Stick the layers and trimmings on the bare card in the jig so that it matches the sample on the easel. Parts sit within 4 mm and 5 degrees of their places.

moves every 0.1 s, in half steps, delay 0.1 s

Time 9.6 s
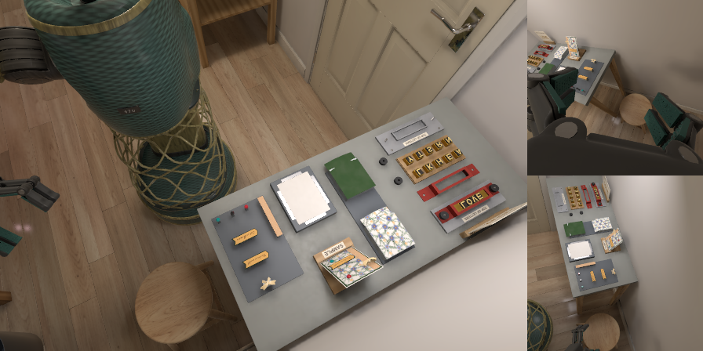C566 R395641286569563464430544443112e241603344

hold
B498500504
B492500514
B484500527
R503498503 B477499540
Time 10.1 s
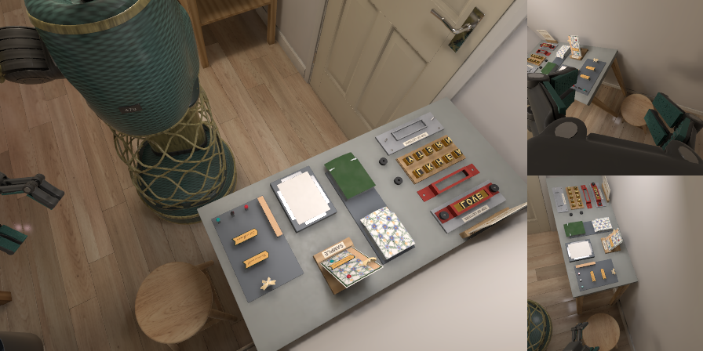C566 R399642288570563466432544441112e242603343

R505498503 B470499552
B465498560
R501498504 B461498568
B458497571
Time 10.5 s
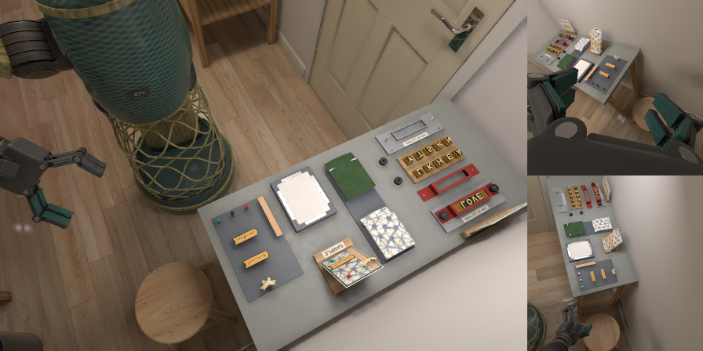C566 R419641304574563478442544431112e254602333

B457497574
B457497572
B459497568
B463498562
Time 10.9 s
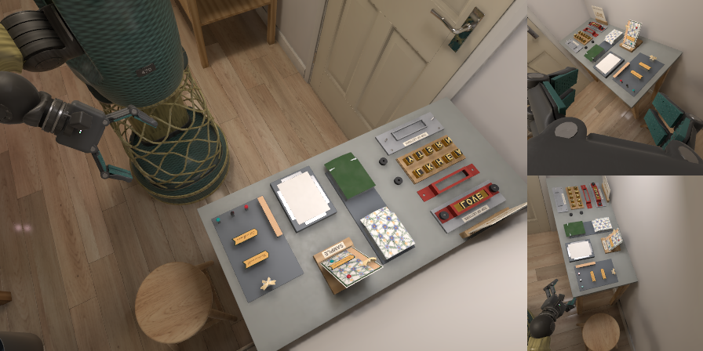C566 R441641330577563495459544420112e274602322

B468498554
B473499545
B480499532
R497500499 B489499519
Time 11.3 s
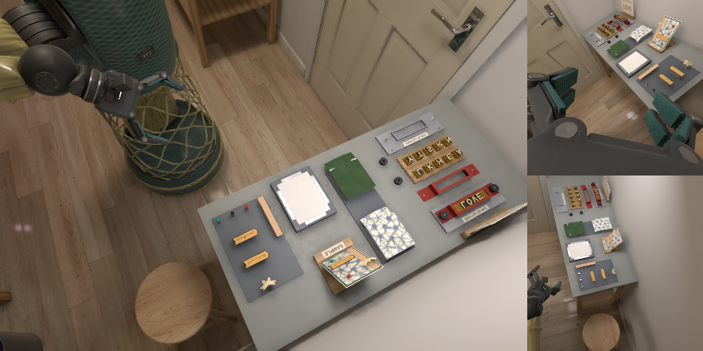C566 R453641352577563507472543414112e291602316

hold
hold
R500500500
hold
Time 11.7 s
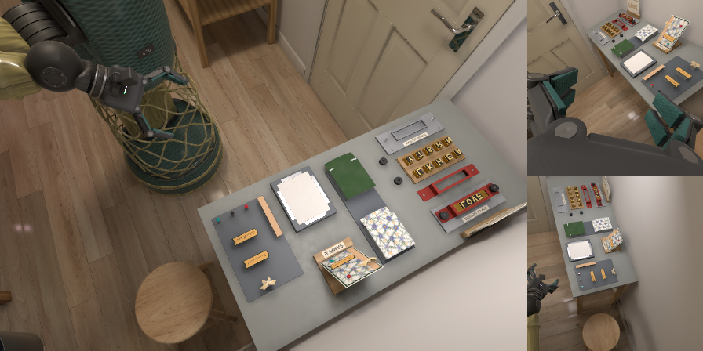C566 R454642354577563508474544414112e294603316

hold
hold
hold
hold
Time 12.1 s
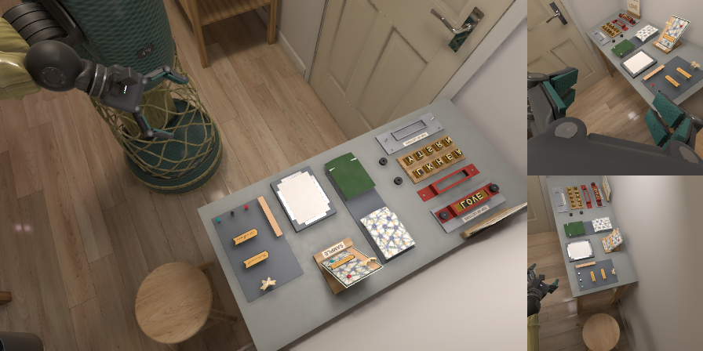C566 R454641354577563508474544414112e293603316

B500500500
R502500499
R505502496496500501500
R510504493495500504500
R515508489494500506500e521492493
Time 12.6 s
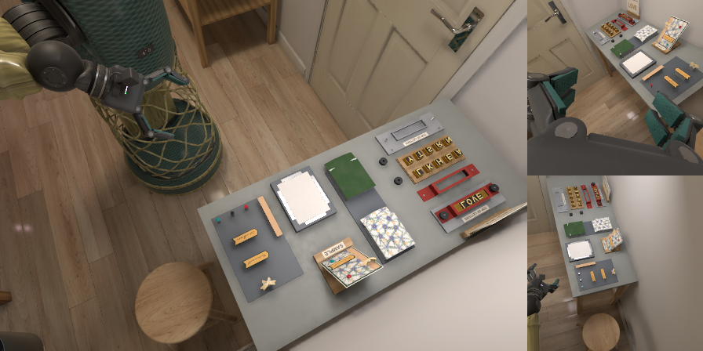C566 R455642353577564507474542413112e295601316

R518510484490500507500e529492491
R523512480488500508500e533486492
R527512479486500509500e541482491
R532514475482500510500e550482491
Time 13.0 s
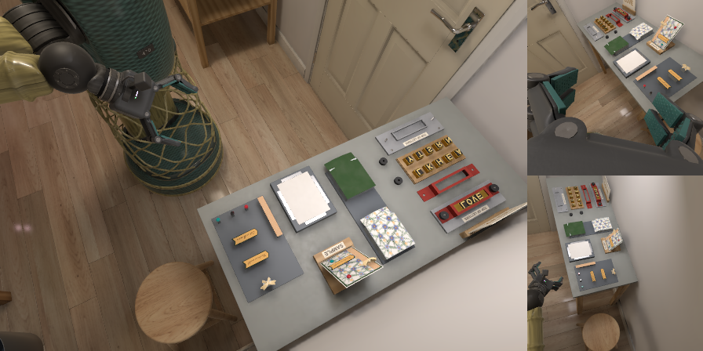C566 R459645349572569502471532410112e303599314

R537516472481500512500e555482489
R540520473481500512500e563482488
R545518471479500513500e570482489
R550518472477500514500e578486488
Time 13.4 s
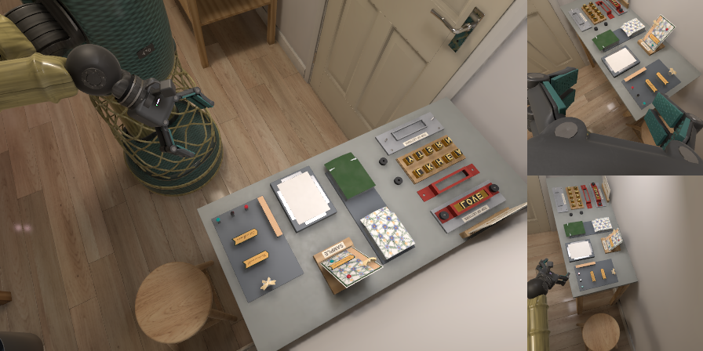C566 R467648343567574493470518406112e312596312

R556522472475498514500e584490486
R561522475475498514500e590494486
R564524478475498514500e594500487
R567526481475498514500e599506490
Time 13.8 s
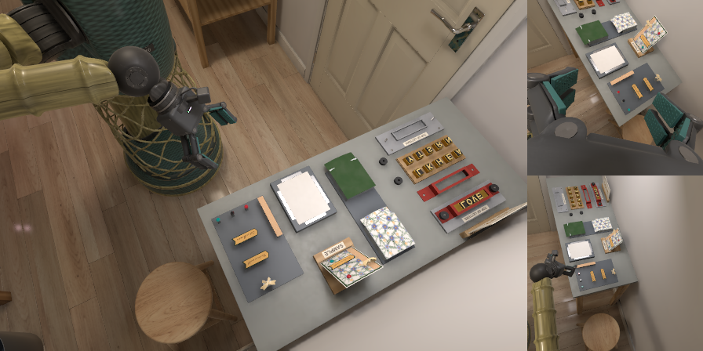C566 R480653337558579480471497404112e331594309

R571526486474498512500e604510490
R575526491474498512500e606518492
R577528497476498512500e610524495
R578530503476498510500e611532499
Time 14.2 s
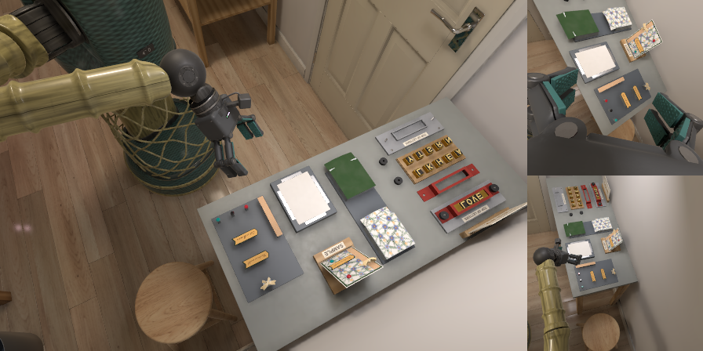C566 R498660334549579465474475407112e360597306

R578530507478498509500e609538501
R578530513480498508500e609544506
R577532518480498508500e605548509
R575534525481500506500e605554513
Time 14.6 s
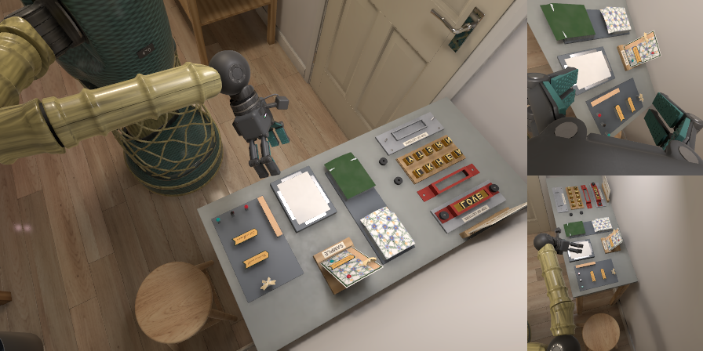C566 R513666336545577454478460411112e378604307

R570534530483500505500e600558517
R565534532485500505500e592558519
R561532535485500505500e589562522
R558532536487500504500e583564524
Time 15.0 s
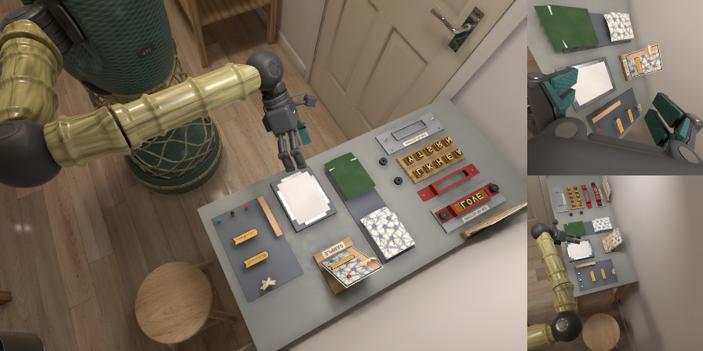C566 R528673342541573445480449417112e400616310

R552534540489502506500e575560527
R546530540491502505500e570558528
R540528540492502502500e561560527
R535526537492502502500e555552529
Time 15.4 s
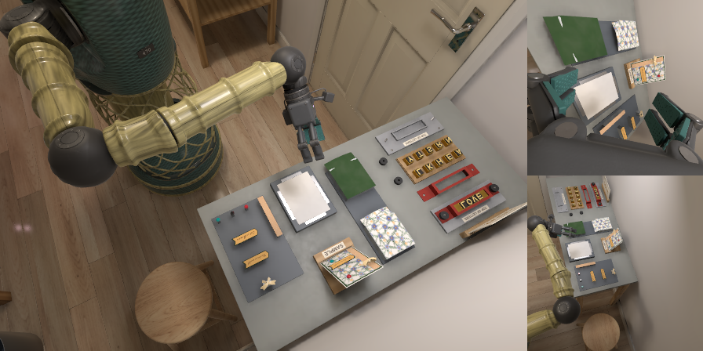C566 R539680351537571439481442421112e417630316

R530526535494502502500e549546529
R527522531494502502500e544544528
R522520529497502503500e537544524
R517518526497502503500e532534523
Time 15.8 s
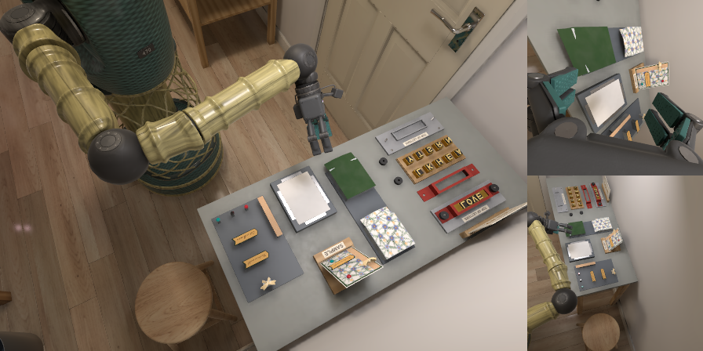C566 R546685358534569436481438424112e428641322

R513514521e525524519
R510510518498502501500e517522514
R506508511e511516509
R504504505e506506505
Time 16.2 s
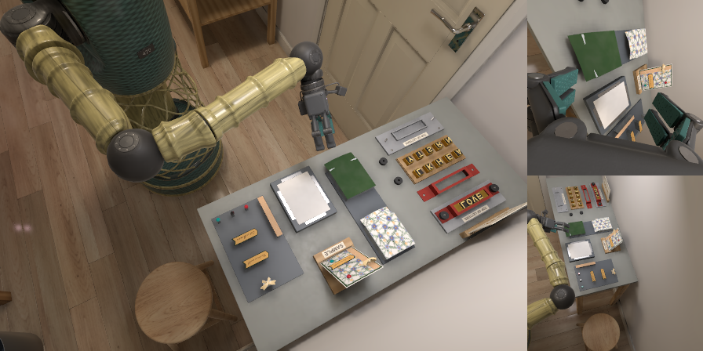C566 R548689362532569435481437425112e434647326

Re503506501
R501498502
hold
hold
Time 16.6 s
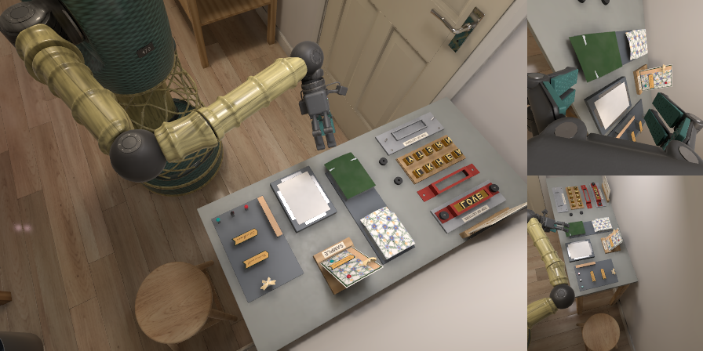C566 R549689363532568434481437425112e435648327

R505508503497496505491
R512516505492490509473
R519526509490484514500
R522532510488480516463
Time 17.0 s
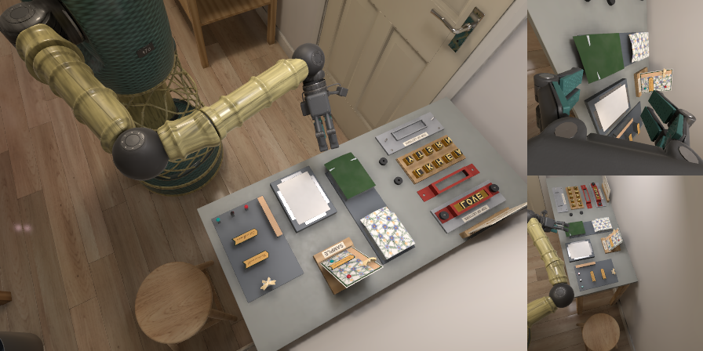C566 R551692364532567433490432427084e437648329

R524536509487478519500
R526538509488478521473
R526538511488478521500
R526538511487478519477
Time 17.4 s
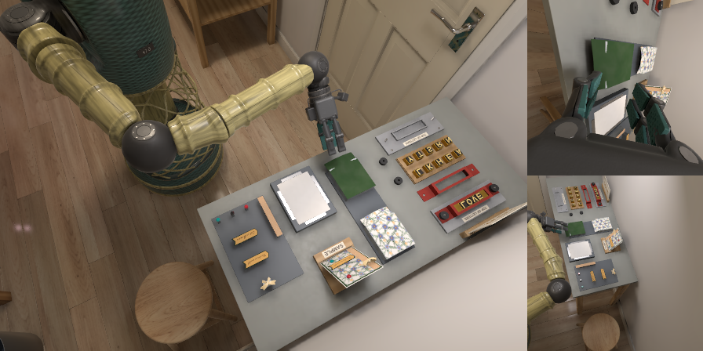C566 R556700365533566433510426433046e440648332

R524538511486478517500
R521540506490482516496
R514540504495488510500
R506536498
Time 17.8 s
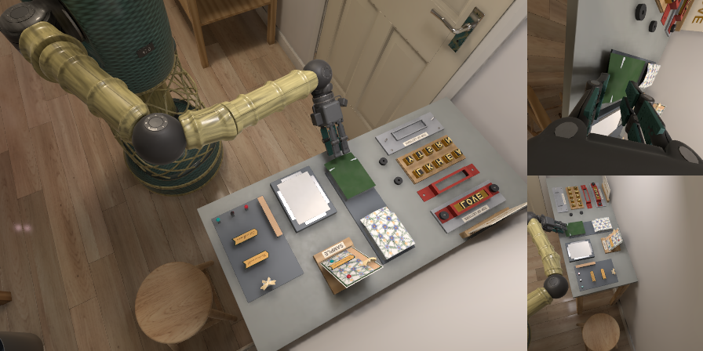C566 R561709367535564432529423442031e445648337

R504526492
R507516487e499520498
R509506482500500500500e497510497
R507498483e497498497
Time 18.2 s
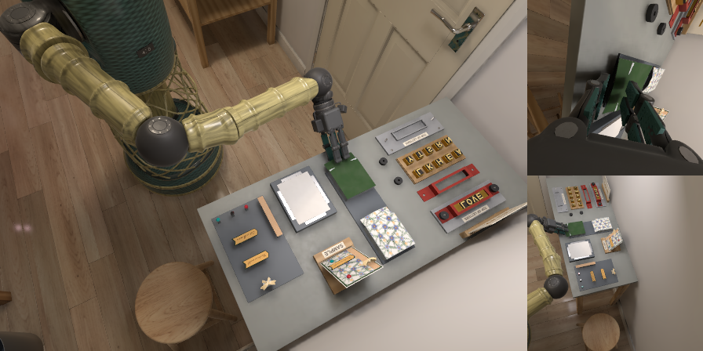C566 R563714365535564432530423443031e445652338

R505486490e497496497
R503484497e500492500
R500492500e500494500
hold
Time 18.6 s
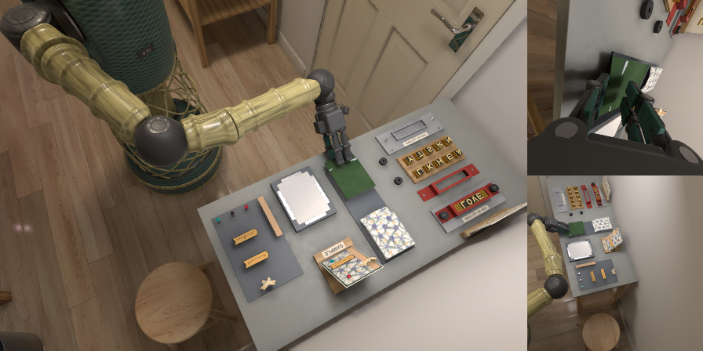C566 R564712363535564432530423443031e445651337

hold
R500500500500500500469
hold
hold
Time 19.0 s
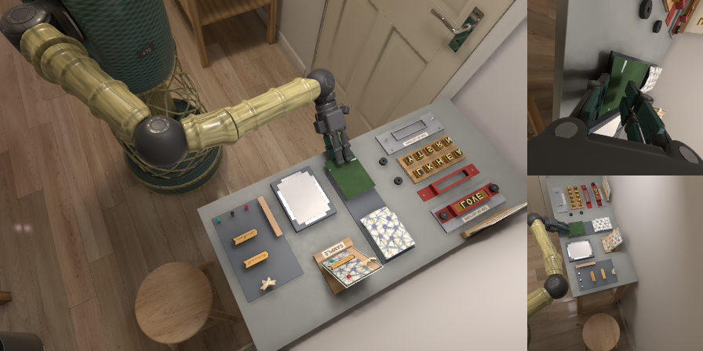C566 R564711363535564432530423443021e445650337

hold
hold
hold
hold
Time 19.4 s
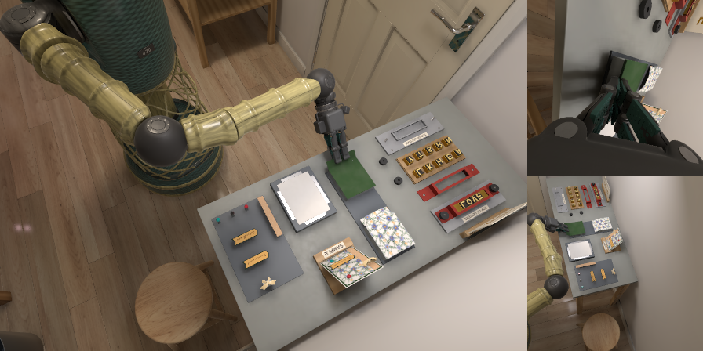C566 R564711363535564432529423443000e445650337

hold
R504488492
R509478482
R514472472
R517476467
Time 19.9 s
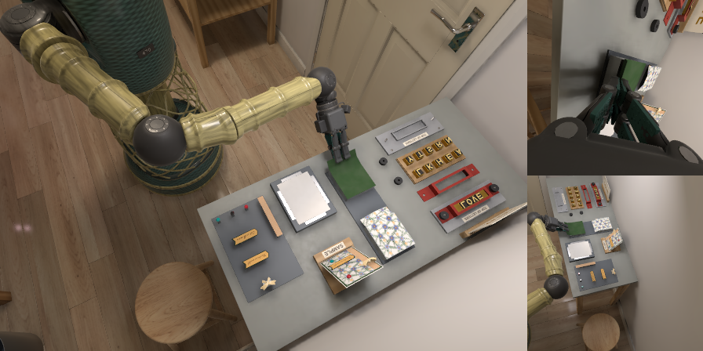C566 R564708362535565432530424442000e444648337

R519482467
R516482472
R514476477
R512472479
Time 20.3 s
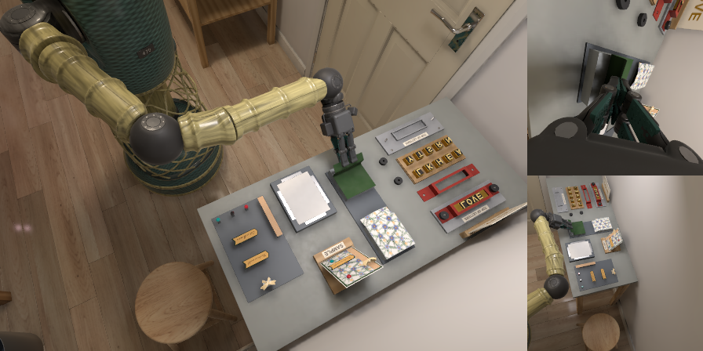C566 R567704356535564432530423443000e444646337

R512474479
R512472479
R509464481
R506456486
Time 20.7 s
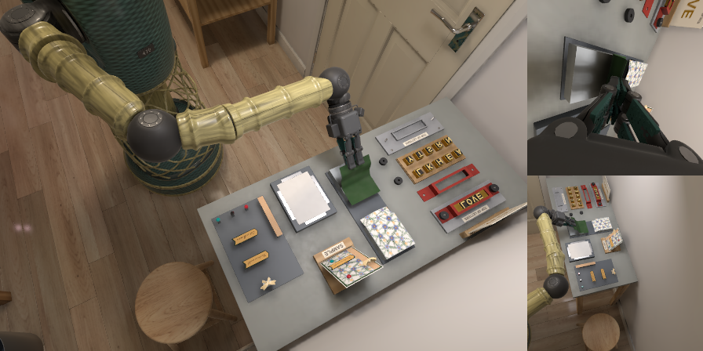C566 R571697351535564432530423443000e443642337

R504448492e496478499
R501442496e492480496
R487446485e483476486
R472458471
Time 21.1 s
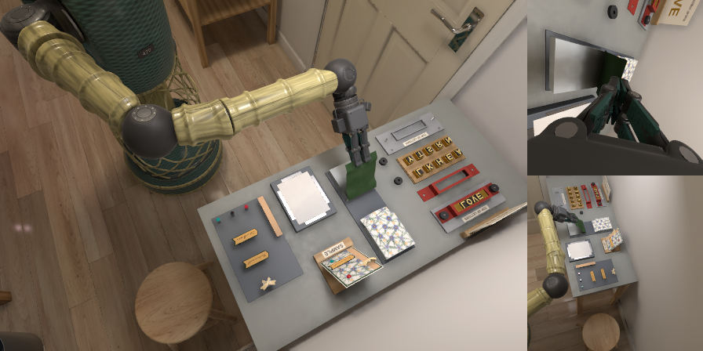C566 R571685349535564432530423443000e441637335

R457480455
R447498445
R444508442
R445506444
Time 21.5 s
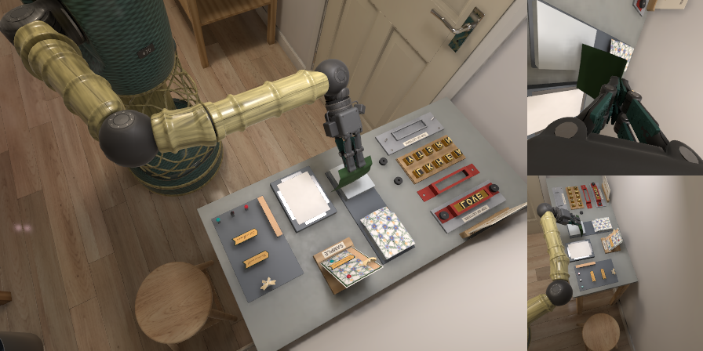C566 R561682339536564432530423443000e430634325

R445506444e443506453
R445506444e439506454
R444508442e441504458
R448508447e442504462
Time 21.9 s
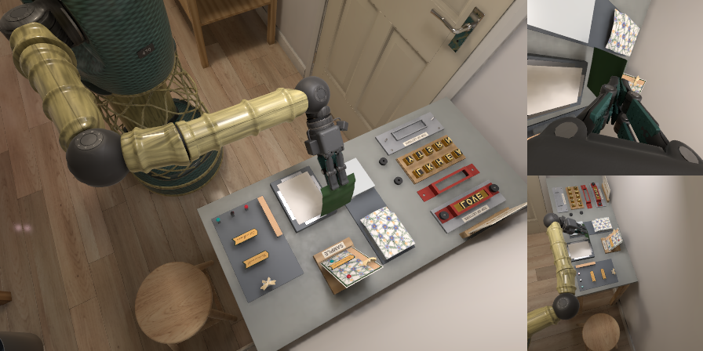C566 R549683326535564432530423443000e417635315

R458516465
R469524489
R480522508
R486512521
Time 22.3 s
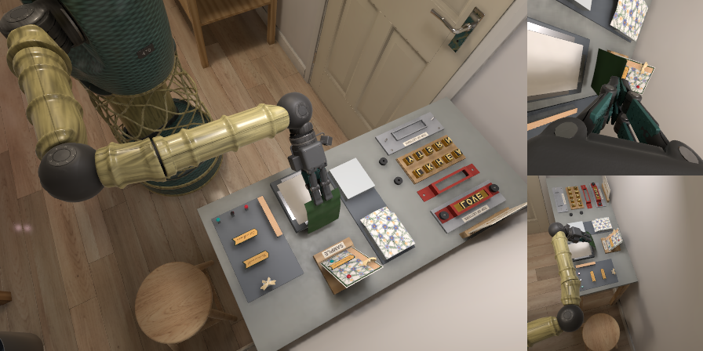C566 R540686320536564432530423443000e410636311

R486504528
R486502529
R486502529
R488502527
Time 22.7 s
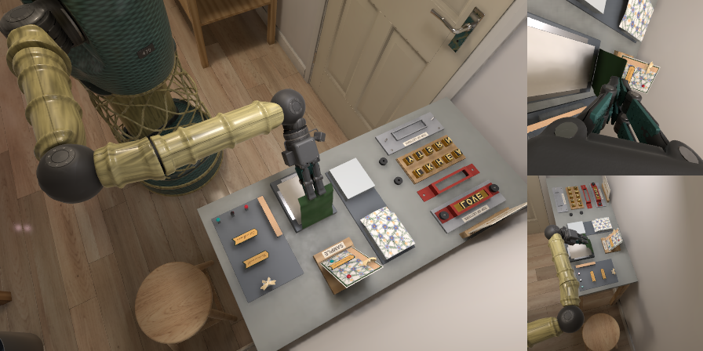C566 R537688325535564432530423443000e410636310

R488500527
R489500524
R494500514
hold
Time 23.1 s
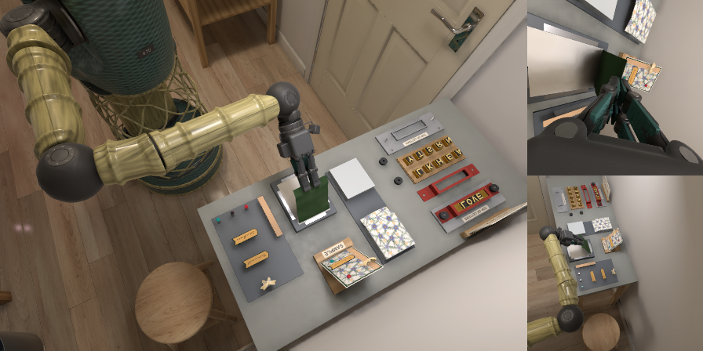C566 R534689331535564432530423443000e410635311

R500500500
hold
R499502503e499508498
R495508512e502510499
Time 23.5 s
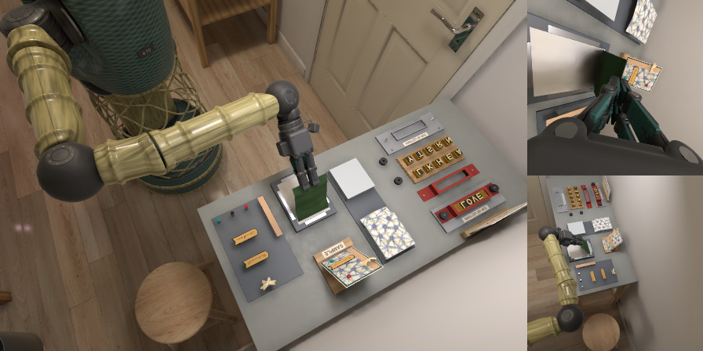C566 R534689331535564432530423443000e410635311

R490516520e502510499
R488520521
R490524520500502500500
R491526518
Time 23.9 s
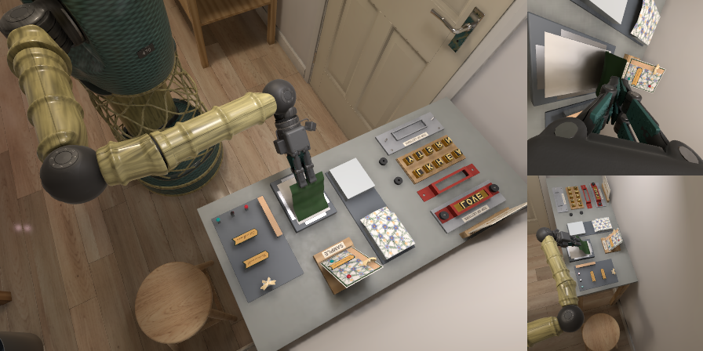C566 R532692335535564432530423443000e411638311

R491526518
R491528518
R491528518
R492528515
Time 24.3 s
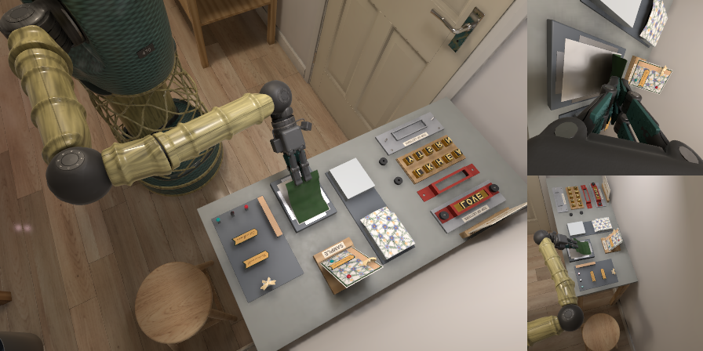C566 R530698339535564431529423443000e412640311

R493526513
R495524512
R495522510
R495522510e502518499
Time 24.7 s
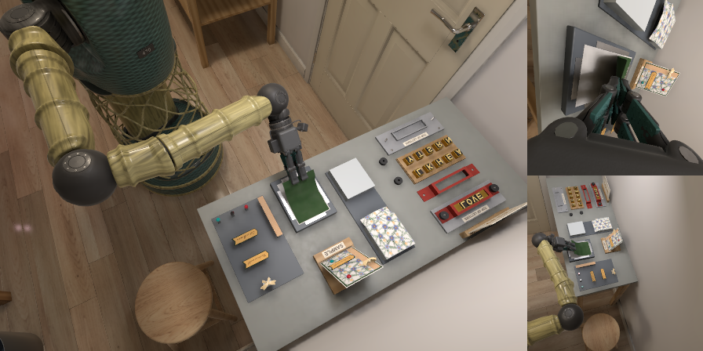C566 R529704342535564432529423443000e413643311

R496520508
R497512505
hold
hold
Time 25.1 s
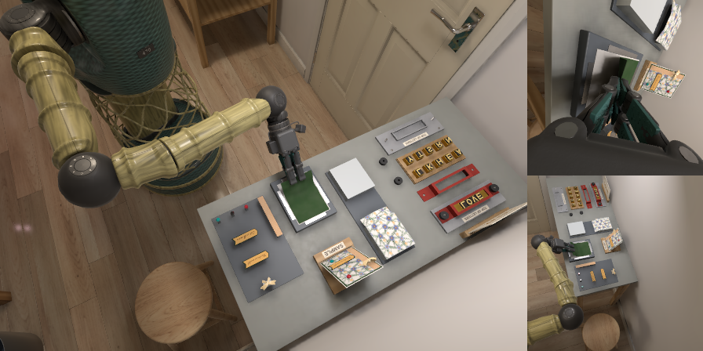C566 R528708343535564432529423443000e414646311

hold
R500500500500500500510
hold
hold
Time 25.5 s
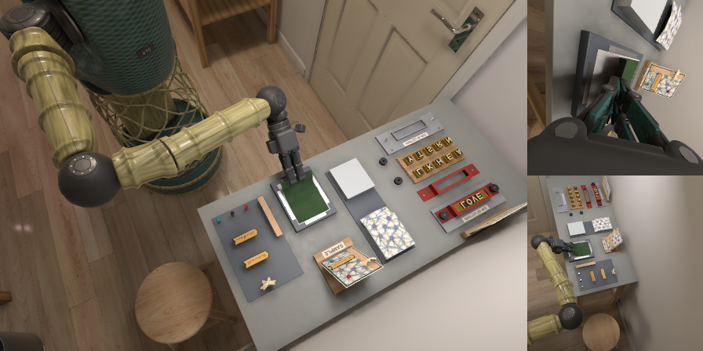C566 R528708343535564432529423443011e414646311

hold
R500500500501500502500
R499506503508500506500
R498512507517500507500
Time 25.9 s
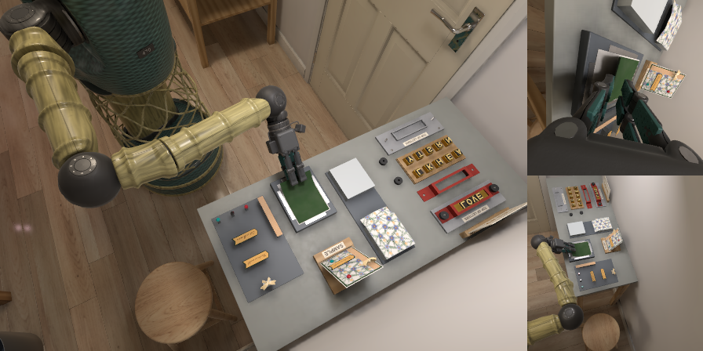C566 R528708343534564432530424443016e414646311

R498514507524500511500
R497510505528500514500
R497508505528500514500
R497506505529500514500
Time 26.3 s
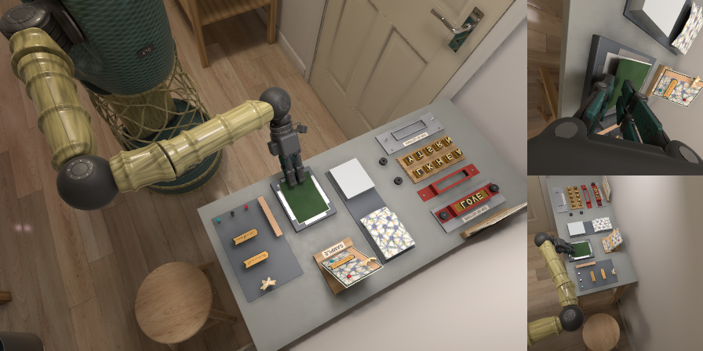C566 R527710344528577443535437431016e412648310

R499502504527500512500
R499500503523500512500e496516493
R496500508515500508500
R495500510503500501500
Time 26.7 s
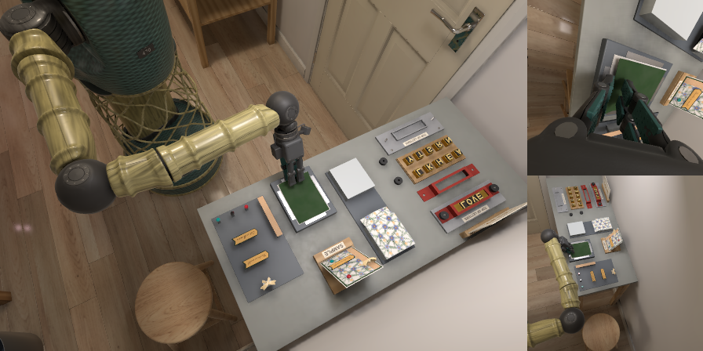C566 R527711345519590461541457420016e410651309

R496492508487500493500
R499490503477500488484
R507500487471500486500
R512516473470500484500
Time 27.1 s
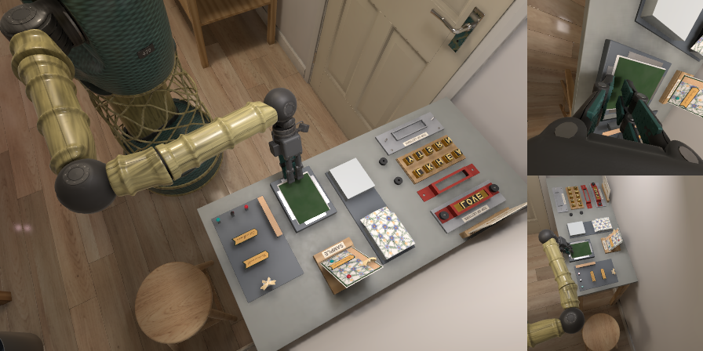C566 R526710347523586454539449424014e410649309

R511522482480500490500
R503520495
R500510500
hold
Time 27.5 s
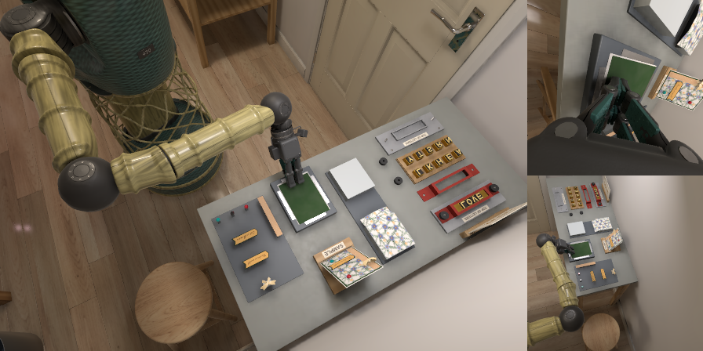C566 R528713343529576442535435432000e412649310

R500498500
R501492497
R512490477e497502499
R521494460e494506495
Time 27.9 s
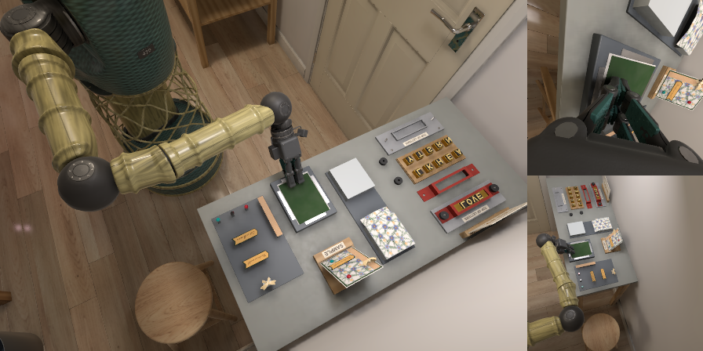C566 R528713343529576442535435432000e412648310

R515508468
R505516490
R499516503
R499506503
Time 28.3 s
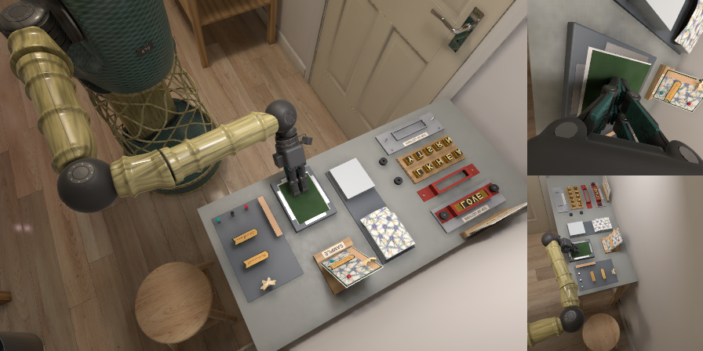C566 R531713337529576442535435432000e411650310

R499498503
R501492497
R512490479
R522494462
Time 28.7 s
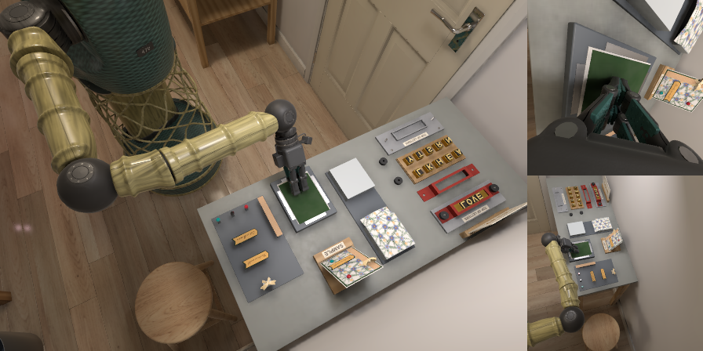C566 R531713336529576442535435432000e411649310

R516508470
R505516490
R500510500
hold
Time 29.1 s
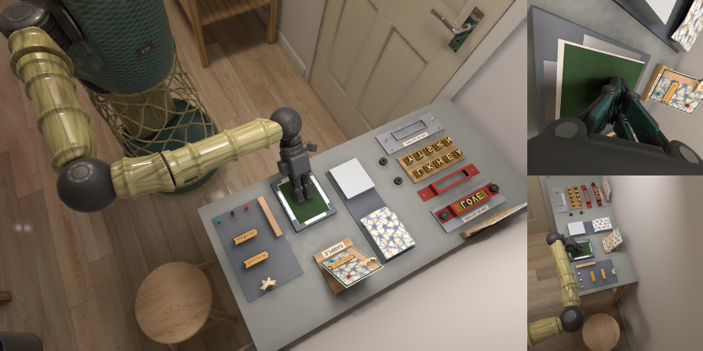C566 R534713331529576442535435432000e411649310

R500500500
R501492497
R512490477e498502501
R521494460
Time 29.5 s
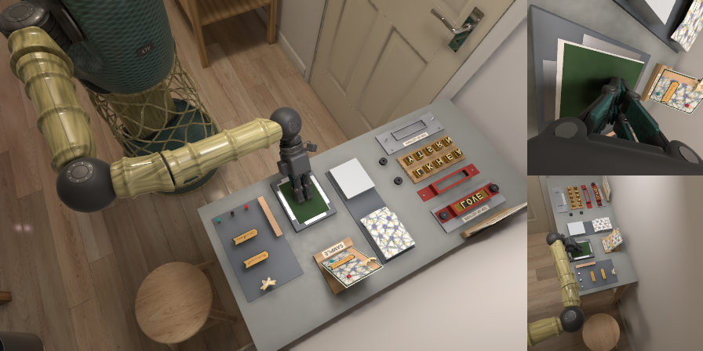C566 R534713330529576442535435432000e411649310

R516506470
R505512490
R499512503
hold
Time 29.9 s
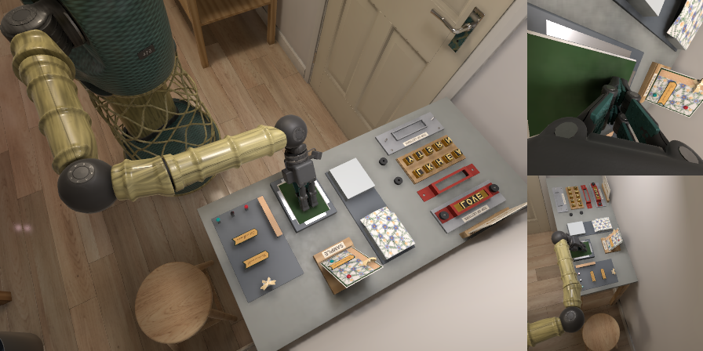C566 R537713325529576442535435432000e411650310

R501498502
R501490497
R512490477
R521496460
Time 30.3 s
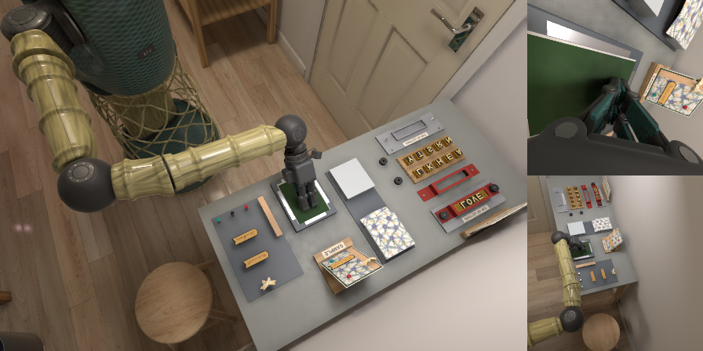C566 R537713324529576442535435432000e411649310

R516510470
R505516490
R500510500
hold
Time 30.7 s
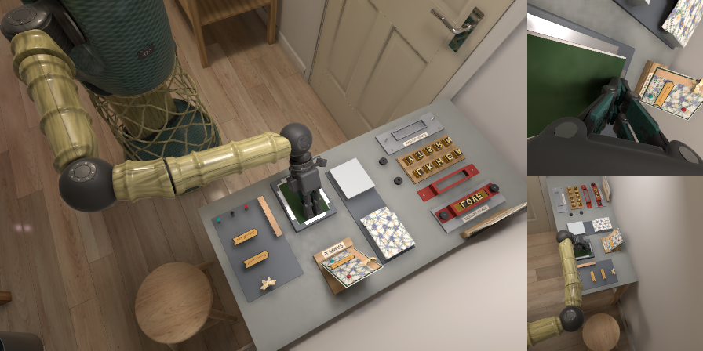C566 R540713319529576442535435432000e412650310

hold
R499490498
R505472496500500500510e500492500
R524456497497500499507
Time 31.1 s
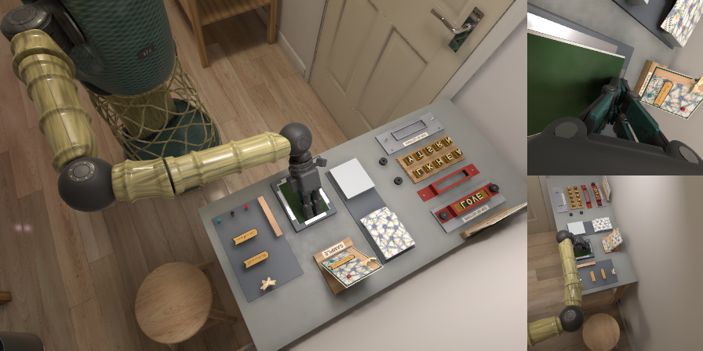C566 R540712318529576442535435432000e412649310

R544454501495500497512
R568464504492500496500
R583476505490500495515
R590482505488498495500
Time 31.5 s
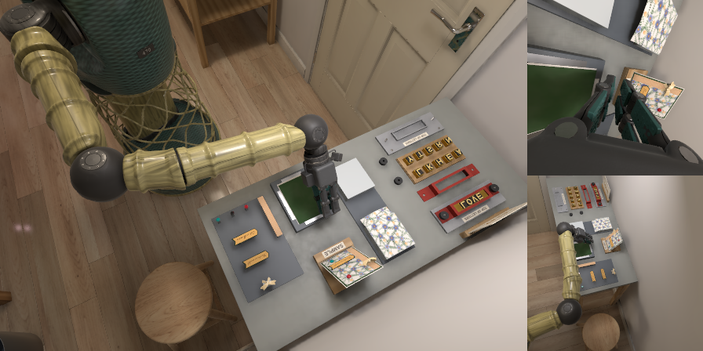C566 R552703318531573439533432435016e419646315

R590480507487498493506
R584480507487500493500e565508555
R573484506490500495503
R556490504492500496500
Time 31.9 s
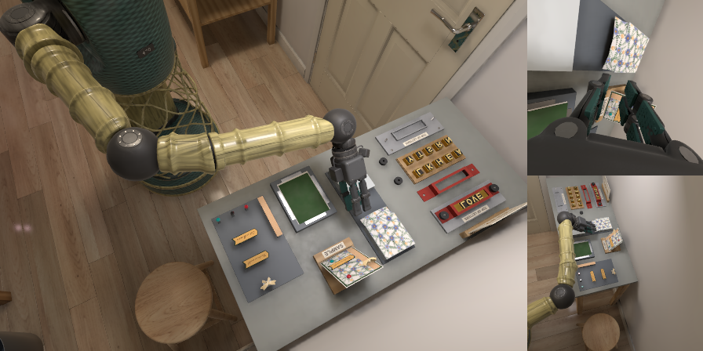C566 R571700319533567434531426440030e434646327

R536492501494498495500
R517494501
hold
hold
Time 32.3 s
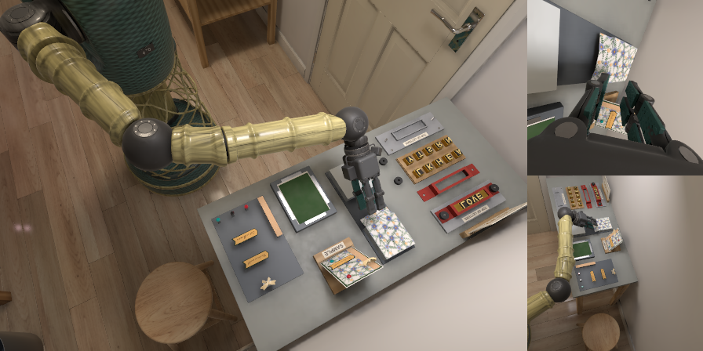C566 R578698319535564432530424443030e441647333

hold
R512514505
R526530509
R533546513
R533550511
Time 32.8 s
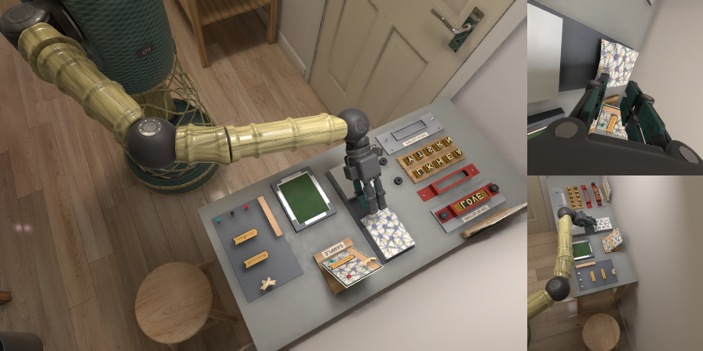C566 R580702321535564432530424443030e443649336

R520546504
R510538499
R506526492
R507516487
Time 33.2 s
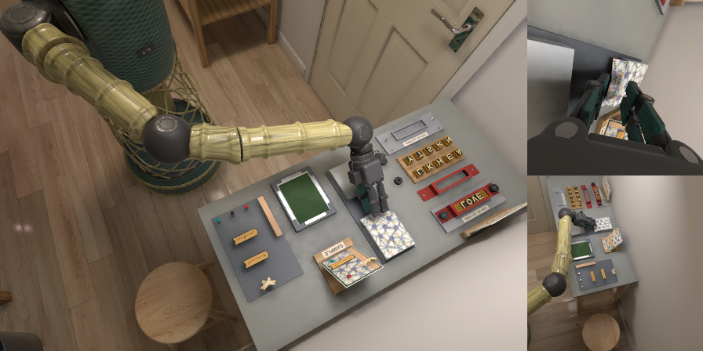C566 R585712321535564432530424443030e448655341

R508506485
R508496485
R505488490
R501484497
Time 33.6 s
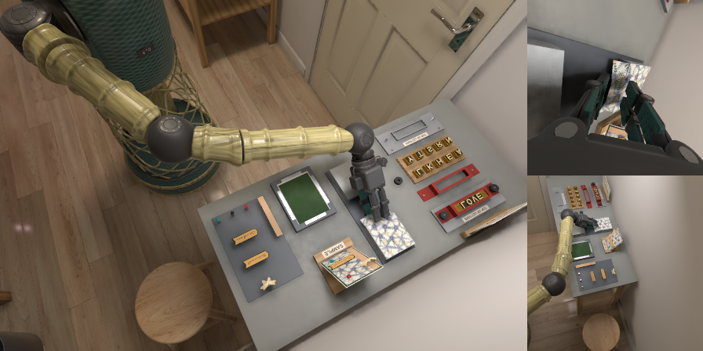C566 R587713318535564432530423443030e449656342

R500488500
hold
hold
R500500500500500500470
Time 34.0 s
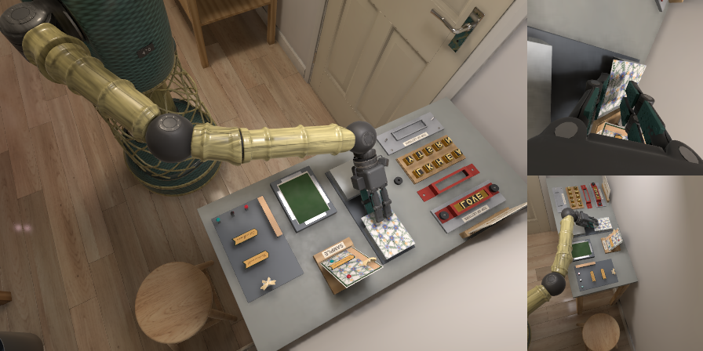C566 R587711318535564432530423443030e449655342

hold
hold
R501500497
hold
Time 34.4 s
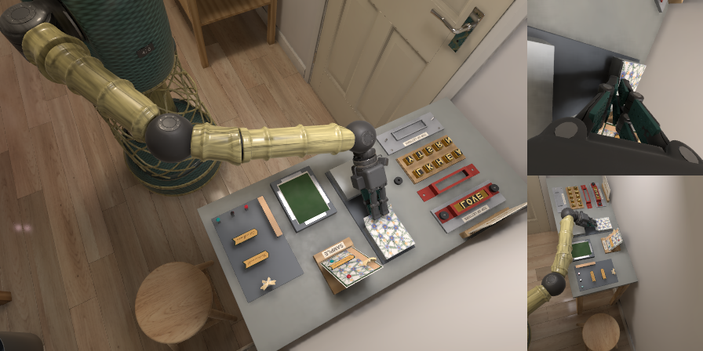C566 R587711318535564432530424443000e449655342

hold
hold
hold
R507490487
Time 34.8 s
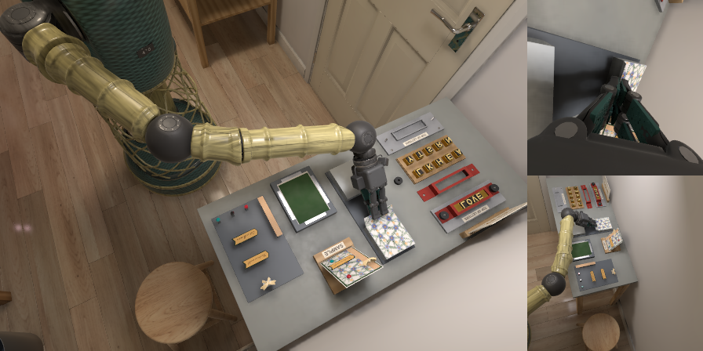C566 R587711318535565432530424443000e449655342

R510478478498500501500
R516472470
R518482465
R517488467
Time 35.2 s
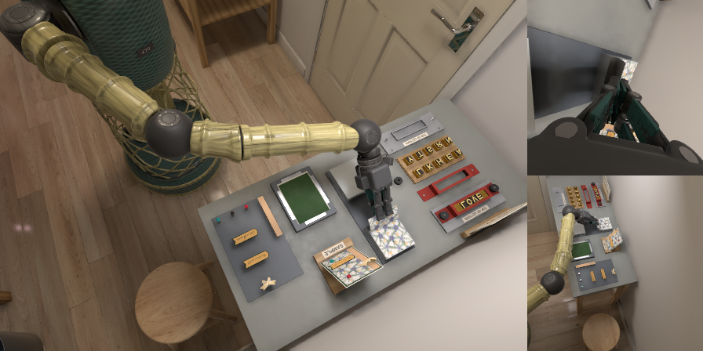C566 R589705315535564432529423443000e450653343

R514484472
R512476477
R510470480
R510472480
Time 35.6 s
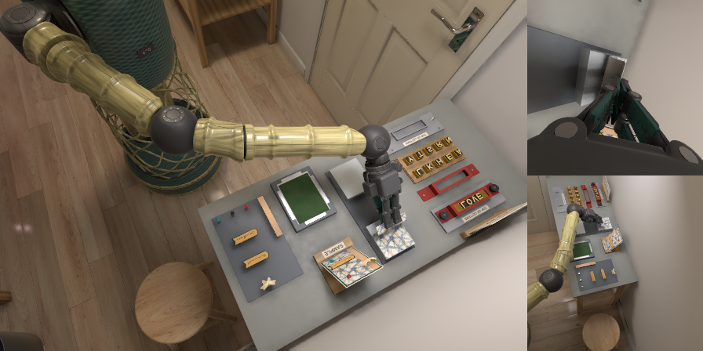C566 R592701309535564432529423443000e452652346

R510472480
R509462482
R507450487
R503442497e502480506
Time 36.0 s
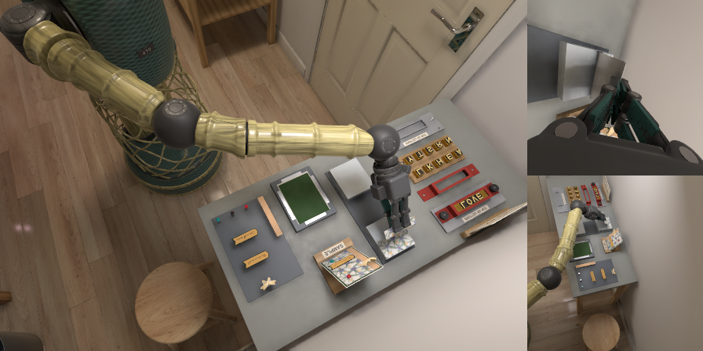C566 R594693305535564432530423443000e454648349

R498440501
R483450514
R466458532
R450476547
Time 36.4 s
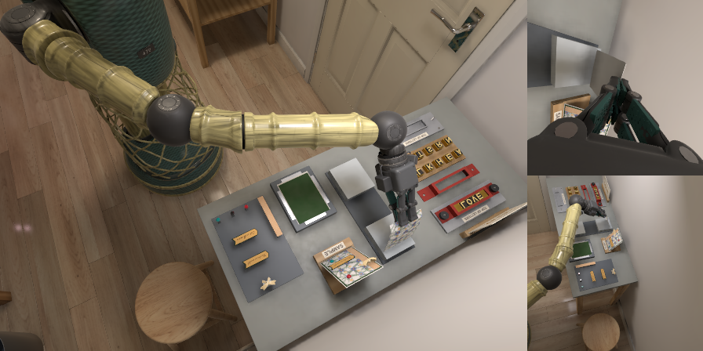C566 R592683307535564431530423443000e452644347

R440496555
R433504553
R428506546e450488449
R424506532e446492448
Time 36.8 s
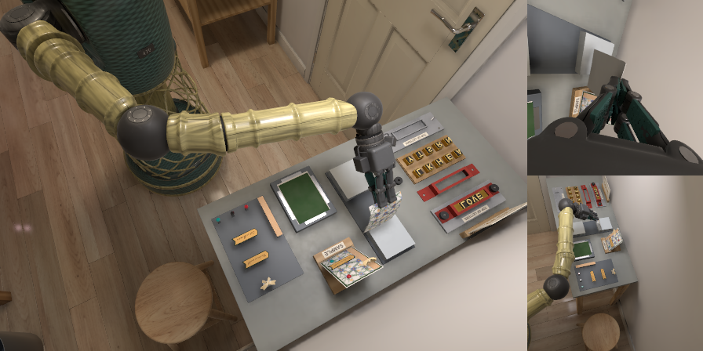C566 R578681318536563431529423444000e441638335

R422508518e444494448
R419508502
R420508494
R421508489
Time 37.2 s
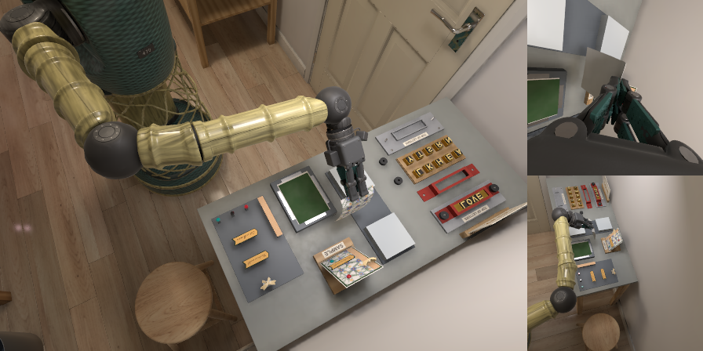C566 R559682321536563431529423444000e425635321

R421510487
R423512489
R430514491e445504465
R453520502e466514477
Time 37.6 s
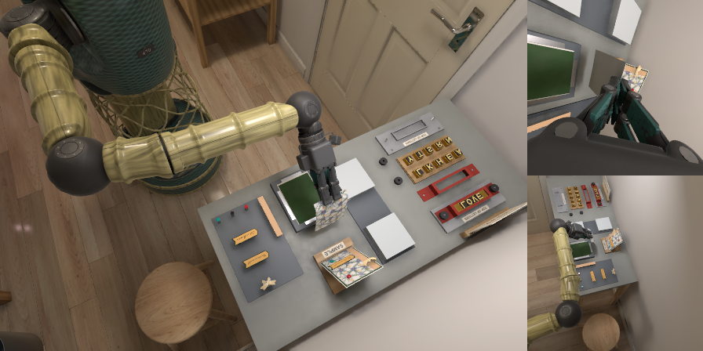C566 R544684319536564431530423444000e415634314

R475526514
R486522523
R486512528
R486504528
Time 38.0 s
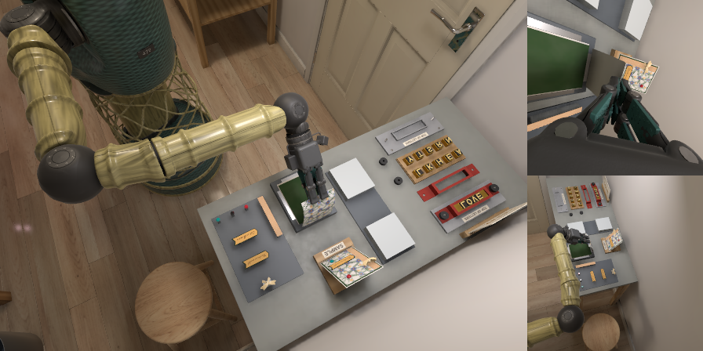C566 R538688323535564431530423443000e410636310

R486502528
R488502527
R489502524
R494500514
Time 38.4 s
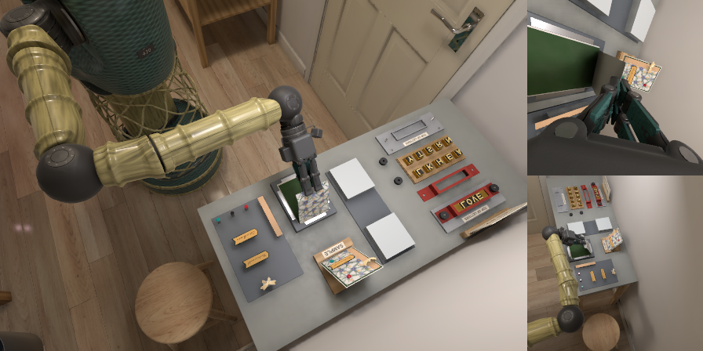C566 R535689328535564432530423443000e410636310

hold
R500500500
hold
R499500503
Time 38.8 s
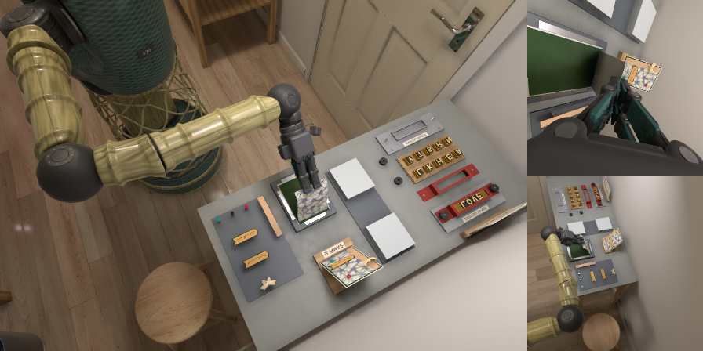C566 R535689329535564432530423443000e410636311

R494506514
R491512524
R488518529
R489522526
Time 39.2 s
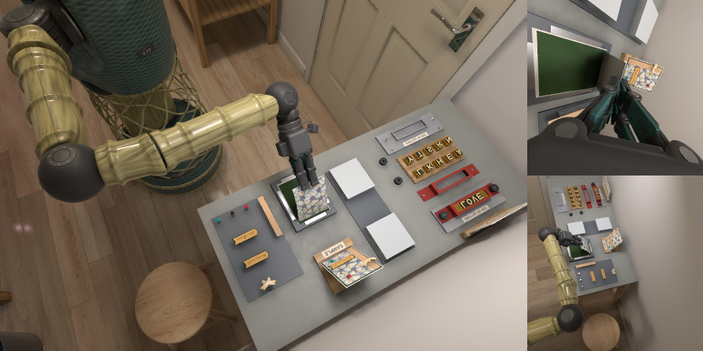C566 R533690332535564432530423443000e410636311

R490524522
R490526520e504520499
R490528520
R489530518
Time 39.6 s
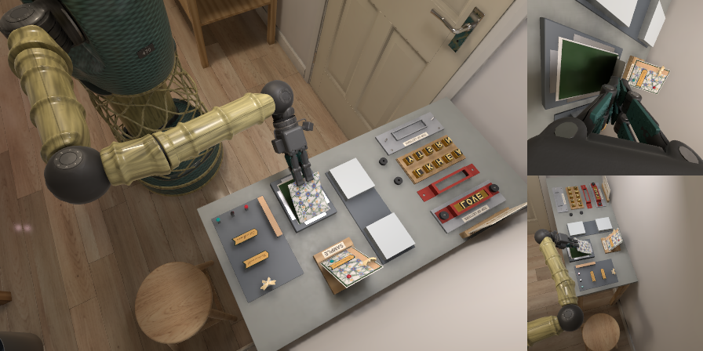C566 R531696337535564432530423443000e411639311

R491530518
R492528515
R493526513
R495524512
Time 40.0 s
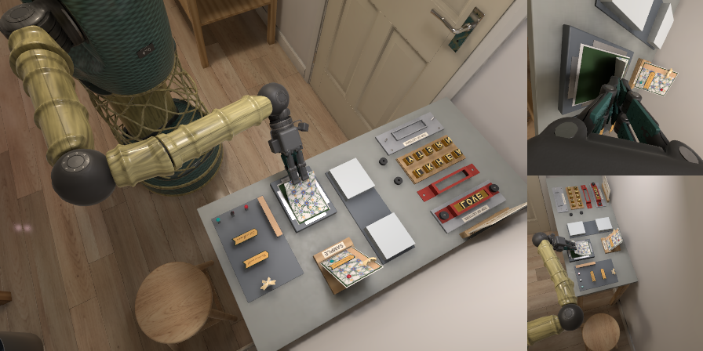C566 R529703341535564432530423443000e413642311

R495522510
R496522508
R497514505
hold
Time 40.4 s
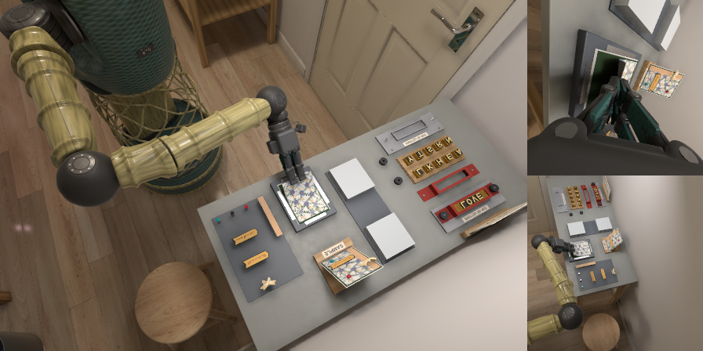C566 R528707343535564432530423443000e413645311

hold
hold
R500500500500500500510
hold
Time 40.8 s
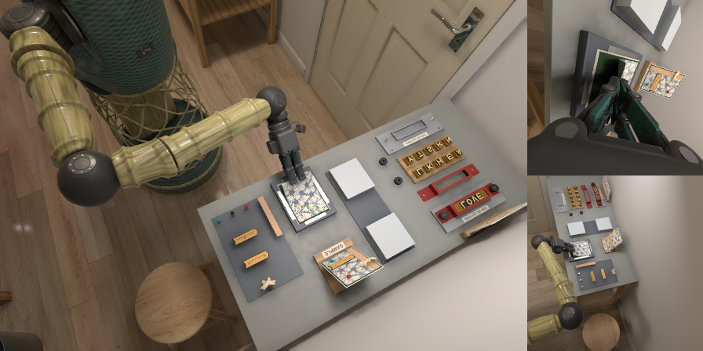C566 R528708343535564432530423443000e414645312

hold
hold
R500500500503500501500
R501506502509500503500
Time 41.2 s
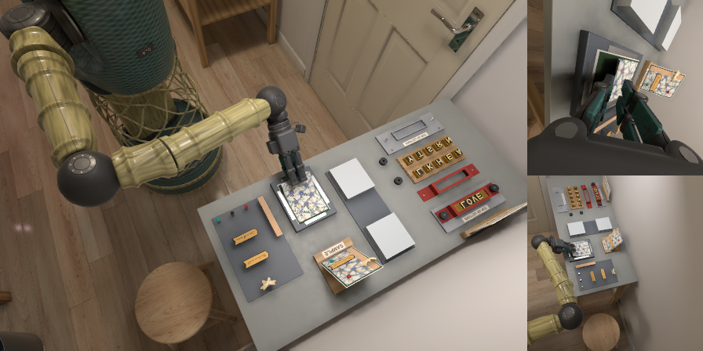C566 R528708343535565432530424443016e413645311

R499512503517500507500
R497514505523500512500
R497512505526500515500e492520494
R498510507528500514500
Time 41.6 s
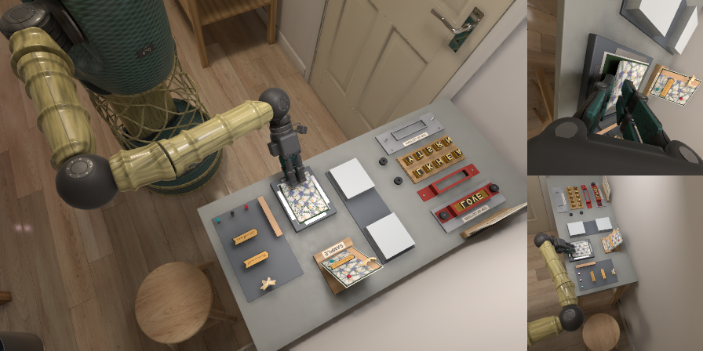C566 R528710344530575441535434433016e412647311

R497506505529500514500
R499500503528500514500
R499502503523500512500
R498502507514500506500
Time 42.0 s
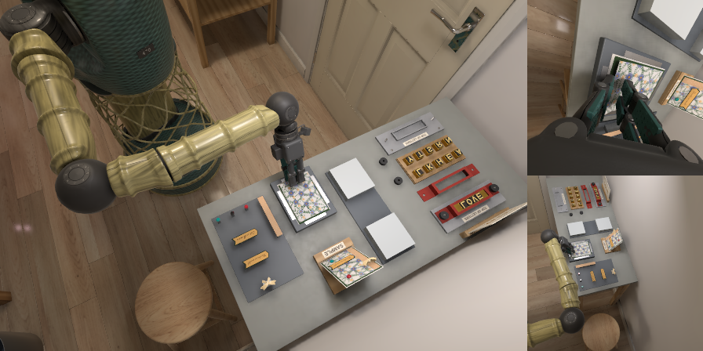C566 R527711344521588458541453421016e411650309

R495500510503500501500
R495490510488500495500
R499486504477500488484
R507498487470500484500
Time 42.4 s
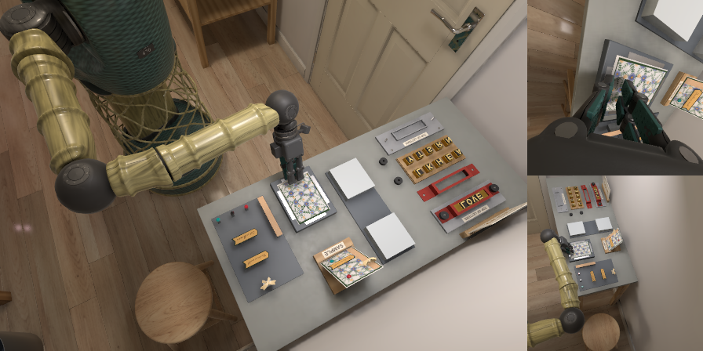C566 R526710346522587457540451422016e410650309

R511514474470500484500e505502503
R509522481482500491500
R502522493493500498500
hold
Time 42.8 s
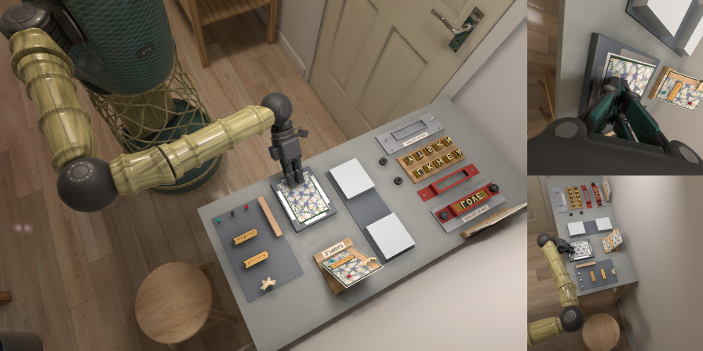C566 R528713342529577443535436432000e411649310

R498506501500500500500
R500498500
R501490497
R512490477
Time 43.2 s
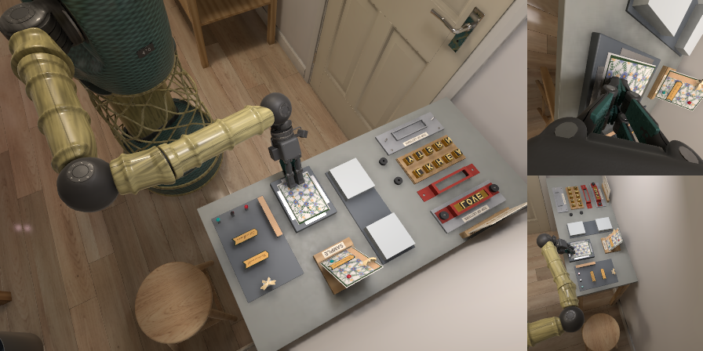C566 R528713342529576443535435432000e412649310

R520496462
R514508472
R505514490
R500510500
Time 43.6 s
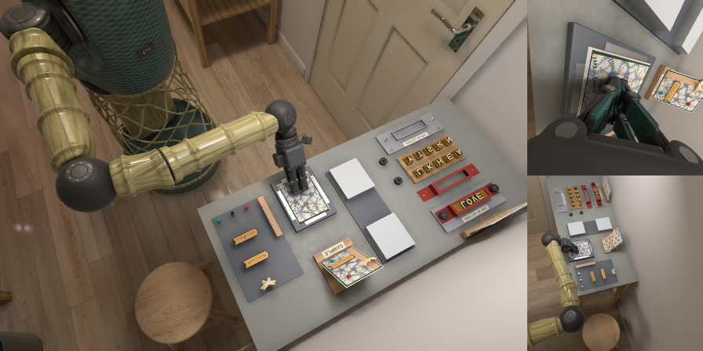C566 R531713336529577443535436432000e411649310

R500506500
R500498500
R501490497
R512490479e497502499
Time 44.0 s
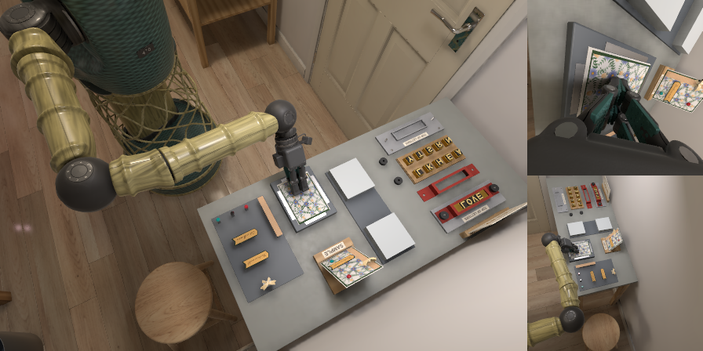C566 R531713336529577443535436432000e411649310

R520496462
R514510471
R505514490
hold
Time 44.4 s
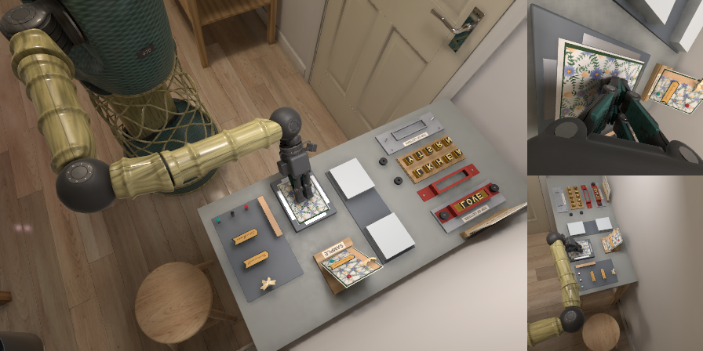C566 R534713330529577443535436432000e411649310

hold
R501498502
R501492497
R512490479
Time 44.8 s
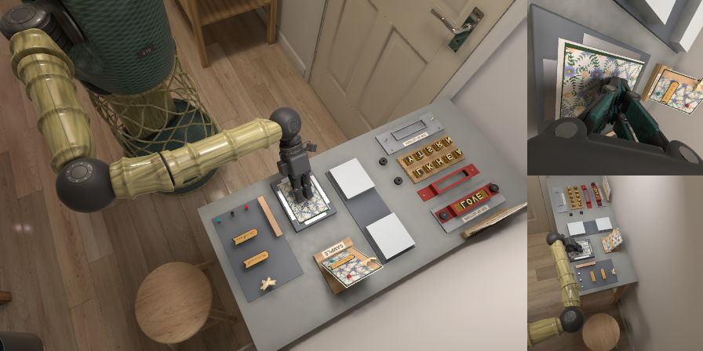C566 R534713330529576443535436432000e411649310

R520494462
R514508472
R503516491
R500510500
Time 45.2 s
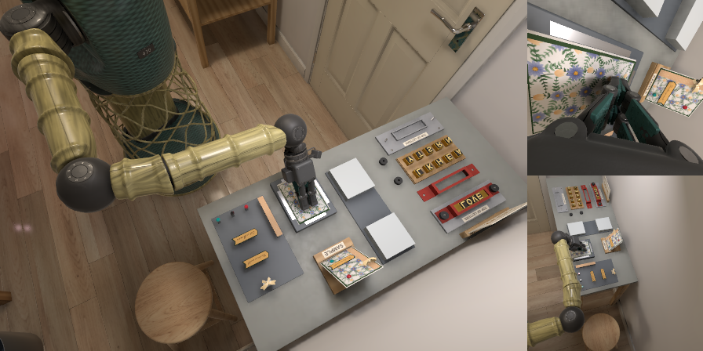C566 R537713325529577443535436432000e411649310

hold
R500498500
R501490497
R512490477e500500500
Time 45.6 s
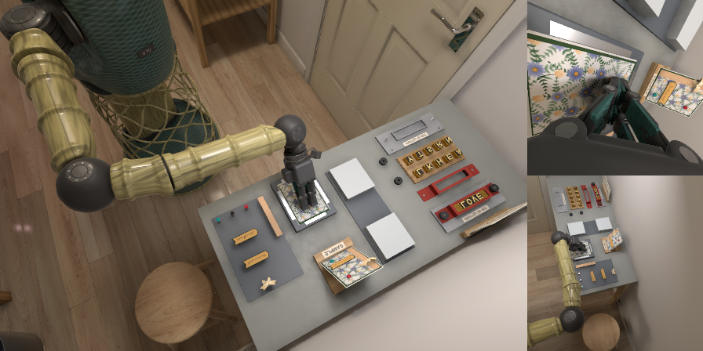C566 R537713325529577443535436432000e411649310

R520496462e500508500
R514510472
R506514492
R500508500
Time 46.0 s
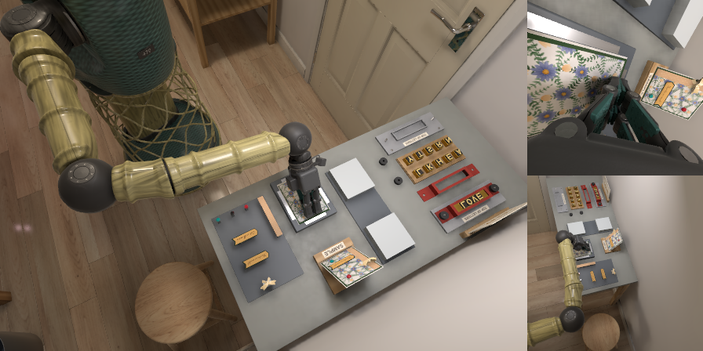C566 R540713319529577443535436432000e411650310

hold
hold
R498486501501504497500
R496464499505510494500
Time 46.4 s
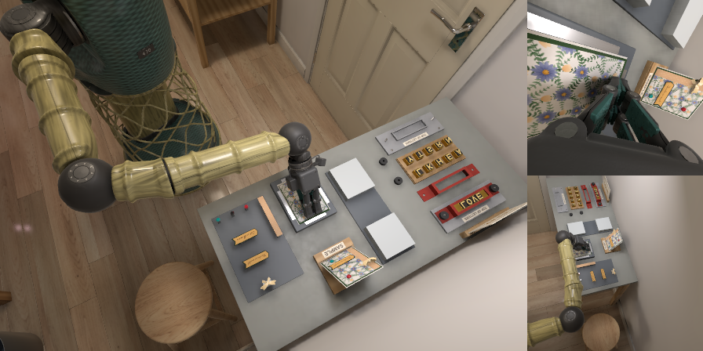C566 R540713319529576442535435432000e411650310

R489452499507516487500
R483458499507522483510
R478476496509526482507
R477490493511528482506
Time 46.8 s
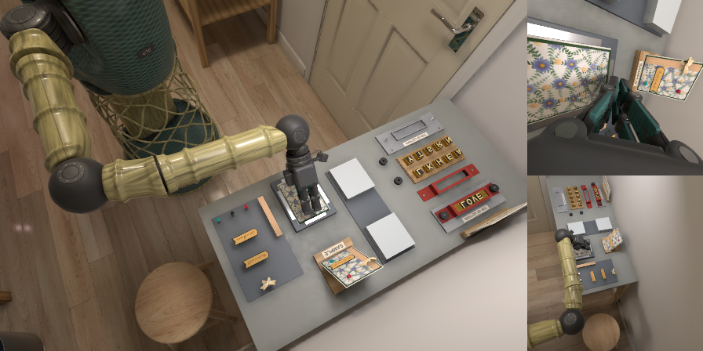C566 R537704319529576442518436425010e409648309

R475496495510528480500e479522488
R475496495510526478508
R475498495510526480500
R476500497510528480500
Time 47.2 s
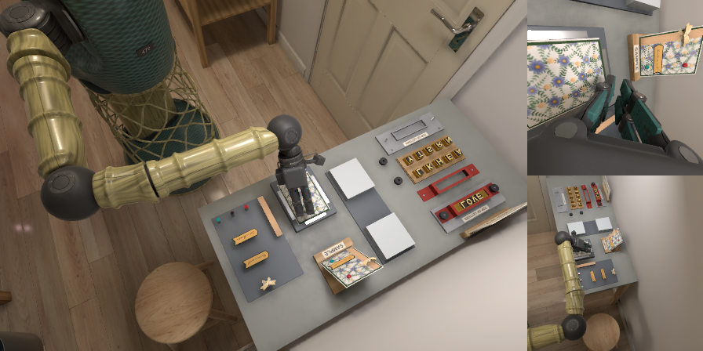C566 R531703317529577443489444418012e402652305

R477498495510528480503
R475498495509528481506
R475498495509528481500
R475498495510526480503
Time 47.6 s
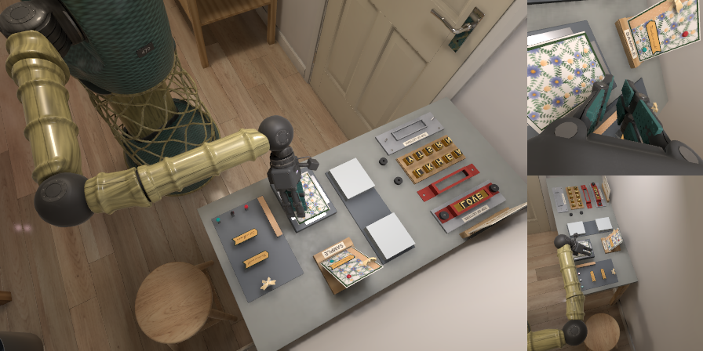C566 R526703316529577443466452419018e399655303

R475498495510526480500
R475500495510528480503e479526492
R475498495510528480500e481526493
R475498495510528480503e477524493
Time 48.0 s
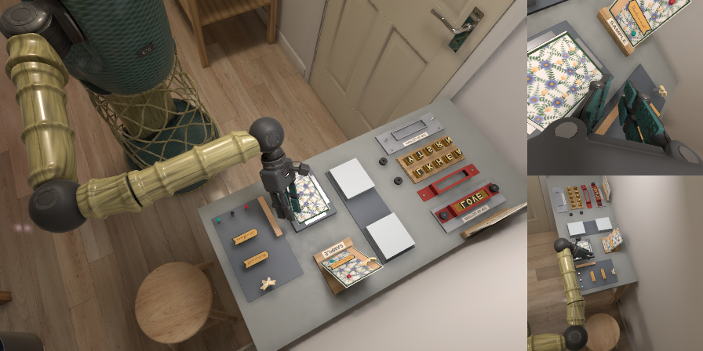C566 R520703315529577443441468426024e392661301

R475496495510528480500
R475500495511526482503
R477500495509526482500
R477498495509528481500
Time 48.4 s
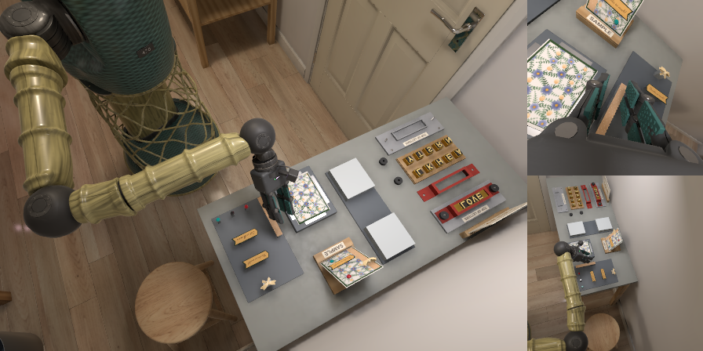C566 R515702314529577444425482437030e388664300

R478496496509526481503
R480496496509522482504
R485500498507516487500
R489500499504512492500
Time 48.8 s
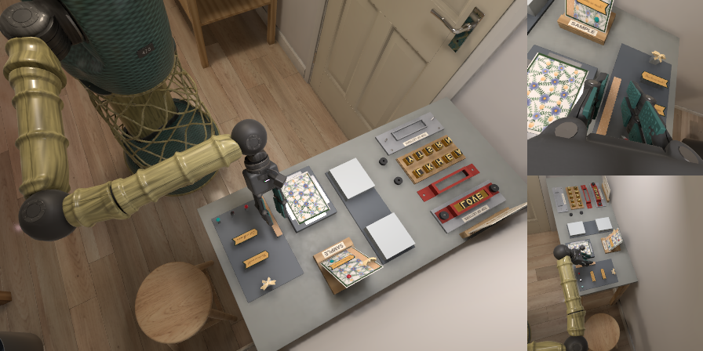C566 R510702313529577444413497451034e383668299

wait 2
R500500500500500500500
hold
R500502500
R500510500
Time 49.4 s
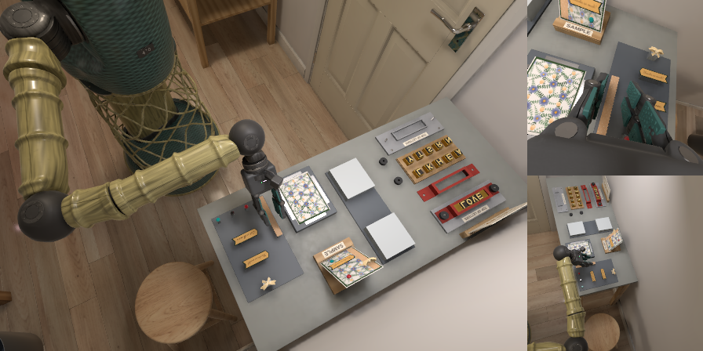C566 R509702313529577444411500454034e382669298

R500520500
R500524500
R501522502
R503518501e501516502
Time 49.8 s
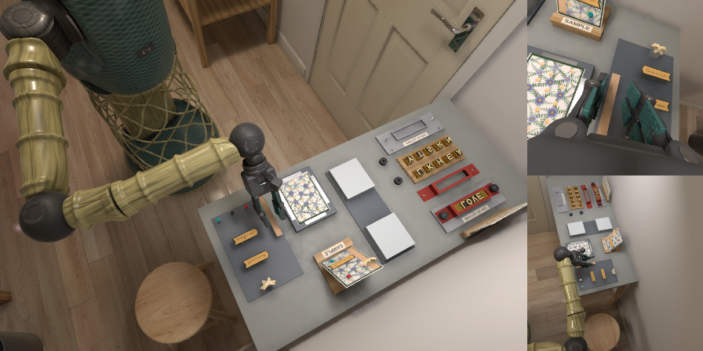C566 R509705312529577444411500454034e382670299

R502516499
R500510500
hold
hold
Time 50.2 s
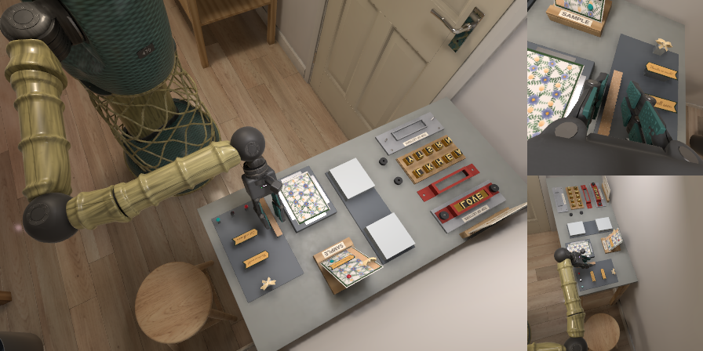C566 R510709312529577444411500454034e382673299

R500498500500502500480
hold
R501500502500500500500
R501500502
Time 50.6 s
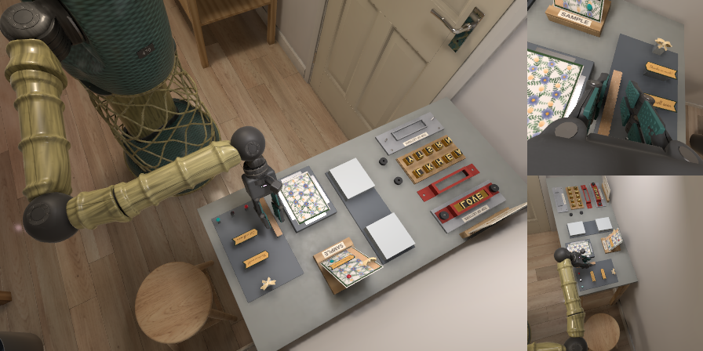C566 R510709313528577443411500455018e382672299

R498496501
R498480501
R506462505500500500496
R526462517
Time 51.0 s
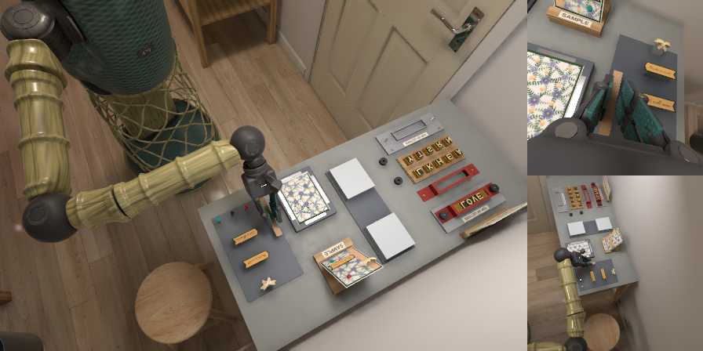C566 R510706312528577443411500455017e383670299

R549472531
R572486542e578498528
R583496550
R586504555
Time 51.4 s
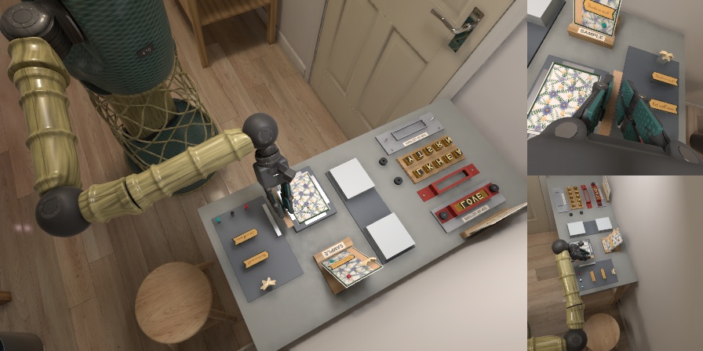C566 R519701318528578444411500455017e394669302

R586502553
R580504548
R570510543499498498500
R544526528e540518527
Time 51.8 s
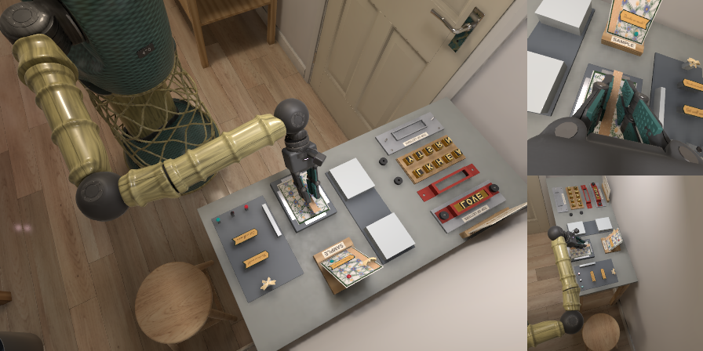C566 R540702331528578443411499455017e416668314

R518538511
R503536501
R500522500
R501512502
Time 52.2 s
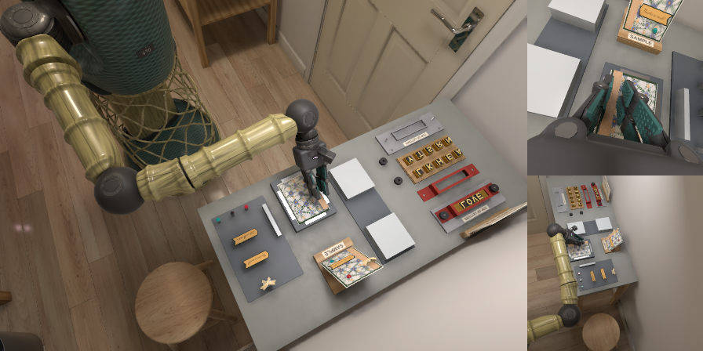C566 R544708333529577443411500454017e418671315

hold
hold
hold
R500498500500500500512
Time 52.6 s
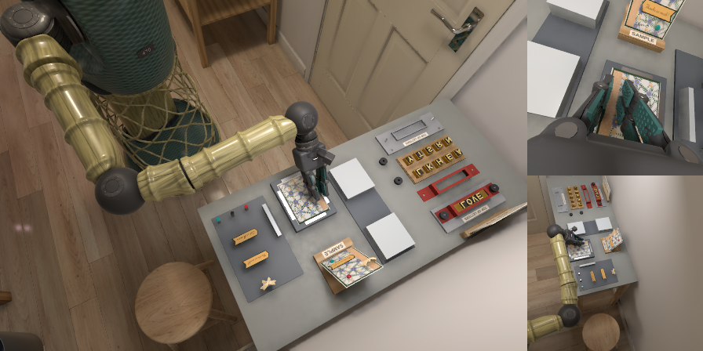C566 R544710333529577443411500454017e418672315

hold
hold
hold
hold
R500496500
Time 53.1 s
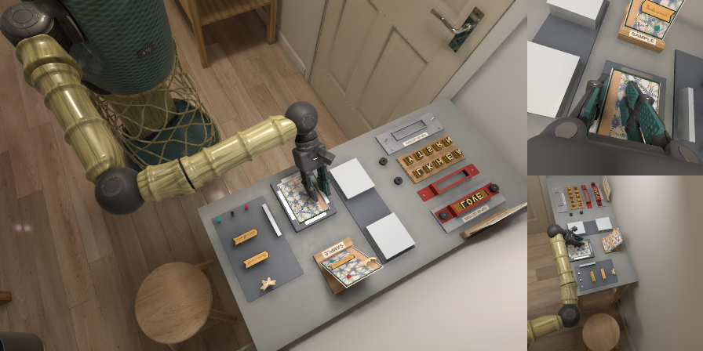C566 R544710333529577443411500454030e418672315

R499494498
R500494500
R500494500
R500496500500500500471
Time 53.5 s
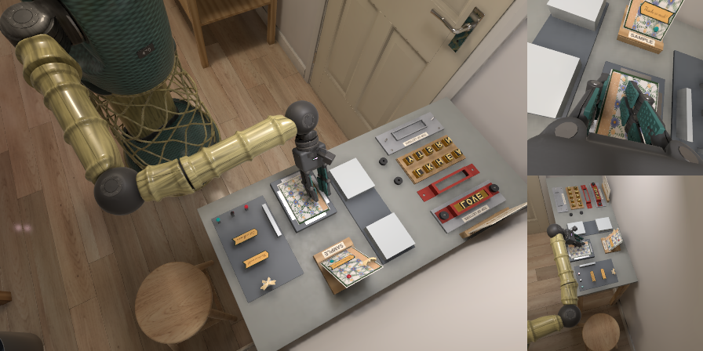C566 R544708333529577443411500454030e418672315

hold
hold
hold
R501502502
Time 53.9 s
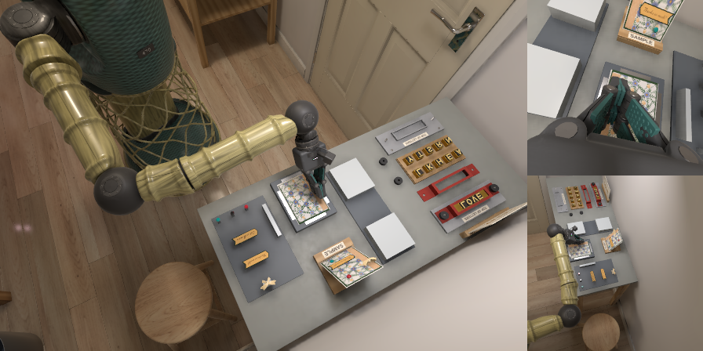C566 R544708333529577444411500454000e418671315

R501506502
R500510500
R500512500
R500510500
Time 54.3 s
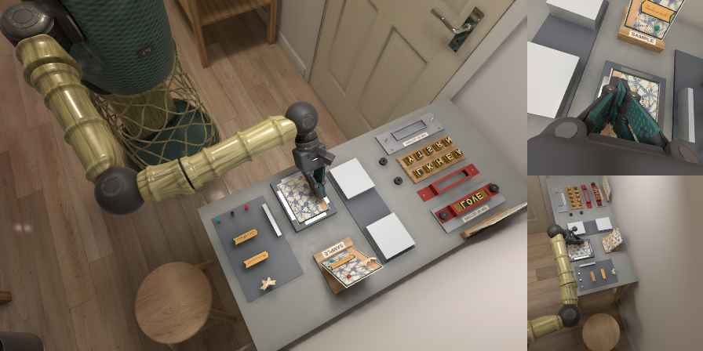C566 R544710333529577443411500454000e418672315

R500506500
hold
R500508500
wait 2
R500486500501494502500
R497464497501488502500
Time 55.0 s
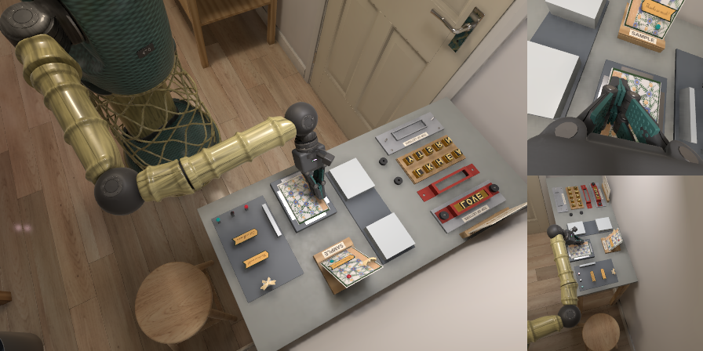C566 R544710333529577443411500454000e418672315

R490448488500482500500
R481450481500474500508
R475470468502468499500e431496461
R468490460502464499509
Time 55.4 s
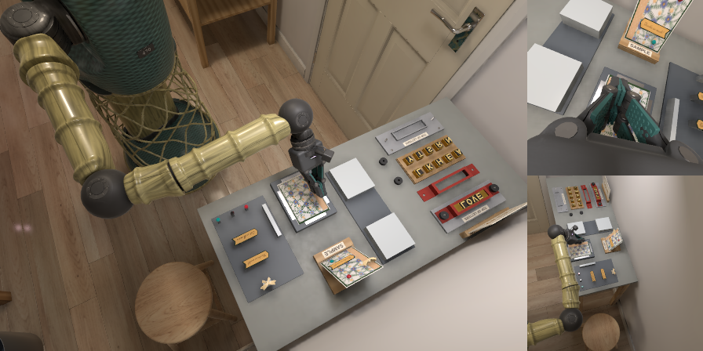C566 R542701330536577448418499442000e412667311

R465500456499464498500
R464502459499464498504
R465502461502464499500
R464500459502464499503
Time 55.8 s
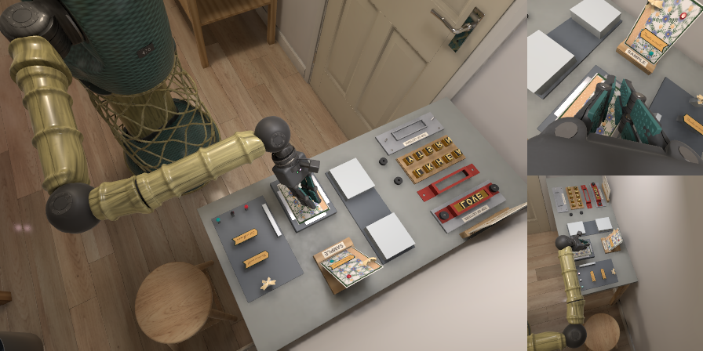C566 R534700320551577461440500420012e390668301

R463500457500464500500
R464500459500462500503e424506480
R466500458500462500500e428506483
R464502459502464499504e431506486
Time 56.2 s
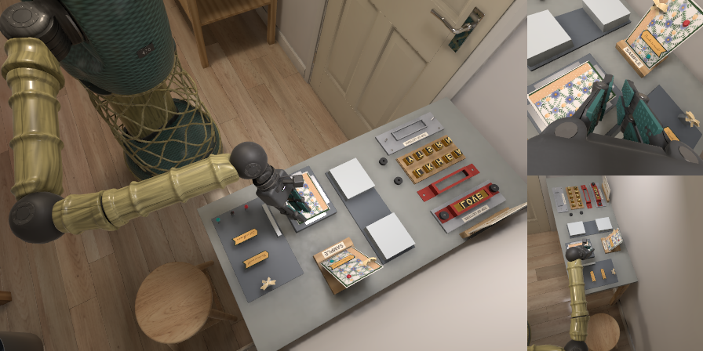C566 R527700312559577475461500408019e377668297

R464502459502464499500
R464502459500464500503
R464500459499464498500
R465502461499464498503
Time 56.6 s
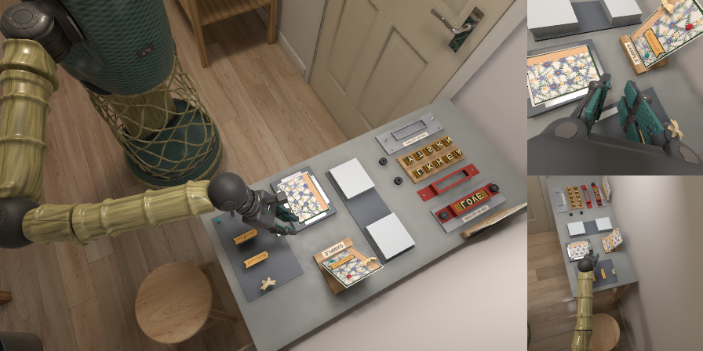C566 R518701302564576494491500400026e360668294

R465502461500464500500
R464500459500464500503
R464500459500464500500e477518501
R464500459500464500503e482518502
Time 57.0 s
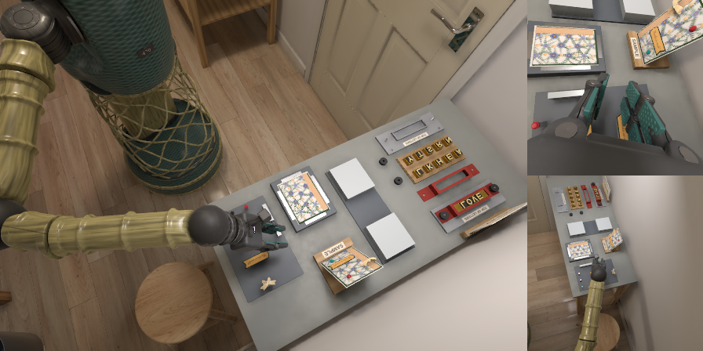C566 R511701294564576509515500401033e354669294

R466502465500466500500
R470500470500468500500
R478500477500476500500
R486500483500484500500
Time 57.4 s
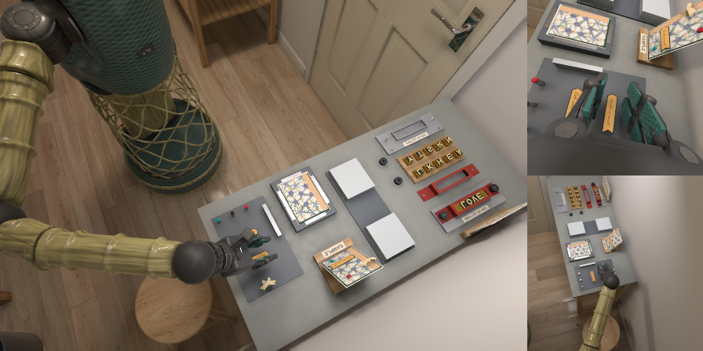C566 R502701285560576527542500409036e351672294

R493500492
hold
hold
hold
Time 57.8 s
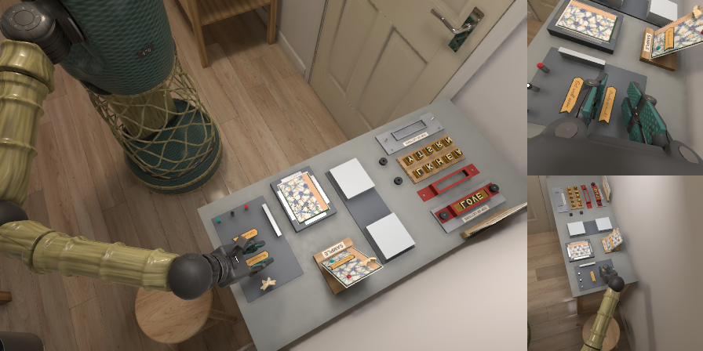C566 R501701283558576530546500411036e351672294

R501512502
R499522503
R499524503
R501520502
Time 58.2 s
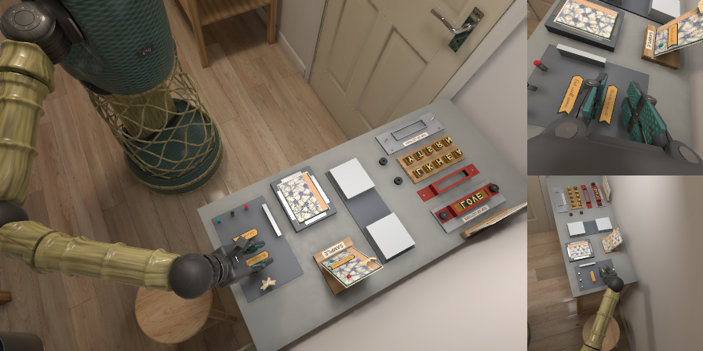C566 R501704283558576530546500411036e351673294

R501518502
R501516502
R500510500500502500500
hold
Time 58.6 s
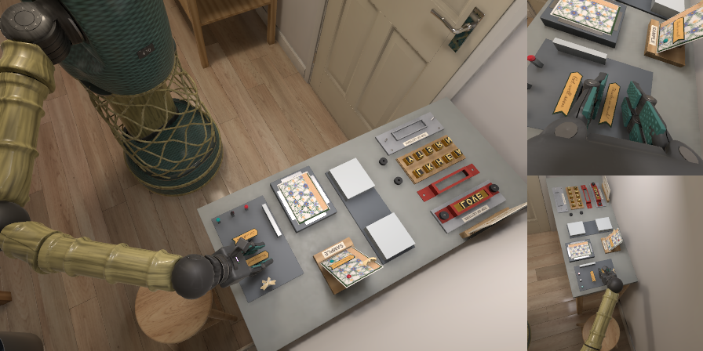C566 R501708283558576530545500411036e350675294

hold
R501498502500500500482
hold
hold
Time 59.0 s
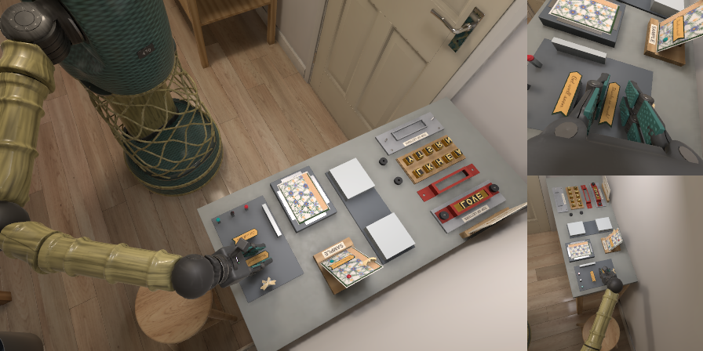C566 R501708284558576530545500411022e350675294

hold
R501496502
R501480502500500500495
R504464505
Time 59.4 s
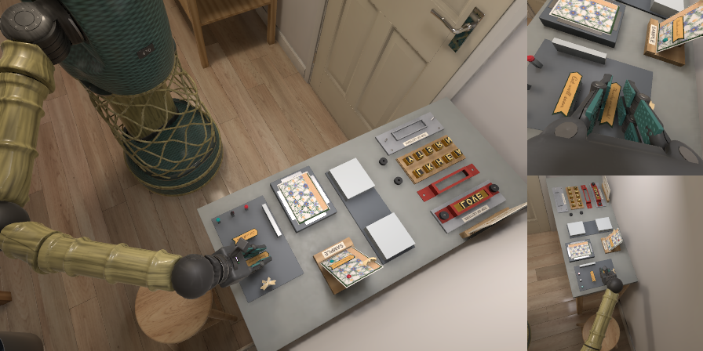C566 R501707284559575530545500411021e350674294

R514464525
R528472550e521494500
R541484569e528500502
R548496579e537502503
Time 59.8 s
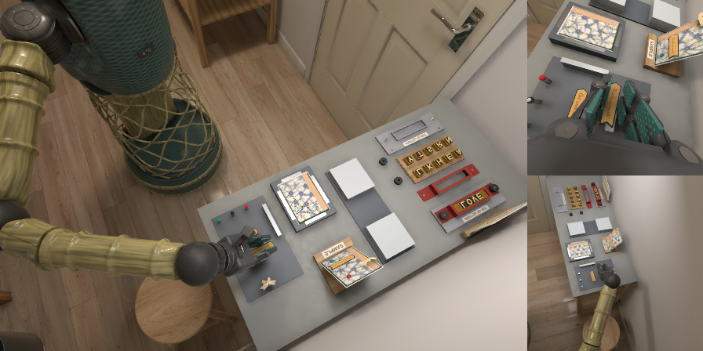C566 R507701293558576530545500411021e355672294

R550502585e541502504
R550502587e545502505
R550500585e544500505
R550500585e546498506
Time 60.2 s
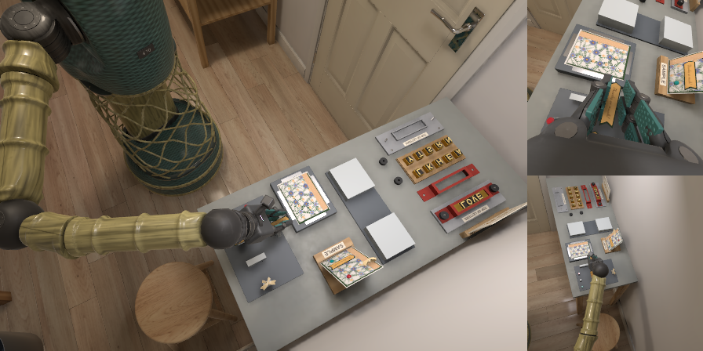C566 R518701311558576530545500411021e364673295

R549500583e553498509
R549502583e554502510
R545506578e552500511
R537512566e541504510
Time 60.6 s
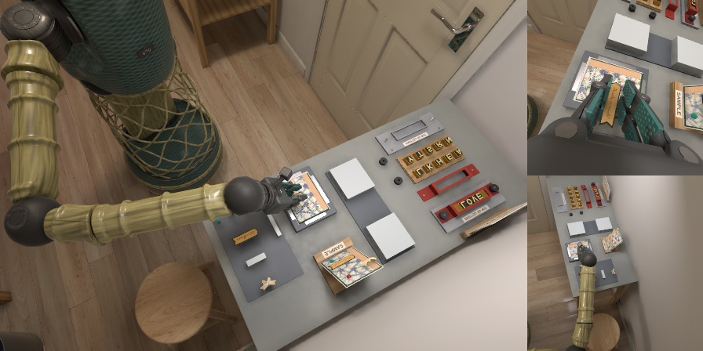C566 R527702328558576530545500411021e373672297

R523524539e523512507
R507538517e506520505
R501534502500500500500e499518503
R500522500
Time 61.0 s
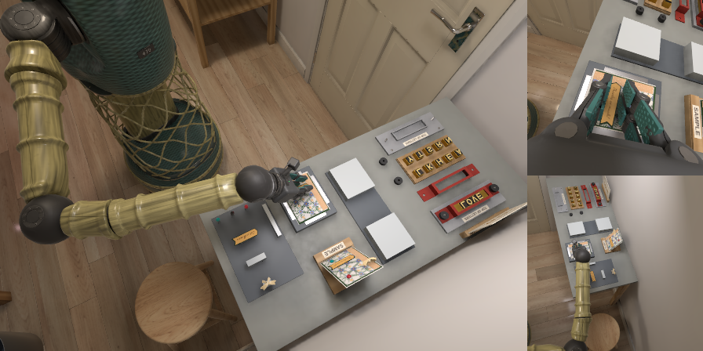C566 R531708335558576530545500411021e379675298

hold
hold
R500500500
hold
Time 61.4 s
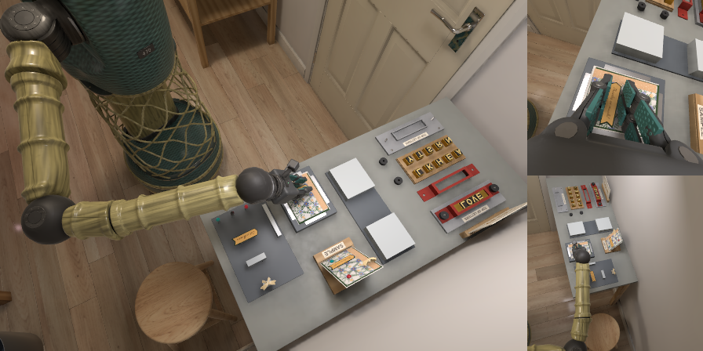C566 R531709335558576530545500411021e379676299

R500500500500500500512
hold
hold
hold
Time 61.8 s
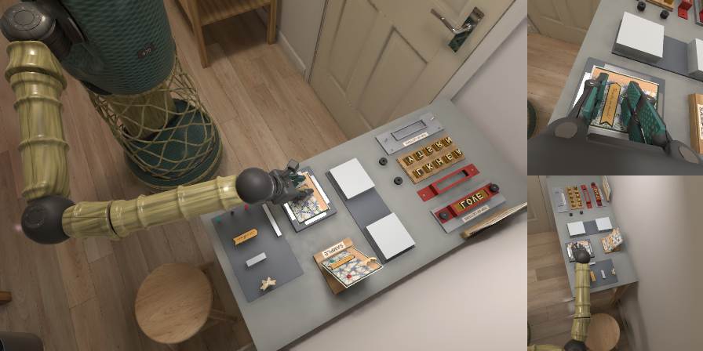C566 R531710335558576530545500411033e379676299

hold
R501494502
R503488503
R503486503
R503490501
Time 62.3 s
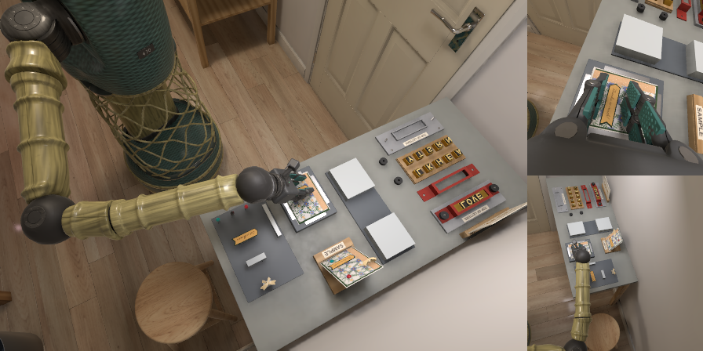C566 R532708335558576530545500411033e379675298

hold
hold
R500500500500500500467
hold
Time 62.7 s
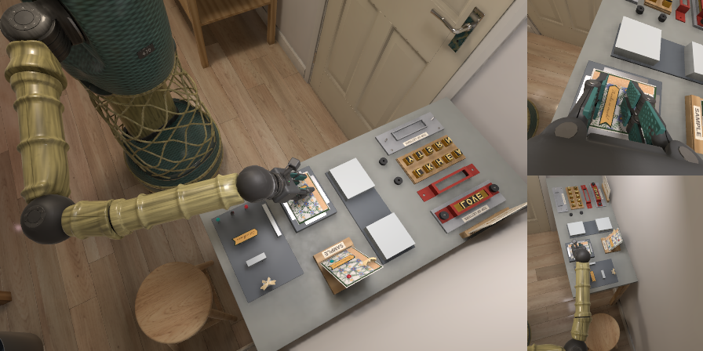C566 R532707335558576530545500411033e380675298

hold
hold
hold
R500506500
R500512500
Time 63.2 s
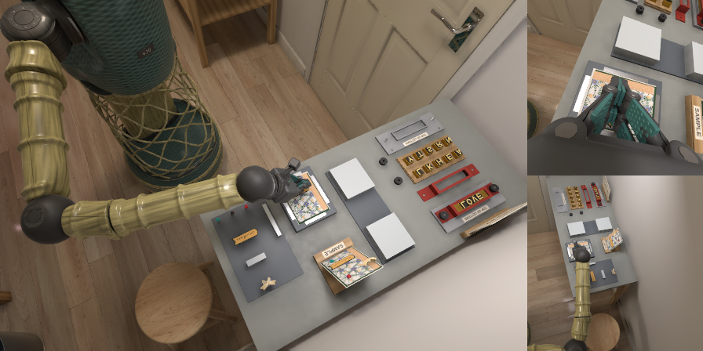C566 R532707335558576530545500411000e379675298

R501512502
R501508502
R500506500
R500506500
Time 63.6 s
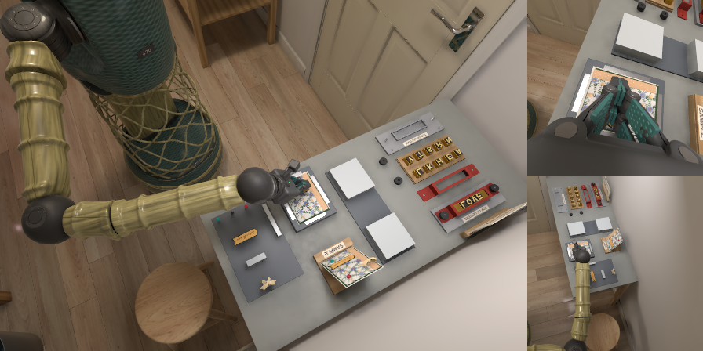C566 R532709335558576530545500411000e379676299

hold
hold
R499486498500506500500
R498464494500512500506
R495450483500520500500
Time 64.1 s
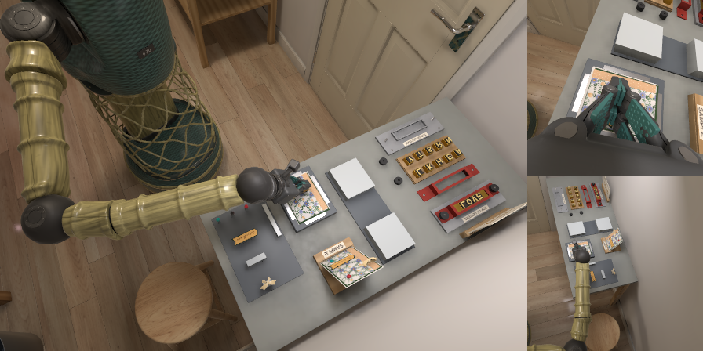C566 R532708334560575528542500409000e379673298

R490456469498528501509e481472491
R486474456498532501500e472484492
R484492448499534498505
R482500443499536498500
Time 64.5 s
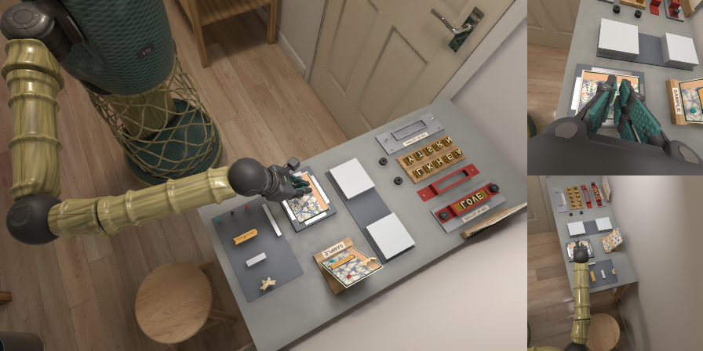C566 R529700327564575514522499402012e373669296

R480502443500536500504
R481500445500536500500
R482500443499536498505
R482500443497536499500e482502497
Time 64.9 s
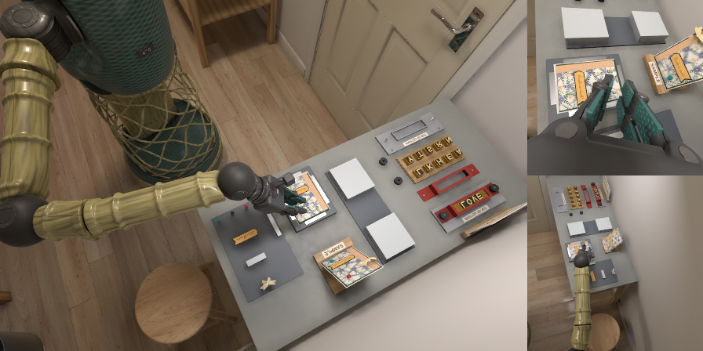C566 R525700314566575496495500400021e368667295

R481500445498536501505
R481500445500536500500
R482500443500536500505
R480502443498536501500
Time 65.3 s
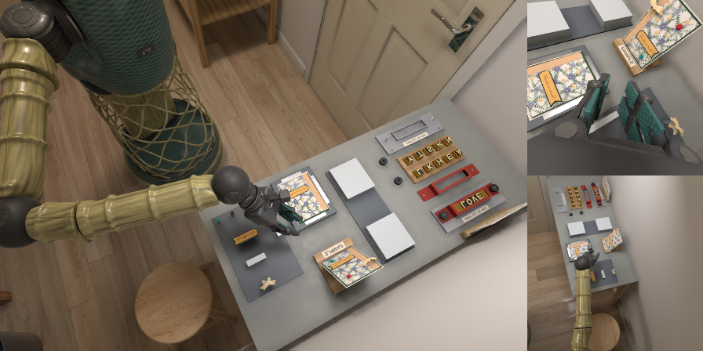C566 R521700303564575480471500404029e366667295

R480500443497536499505
R481500445497534499500e500504500
R481500445500534500505e504504501
R481502445500536500500e509502501
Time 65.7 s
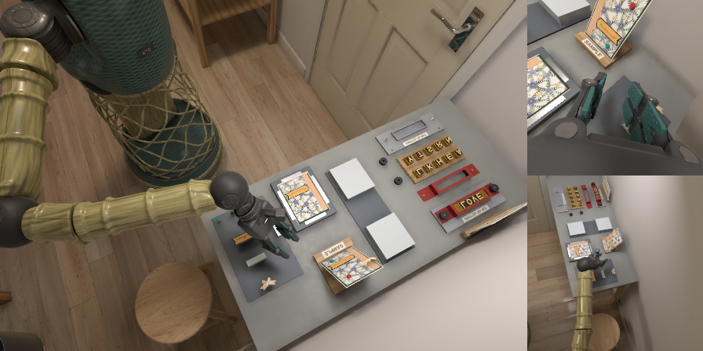C566 R517700290557574464447499415039e365666294

R483500445498536501505e513498502
R481502445498536501500e513500502
R481500445499536498504e513500502
R482500449499534498500e513500502
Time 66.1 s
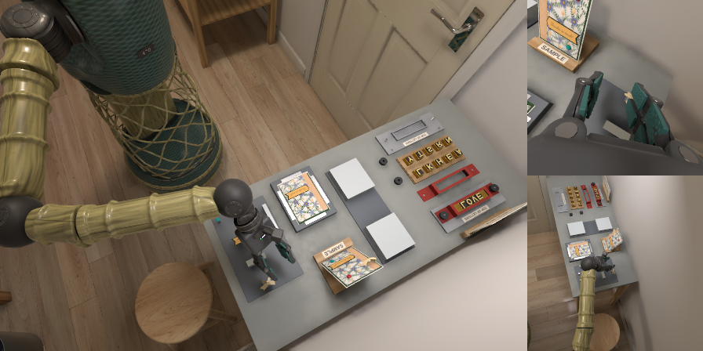C566 R513701277545574450426499433050e367667295

R484500455498530501500e518498503
R487500466498522501500
R491500478500514500500
R494500489500508500500
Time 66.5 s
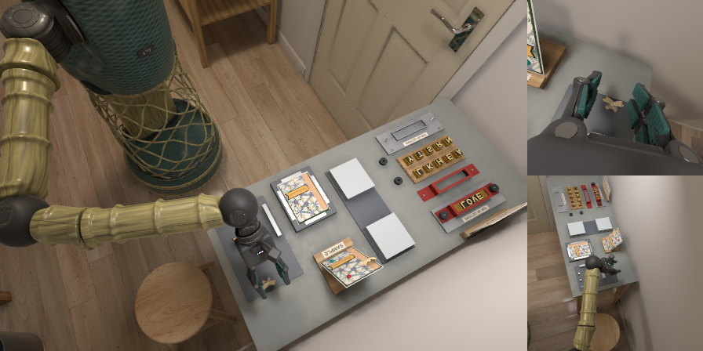C566 R509701267533574441413500451054e369666295

R499500498498504501503
hold
R501498502
hold
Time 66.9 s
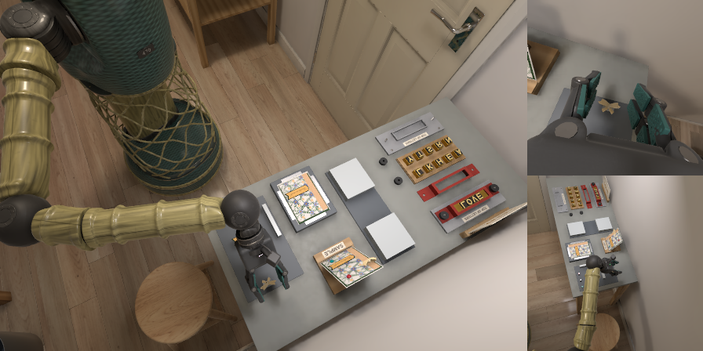C566 R508701266531573439411500454057e370666295

hold
hold
R499510503
R497522503
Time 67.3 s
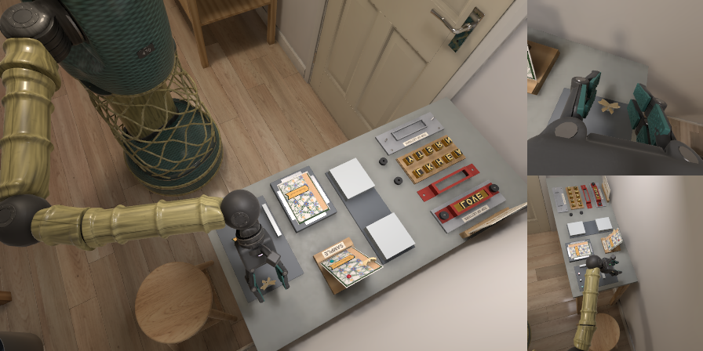C566 R508702266531573439411500454057e370667295

R499524503
R501520502
R501516502
R499514503
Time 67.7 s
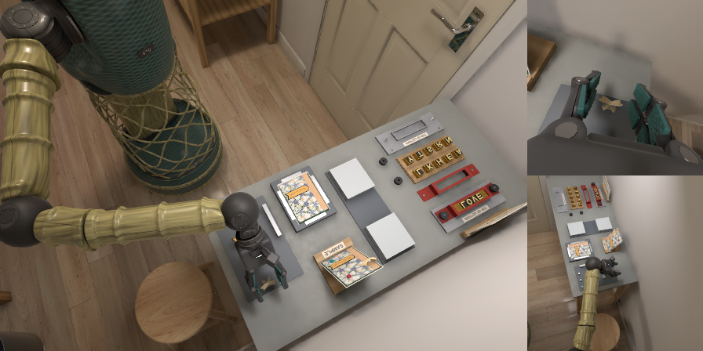C566 R508706266531573439411500454057e370668295

R498508501
R500504500
hold
R501500502500500500469
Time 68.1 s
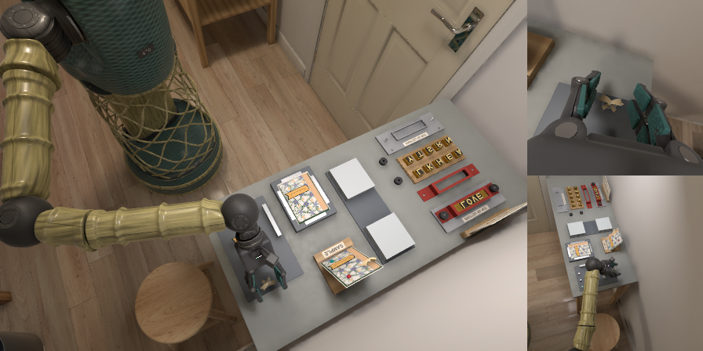C566 R508708266531573439411500454057e370669295

hold
hold
hold
R500498500
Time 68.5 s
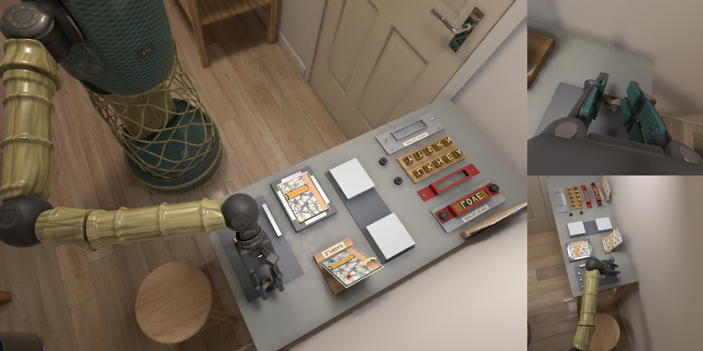C566 R508708266531573440411500454032e370669296

hold
R501488502
R501470502
R509462516
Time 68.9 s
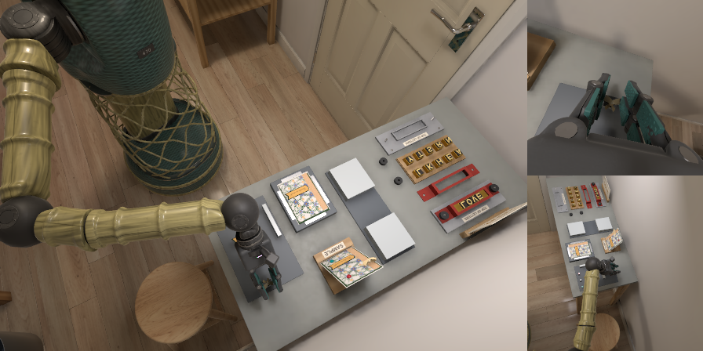C566 R508706266531573439411500454028e370669295

R525466540e531492505
R542480560e547502510
R551492574
R553500582
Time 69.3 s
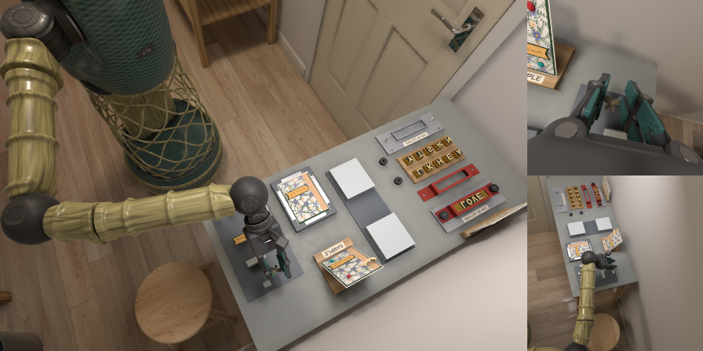C566 R514700276531573440411500454028e375667296

R554502586
R554500586
R555500583e571506526
R555500583e570510528
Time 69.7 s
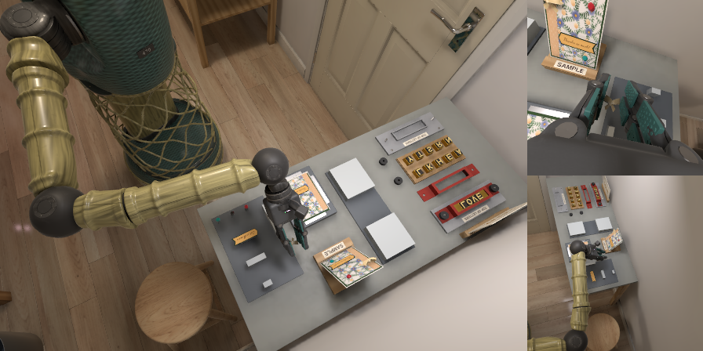C566 R528701297531573439411500454028e393667302

R554502584
R554502584
R554500584
R552502580
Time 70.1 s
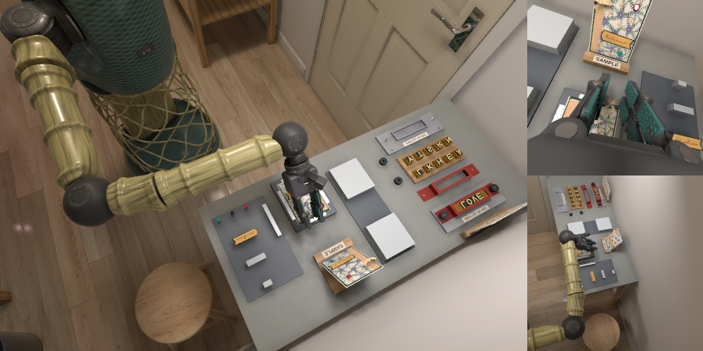C566 R540701315531573440411500454028e409667309

R548506573
R536516554e543514529
R517532528
R504538507
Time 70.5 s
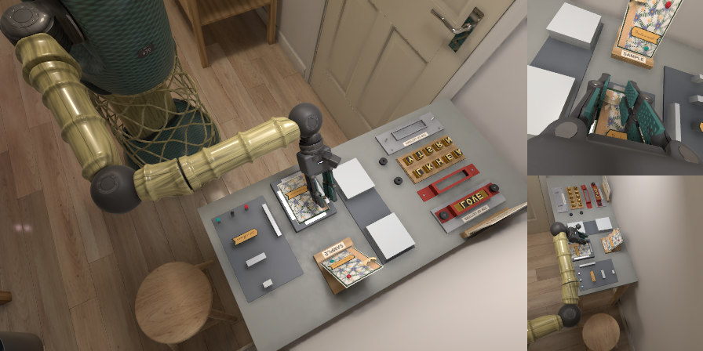C566 R547704327531574439411499454028e418668315

R500530500
R501516502
hold
hold
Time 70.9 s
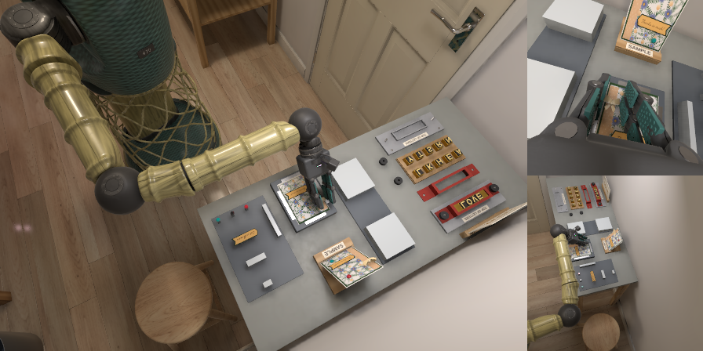C566 R547710327531573440411500454028e418671315

hold
R498500501500500500514
hold
R500500500
hold
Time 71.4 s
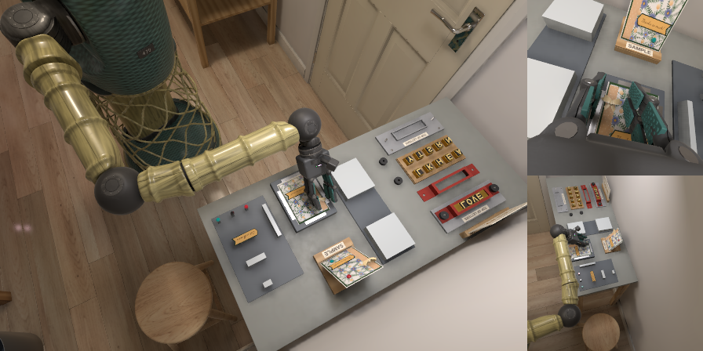C566 R547710327531573440411500454042e418671315

R500494500
R500486500
R500482500
R500488500
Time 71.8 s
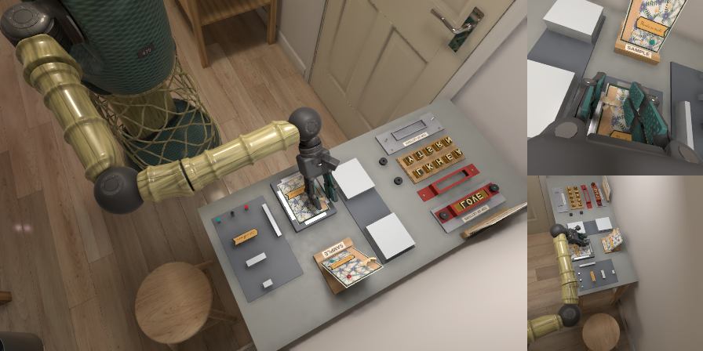C566 R547708327531573440411500454042e418671315

R500494500
hold
R501498502500500500460
R501500502500500500460
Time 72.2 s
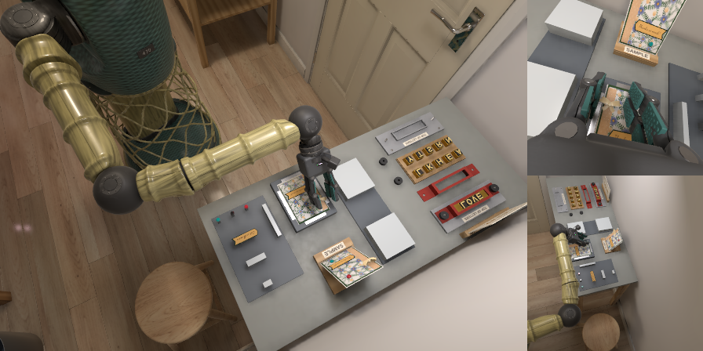C566 R547707327531574440411500454042e418670315

R500500500500500500460
hold
hold
hold
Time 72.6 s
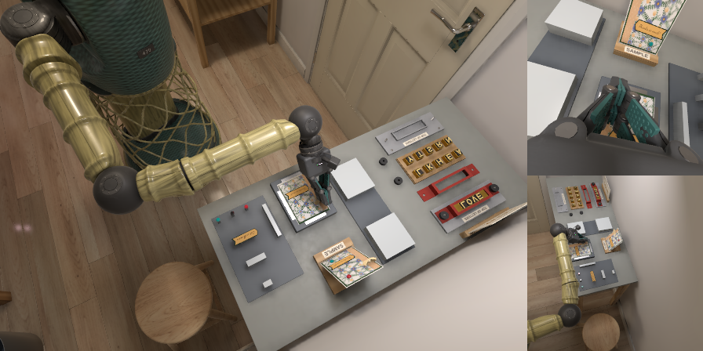C566 R547707327531574440411500454000e418670315

R501502502
R500508500
R500512500
R500510500
R501508502
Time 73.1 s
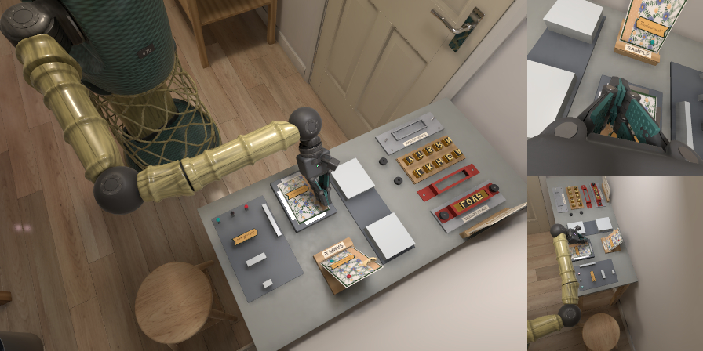C566 R547708327531574440411500454000e418671315

hold
R500508500
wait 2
R498486501
R491466499501500502508
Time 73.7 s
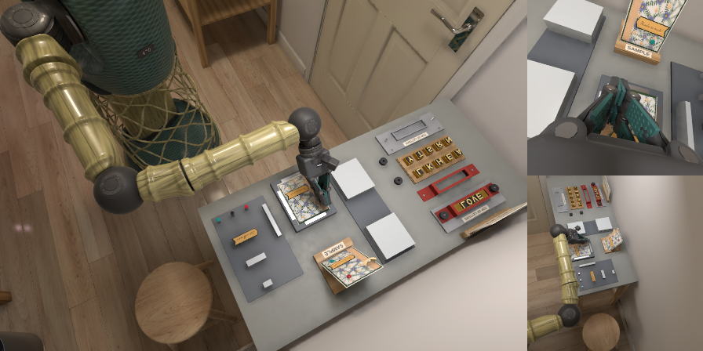C566 R547708327531573440411500454000e418670315

R467456496503500501500
R441462493503500501510e451494469
R418480486503500501500
R405498484505500503507
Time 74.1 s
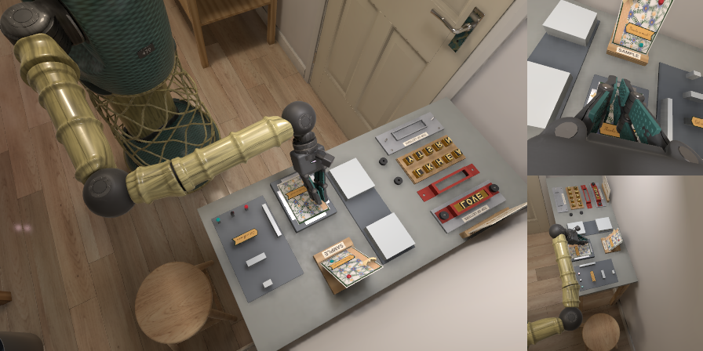C566 R538700326531574441411500454011e409668309

R399504486
R397502486503500503507
R397504486503500503500
R398504484505502503505e409510470
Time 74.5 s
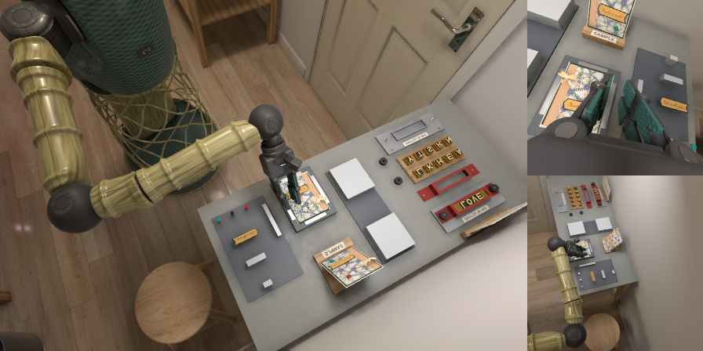C566 R516701322530576443411500454026e389668301

R405504484505502503500
R414504487503500503500
R435502493503500503500
R456502495
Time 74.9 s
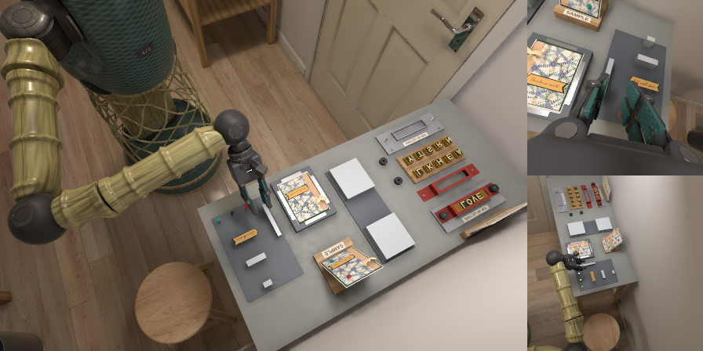C566 R498701319529578444411500454032e375669297

R480502496
R494500500501500502503
hold
hold
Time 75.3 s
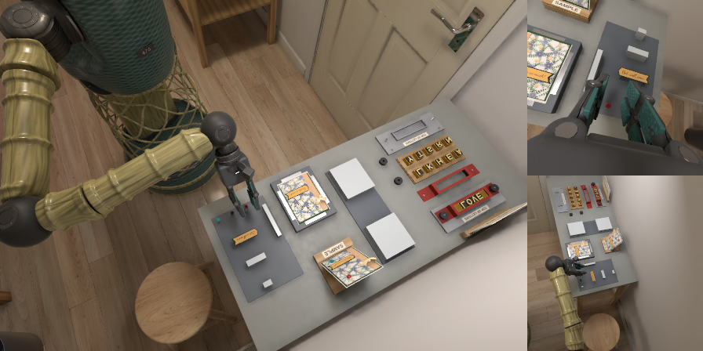C566 R492702319529579445411500454035e369669295

R500500500
hold
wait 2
R501512502
R501522502
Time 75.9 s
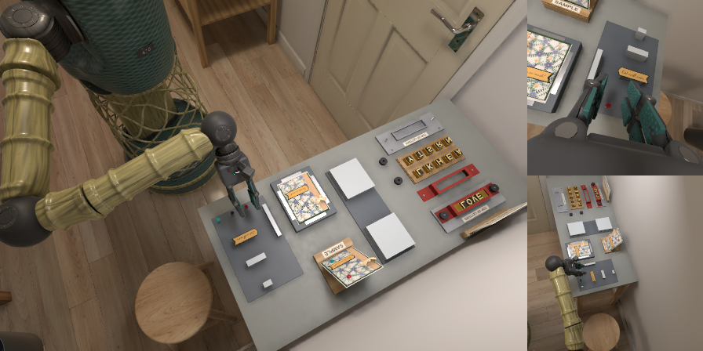C566 R492701319528579445411500454035e369669295

R501524502
R501522502
R501520502
R500516500e501514502
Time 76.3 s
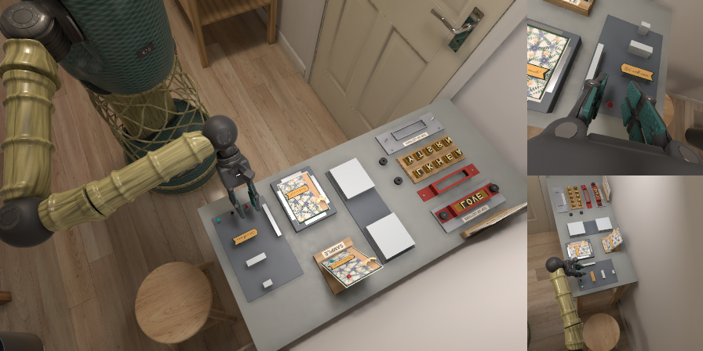C566 R492706319528579445411500454035e369671296

R498510501
hold
hold
R501498502500500500474
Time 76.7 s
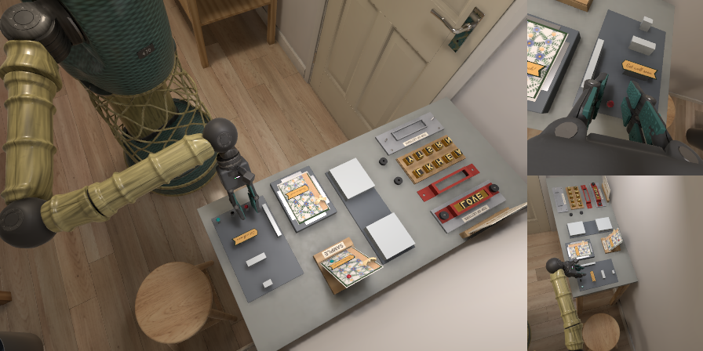C566 R492709319528579445411500454035e369673296

hold
hold
hold
R500500500
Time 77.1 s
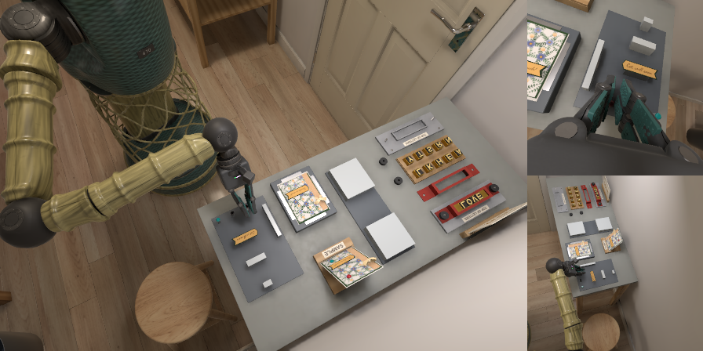C566 R492709319528579445411500454011e369673296

hold
R500498500500500500497
R500480500500500500497
R506462500500500500497
R534462500500500500497
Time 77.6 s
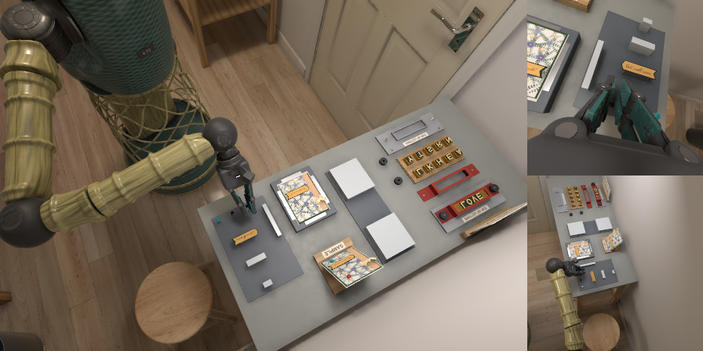C566 R492706319528579445411500454011e370671296

R562472497500500500497
R586486494e575498518
R596496493
R601502494
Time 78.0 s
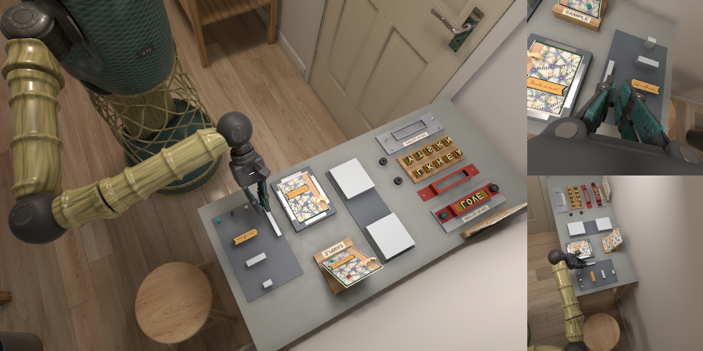C566 R504701318528579445411500454011e380669298

R603502493
R599504494
R587508496
R554524498
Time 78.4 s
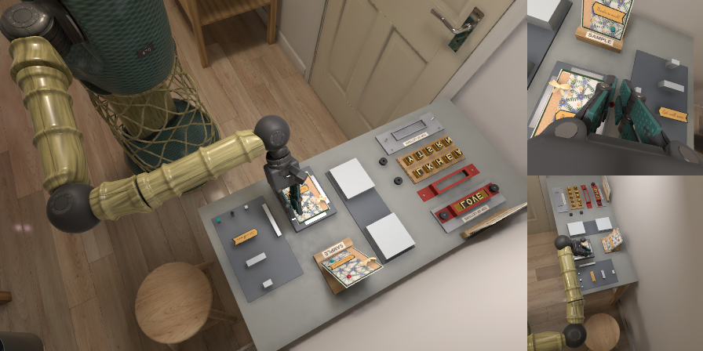C566 R526702316528579446411499454011e399668304

R522538497e516522510
R506536498e501526504
R500524500
R499510503
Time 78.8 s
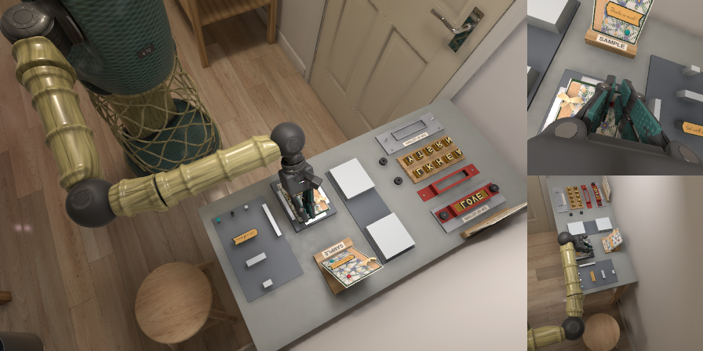C566 R534709316528579445411500454011e404672307

hold
R500500500
hold
R500500500500500500512
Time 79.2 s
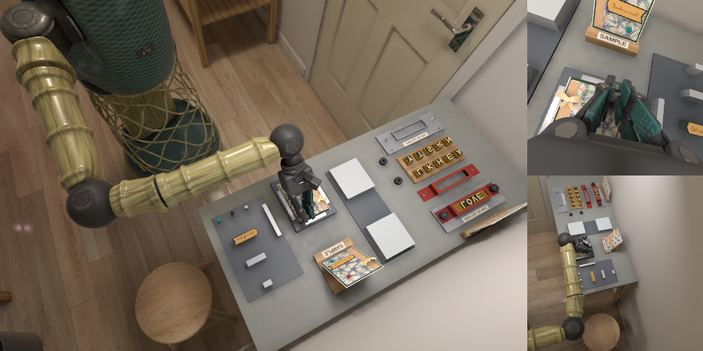C566 R534710316528579445411500454011e404672307

hold
hold
hold
R501498502
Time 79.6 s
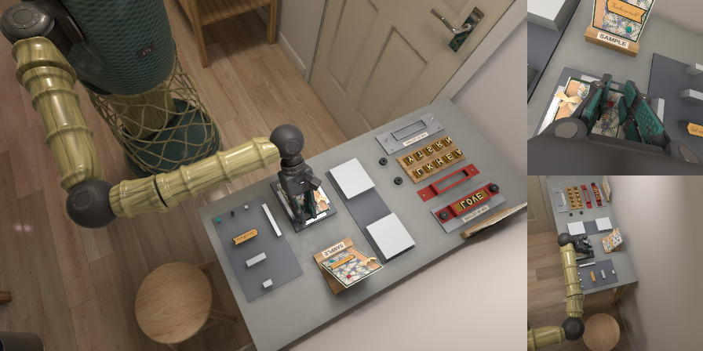C566 R534710316528579445411500454023e404672307

R500494500
R500488500
R500488500
R501490502
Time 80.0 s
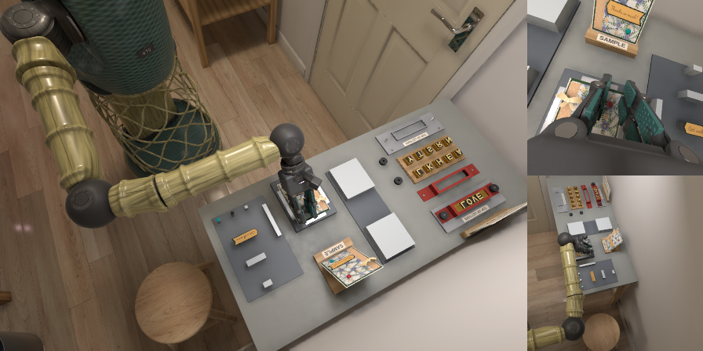C566 R534708316528579445411500454023e404671307

hold
R500498500
R500500500498500501477
hold
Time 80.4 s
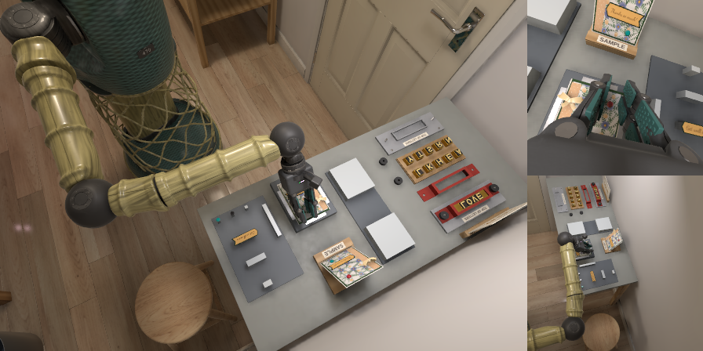C566 R534708316528579445411499454023e404671307

R501500502500500500500
R500498500
R500500500
R500506500
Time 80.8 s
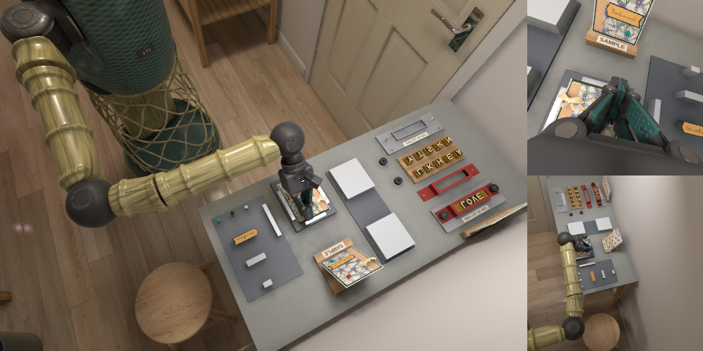C566 R534708316528579445411500454000e404671307

R500512500
R500512500
R500510500
hold
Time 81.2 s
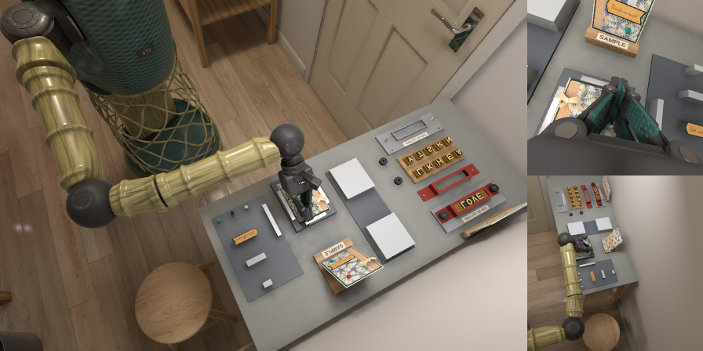C566 R534709316528579445411500454000e404672307

R501508502
hold
hold
R498488501
R494468500500500500506
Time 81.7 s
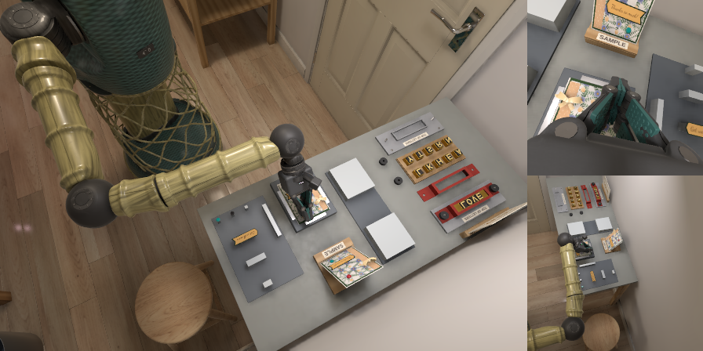C566 R534710316528578445411500454000e404672307

R476452497
R455450495500500500508
R430470491e439496473
R410494488501500502505
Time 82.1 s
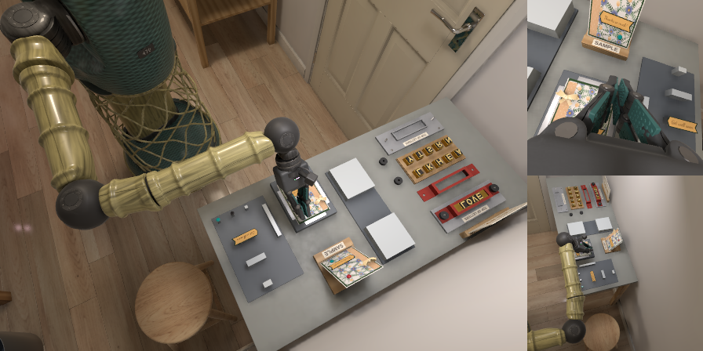C566 R528701315529578445411500454010e400667305

R404506488
R402504489500502500506
R402502489
R402502487503500501505e410506480
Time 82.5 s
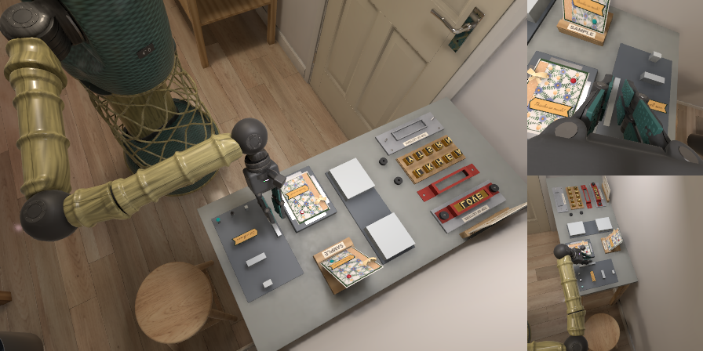C566 R508700313529578445411500454022e381668298

R402504487
R402504489501500502505
R409504491
R422504491
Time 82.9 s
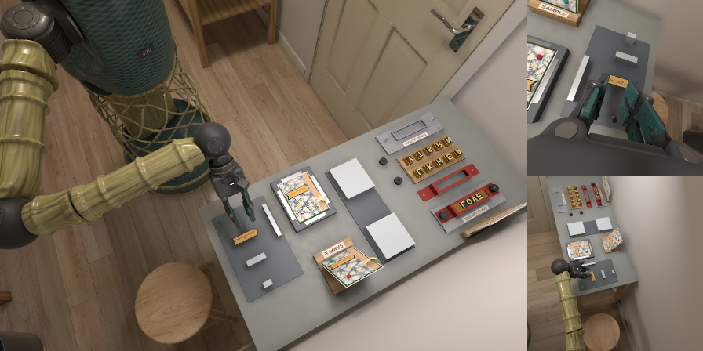C566 R487701310529578445411500453032e360668294

R441504491
R460502494
R480500498
R494500500500502500503
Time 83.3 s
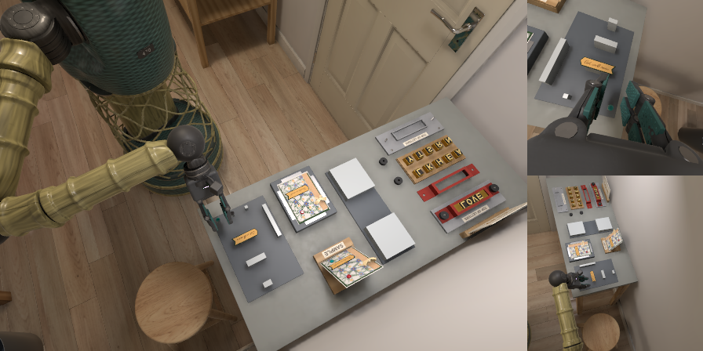C566 R473701308529578445411500453032e346667293

Re503508501
hold
hold
hold
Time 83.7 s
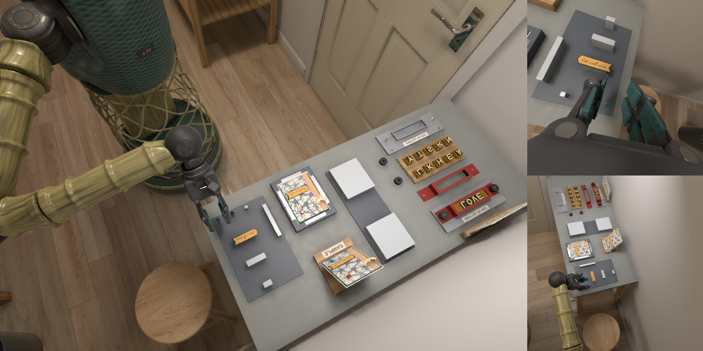C566 R472702308528579445411500454035e345668293

R501510502
R499522504
R499526503
R501522502
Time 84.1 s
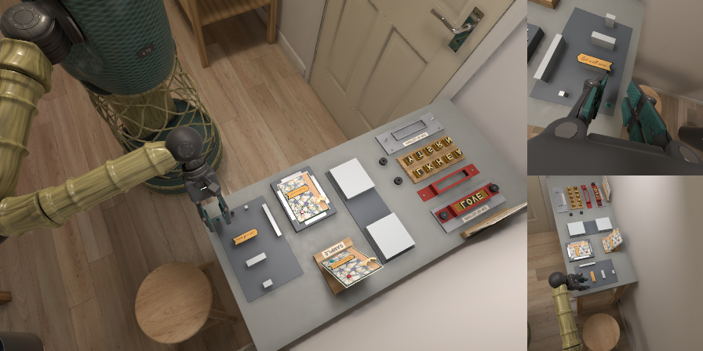C566 R472705309528578445411500454035e345670294

R501520502
R501516502
R500508500
R500502500
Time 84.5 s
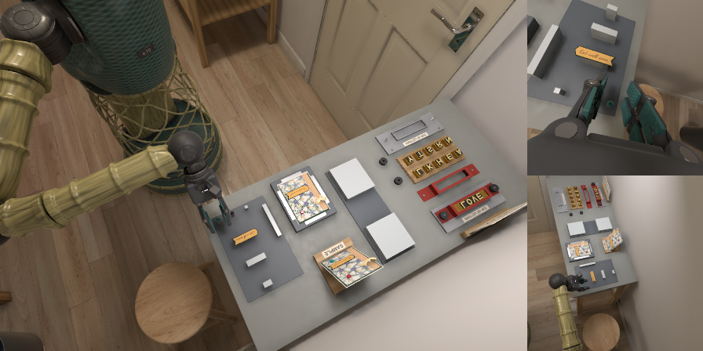C566 R472708309528578445411500454035e345671294

hold
R501500502500500500474
hold
hold
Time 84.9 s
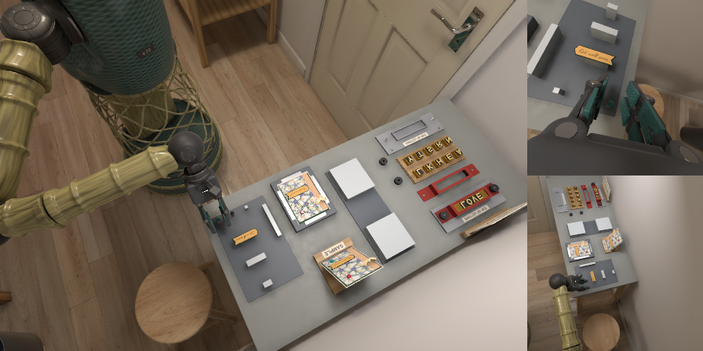C566 R472709309528578445411500454012e345671294

hold
hold
R500500500500500500497
R500490500500500500497
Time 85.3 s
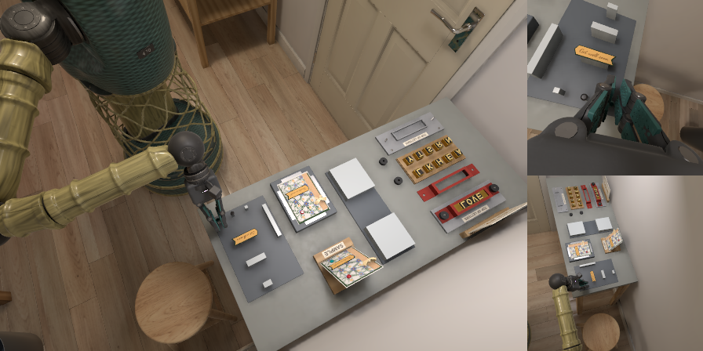C566 R472709309528578445411500454011e345671294

R500472500500500500497
R513460508
R536464520e546494500
R560476531e572502503
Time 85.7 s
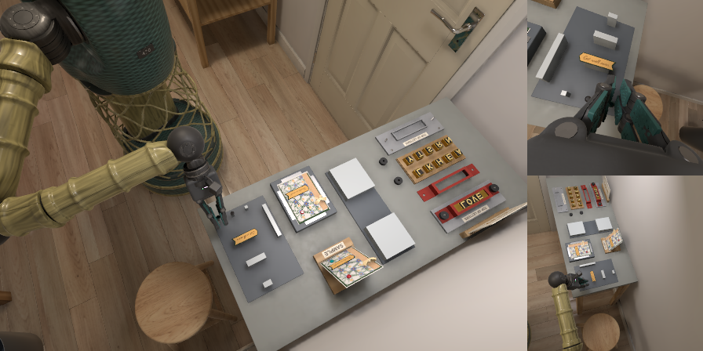C566 R474703310529578445411500454011e346669293

R576492541e592502507
R584500547e602502512
R586500546e602504516
R586500546e598502519
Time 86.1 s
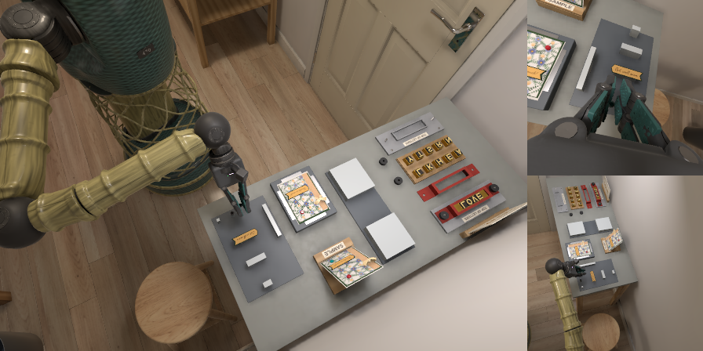C566 R491701319528579445411500454011e365669295

R584502547e596506524
R586502546
R586502548
R581504546
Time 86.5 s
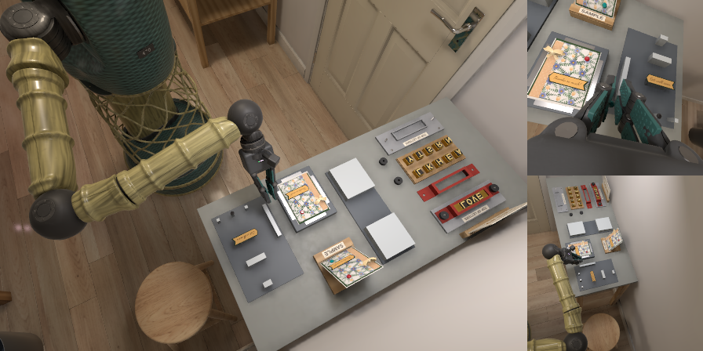C566 R510702329528579445411500454011e387670300

R571508540
R551518528
R525530513e521520512
R507534502e504522505
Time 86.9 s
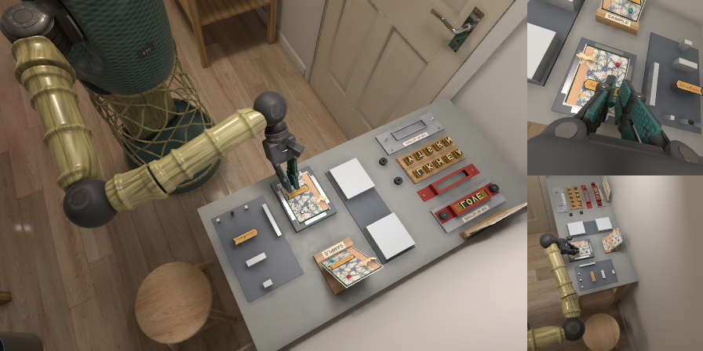C566 R524706336528579445411500455011e404671307

R500528500500498500500e496518501
R500516500
hold
R498500501
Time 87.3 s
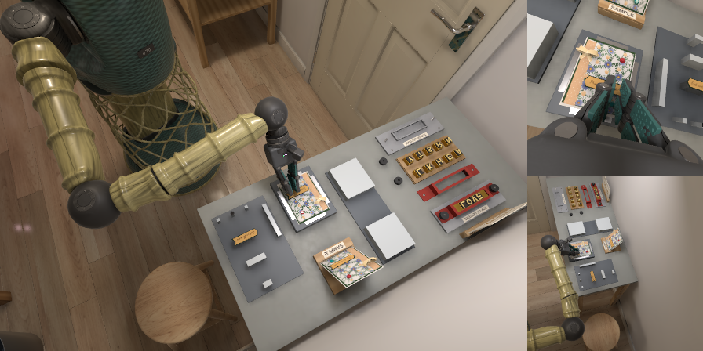C566 R524710336528579445411499454011e404674307

hold
hold
R501500502500500500512
hold
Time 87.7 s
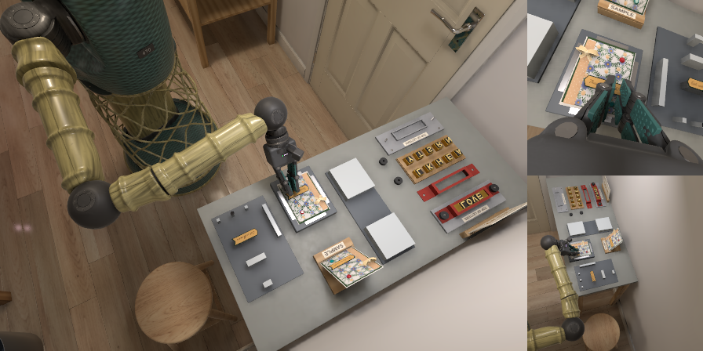C566 R524710336528579445411500454016e404674307

hold
hold
R500496500
R502488499
R502486499
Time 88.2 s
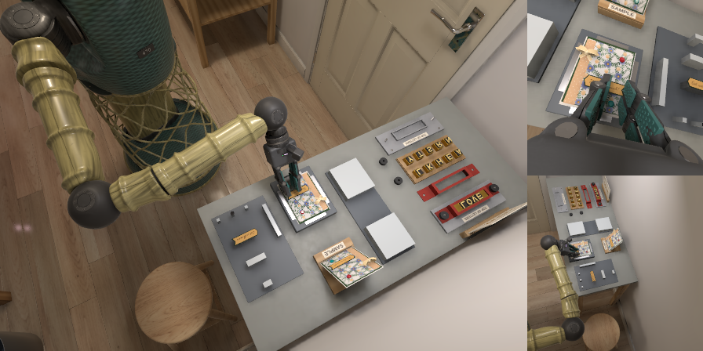C566 R524710336528579445411500454023e404674307

R500488500
hold
hold
R501500502500500500477
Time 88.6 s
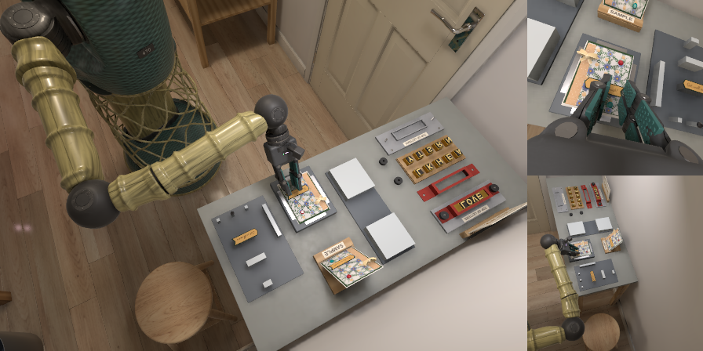C566 R524707336528579445411500454023e404672307

hold
hold
hold
R500500500
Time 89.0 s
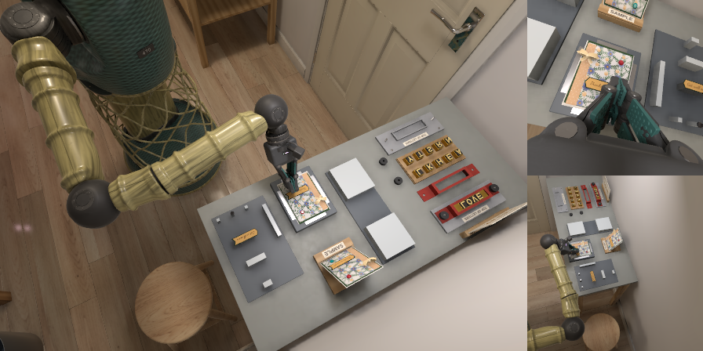C566 R524707336528579445411500454000e404672307

R500506500
R500512500
R500512500
R500508500
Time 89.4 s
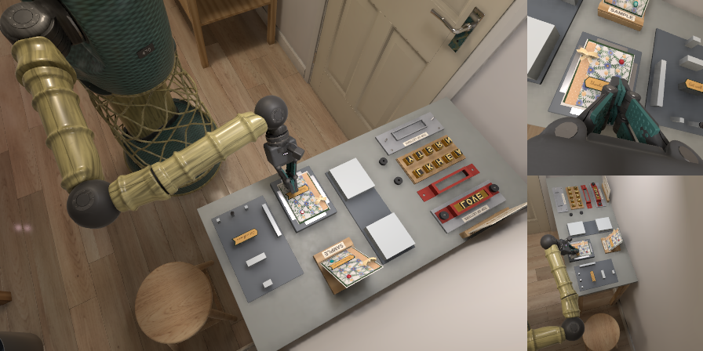C566 R524709336528579445411500454000e404673307

R500506500
hold
R500506500
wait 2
R501484502
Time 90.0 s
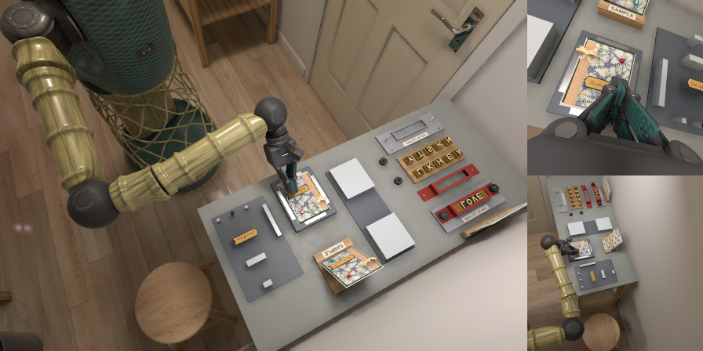C566 R524710336528579445411500454000e404673307

R503460503500500500540
R506436506497500499540
R507428510497500499540
R509438510497502499540e516474505
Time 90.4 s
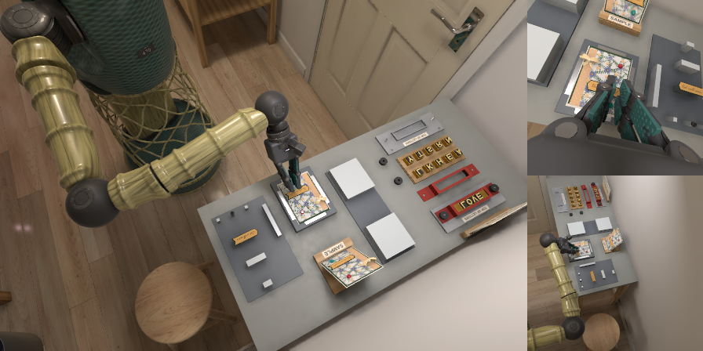C566 R525700337529578444411500454035e406667308

R506458506496502499540
R506478505497500499540
R503492501499500498534
R500500500
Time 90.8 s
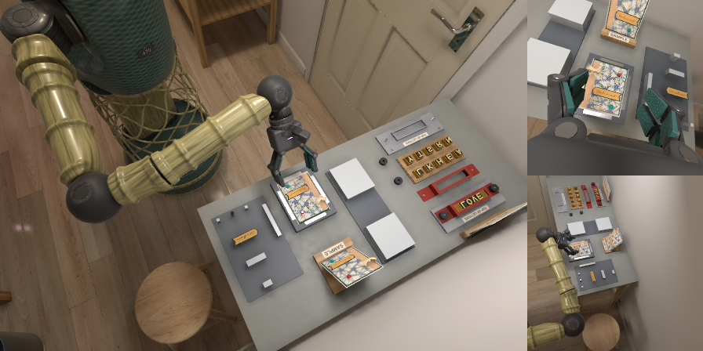C566 R526692339529577443411500454097e408664308

hold
hold
hold
hold
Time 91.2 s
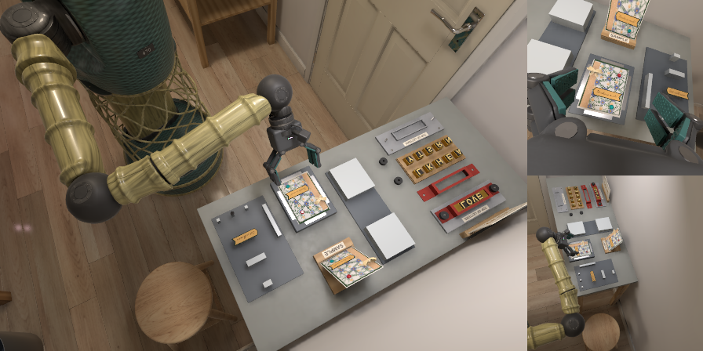C566 R526692338529577443411500454112e408665308

hold
hold
hold
hold
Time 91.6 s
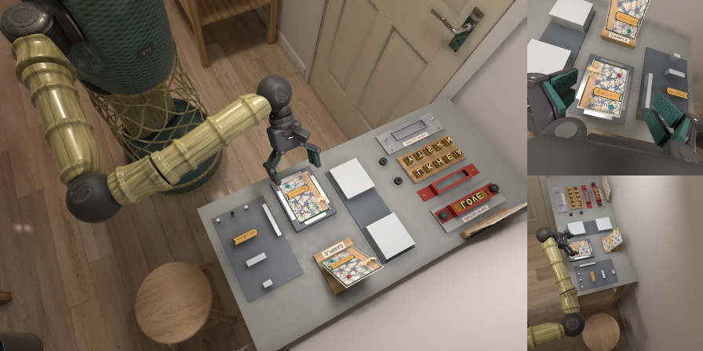C566 R526692338529577443411500454112e408665308

hold
hold
hold
hold
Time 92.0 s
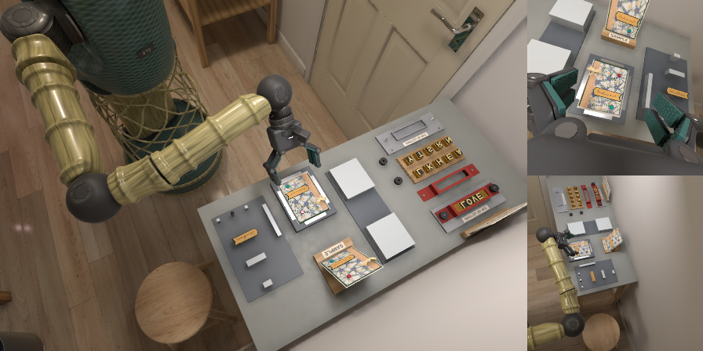C566 R526692338529577443411500454112e408665308

done
